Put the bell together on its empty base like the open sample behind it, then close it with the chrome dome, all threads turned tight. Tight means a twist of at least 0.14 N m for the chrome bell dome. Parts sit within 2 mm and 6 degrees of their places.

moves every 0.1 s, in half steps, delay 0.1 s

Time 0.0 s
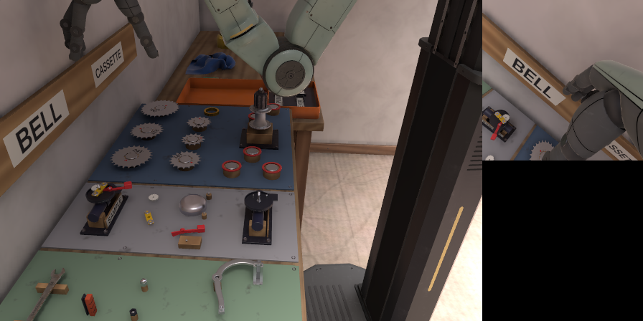C532 R441551428500600500400500495115t519487648i527625649m505626650r484626645e520563441

hold
B495500500
B484500500
B470500501
B460500501
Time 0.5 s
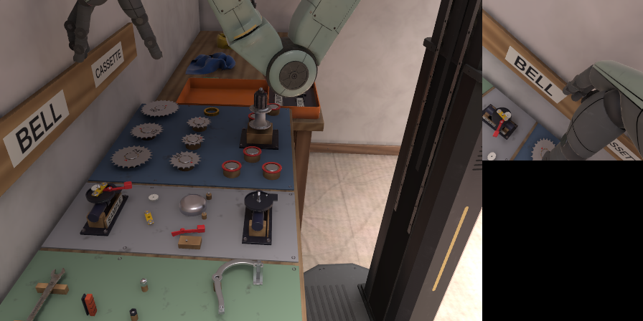C532 R444552428500600500400500495115t519487648i527625649m505626650r484626645e523563441

B456500501
B459500501
B469500501
B484500500
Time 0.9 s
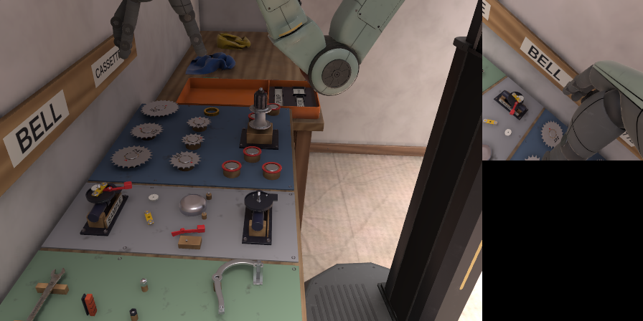C532 R465550428499600500400499494115t519487648i527625649m505626650r484626645e541563442

hold
hold
hold
hold
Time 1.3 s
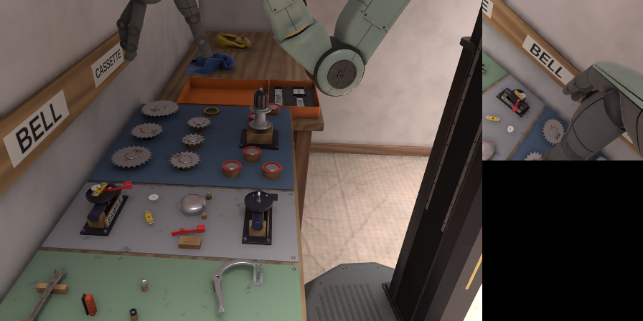C532 R465551428500600500400500494115t519487648i527625649m505626650r484626645e545563442

hold
hold
hold
hold
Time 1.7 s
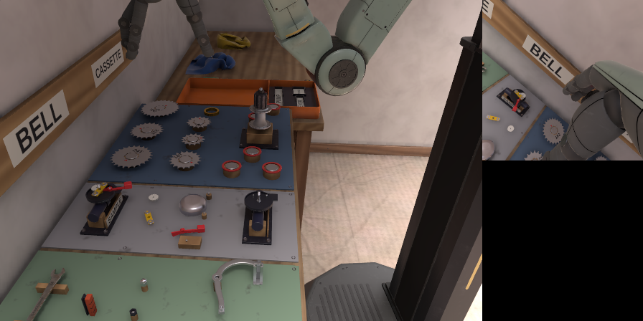C532 R466551429500600500400500494115t519487648i527625649m505626650r484626645e545563442

Rm500498500
Ri497500500m500477498r500488501
Ri495500500m501448482r500451492
Ri493500499m502436455r502430465
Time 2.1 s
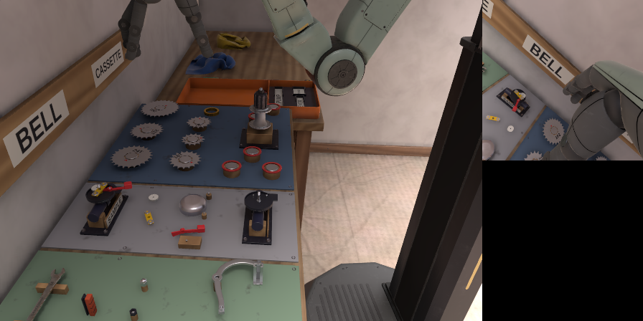C532 R466551428500600500400500494112t519487648i526625649m505611649r484618646e545563442

Rm502453450r503440438
Rm502480464r504472445
Rm501495486
Rm500498492r500500491
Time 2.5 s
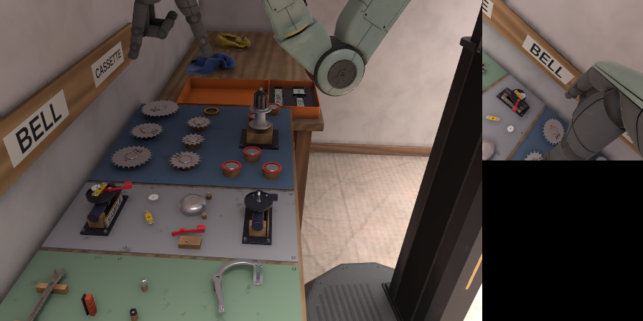C532 R466551428500600500400500495081t520487647i520621650m508553596r487548585e545563442

Ri500501500m500500494
R498506497500498500500t500503501i500497500
R495518491498494501500t500507501i500494500
R491538482496490501500t500510501i500491500
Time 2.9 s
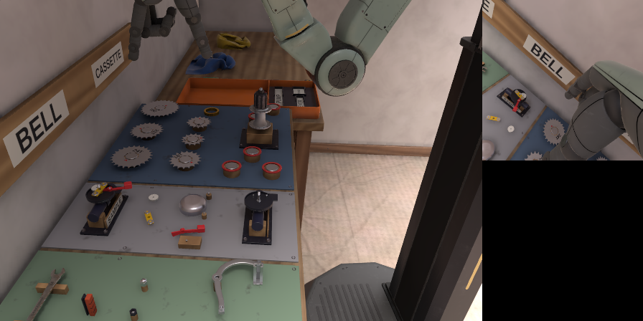C532 R465552428500600500400500493078t520488648i520619650m508553590r487548580e546563442

R486560470494484502500t500511500i500490500
R487576462490482503500t500510500i500490500
R491584456487482503500t500510500i500495500
R498590456485482504500t500505500i500495500
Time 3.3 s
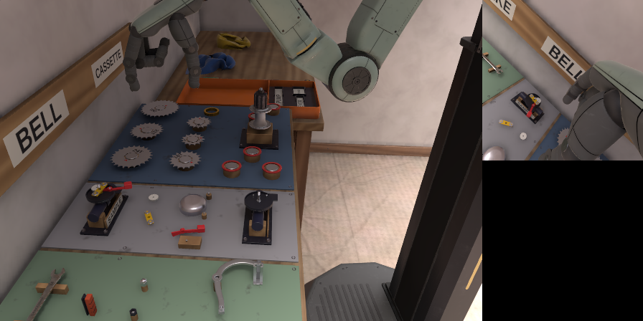C532 R462566421499600494402498482058t520502649i520606650m508553589r487548580e553567443

R504592456482484504500t500505500
R511590456480486503500t500501500i500499500
R515590458478490505500t500509500i500491500m500500498r500500498
R523592461477494503500t500501500i499500500m500499500r500500499
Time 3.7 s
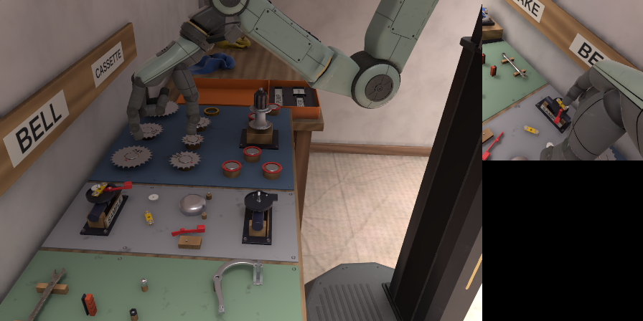C532 R463585410498598481405493471052t520507649i520603650m508553589r487548580e565572445

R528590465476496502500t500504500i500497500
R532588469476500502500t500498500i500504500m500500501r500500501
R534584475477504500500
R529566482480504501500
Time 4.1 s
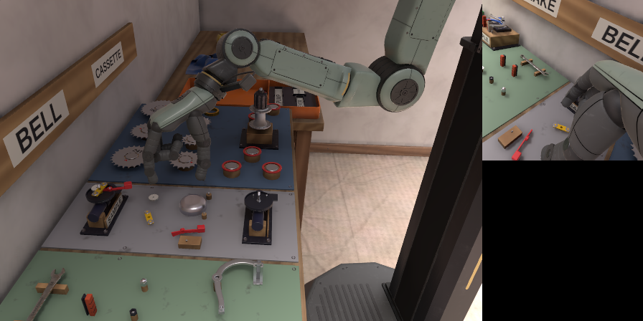C532 R469604402498594465405487471047t520511649i520601650m508552589r487548580e579575447

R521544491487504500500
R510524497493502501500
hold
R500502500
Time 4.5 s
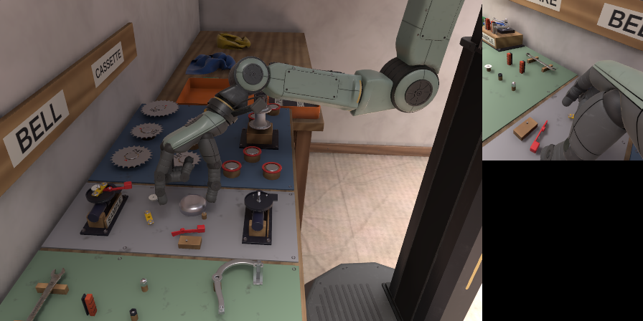C532 R473612400497590457405484474049t520510649i520602650m508552589r487548580e587575448

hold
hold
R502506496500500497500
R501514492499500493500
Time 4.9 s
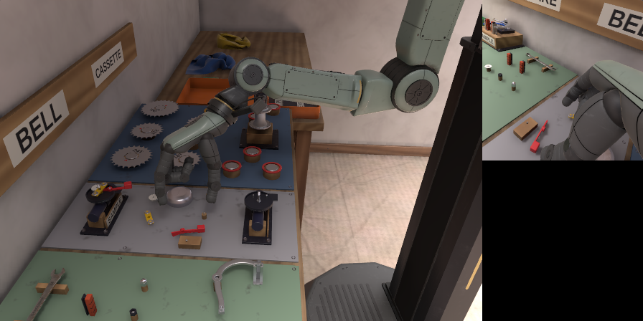C532 R473613400497590457405484474049t520510649i520602650m508552589r487548580e587575448

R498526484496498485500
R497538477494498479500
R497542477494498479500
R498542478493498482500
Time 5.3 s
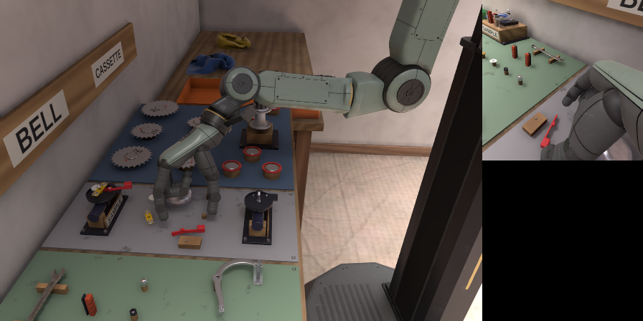C532 R473619396508589454404495473049t520510649i520602650m508552589r487548580e582575447

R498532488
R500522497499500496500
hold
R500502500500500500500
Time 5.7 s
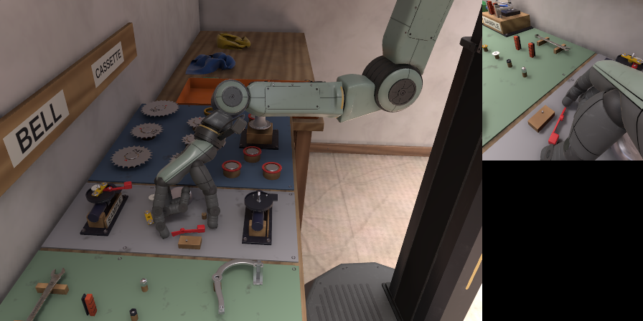C532 R473625393515586452404501472049t520510649i520602650m508552589r487548580e578574447

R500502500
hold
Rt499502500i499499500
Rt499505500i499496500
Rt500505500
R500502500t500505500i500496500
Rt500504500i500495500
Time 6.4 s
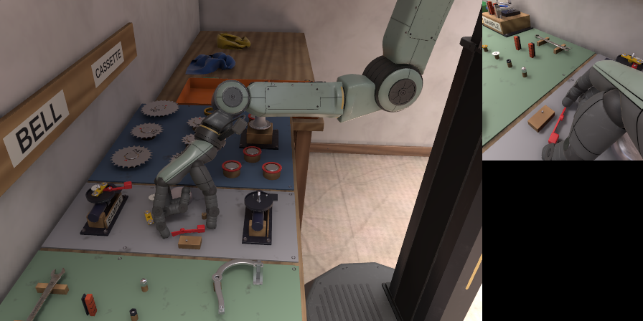C532 R473625393514586452404501472044t519513649i519601650m508552589r487548580e578574447

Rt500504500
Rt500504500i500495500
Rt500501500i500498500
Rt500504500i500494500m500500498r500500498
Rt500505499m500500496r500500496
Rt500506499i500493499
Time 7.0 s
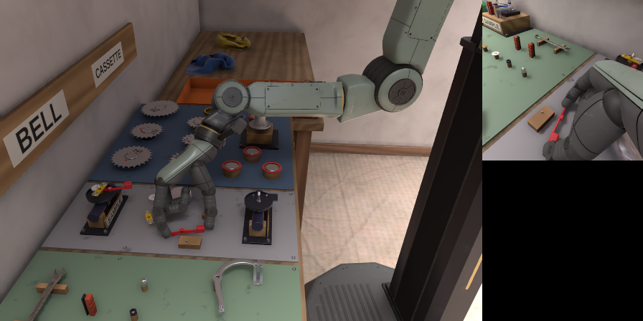C532 R473625393514586452404501472040t520516649i520598650m508553588r487548579e578574447

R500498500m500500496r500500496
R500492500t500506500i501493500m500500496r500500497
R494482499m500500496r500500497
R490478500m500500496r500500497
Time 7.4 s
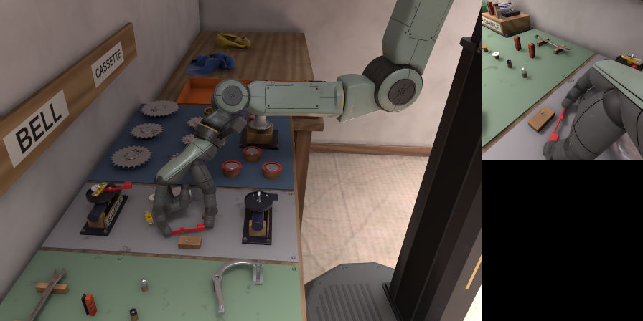C532 R473624393515587452404501472039t519517649i520597650m508553583r487548574e578574447

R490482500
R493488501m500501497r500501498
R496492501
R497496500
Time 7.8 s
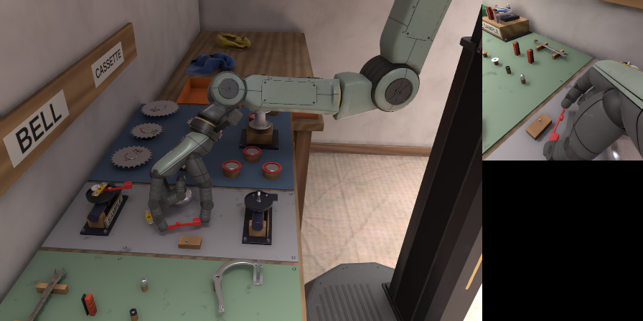C532 R471621394515586452404501472039t519517649i520597650m508553579r487549571e576574446

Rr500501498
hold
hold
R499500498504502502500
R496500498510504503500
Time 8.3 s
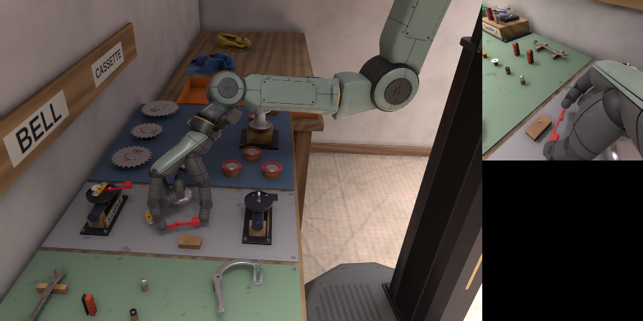C532 R471621394515587452404501473039t519517649i520597650m508554578r487550569e575574446

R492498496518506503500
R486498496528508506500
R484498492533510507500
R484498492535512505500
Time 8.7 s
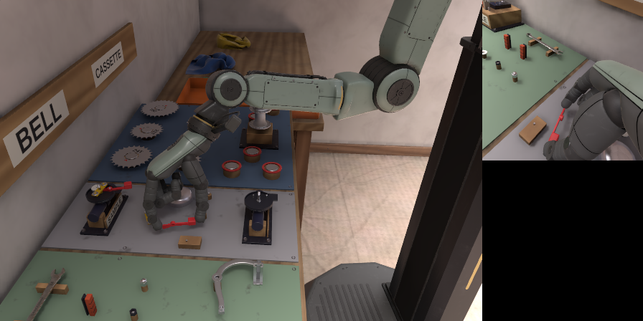C532 R468621393510594466402502478039t519517649i520597650m508554578r487550569e575574445

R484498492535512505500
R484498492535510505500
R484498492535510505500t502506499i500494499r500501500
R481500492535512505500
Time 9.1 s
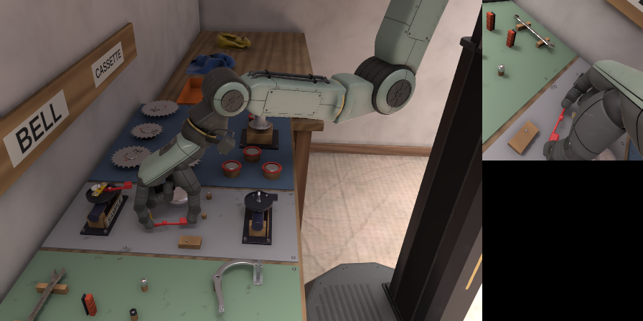C532 R465621393504600491401503487039t519517649i520597650m508554578r487550569e571573440

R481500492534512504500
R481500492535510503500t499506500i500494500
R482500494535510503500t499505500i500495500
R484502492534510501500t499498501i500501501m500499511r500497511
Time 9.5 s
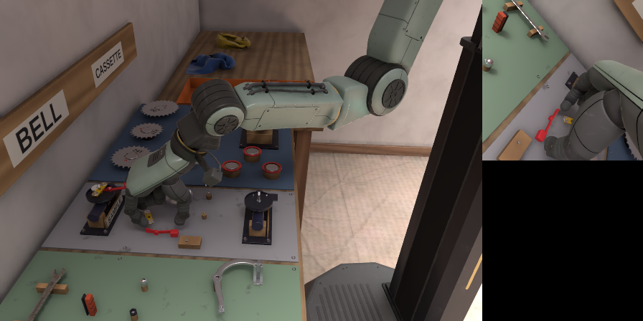C532 R460621392502598517400503497029t520524648i520590650m508554578r487551569e564570433

R491502495521506501500t499500500i499499500
R496500498t500503500i500496500
Rm500500503
R501498502500500500500t500504500i500495500
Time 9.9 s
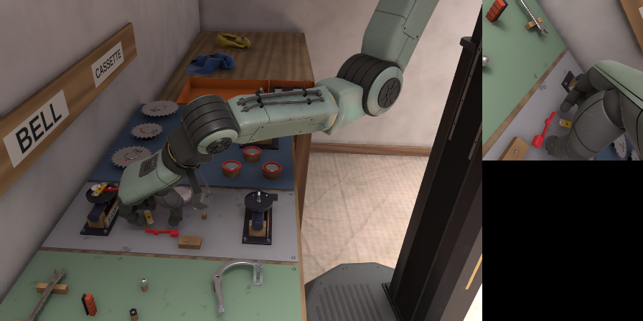C532 R458621392503595530400503501025t520526648i520587650m508552589r487548580e559567427

Rt500503500i500496500
Rt499503500i500496500
Rt500503500i501496500
Rt500503500i501496500
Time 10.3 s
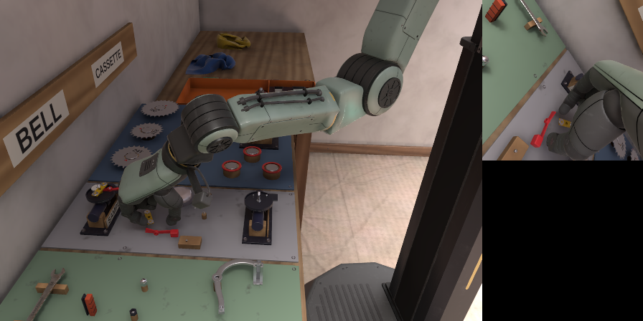C532 R458621392503595530400503501019t519530648i520583650m508552589r487548580e559567426

Rt500503500i500496500
Rt500503500i500496500
Rt500503500i500496500
Rt500504500i500496500
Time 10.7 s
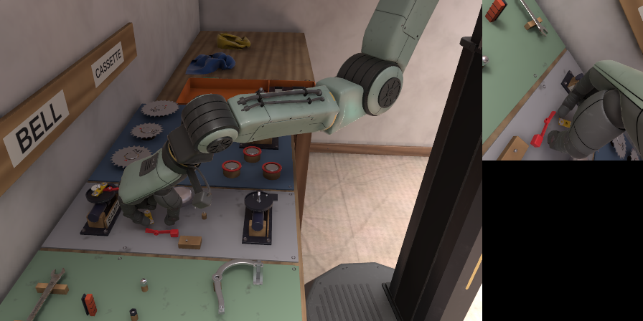C532 R459621392503595530400503501013t520533648i521578650m508552589r487548580e559567426

Rt500504500i500495500
Rt500504500
Rt500504500i501495500
Rt500504500i501495500
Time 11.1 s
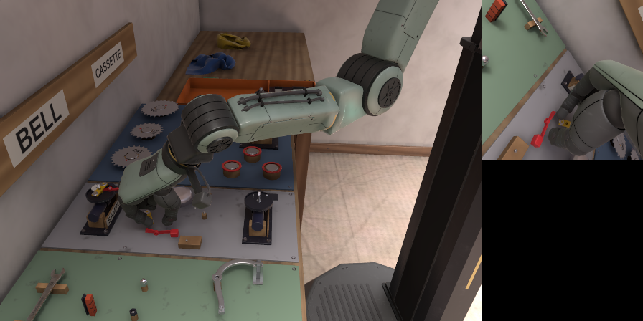C532 R459621392503595530400503501006t520538648i521573650m508552590r487548580e559567426

Rt500504500i501495500
Rt499504500i500495500
Rt499504500i500495500
Rt499504500i500495500
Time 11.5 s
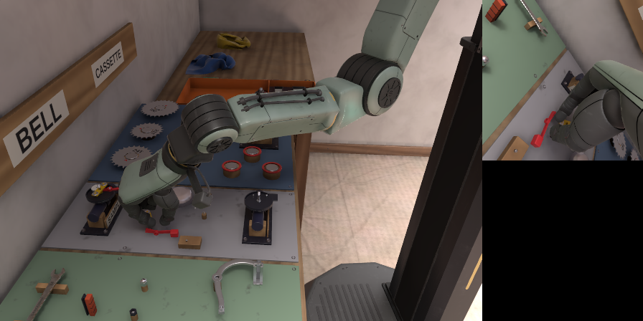C532 R458621392503595530400503501000t520542649i522567650m508552590r487548580e559567426

Rt500504500
Rt500504500i500497500
Rt500504500
Rt500501500
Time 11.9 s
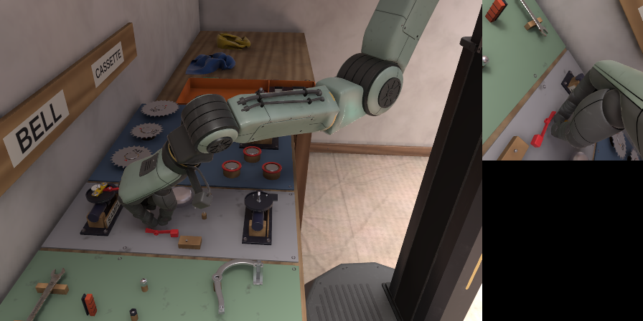C532 R458621392503595530400503501000t519546649i522563651m508552590r487548580e559567426

Rt501505499i501495499m500500499r500501499
Rt501505499i501497499m500500497r500501497
Ri501496499
Rt504506499i500501500r500500498
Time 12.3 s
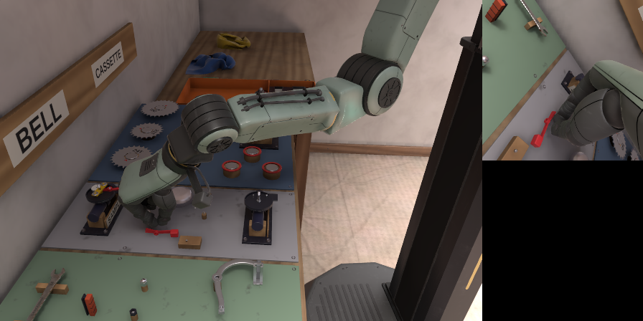C532 R458621392503595530400503501000t519547649i523563650m508552588r487549578e559567426

Rt526515495i498528504m500499515r500498505
Rt549531483i498569495m498524550r498505537
Rt553546465i507595474m497583560r494551566
Rt531553453i512576465m498621524r492615540
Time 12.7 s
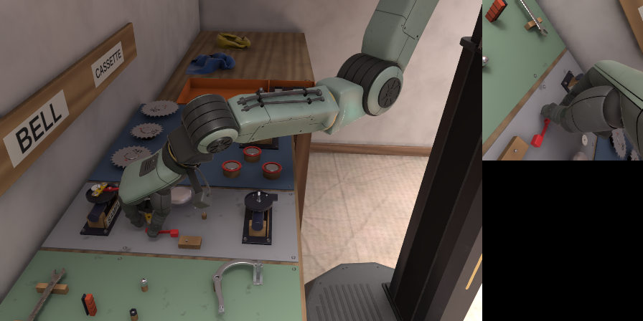C532 R459621392503595530400503501000t558568640i520610652m506560624r484547601e559567426

Rt503548454i510540473m500602487r492618499
R500500500t491530472i507513488
Rt492512489i502502498m501521484r499517489
Rt498493506i495479518m500497501r499506495
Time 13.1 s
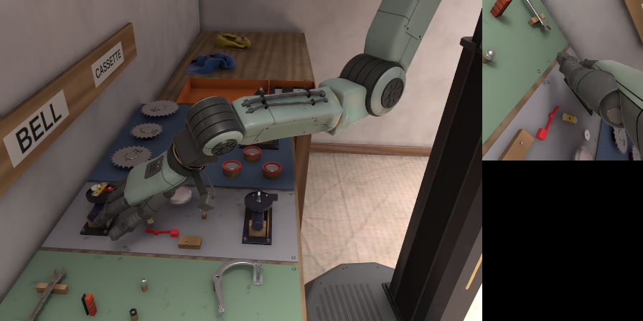C532 R461622392505595530400504502026t573622590i533668621m505665639r480656633e560567427

Rt494475515i489440532m500438511r501459512
Rt482458515i491406527m502396479r505409490
Rt466448503i496418511m503404446r506403455
Rt466456493i500451498m508452443r505441439
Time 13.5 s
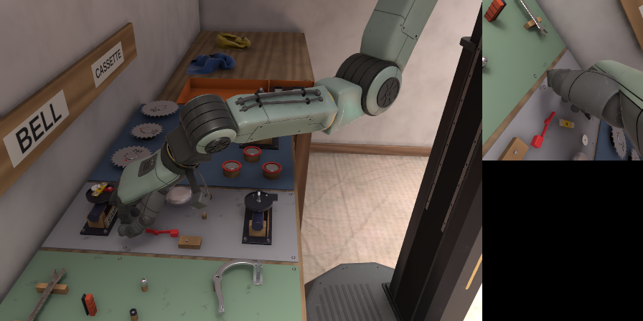C532 R458621392504595530400503501000t559592605i522593654m501576636r483584638e559567426

Ri500483497m503491475r502483457
Rt488487498m499498492r501497484
Rt495497497m499500497r500499494
R500502500498500501500t497498498i501497499
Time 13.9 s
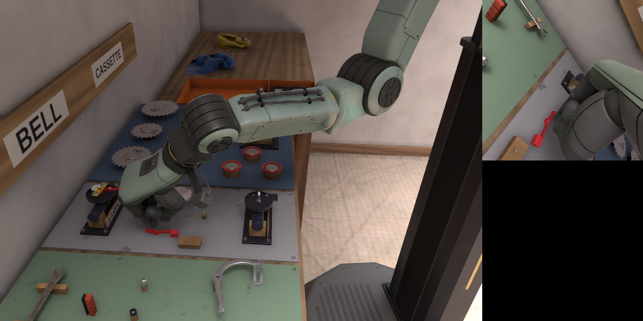C532 R458621392503595530400503501000t530555599i522564651m508552592r486548582e559567426

R506500501494500505500t498498498i501496499m500500499
R512500503487498510500t499499499i501495499
R518500503481498515500
R522500505476498521500t500500499
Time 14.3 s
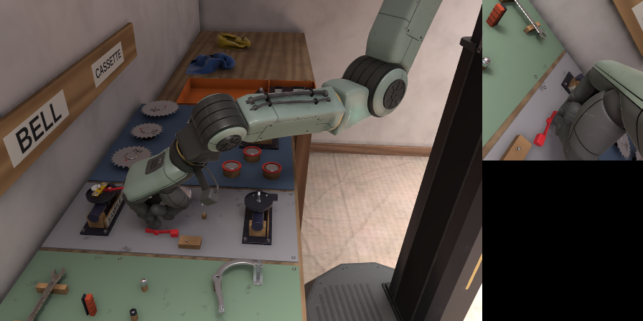C532 R460621392498597523400497500000t527553597i523559649m508552590r486549580e562569429

R523500507473498524500
R526502507472496522500
R528502506472496522500
R527504504472498525500
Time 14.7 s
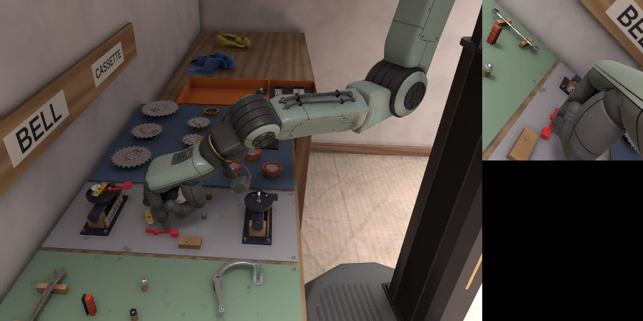C532 R465621392480598504402480500000t527553596i523558649m508552590r486549580e577574439

R524506504473498524500
R519504505477498519500
R512502503483498514500
R508502501491498507500
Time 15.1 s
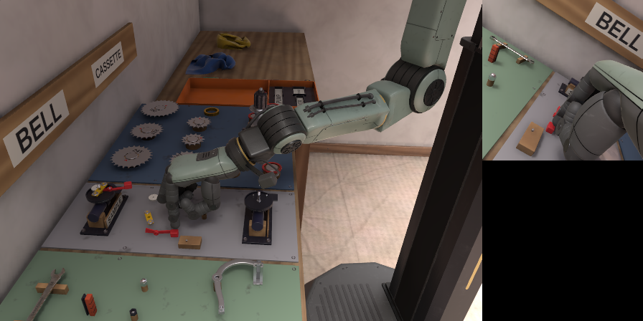C532 R469621392465593485406465504000t527553596i523558649m508552590r486549580e590575447

hold
hold
hold
R493504501
R487506500
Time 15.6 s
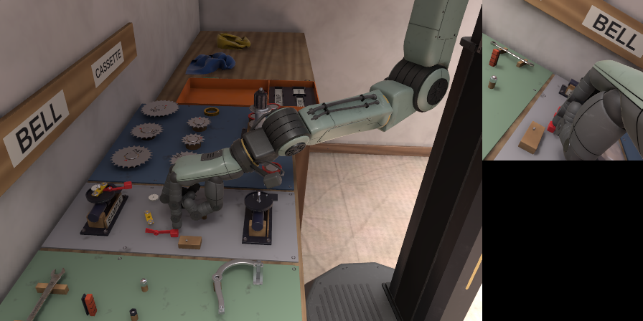C532 R469622392463592483407464504000t527553596i523558649m508552590r486549580e593576449

R492508499
R497510500
R500508500
Ri500498499
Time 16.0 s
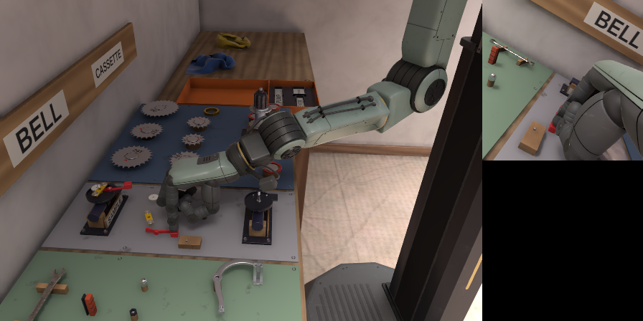C532 R468624392463592483407464504000t527553596i523558649m508552590r486549580e591576448

R494502499
R489502499
R486502498
R486502498i500501501
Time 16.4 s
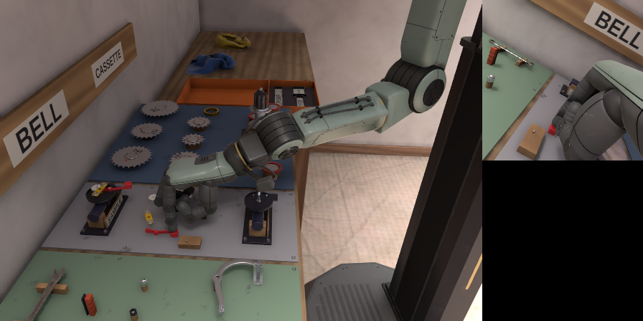C532 R466624392463591483407463504000t527553596i524556648m508552590r486549580e590575447

R486500498
R486500498i500500501
R486500498i500501500
R489500499i499502500
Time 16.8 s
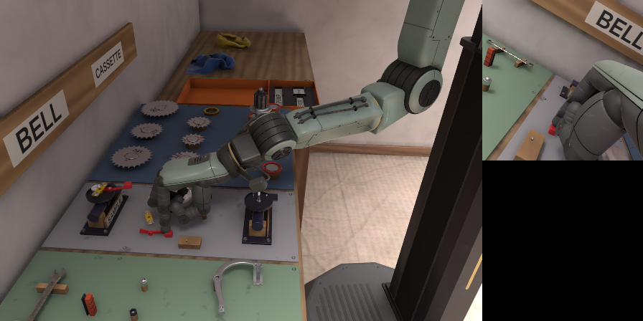C532 R463624392463592483407464504000t527553596i523557649m508552590r486549580e588575446

hold
R497500500i499503501
hold
Ri499503501
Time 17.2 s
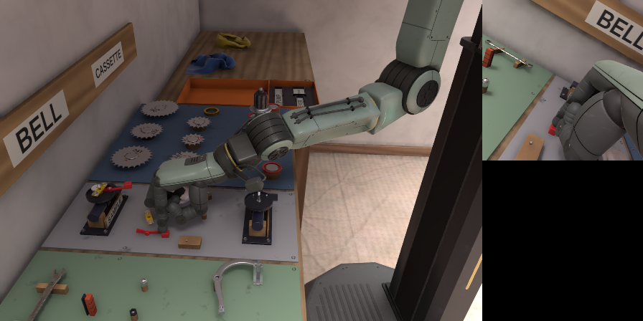C532 R462624392464592483407464504000t527552597i523557649m508552590r486549580e586575445

hold
hold
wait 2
R500498500
R500496500i500499500
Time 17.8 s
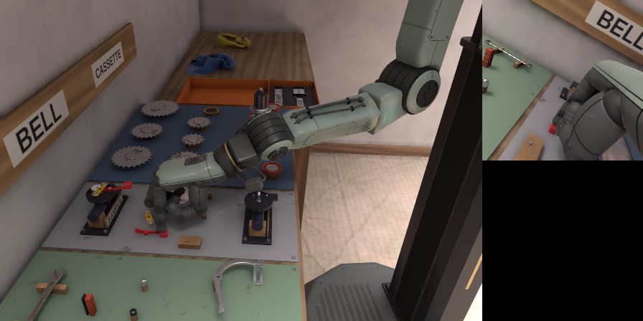C532 R462624392463592483407464504000t527553596i523559649m508552590r486549580e586575445

R501496502
R502498503
R502502503
R501504502
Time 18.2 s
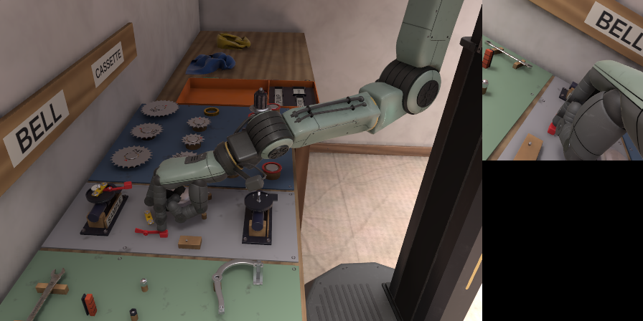C532 R462623392464592483407464504000t527553596i523558649m508552590r486549580e587575446

R500504500
R500504500
R501502502i500499500
hold
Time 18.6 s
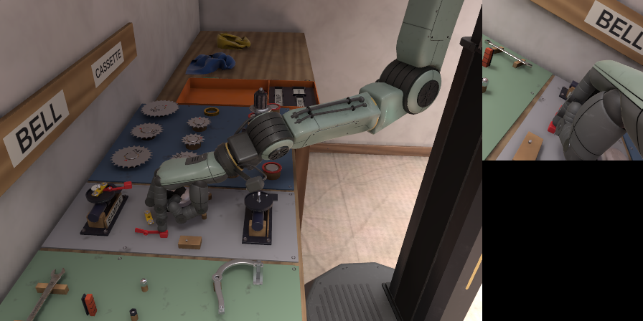C532 R462624392463591483407463504000t527553596i523558649m508552590r486549580e587575446

R500502503
R500502503
R501502504
R501502504
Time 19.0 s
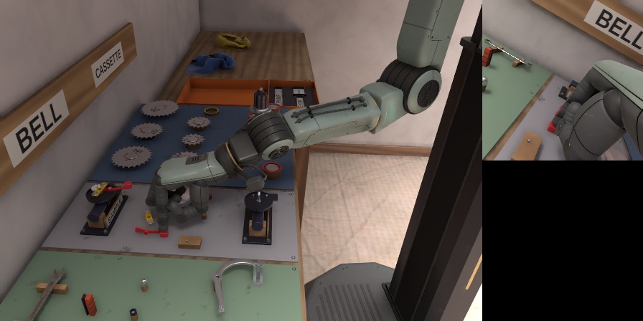C532 R462624393463591483407463504000t527553596i523557649m508552590r486549580e587575446

R501502504
R501502504
hold
R498502504
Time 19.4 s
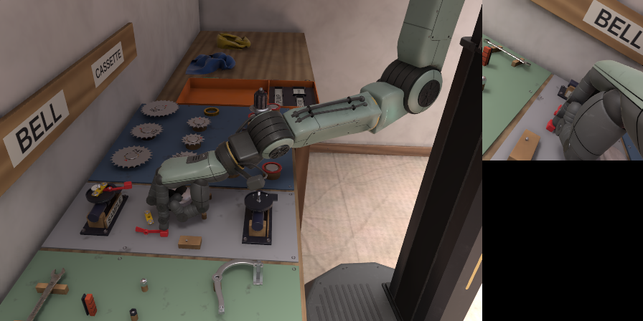C532 R463624393463591483407463504000t527553596i523557649m508552590r486549580e588575446

R498502504
R500502503i500501500
hold
hold
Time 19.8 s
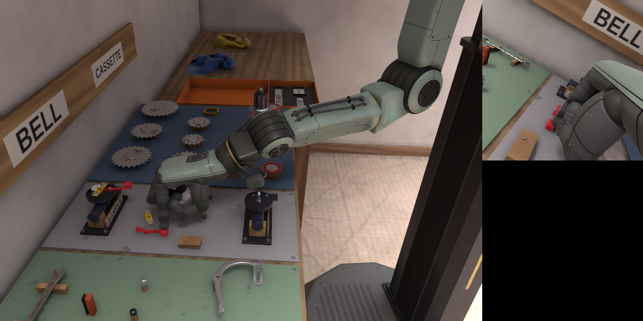C532 R463624394463591483407464504000t527553596i523557649m508552590r486549580e588575446

Ri500502501
Ri499503501
hold
Ri499501500
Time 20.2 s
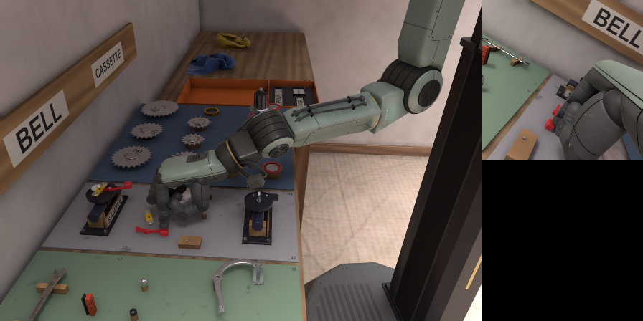C532 R463624394463591483407464504000t527553597i523558649m508552590r486549580e588575446

hold
R498500501
R500502503
R499502506i500502501
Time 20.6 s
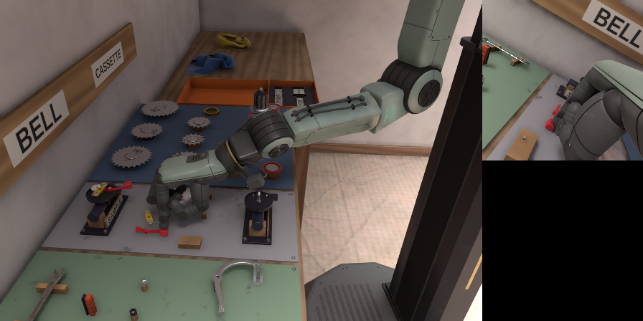C532 R463624394463592483407464504000t527553596i523557649m508552590r486549580e588575446

R501502507
R501504507
R499504506
hold
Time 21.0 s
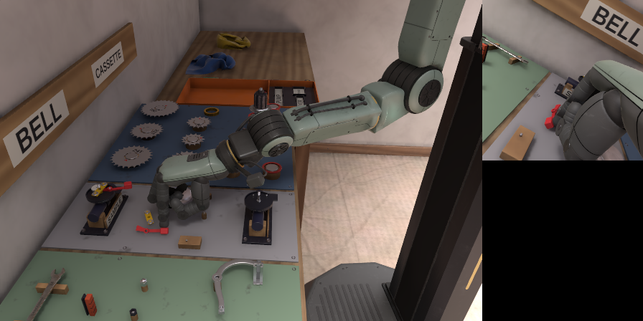C532 R463624396464592483407464504000t527553596i523559649m508552590r486549580e588575447

R498502501i500499500
hold
hold
hold
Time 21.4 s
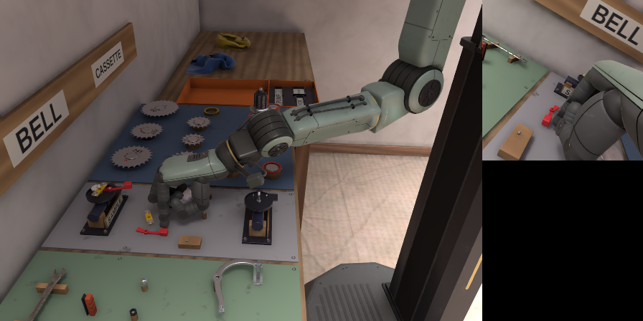C532 R463625396464592483407464504000t527553596i523558649m508552590r486549580e589575447

R500486500500502500500
R502476499499506498500
R502476496496516495500
R501480494495526494500
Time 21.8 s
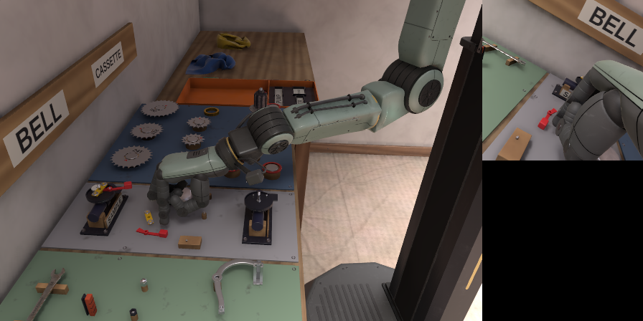C532 R463622396464592483407464506000t527553596i523557649m508552590r486549580e589575447

R501486494495530491500
R501490494494530489500
R501490494493532491500
R502490496493532491500
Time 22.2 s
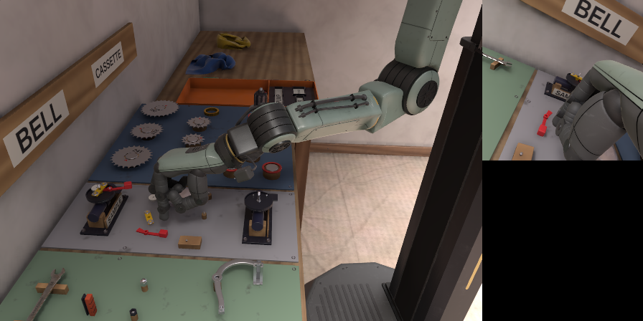C532 R463619395466593486408471527000t527553596i523557649m508552590r486549580e585575444

R502490496493532491500
R503492495493532491500
R501492494491530492500
R501494494492526493500
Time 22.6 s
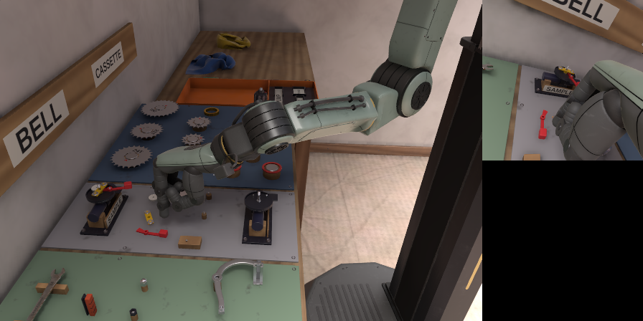C532 R464617394469594488416479551000t527553596i523557649m508552590r486549580e579574439

R500494497495518494500
R502496499498512497500
R500498500499506498500
hold
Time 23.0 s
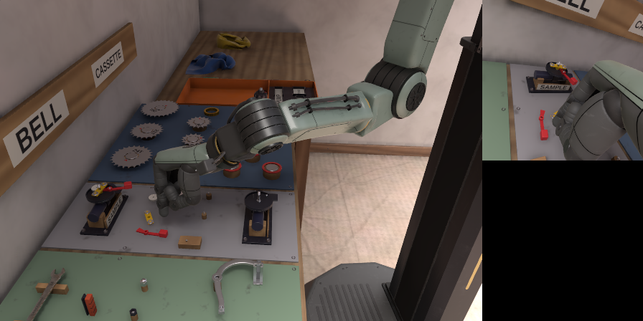C532 R464616393471595488424484564000t527553596i523557649m508552590r486549580e575573436

hold
hold
Rt500500502i499504501
Rt499498521i498517504
Rt495478546i496541505
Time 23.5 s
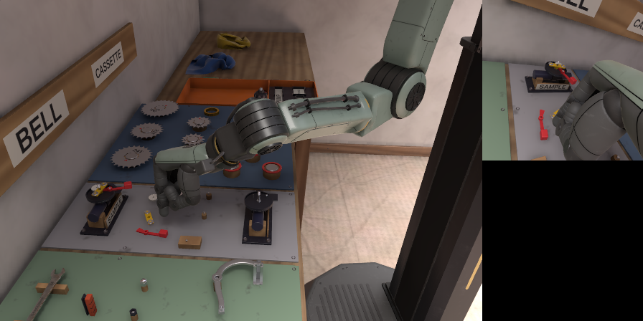C532 R464616394471595488425485564000t527553597i523559649m508552590r486549580e575573435

Rt493451549i496553501
Rt494439529i499548497
Rt497455507i500529495
Rt499480498i500516496
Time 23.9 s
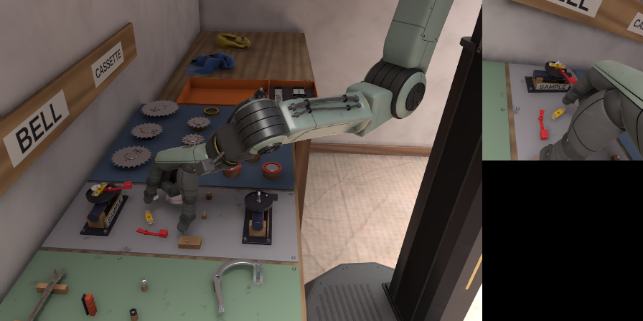C532 R464616394471595488425485564064t520500650i520613652m508552590r486549580e575573435

Rt500493498i500509497
Rt500497499i500506498
hold
hold
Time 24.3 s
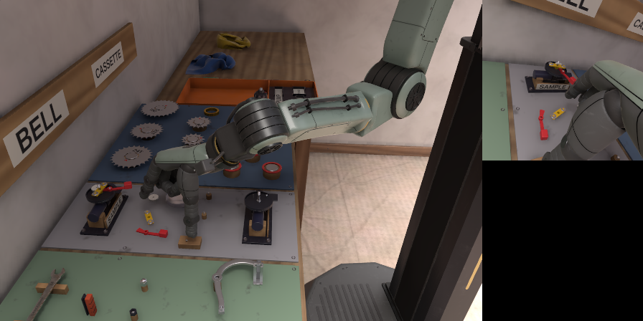C532 R464616394471595488425485564081t520487648i520622649m508552590r486549580e575573435

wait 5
R502502499500504500500t500505501i500499500
R500502497499510498500t500509501i500496500
R500502497496520498500t500511501i500493500
R500502497496530498500t500511500i500494499
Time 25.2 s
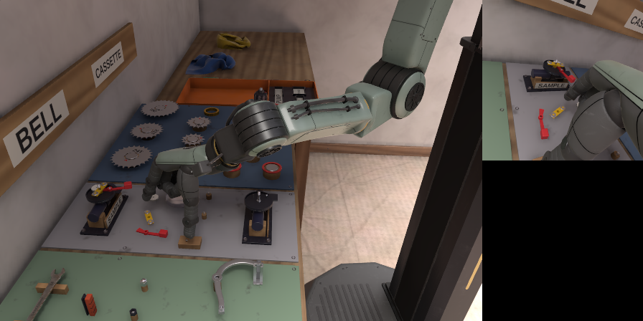C532 R464616393471595489428486568071t520494649i520615651m508552590r486549580e574573434

R502504496496534498500t500510500i500495499
R501502494496536498500t500511500i500494499
R502504496496536498500t500509498i500492500
R502504496496536498500t500510492i500490496
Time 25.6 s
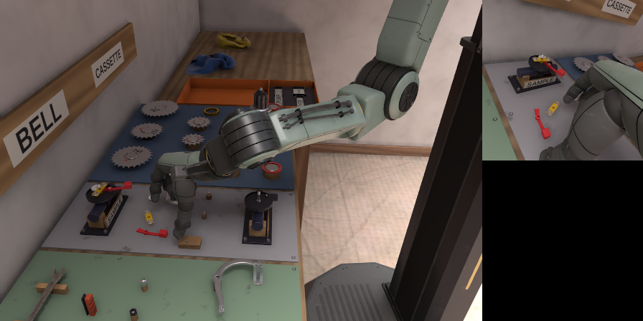C532 R464617393469595493448489585054t520507649i520608650m508552590r486549580e568570428

R502504496496536498500t501511484i500489490
R501502494493536498500t502510482i501490485
R501502494493536498500i502491485
R502502496494536499500t501506495i502491490
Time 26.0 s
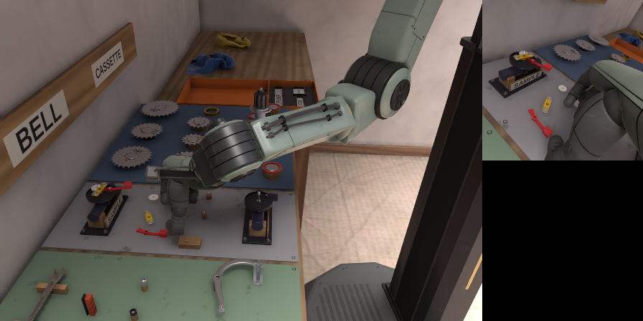C532 R465618392469595498474494596032t522521631i521593637m508552590r486549580e561566421

R503504495494536499500t500508499i501491496
R503504495496536498500t500510500i501491499
R502502496496534498500i501495500
R499502496494532499500i500495500
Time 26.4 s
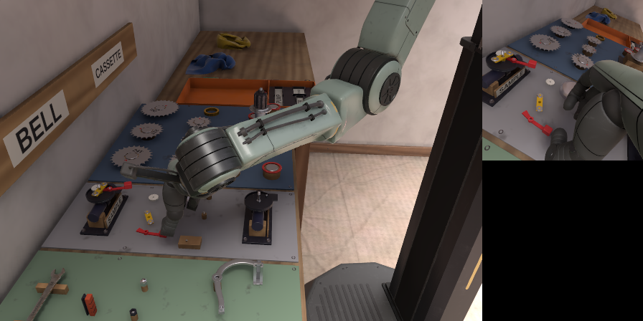C532 R465619391469595503501497600017t522531629i523581631m508552590r486549580e553561415

R500502497497524500500t500499500i500497500
R500500500497514500500t500499500i500498500
R500500500t500502500
R500500500500502500500t500501499i500498499m500500499
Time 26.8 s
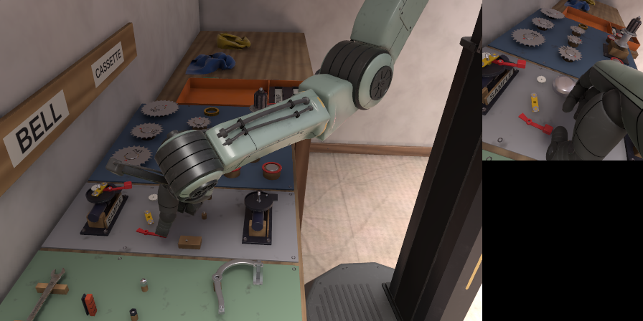C532 R465619391469595505517500599014t522532629i523578631m508552590r486549580e548557411

Rt500501500i500499500m500501500
Rt500501500i500500499m500501500
R500502500i500501500m500500501
R496510501
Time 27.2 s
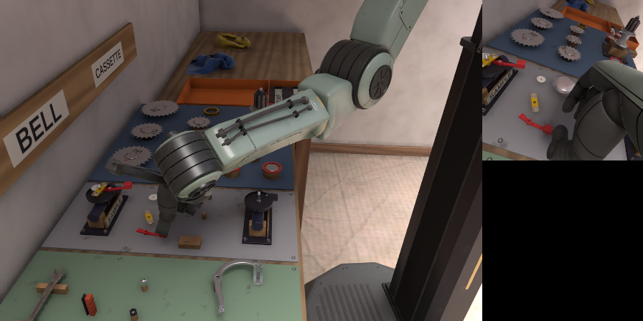C532 R465619390469595506517500599012t522534629i523578630m508553589r486549580e547556411

R491522502
R484538502
R481548502499500498500
R487540500
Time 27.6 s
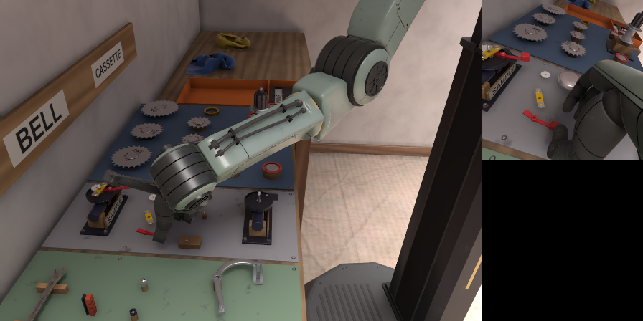C532 R463626391469595506517500598012t522534629i523578630m508552590r486549580e545554409

R496526501
R501512502
hold
hold
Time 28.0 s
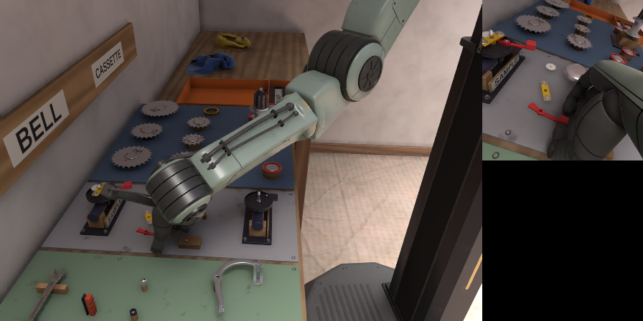C532 R462631391470595505517500598012t522534629i523578630m508552590r486549580e542552408

hold
Rt500501500i500499500
R499500498t500505500i500495500
R499500498
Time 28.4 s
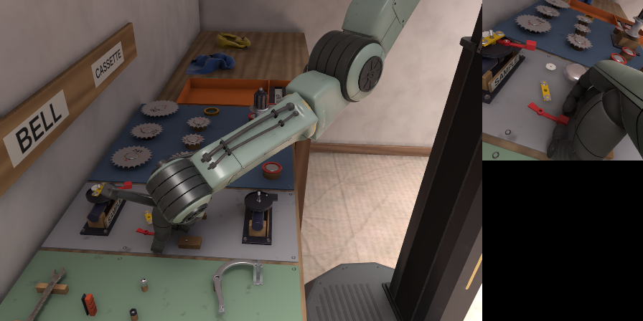C532 R462631391470595505517500599011t522535629i523578630m508552590r486549580e542552408

Ri501495500
Ri501495500
Rt500501500i501495500
Rt500501500i500495500
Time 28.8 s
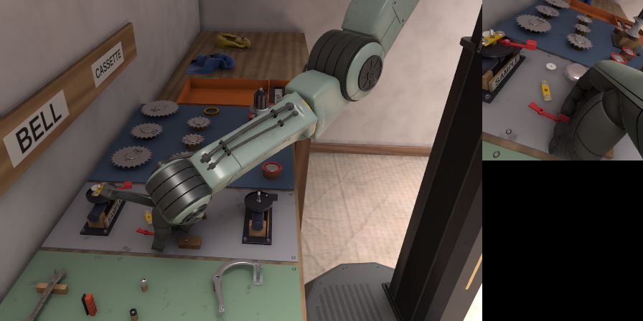C532 R461631391470595505517500599003t522539629i524571631m508552590r486549580e542551408

R500500500t500503500i500495500
Rt500500499i500499500
Rt501503498i501497498m500500498r500500499
Rt501507496i501494496m500499496r500500496
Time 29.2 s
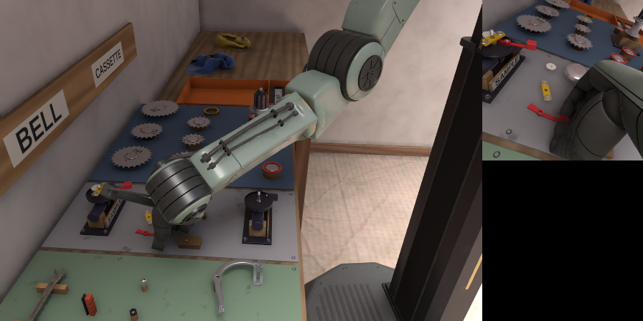C532 R461631391470595505517500599001t522540629i524568631m508552590r486549580e542551408

Rt501510496i501491495
Rt501509496m500500496r500500496
R500496500t501510496i502491495m500500496r500500497
R500490500i502490495m500500496r500500497
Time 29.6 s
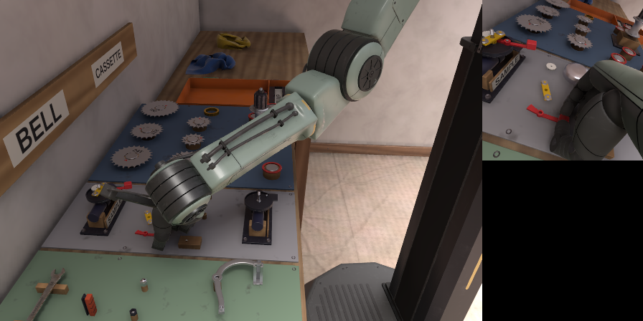C532 R461631391470595505517500599000t522541628i525568630m508552585r486549575e542551408

R500484500m500500496r500501497
R501478502m500500496r500501497
R501476502
R501478502m500500497r500501497
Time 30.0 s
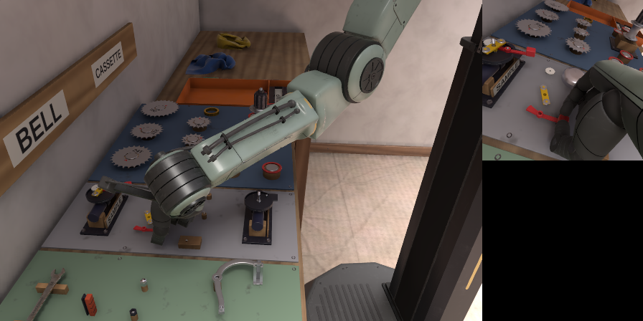C532 R461627391470595505517500599000t522541628i525567630m508552580r486550571e543552409

R500482500
R499488498m500501498r500501497
R499494498
hold
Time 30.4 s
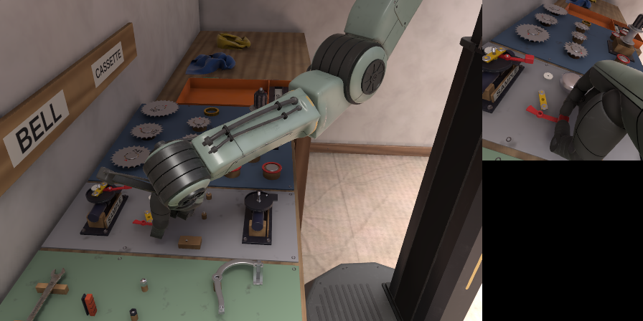C532 R461623391470595505517500599000t522541628i525567630m508552577r486551568e544553409

Rm500501499r500501500
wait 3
R500502500e499490498
Re498478497
Re495470497
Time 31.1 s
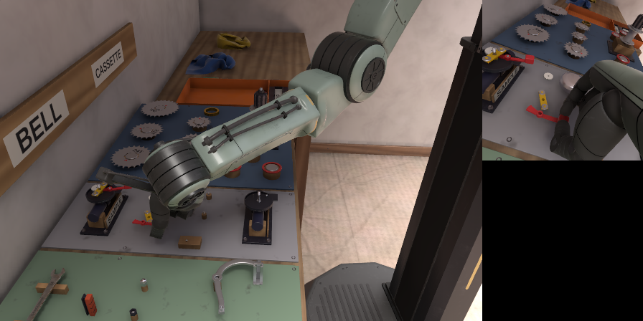C532 R461623391470595505517500599000t522541628i525567631m508554576r486552568e543553409

Re493466495
Re492462493
Re491458492
Re488454492
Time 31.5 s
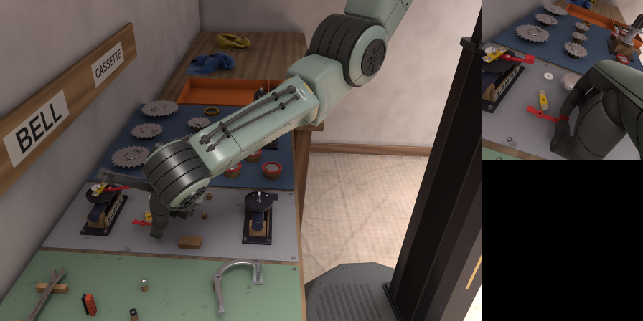C532 R461623391470595505517500599000t522541628i525567631m508554576r486552568e542545408

Re486450488
Re484450487
R498498501e484452487
Re484456487
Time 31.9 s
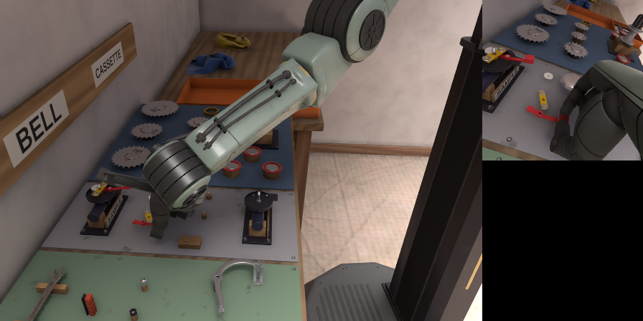C532 R461623391470595505517500599000t522541628i525567631m508554576r486552568e539534405

R500498500e486464488
Re491474492
hold
hold
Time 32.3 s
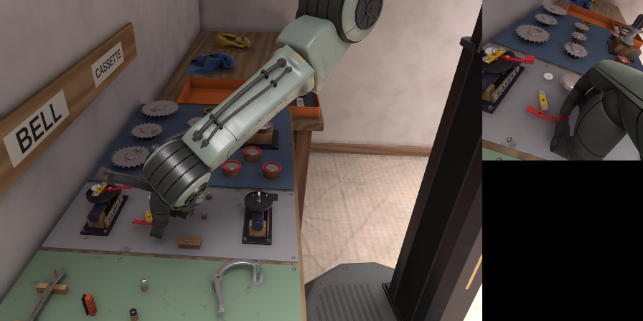C532 R461623391470595505517500599000t522541628i525567631m508554576r486552568e535526403

hold
R507494502500498500500
R514488504
R521482507501496502500
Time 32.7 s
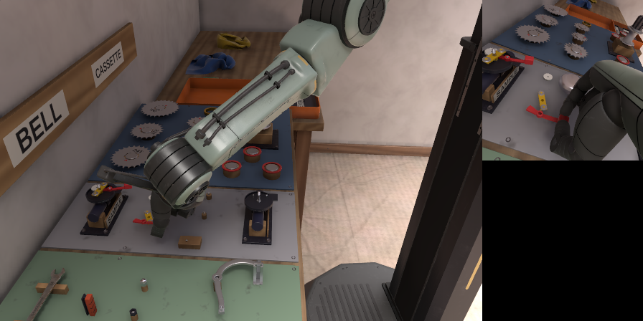C532 R462622391470595505516500599000t522541628i525567631m508554576r486552568e537528404

R526476507501496502500
R533474509500496500500
R533472509502496499500
R537472511503494500500
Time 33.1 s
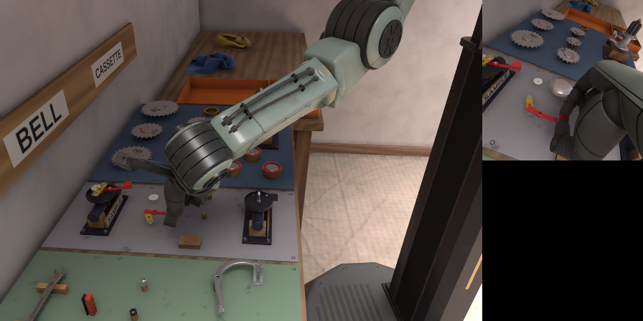C532 R468617392470595504513500599000t522541628i525567631m508554576r486552568e548539411

R546468512501492502500
R554464516503492500500
R566468519503490500500
R583478524503488500500
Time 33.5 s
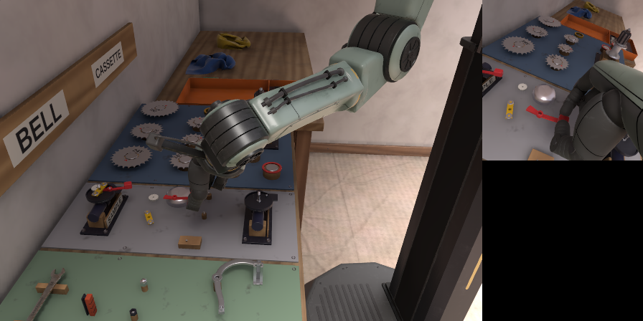C532 R479610395469595504507499600000t522541628i525567631m508554576r486552568e560547419

R592488526503488500500
R595496526503488500500
R596502528503486500500
R596504528503486500500
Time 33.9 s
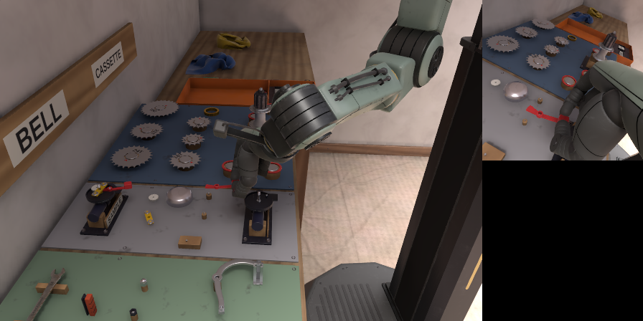C532 R499607400468595502498497600000t522541628i525567631m508554576r486552568e577555431

R590512526503488500500
R580526523503488498500t502509497i502490494
R556532516502492499500
R529530508502496499500
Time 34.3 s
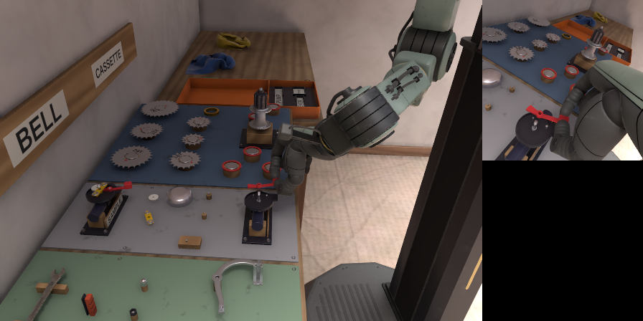C532 R518611405468595501488495599000t522541628i525567630m508554576r486552568e590558445

R511522501
hold
hold
hold
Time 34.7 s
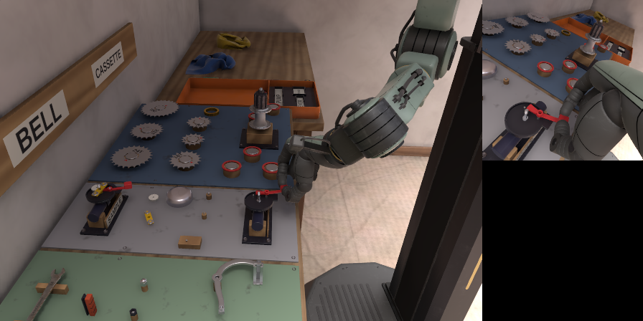C532 R520615406468595501487495599000t522541628i525567631m508554576r486552568e592558448

hold
R500500500
R499502498
hold
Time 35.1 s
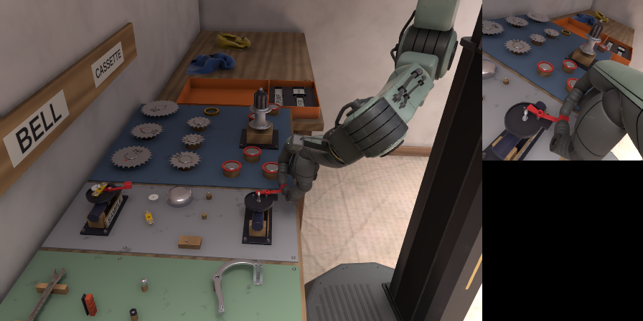C532 R520615406469595501487495599000t522541628i525567631m508554576r486552568e592558448

hold
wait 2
R502500499
hold
R500500500
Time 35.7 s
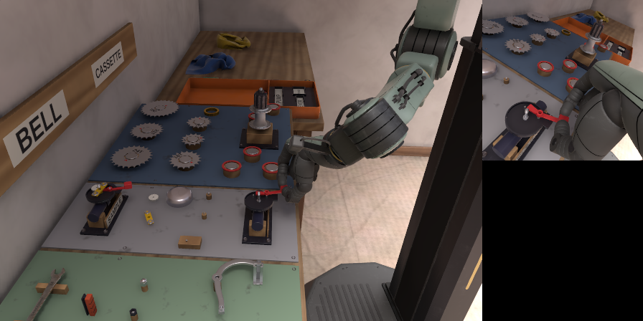C532 R520615405469595501487495599000t522541628i525567631m508554576r486552568e592558447

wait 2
R500504500
R500508500
R500508500
R501508502
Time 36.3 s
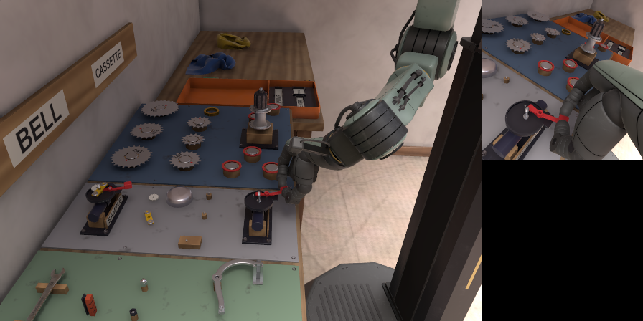C532 R520616405469595501487495599000t522541628i525567631m508554576r486552568e592558447

R503506500
hold
hold
R501500502
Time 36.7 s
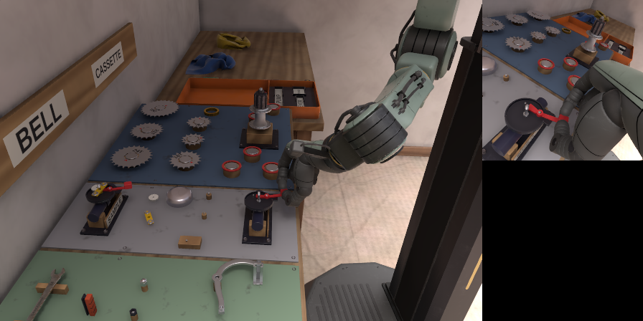C532 R520617405469595501487495599000t523541629i525567630m508554576r486552568e592558447

hold
hold
Rt501507497i501492495
Rt500502499i500497498
Rt500499500i500501500
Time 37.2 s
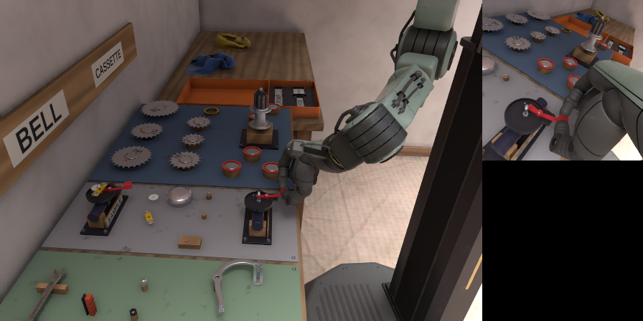C532 R520617405469595501487495599000t523541629i525567630m508554576r486552568e592558447

hold
Rt500499500i500501500
Rt500499500i500501500
Rt500497500i500503500
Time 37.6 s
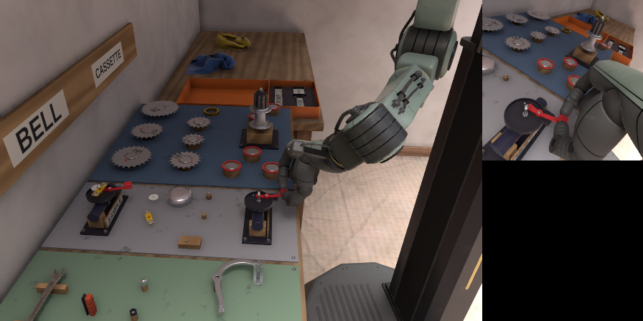C532 R520617406469595501487495599003t523540629i525569631m508554576r486552568e592558447

Rt500493500i499509500m500499504r500499503
Rt500491502i499511500m500499508r500499506
R500498500t500494500m500498509r500499506
R500496500t500498500i499504500m500500507r500499506
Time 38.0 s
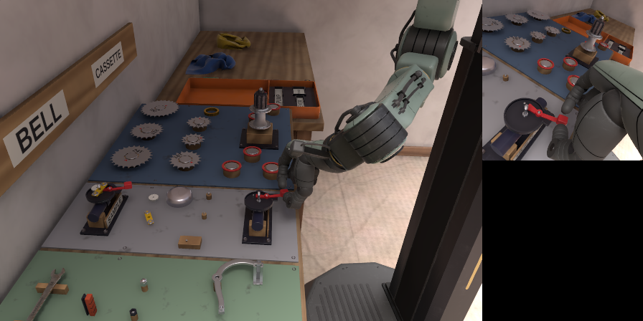C532 R520617405469595501487495599012t522533629i524577631m508553580r486551570e592558447

R500492500m500500505r500499505
R500482500m500501504r500498505
R494470502500498500500
R467460506501494502500
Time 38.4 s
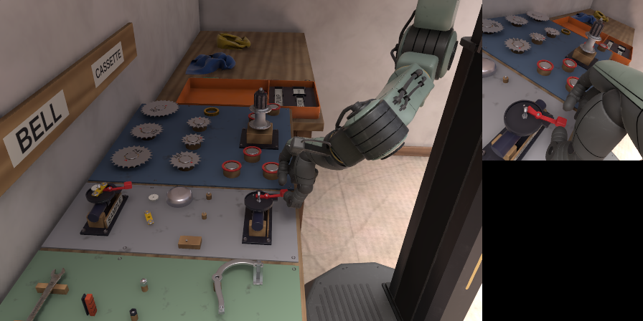C532 R520615405469595501487495599016t522531629i523581631m508552588r486549578e592558448

R437458514502488503500
R414472520502484503500
R401488523504482505500
R396498524505480506500
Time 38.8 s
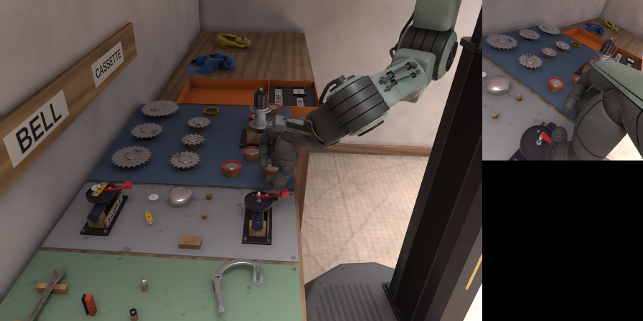C532 R508607408468595499479494598017t522531629i523581631m508553589r486548579e591558447

R396500524503480508500
R395500525503480508500
R395502525503482508500
R398514523502482506500
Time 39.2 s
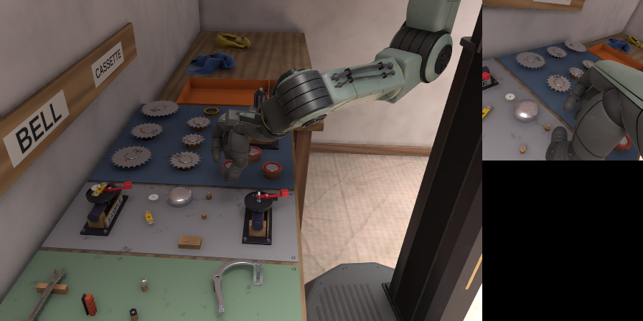C532 R485607414465594497465490593017t522531629i523581631m508553589r486548579e586558443

R402530522502482506500
R414546520502482506500
R427554517502484506500
R449544513502488506500
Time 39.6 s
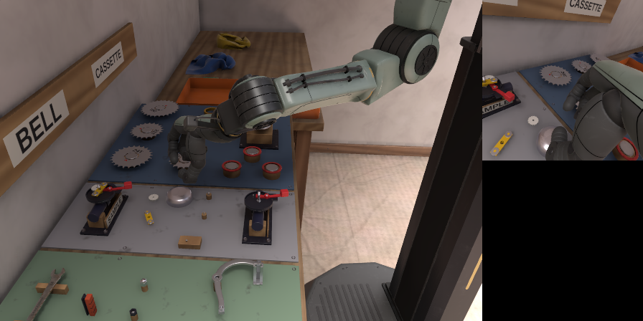C532 R464613419463593493453488588017t522531629i523581631m508553589r486548579e578556440

R469528506
R487514503500498503500
hold
hold
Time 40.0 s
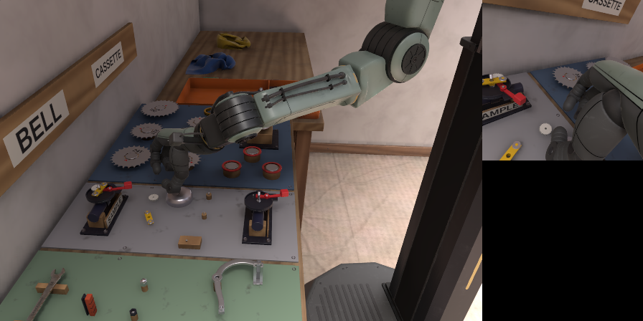C532 R456619421461592492449486585017t522531629i523581631m508553589r486548579e573555439

R500500500
hold
R496502498502500496500
R495506497503498490500
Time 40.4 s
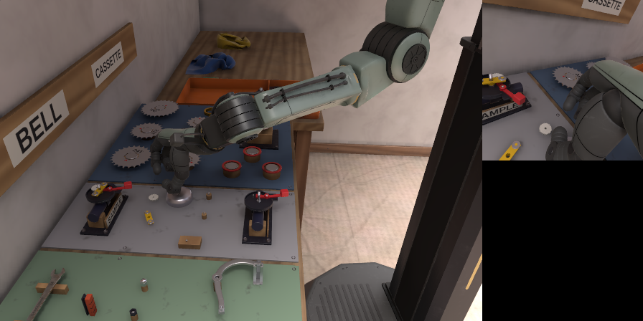C532 R456619421461592492449486585017t522531629i523581631m508553589r486548579e573555439

R490510497503500482500
R485516497506500475500
R482518497506500469500
R482522497507500467500
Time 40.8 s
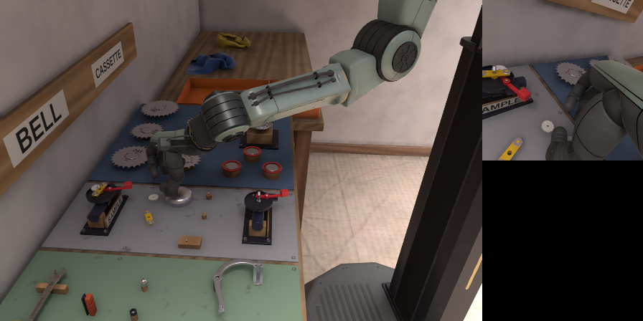C532 R455622420473596494447490584017t522531629i523581631m508553589r486548579e566553436

R482522494508500468500
R485522494506500472500
R490522497503500482500
R496520501503500490500
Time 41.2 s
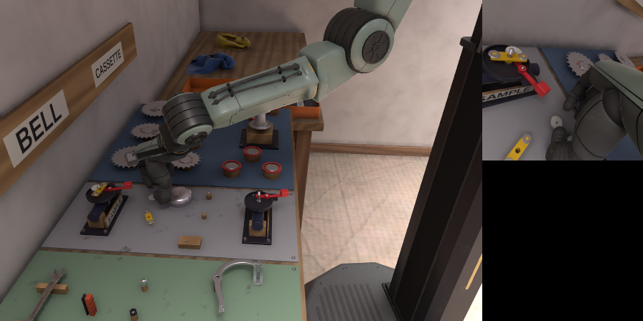C532 R452627420496600499446498584017t522531629i523581631m508553589r486548579e550546430

R500512500
R500502500
hold
hold
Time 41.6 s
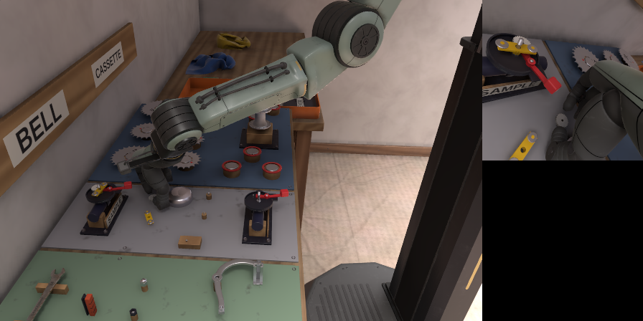C532 R451630420500600500446500584017t522531629i523581631m508553589r486548579e546544428

Rt500502500i500498500
Rt500505500i501495500
Ri501495500
Ri501495500
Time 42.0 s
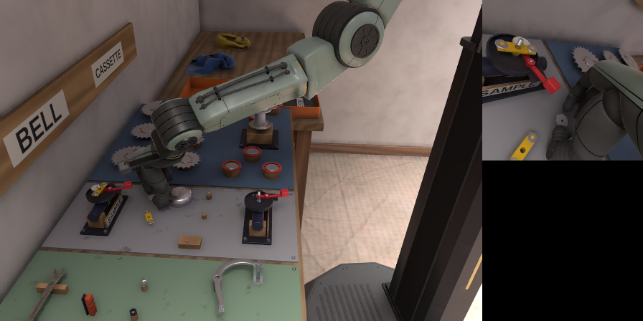C532 R451630420500600500446500584012t522534629i523578631m508553589r486548579e546544429

Ri501495500
Rt500502500i500495500
Ri500495500
Rt500503500i500495500
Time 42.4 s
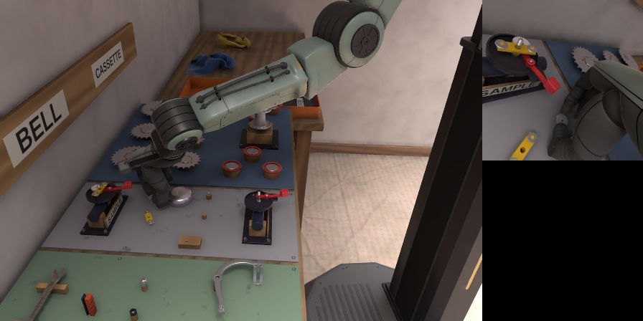C532 R451630420500600500446500584006t522537629i524572631m508553589r486548579e546544429

Rt500500499i500499499
Rt500502498i501497498m500500497r500500498
Rm500500496r500500496
R500496500t500504498i500496498
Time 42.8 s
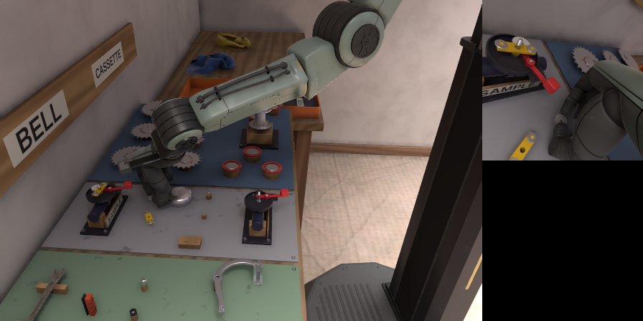C532 R452630420500600500446500584005t522537629i524570631m508553588r486548578e546544429

R500492500i500496499m500500496r500500496
R500484500m500500496r500500497
R501478502m500500496r500501497
R500476500i501496498m500500496r500501497
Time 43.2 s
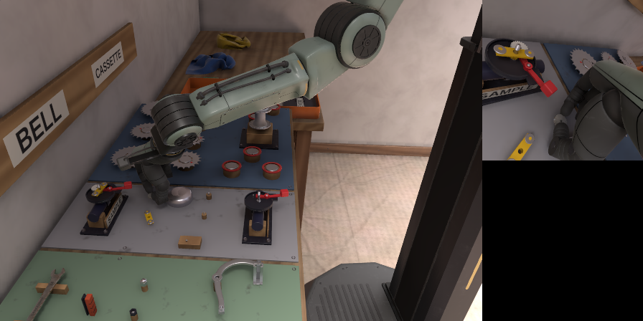C532 R451627420500600500446500584005t522537629i524570631m508553583r486548573e547545429

R500478500
R500482500m500501497r500501498
R500488500
hold
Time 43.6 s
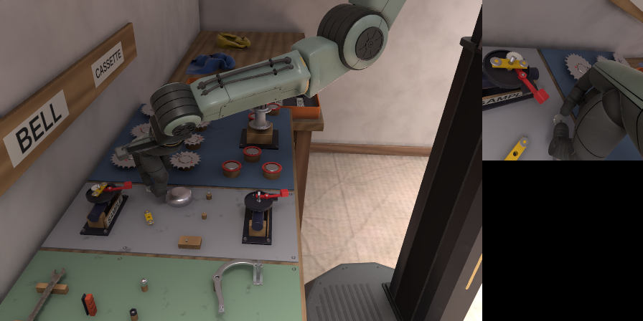C532 R451623420500600500446500584005t522537629i524570631m508553579r486550570e549546430

hold
hold
R504498499500494500500
R513496497500488500500
R525494493499478498500
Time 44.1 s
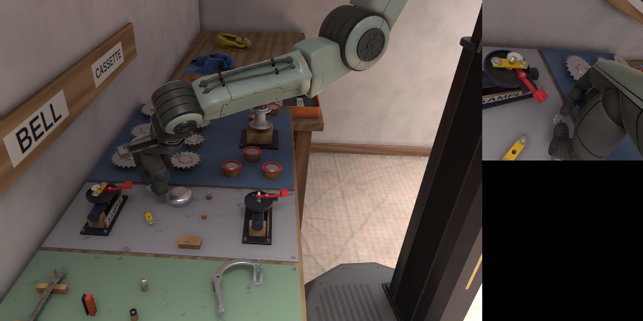C532 R452623419500600500443500582006t522537629i524570631m508554578r486550570e550546430

R534494491499470498500
R540492489498464501500
R541492488498462501500
R541492488499462498500
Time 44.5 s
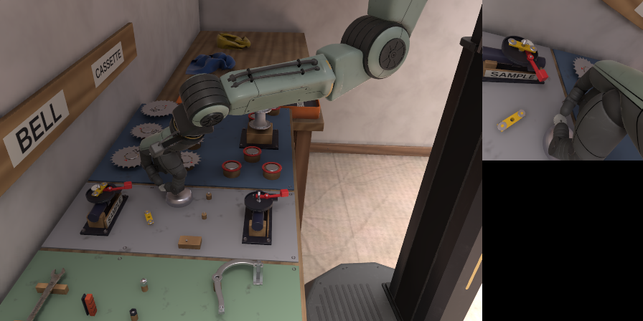C532 R460621417500600500425500566006t522537629i524570631m508554578r486550570e561552435

R541492488499462498500
R540492489499462498500
R541492488499462498500
R541490488499462498500
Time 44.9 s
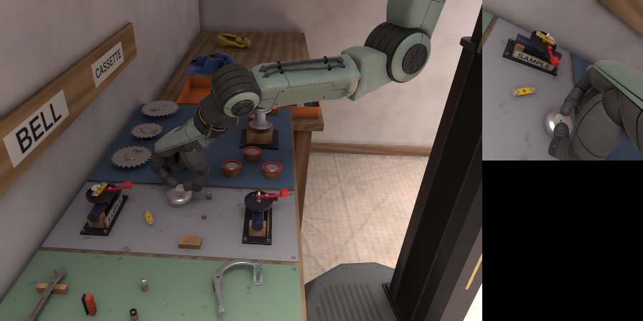C532 R469619414501600500409502542006t522537629i524570631m508554578r486550570e574556440

R543490489497462500500
R540492489497464500500
R540494489499464498500
R540492489499462498500
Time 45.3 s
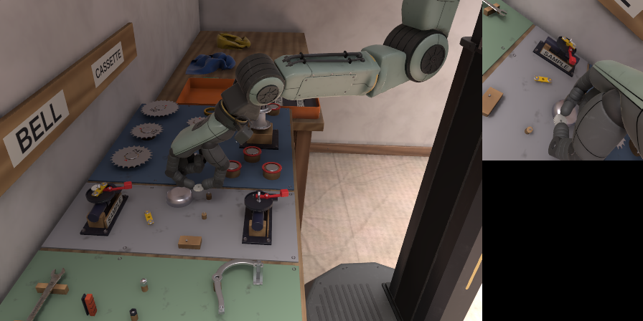C532 R478617411502600499401502515006t522537629i524570631m508554578r486550570e585558446

R541492488499462498500
R541492488499462498500
R541492488499462498500t501504499r500501499
R541490488500462497500
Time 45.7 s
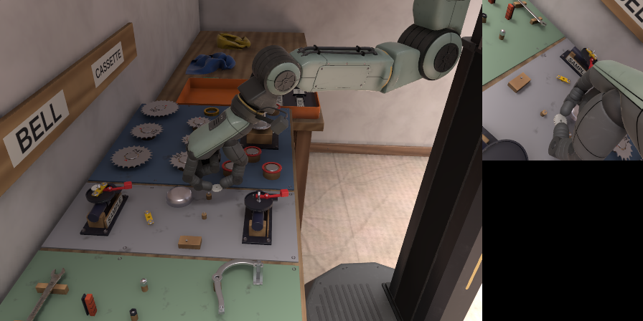C532 R487615409503600500401503485006t522537629i524570631m508554578r486550570e594558449

R540490489500462497500
R540492489499462498500
R540492486499462498500
R540492489499464498500
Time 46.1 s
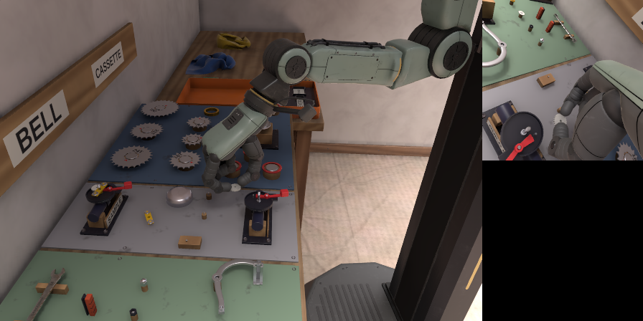C532 R496613406503600501410503457006t523537629i524570631m508554578r486551569e599558451

R535494490499468498500
R527504492499476498500
R516510495500486497500
R507508499500494497500
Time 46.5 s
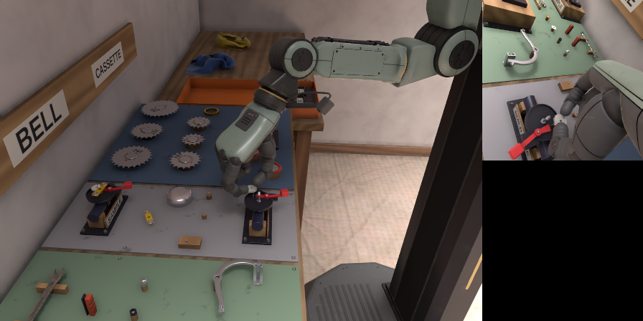C532 R503612404503600501421504439006t523537629i524570631m508554578r486551569e603557452

hold
hold
hold
R500504500
R500506500
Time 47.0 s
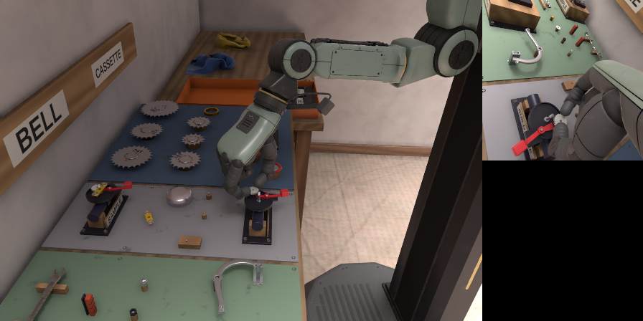C532 R503613403504600501422504438006t523537629i524570631m508554578r486551569e603557452

R500508500
R500508500
R500508500
R499508498
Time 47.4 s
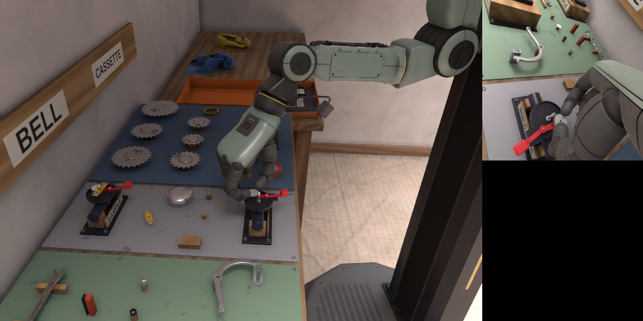C532 R503615403505600501422505438006t523537629i524570631m508554578r486551569e603557452

hold
hold
R500500500
hold
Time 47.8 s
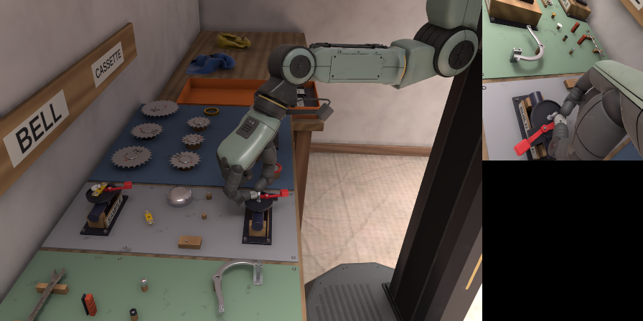C532 R503616403504600501422504438006t523537629i525570631m508554578r486551569e603557452

Rt501503499
Rt500501500i500499500
Rt500499500i500501500
hold
Rt500498500i500502500
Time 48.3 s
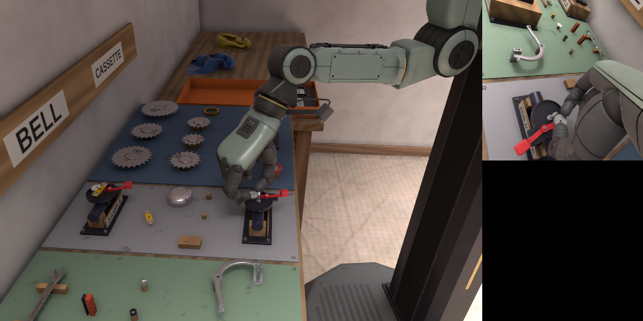C532 R503616403504600501422504438006t523537629i524570631m508554578r486551569e603557452

Rt500497500i500505500m500499503r500499503
Rt500495500i499508500m500499506r500498506
Rt500493501i499510500m500499508r500498508
Rt499491501i498511500m500500507r500499506
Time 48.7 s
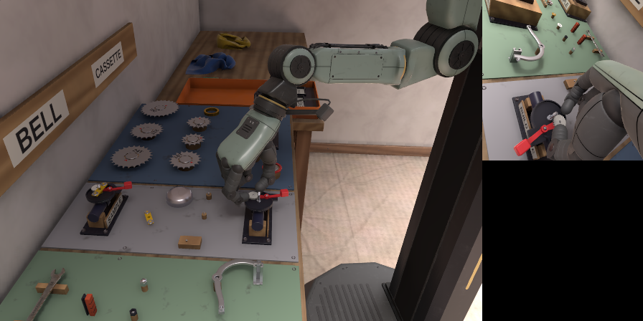C532 R503616403504600501422504438011t523533629i524575631m508553581r486550572e603557452

Rt498490502i498511500m500500505r500499504
Ri498510499m500500503
Rt500497499i499505499r500500502
Rt501500498m500500501
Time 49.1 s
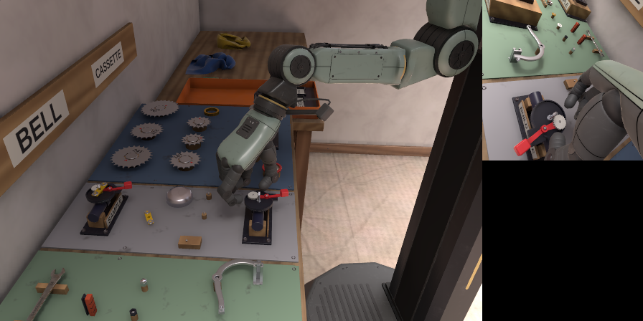C532 R503616403504600501422504438029t521522631i522588631m508553588r486548579e603557452

R500496500t501501498
R500492500
R497482500
R494474499498504501500
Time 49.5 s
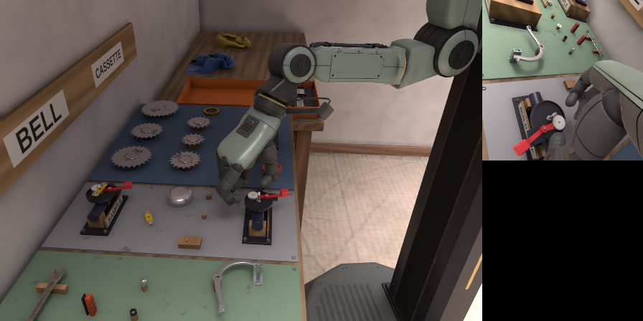C532 R503615403505600501422504438030t522523629i522590630m508553589r486549580e603557452

R486480501496518501500
R476492502494530499500
R468500502492534499500
R467504501492536499500
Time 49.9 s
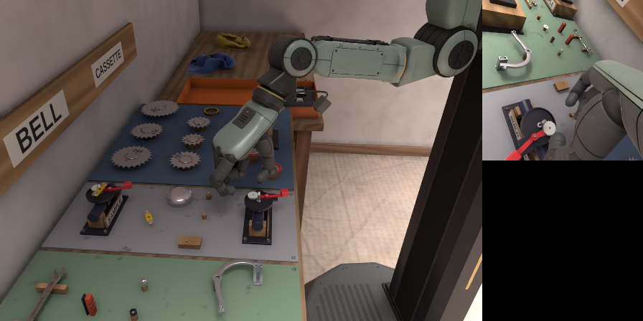C532 R500611403504600498415503448029t522523629i522590630m508553589r486549580e602557452

R468506502493536501500
R468506502493536501500
R470506501493536501500
R470506501493536501500
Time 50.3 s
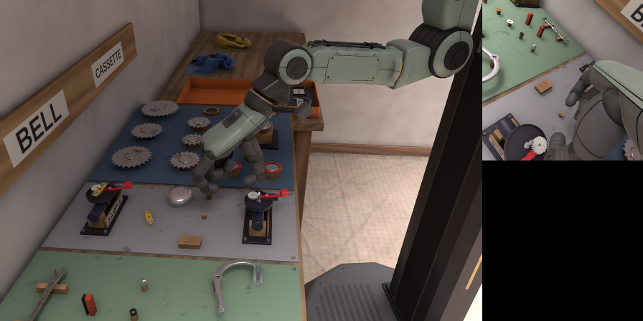C532 R493612404503599491404501473029t522523629i522590630m508553589r486549580e600558451

R470504501493536501500
R468504502491536502500
R468506502491538502500
R470506501494538502500
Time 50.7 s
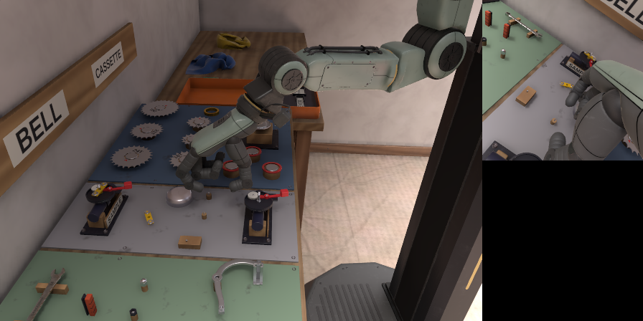C532 R486613404500599484400500500029t522523629i522590630m508553589r486549580e596558450

R470504501494536502500
R470506501492536503500
R472506500494536505500
R472504500494536505500
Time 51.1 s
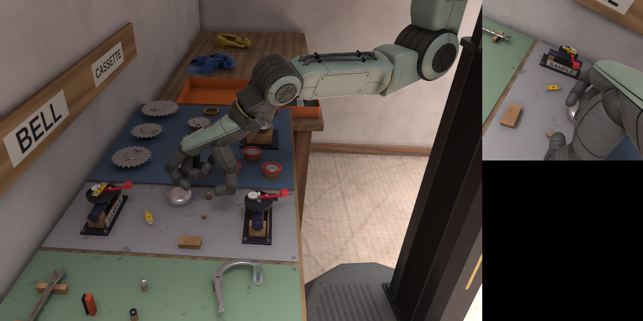C532 R479615404493598479404499528029t522523629i522590630m508553589r486549580e591558448

R472506500494536505500
R470506498495536507500
R470506501495536507500
R472504500495536507500
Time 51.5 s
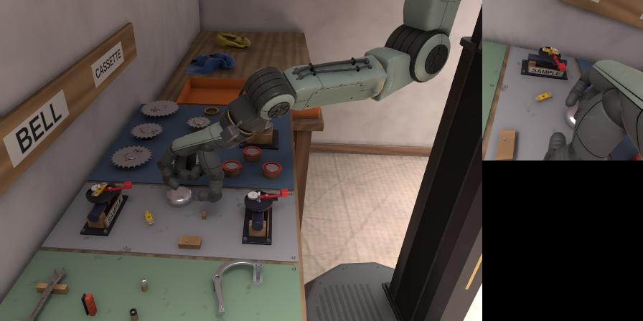C532 R472616404483596478416497554029t522523629i522590630m508553589r486549580e585557445

R472506500495538507500
R470506498495536507500
R470506498495536507500
R470506498495536507500
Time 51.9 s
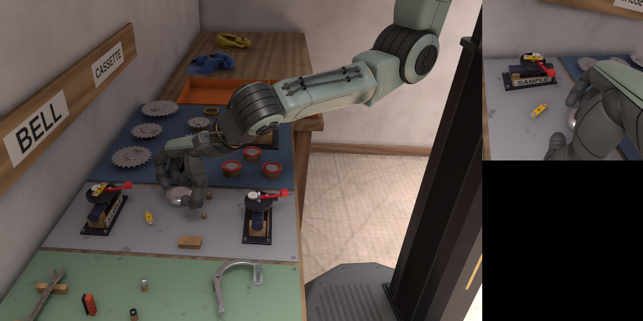C532 R465617404472594480434496575029t522523629i522590630m508553589r486549580e577556439

R473504498497534505500
R476504499497532505500
R482502499497524502500
R487502500498514501500
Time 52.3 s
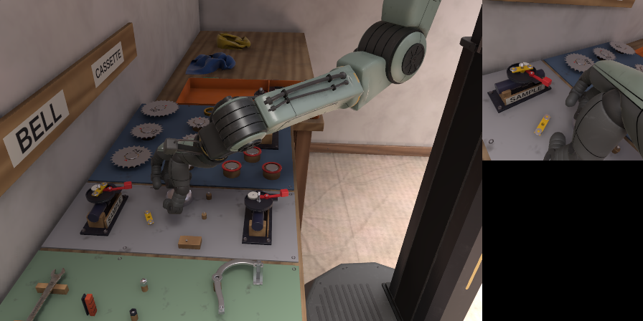C532 R459618404463592485456496590029t522523629i522590630m508553589r486549580e568553433

R494502499498508501500
hold
hold
hold
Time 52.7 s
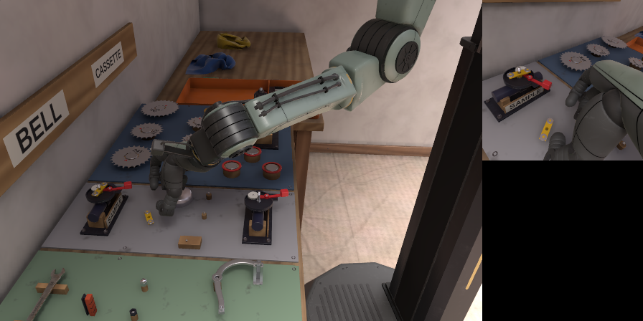C532 R457619404461591487463497593029t522523629i522590630m508553589r486549580e565552430

R497502500502498496500
R494506499504498489500
R490510497506500482500
R486516496508500475500
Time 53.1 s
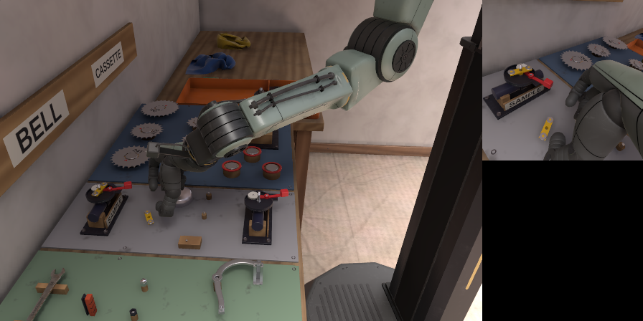C532 R457620404467594489462497592029t522523629i522590630m508553589r486549580e563551429

R482518494510500471500
R482520494511500468500
R485518494510500471500
R488516494508500475500
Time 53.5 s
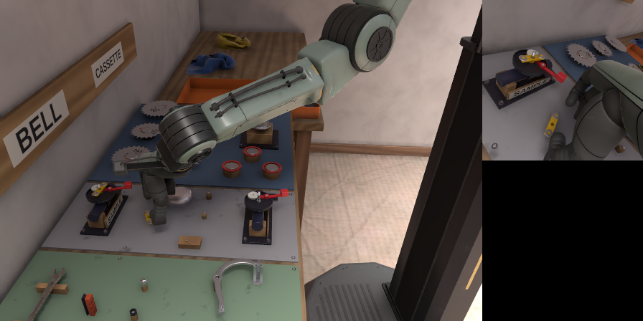C532 R454624403487599496461499592029t522523629i522590630m508553589r486549580e549544422

R490516497506500482500
R494518499504500489500
R499518498502500493500
R500510500
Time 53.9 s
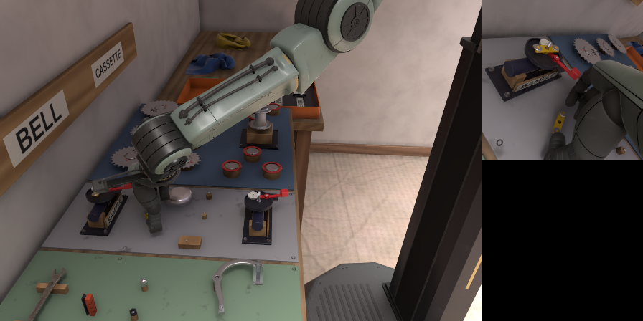C532 R453629403499600500461500592029t522523629i522590630m508553589r486549580e536533415

hold
hold
hold
Rt500502499i500497500
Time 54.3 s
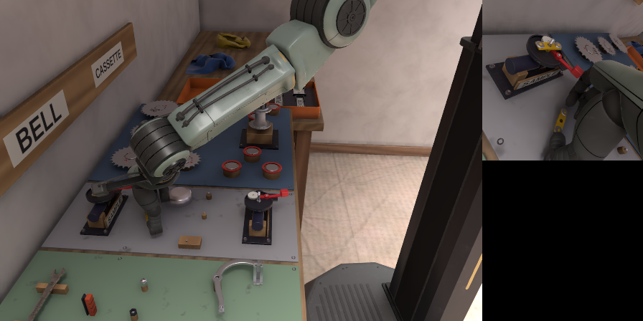C532 R453629403500600500461500592029t522523629i522590630m508553589r486549580e534531414

R499500498t500504499i501495500
Rt500504500
Rt500504500i500495500
Rt500504500i500496500
Ri500496500
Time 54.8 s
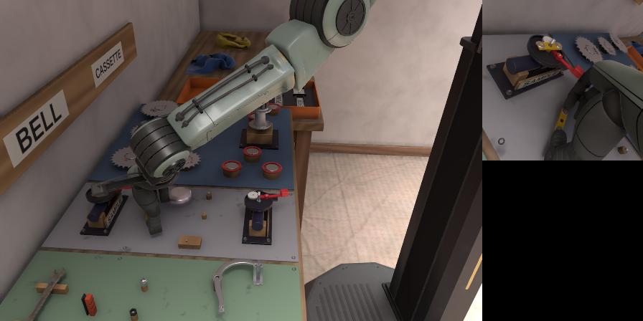C532 R453629402500600500461500592023t522527629i523585630m508553589r486549580e534531414

R500500500t500499500i500499500
Rt500501499i500497499m500500497r500500497
R500498500m500500496r500500496
R500494500t501504499i501496499
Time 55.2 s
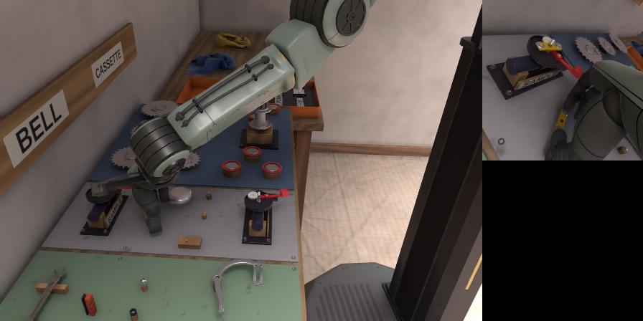C532 R453629402500600500461500592021t522527629i523583630m508553589r486549579e534531414

R500490500m500500496r500500497
R500482500m500500496r500500497
R501478502m500500496r500500497
R501476502t500503499m500500496r500501497
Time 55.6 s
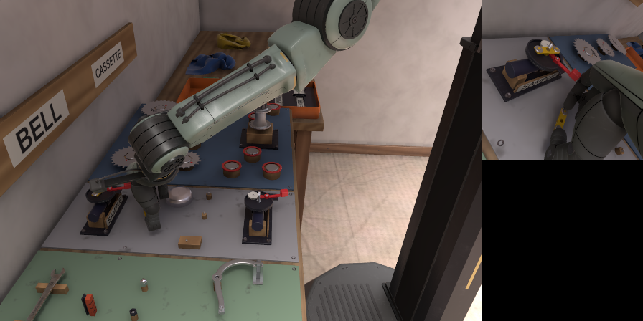C532 R452627402500600500461500592021t523528629i523584631m508553583r486549575e536533415

R500478500m500500496r500501497
R500484500
R500490500m500501498r500501498
hold
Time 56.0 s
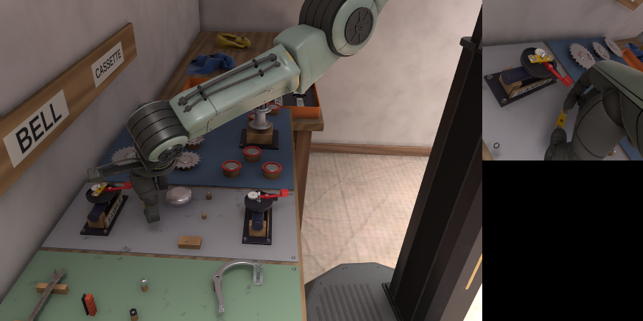C532 R453622402500600500461500592021t523528629i523584631m508553578r486550571e538536417

hold
hold
R503498500500496500500
R507498499500488500500
R516498500500478500500
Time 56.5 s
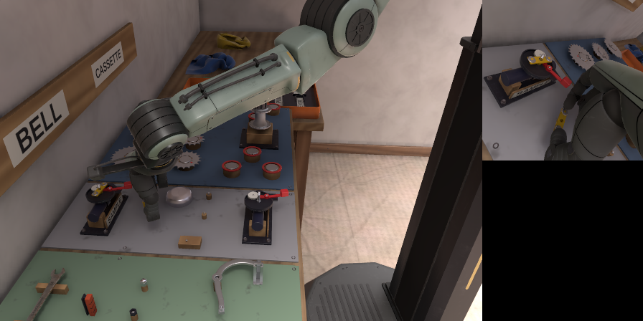C532 R453621402500600500460500592021t523528629i523584631m508554577r486551570e539536417

R523494500500470500500
R527492499500466500500
R527492499501464502500
R526494500501462502500
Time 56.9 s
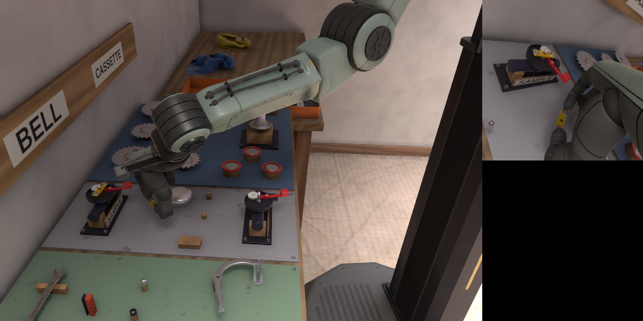C532 R457620402500600500442500582021t523528629i523584631m508554577r486551570e550545423

R526494500500462500500
R527494499500462500500
R527494499500462500500
R527494499500464500500
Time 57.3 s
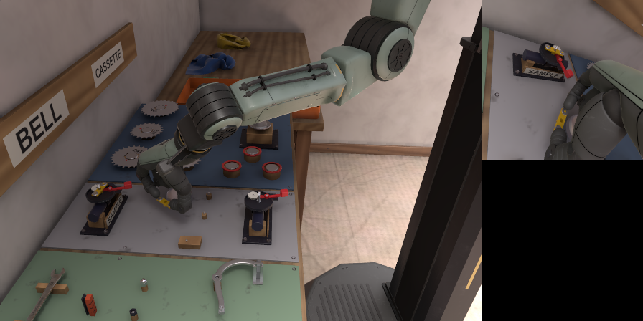C532 R463619402500600501421499561021t523528629i523584631m508554577r486551570e563551430

R526494500500464500500
R526494500500462500500
R526494500500462500500
R527494499500464500500
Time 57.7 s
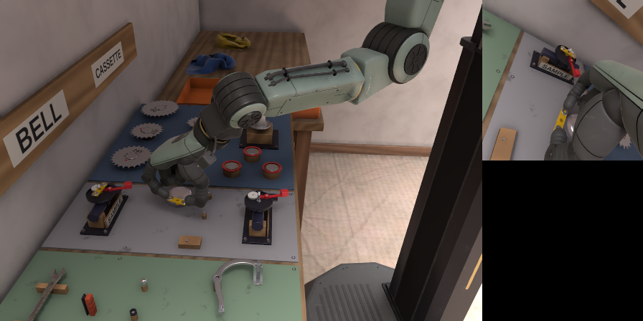C532 R469617402499600502407499536021t523528629i523584631m508554577r486551570e573555437

R527494499500464500500
R527492499500462500500
R526492500500462500500
R526494500500462500500
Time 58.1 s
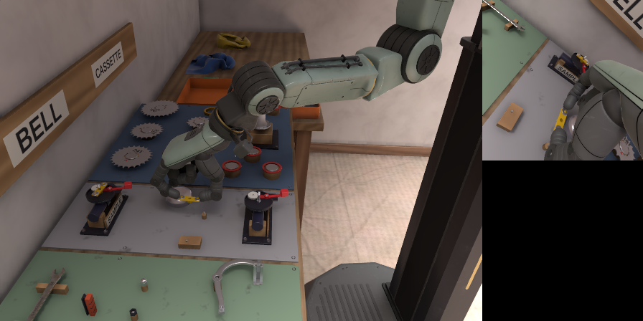C532 R475615401499600502400499508021t523528629i523584631m508554577r486551570e582557443

R526494500500464500500
R528494500500464500500
R527492499500462500500
R526494500500462500500
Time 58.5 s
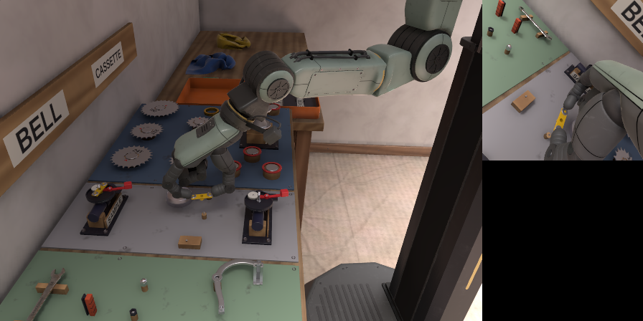C532 R480614401498600502402498480021t523528629i523584631m508554577r486551570e588558447

R526494500500462500500
R527494499500462500500
R527492499500462500500
R526492500499464498500
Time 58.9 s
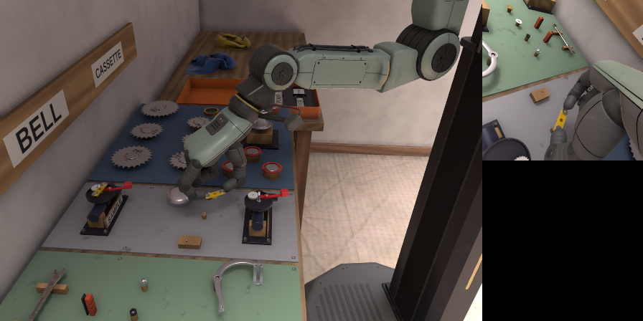C532 R486612401497600502412498453021t523528629i523584631m508554577r486551570e593558449

R526494500499464498500
R526494500500462500500
R526494500500462500500
R526494500500462500500
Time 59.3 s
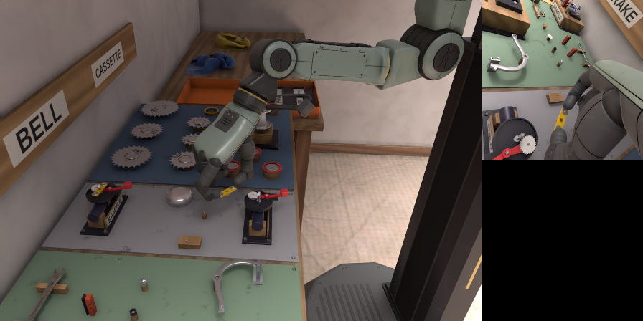C532 R492611400496600501429498430021t523528629i523584631m508554577r486551570e595558450

R527492499500462500500
R526492500500462500500
R526494500500462500500
R526494500500464500500
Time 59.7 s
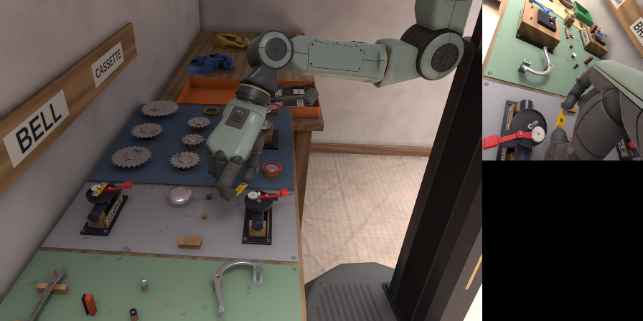C532 R498609400495600499452497412021t523528629i523584631m508554577r486551570e594558449

R526492500502464499500
R524492498502464499500
R523496500499466498500
R517504499499476498500
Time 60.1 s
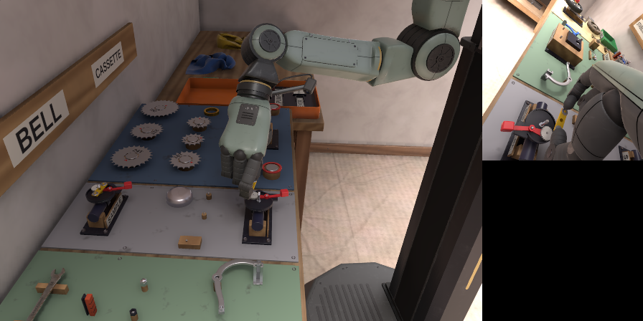C532 R504607400495600499478497402021t523528629i523584631m508554577r486551570e592558449

R510510500502486499500
R506508501502494499500
hold
R500502500
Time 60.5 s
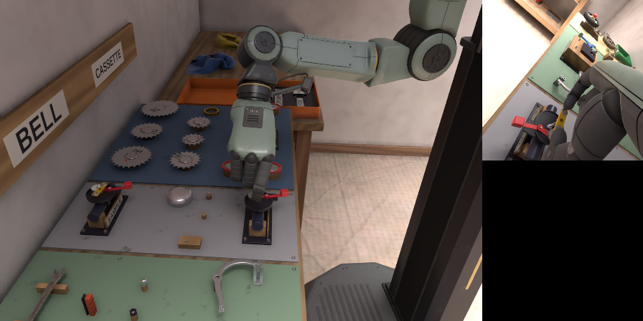C532 R506609400495600498491498400021t523528629i523584631m508554577r486551570e591558449

hold
hold
R500502500
R500506500
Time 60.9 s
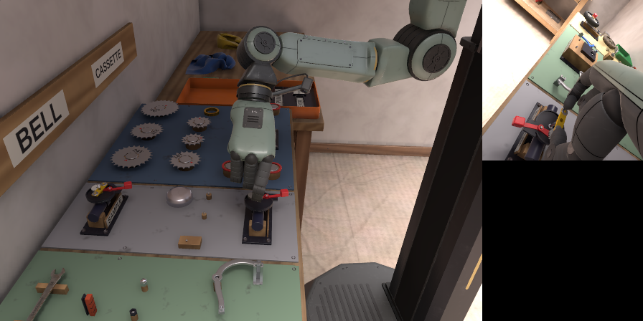C532 R506609400495600498491498400021t523528629i523584631m508554577r486551570e591558449

R500508500
R500512500
R500520500
R502528499
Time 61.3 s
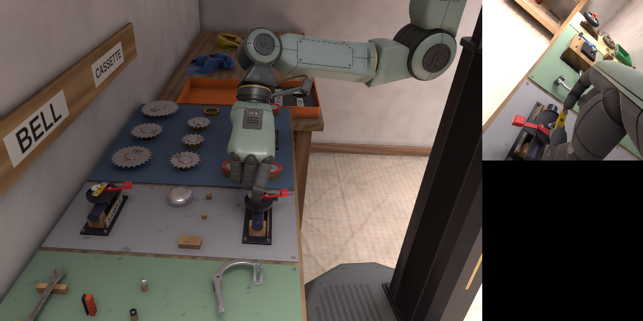C532 R506610400495600498491497400021t523528628i523584630m508554577r486551570e590558448

R502532499
R502536499
hold
R502526496r500500499
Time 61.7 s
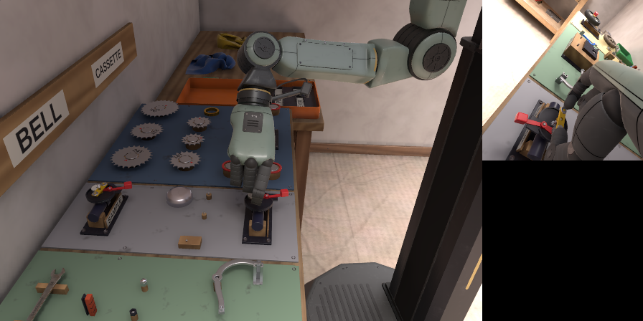C532 R506613400496600498491498400021t522529628i523583630m508554577r486551570e590558448

hold
hold
R500500500500510500500
R497500500500518497500i500497499
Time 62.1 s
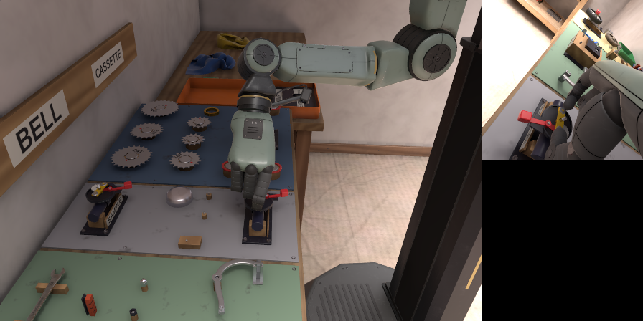C532 R506614400495600498490498401020t522529629i523582630m508554577r486551569e591558449

R497500500500522497500
R497500500502522499500
R499500498500514500500
hold
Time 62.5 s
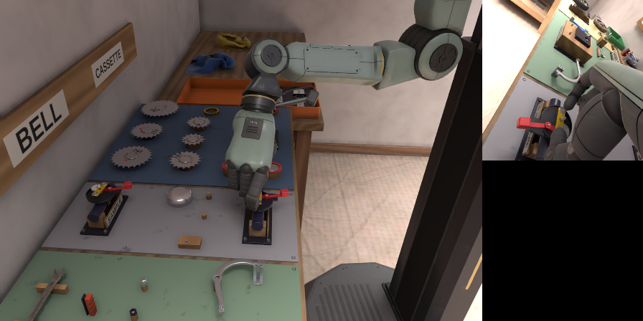C532 R506614400497600499475498403020t523529629i523582630m508554577r486551569e594558449

hold
Rt500501500i500499500
Rt499500500i500500501
Rt500499500i500501500
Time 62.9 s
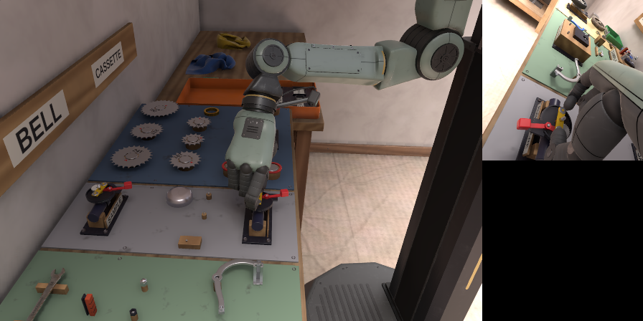C532 R506614400497600499474498404020t523529629i523582630m508554577r486551569e595558449

R499502498
Rt500498500i500502500
Rt500498500i500502500
Rt500494500i499505500m500500501r500500501
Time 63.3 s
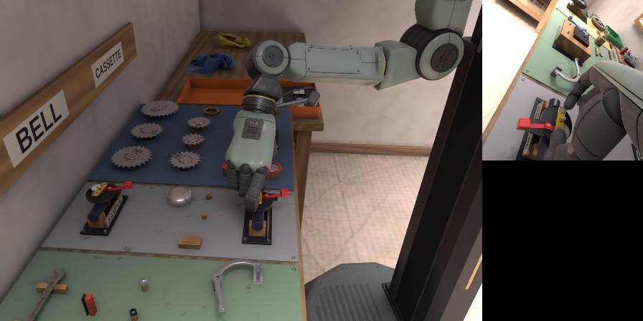C532 R506615400497600499474498404023t523527629i523584630m508554577r486551569e595558449

Rt498492505i498508504m500499506r500499505
Rt496493507i498509508m500499508r500498507
Rt497497506m500499508r500498508
Rt498499503m500500506
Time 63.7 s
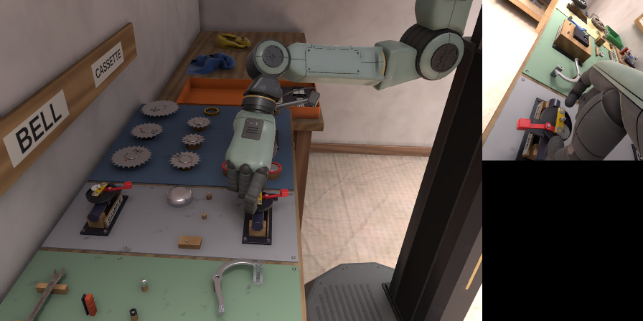C532 R506615400497600499474498403035t520519635i521593637m508553584r486549575e595558449

Rt499500502r500500503
Rt499499501m500500502r500500502
Rt501499500m500500501
hold
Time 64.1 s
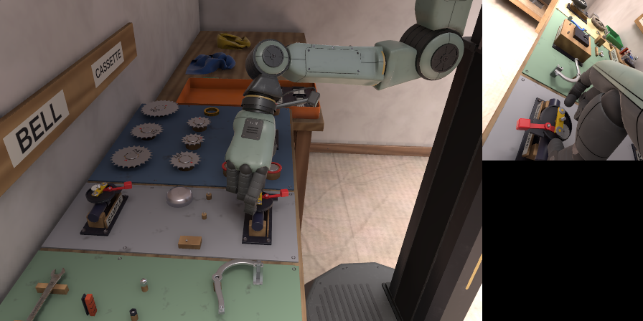C532 R506615400497600499474498404037t519518637i521594638m508552589r486548579e595558449

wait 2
R500498500
R500496500
R500494500
R500488500
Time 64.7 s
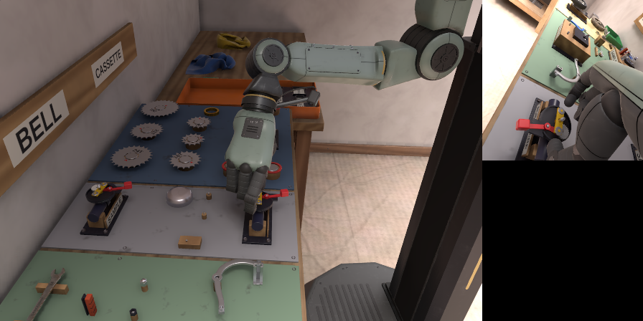C532 R506614400497600499474498404037t520517637i521594638m508552589r486548580e595558449

R500482500
R500470500
R500460500
R500466500
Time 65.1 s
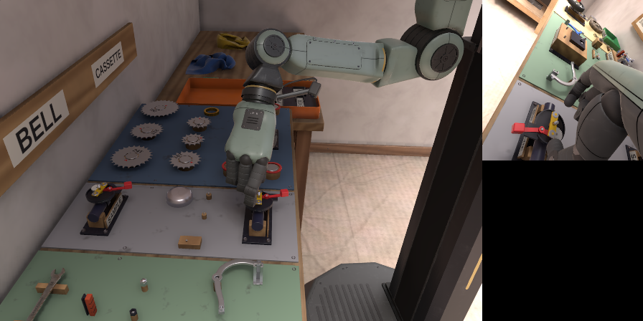C532 R506609400497600499474498404037t520517637i521594638m508552589r486548580e595558449

R500478500502500499500
R500490500
hold
hold
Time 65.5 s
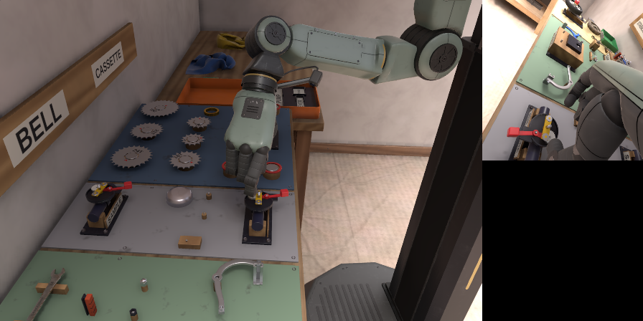C532 R506605400497600499474499404037t520517637i521594638m508552589r486548580e594558449

Rt500500501i500502501m500500501
Rt501495506i501509508m499501514
Rt502484511i503520511m498511537
Rt500476510i508525509m499545555
Rt499478505i508516504m501569544
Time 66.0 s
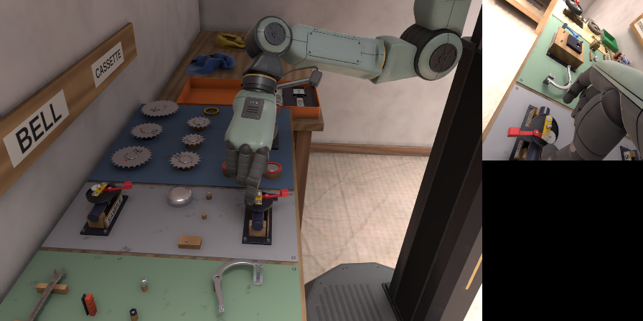C532 R506605400497600499474499404058t521506646i522611648m507557617r486548580e594558449

Rt499486500i507505501m502560521
Rt499493499i503503499m502529502
Rm501511499
Rm500504500
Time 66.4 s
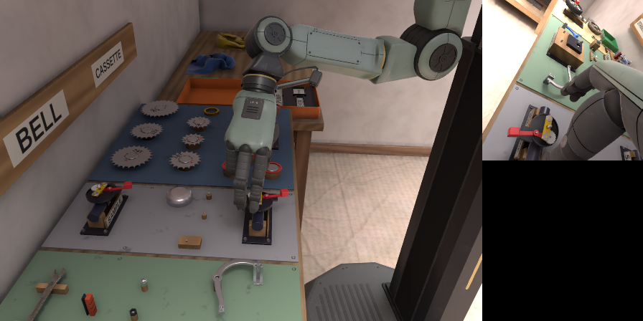C532 R506605400497600499474499404115t520487648i530622650m508622650r486548580e594558449

hold
R494500505498502501500t500503501i501498500m500493500
R482502512497504505500t500507501i501495500m500489500
R462508523496506511500t500510501i500493499m500488500
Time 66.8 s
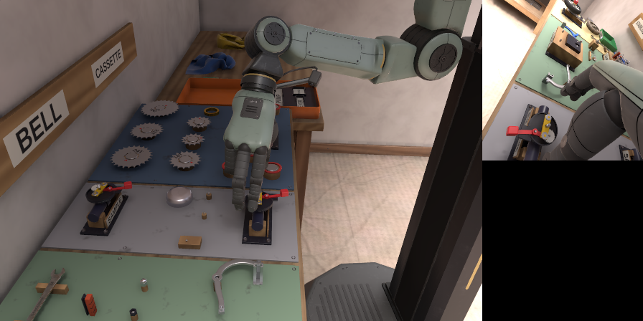C532 R505605401496600499473498404113t519488648i530618651m508621650r486548580e594558449

R437512537494510518500t500511500i500496498m500490500
R422516547490514523500t500510500m500490500
R413518551490516526500t500510500i500496499m500489500
R413516551492516525500t500506500i500493500m500495500
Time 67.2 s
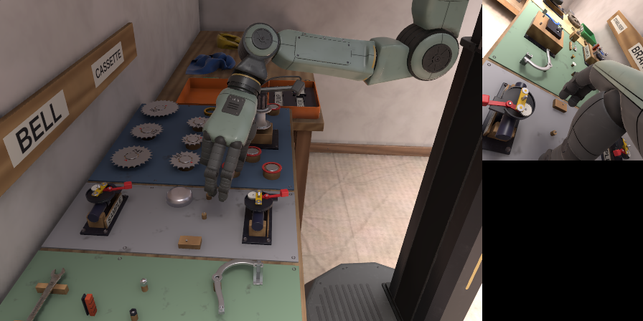C532 R490608409482598494466488407089t519502649i530612650m508608650r486548580e592558449

R416516549493514526500t500505500i500495500m500496500
R431514542495512522500t500505500i500496500
R451510529497508515500t500501500i500501500m500499500
R474504516499506508500t500504500i500498500m500498500r500500499
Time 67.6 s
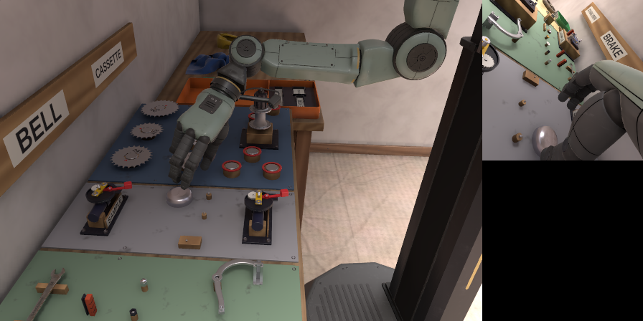C532 R473611419466594491460477411076t519509649i530605650m508602650r486548580e587558449

R491500505t500501500i500499500m500499500r501500500
R498500501500500503500i501500500
R500500500t500504500i500498500m500498500r500500499
Rt500501500i500497500m500501500r499500500
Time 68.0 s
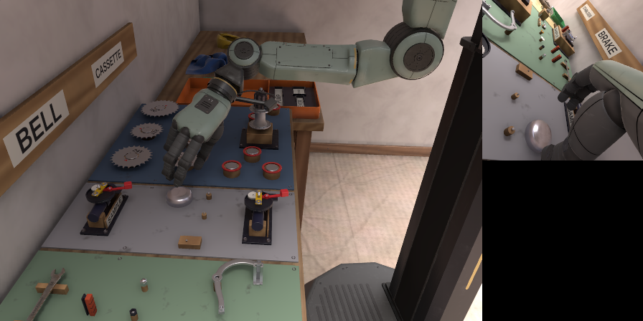C532 R471611420463593491460475412074t520510649i531605650m508601650r487548579e585558450

Rm500501500
R499502498500500497500t500498500r500500501
R496506498502500493500
R490512497504500486500t500499500
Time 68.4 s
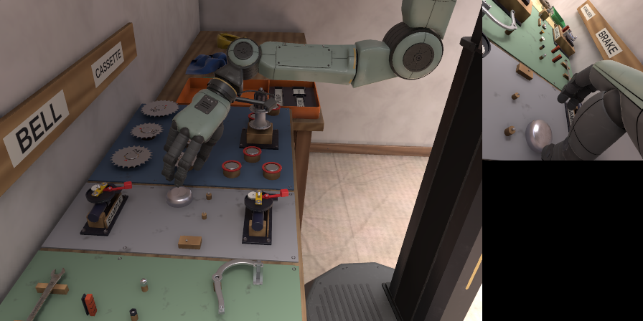C532 R471611420464593491459476412072t519511649i531602650m508602650r486548579e585558449

R483520495505500478500
R478526495508500471500
R476530496508500468500
R476532496509500470500
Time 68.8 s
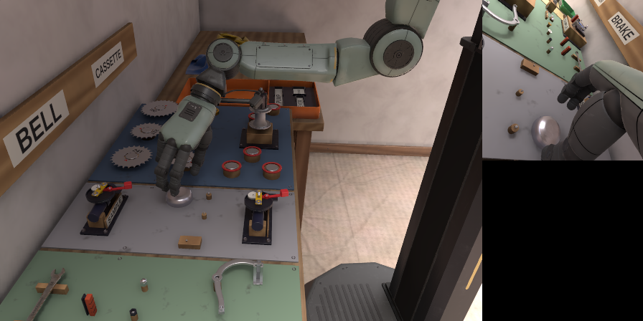C532 R468617419482598495456488411072t519511649i531602650m508602650r487548580e575556450

R481534495508500471500
R486532496505500481500
R493526498503500490500
R500516500
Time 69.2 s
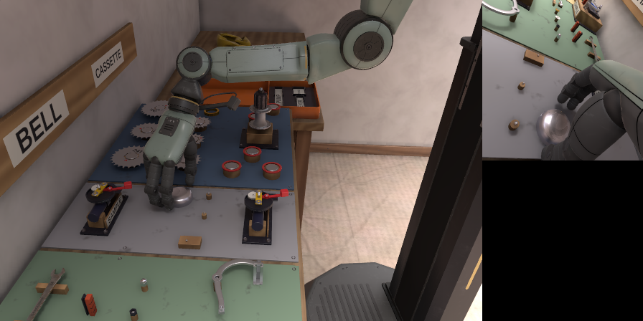C532 R465624419500600500455500411072t519511649i531602650m508602650r487548580e559552449

R503506500
hold
hold
hold
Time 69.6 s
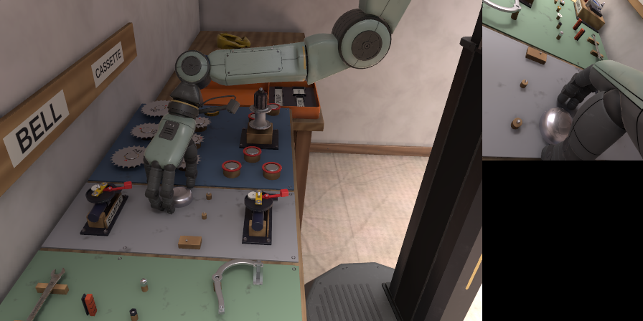C532 R465625419500600500455500411072t519511649i531602650m508602650r487548580e558552449

Rt500504500i500497500m500497500
R498500501t500507500i500493500m500493500
Rt500510500i500490500m500490500
Rt500511500i500489500m500489500
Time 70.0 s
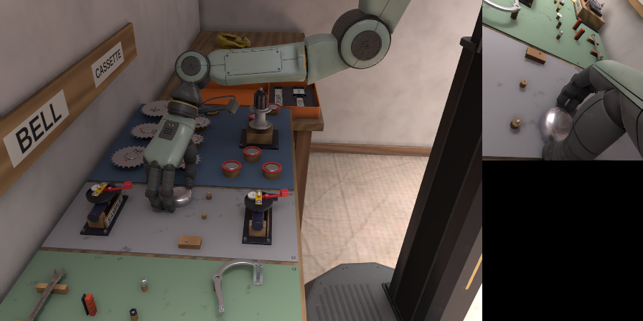C532 R465625419500600500455500411063t520515649i531597650m508597650r487548580e558552449

Rt500501500i500498500m500498500
Rt500507499i500497499m500498499r500500499
Rt501519496i499491498m500493497r500500497
Rt502531493i499485497m500486496r500500496
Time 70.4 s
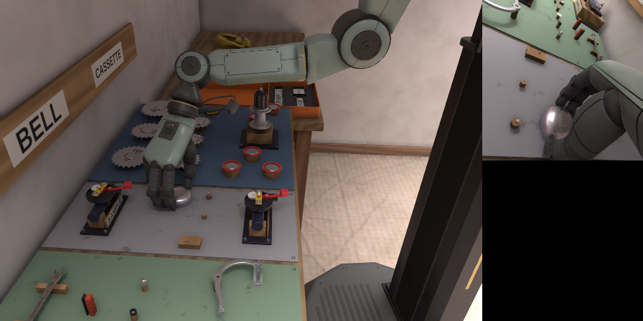C532 R465626419500600500455500411052t519521648i531592650m508592649r487548579e558552449

R500496500
R500490500t503530493i498482497m500484496r500500497
R500480500r500500497
R500470500r500500497
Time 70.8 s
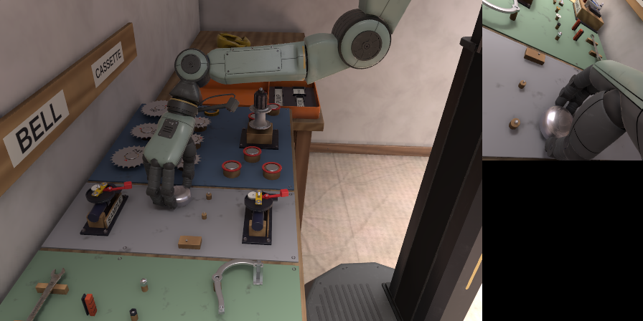C532 R465624419500600500455500411049t519522648i531591650m508590649r487548575e558552449

R500468500t503531492r500501497
R502476499i498484497r500501497
R500488500
R500496500r500501497
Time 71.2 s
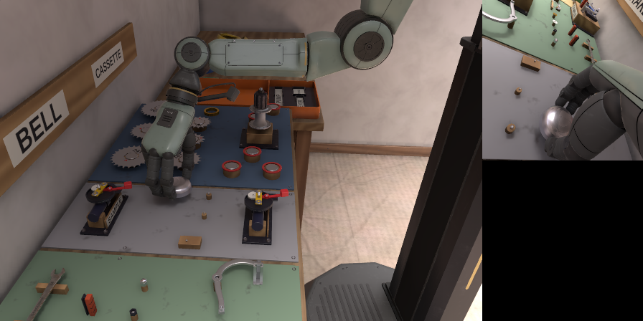C532 R465618419500600500455500411049t520522648i531591650m508590649r487549571e559552449

hold
R500500500
Rr500502499
R504494499
R513488494500498500500
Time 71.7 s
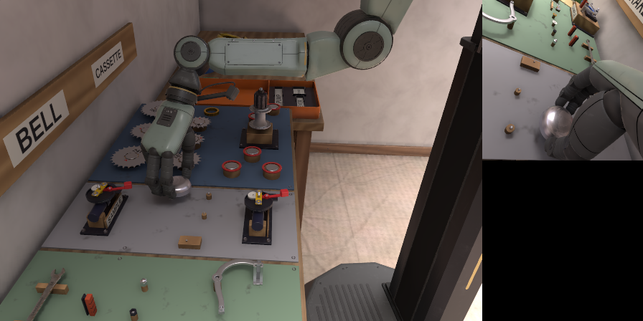C532 R465618419500600500455500411049t520522648i531591650m508590649r487551568e559552449

R527476489500496500500
R542460482500492500500
R557450475500488500500
R567444472500488500500
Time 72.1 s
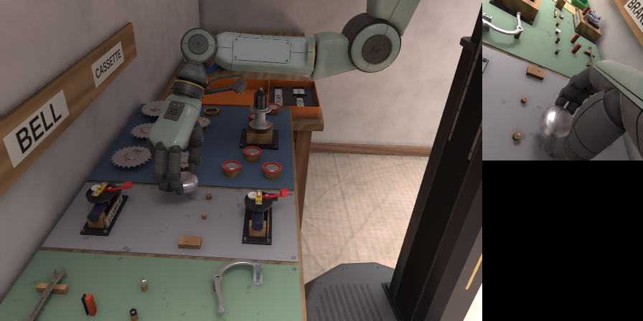C532 R470613417500600500458500409049t520522648i531591650m508590649r487552568e564554448

R575452469500488500500
R582468465499486498500
R585484463500484497500
R587496461500484497500
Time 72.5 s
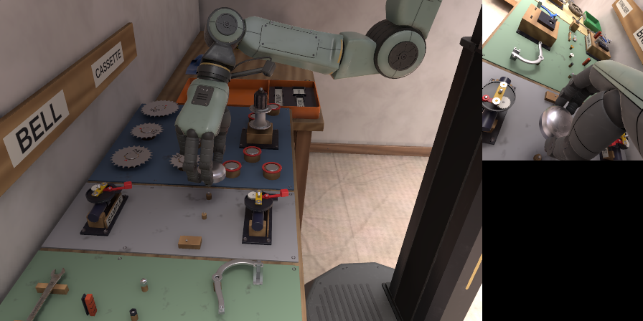C532 R486603410499600500467500406049t520522648i531591650m508590649r487552568e577557448

R582508465499486498500
R573520470499488498500
R552526479499490498500
R525528490
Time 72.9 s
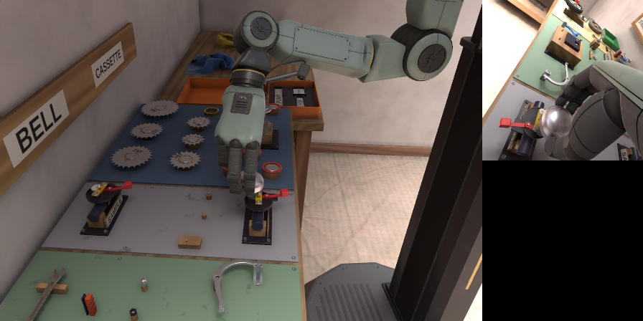C532 R504604402500600500477500403049t520522648i531591650m508590649r487552568e590558448

R505522496
hold
hold
hold
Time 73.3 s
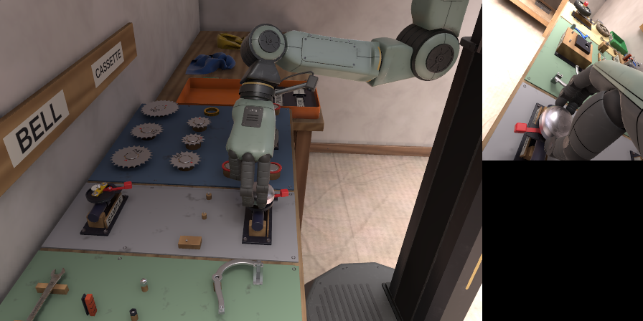C532 R507608400500600500479500402049t520522648i531591650m508590649r487552568e592558449

R501500502
hold
R498504501
R498506501
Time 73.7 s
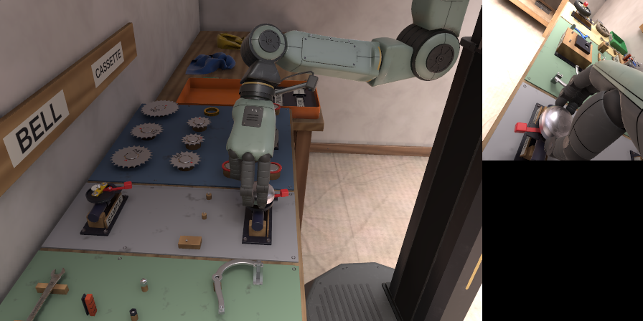C532 R507608400500600500479500402049t520522648i531591650m508590649r487552568e592558449

R500504500
R500504500
R500504500
R500504500500504500500
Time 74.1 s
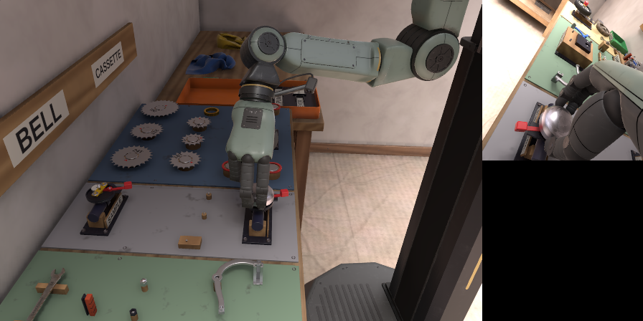C532 R507610400500600500479500402049t520522648i531591650m508590649r487552568e592558449

R500500500500512500500
R500500500501526502500
R502502499501546502500
R501502502500558500500
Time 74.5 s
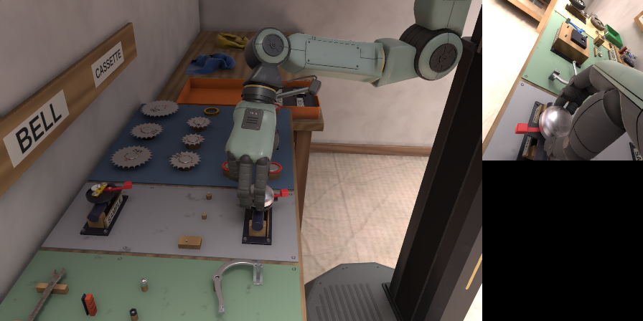C532 R507610400500600500469500405049t520522648i531591650m508590649r487552568e595558449

R501500502498558501500
R502502499498554501500
R502502499500552500500
R502502499501552502500
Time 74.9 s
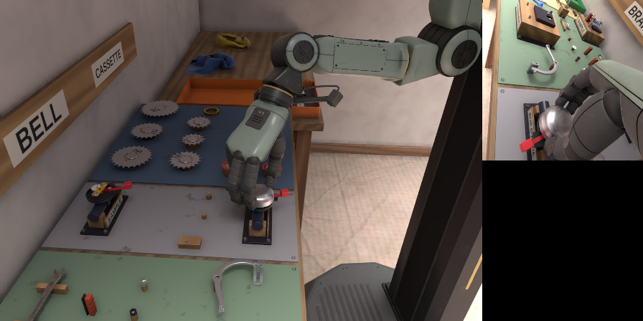C532 R507610400500600500433500426049t520522648i531591650m508590649r487552568e605557453

R500502500501550502500
R500502500500548500500
R502502499500548500500
R502502499500548500500
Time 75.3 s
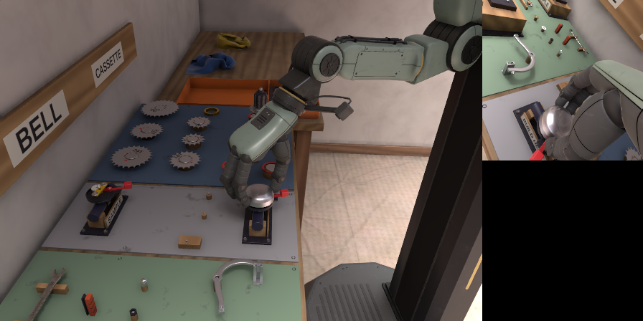C532 R507610400500600500410500457049t520522648i531591650m508590649r487552568e609556457

R500502500500550500500
R500502500500550500500
R500500500501550502500
R500500500502552499500
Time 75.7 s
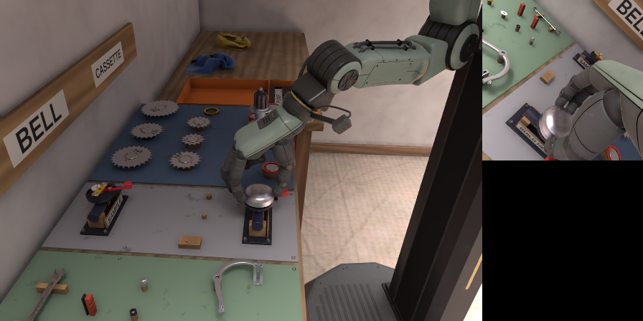C532 R507610400500600499400500493049t520522648i531591650m508590649r487552568e606557459

R499502498502560499500
R499502498500566500500
R500500497500568500500
R499500498502560499500
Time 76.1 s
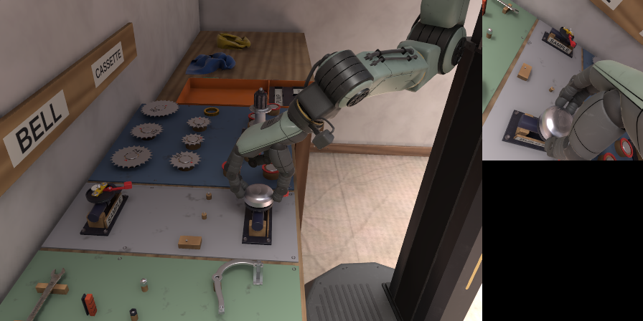C532 R508610400499600500407500536049t520522648i531591650m508590649r487552568e598558454

R499500498502548499500
R500500500500528500500
hold
hold
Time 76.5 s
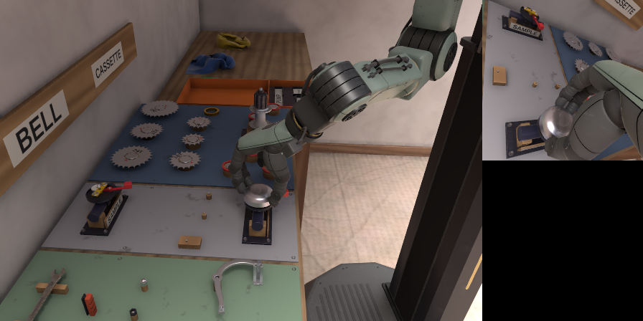C532 R508610400499600500426499567049t519522648i531591650m508590649r487552568e591558447

Rt502524495i498487498m500489498
R498500497502498499500t501508499i499496499m500496499
R490490490502484499500t500499500i500501500m500501500
R476480483500468500500
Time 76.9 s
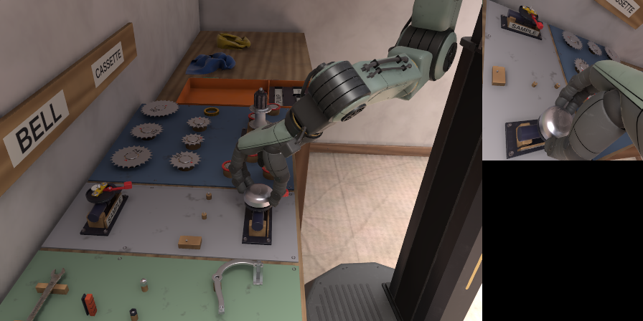C532 R507610400500600500425499567050t519522648i531591650m508590650r487552568e591558447

R457480481498462501500t501500500i500502500
R443494489500462500500t501499500i500502500m500501500
R436504503500460500500t500495500i500504500m500504500r500499502
R438506521500460500500t500497500i500504500m500505500r500498505
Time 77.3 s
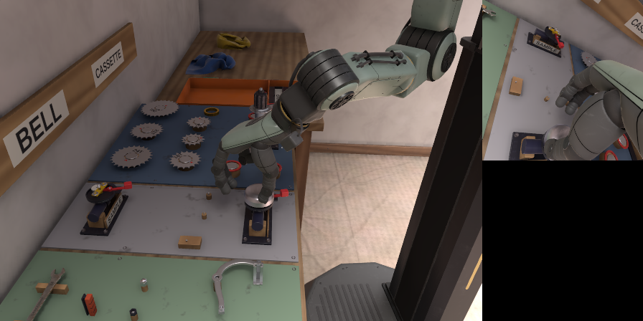C532 R499607397500600500411500545055t520518649i531592650m508591649r487552568e590558446

R461506544498462501500t497501500i500502500r500499506
R491506556500462503500t493502500i500501500r500499507
R529506549501460502500t492500500r500499506
R557504526501460502500t493497500r500498505
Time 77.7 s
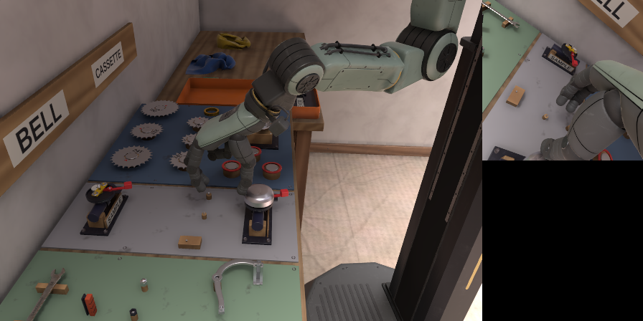C532 R490607404501600500402501518058t523519649i531596650m508596650r487550574e593558449

R569506494501460502500t496493500
R564506462498462501500t499492500
R540506435500462500500t501494500r500500501
R510504423500460500500t503496501
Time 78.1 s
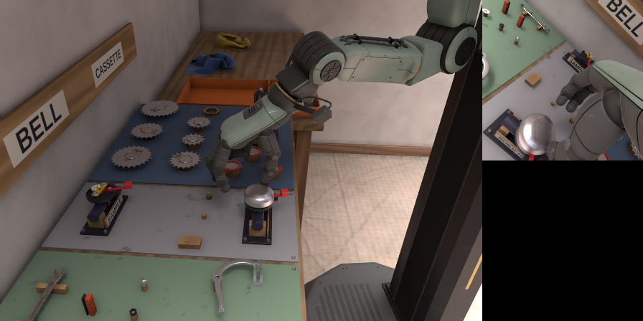C532 R502607403500600500401500488060t514517648i531596650m508596650r487548579e605557456

R477502429499460498500t505500501
R455504446499462498500t506505501
R444504481497462500500t503509500
R444504514498460501500t498514500
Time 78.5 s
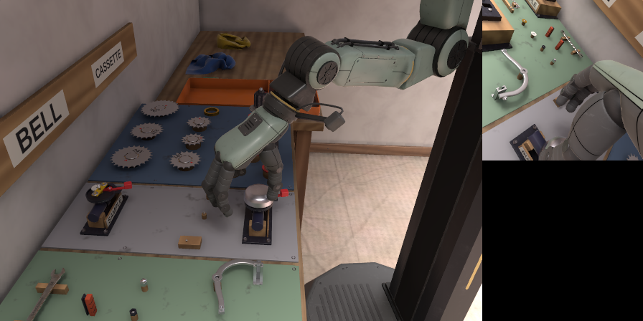C532 R500607389501600501408501460072t523505649i531596650m508596650r487548580e597558451

R466506545498460501500t492512500
R499504560498460501500t491504500
R537502553498460501500t492498500
R566504532498460501500t494493500
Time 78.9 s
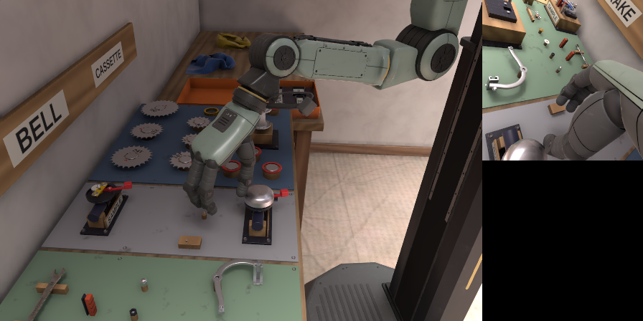C532 R492607396500600500423500436051t522526648i531596650m508596650r487548580e593558449

R577504497500460500500t499492500
R573504467502460499500t502493501
R551504442500462497500t505496501
R522506429499462498500t507499501
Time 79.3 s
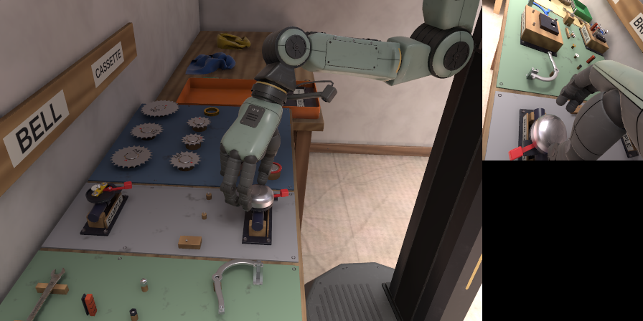C532 R507607396499600500446500416062t512515648i531596650m508596650r487548580e600558451

R489506435499460498500t507504500
R461506451499460498500t503511500
R445504485497460500500t495514500
R445506521496460501500t492509500
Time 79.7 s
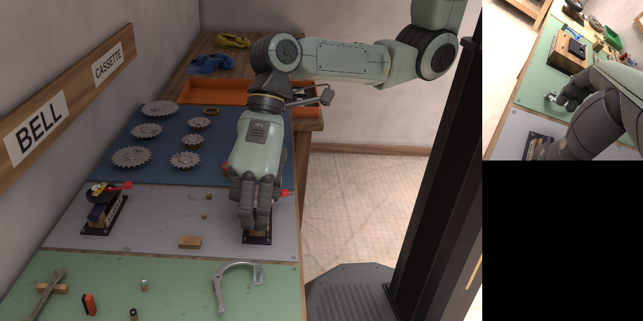C532 R507607384500600502472502404065t531512649i531596650m508596650r487548580e589558447

R471504551496460498500t491501500
R505504567499460498500t493496500
R541502562500460500500t496491501
R569502542500462500500t500491501
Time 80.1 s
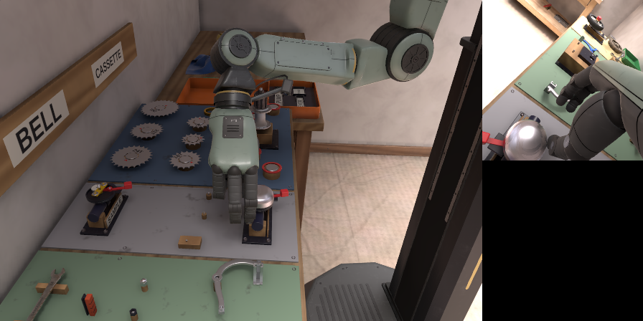C532 R500608392500600500502500400052t516525648i531596650m508596650r487548580e578557445

R579502509500462497500t503494501
R573504480500462497500t505497501
R551506455500462497500t506502500
R528506442500464497500t505507500
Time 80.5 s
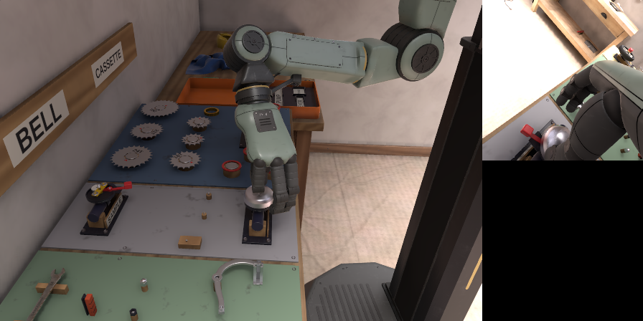C532 R515607395499600500530500405068t516509649i531596650m508596650r487548580e584557446

R509506457499476498500t499513500
R497506480t493513500
R496504495t493506500
Rt494504499
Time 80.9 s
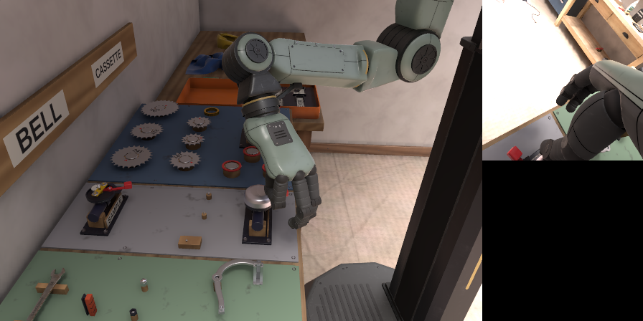C532 R519608387499600501546501411059t523518649i531596650m508596650r487548580e580557444

Rt495502499
Rt496500500
hold
R492500493500498500500t500497500
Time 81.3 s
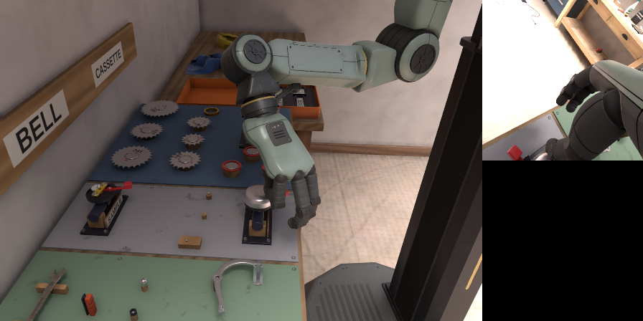C532 R519608388499600500546500411055t517521648i531596650m508596650r487548580e580557444

R478500482500494500500t500496500
R463500479500492500500t500496500
R451500490499490498500t499495500
R448502508500490500500t499494501
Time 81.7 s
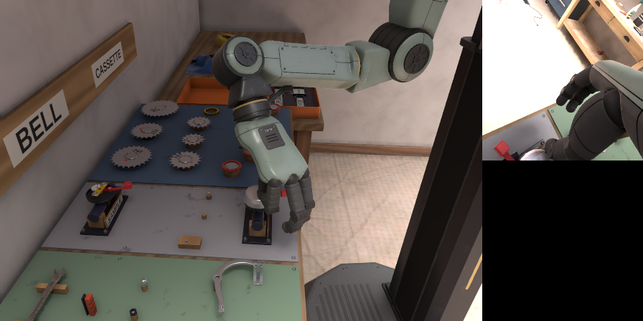C532 R515608384499600500549500413056t519521648i531596650m508596650r487548580e574556441

R457502529500490500500t500492501
R473500547500490500500t501492501
R494500556500492500500
R510500554500492500500t503496500
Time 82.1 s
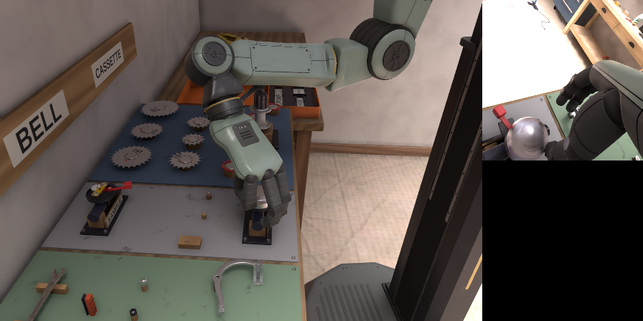C532 R505608390500600500556500417061t517516649i531596650m508596650r487548580e566554440

R511498545502490499500t503499500
R504500530503492500500
R500514513t500503500
R501522502t500504500
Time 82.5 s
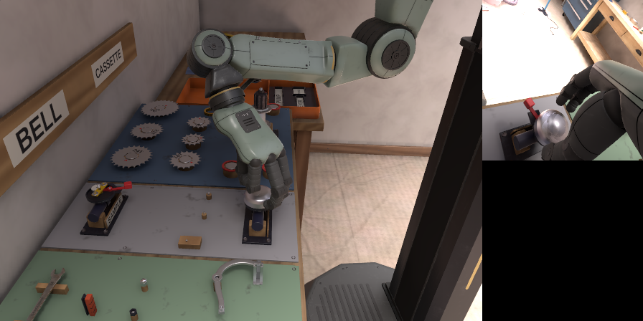C532 R507608399500600500561500421064t520512649i531596650m508596650r487548580e567554442

hold
hold
R500500500
hold
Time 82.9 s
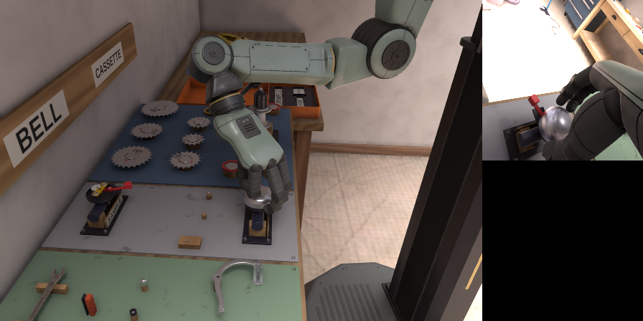C532 R507611400500600500561500421061t520516649i531596650m508596650r487548580e568554442

Rt500502499i500498500m500498500
Rt500506499i500494500m500494500
R500500500500502500500t500508500i500491500m500491500
Rt500499500i500495500m500495500
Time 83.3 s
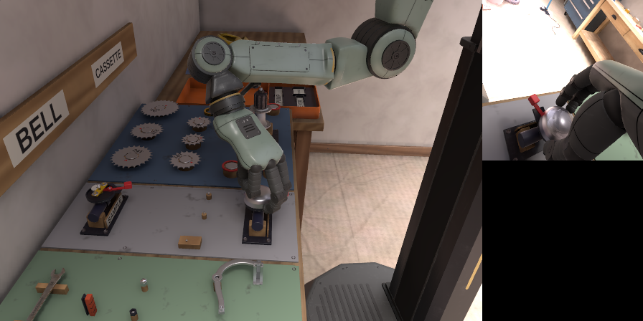C532 R507611400500600500561500421055t520518648i531592650m508592650r487548580e568554442

R500498500500506500500t500501500i499500500m500500501
R500500500500512500500t501514498i499495499m500495498r500500498
R500500500500522500500t502527495i499489498m500489497r500500496
R500500500498544501500t503533492i499485497m499486495
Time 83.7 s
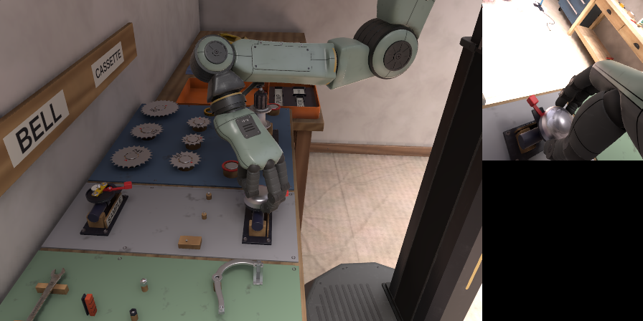C532 R507611400500600500555500417051t520520648i531590650m508589650r487548579e569555443

R502500499498564501500t502532493r500500496
R502500499500580500500t502532493i498483497m499485496r500500497
R500500497500588500500r500500497
R499500498498586501500t505533492i498484497r500501497
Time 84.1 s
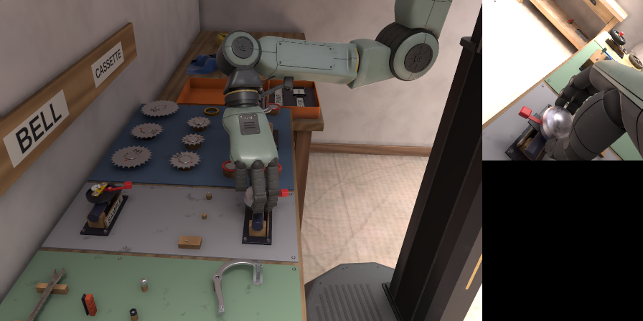C532 R507611400501600500508500400049t517521648i531589650m508589649r487548574e581557446

R499500498500580503500r500501497
R497500500500574503500
R497500500500562503500t511533493r500501497
R497500500500544503500t516531493i497487497r500501497
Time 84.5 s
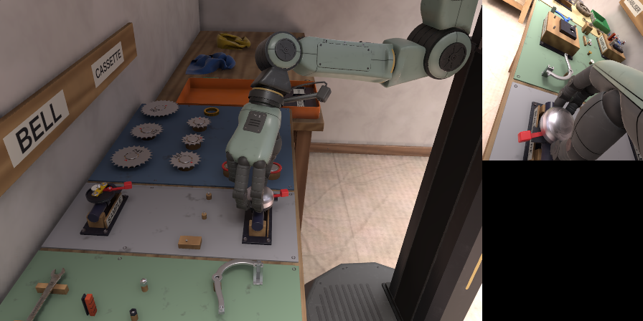C532 R507611400500600500452500412047t510522648i532588650m508588650r487549571e598558450

R502498499500522500500t518528494m500488496
R503498498500508500500t520525496i496488498m500490497r500502498
Rt521524496i496489498m500491497
Rt522523497m499492498
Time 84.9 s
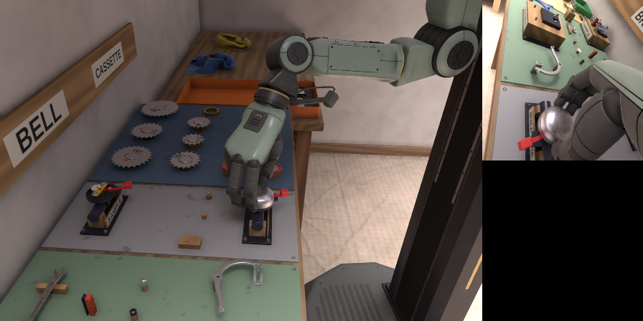C532 R506611400500600500441500419047t509522647i532588650m508587649r487551567e603557452

R504500499t513514499i498493499m499495499
R508500497502504499500t500503500i501498500m500499500r500499500
Rt497500499i502499500m501501500
Ri501500500m501502500
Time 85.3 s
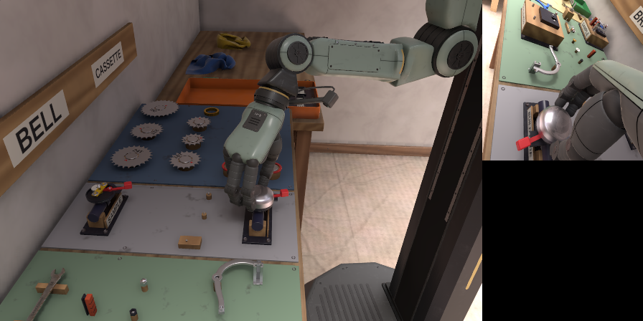C532 R506611400500600500440500420049t509520648i531589650m508587650r487552567e603557452

R506496498t500500499i501501500
R503486500t501500500m500501500
R503470500498496501500t501497501i500504500m500504500
R505452503498488504500t505494501i499507500m500508500r500498505
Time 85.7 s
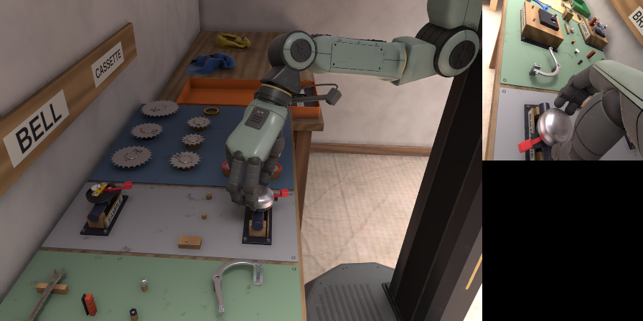C532 R507609400500600500440500420051t508519647i533590650m508589650r487551567e603557452

R509444505499482508500t508493501i499510500m500510500r500497507
R511452507496476511500t508494501i499508500m500509500r500497508
R512462508494470512500t506496501r500499507
R512468508496470514500i499502500r500500505
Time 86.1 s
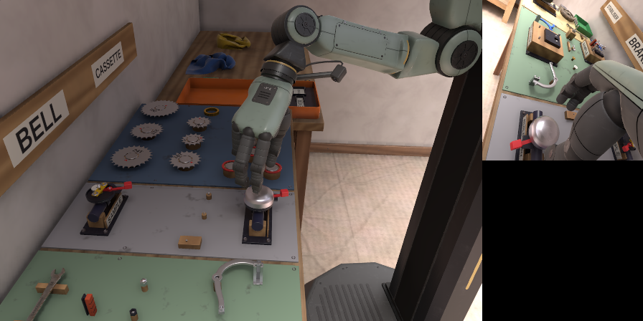C532 R509598401492600497453494412070t516511649i532600650m508600650r487548575e605557452

R511472507496470514500t502500500r500501504
R512476506496472511500
R509478505497478510500
R505486503499484506500t501500500
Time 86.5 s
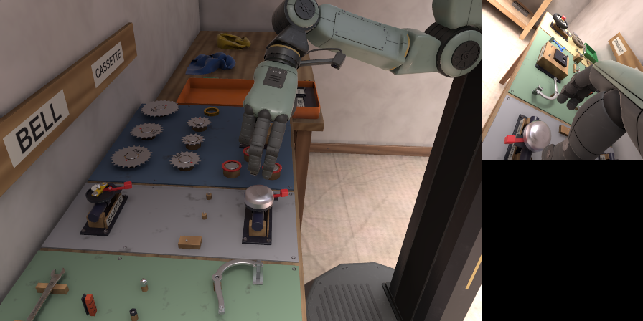C532 R511591402483598491474487404072t519511649i531601650m508602650r487549580e606557451

R502492503500490503500
hold
hold
hold
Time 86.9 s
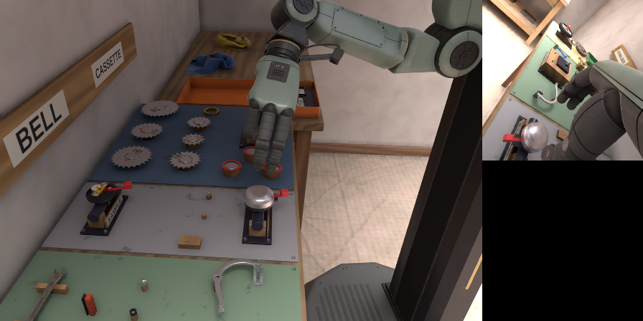C532 R511590402482598490481486403072t519511649i531601650m508602650r487549580e606557451

hold
hold
hold
hold
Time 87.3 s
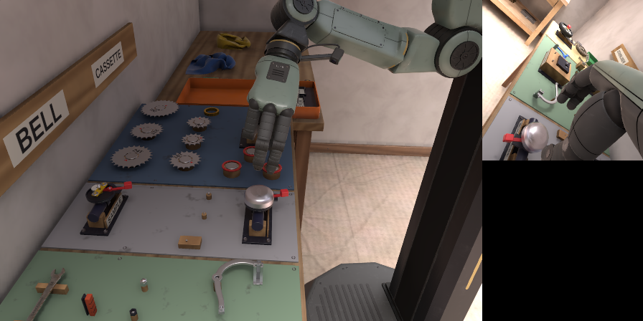C532 R511590402482598490481486403072t519511649i531601650m508602650r487549580e605557451

hold
hold
hold
hold
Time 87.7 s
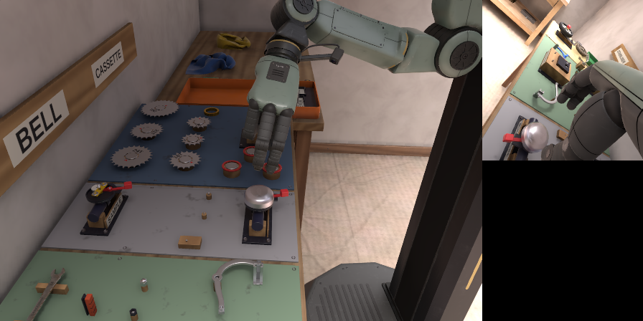C532 R511590402482598490481486403072t519511649i531601650m508602650r487549580e605557451

done
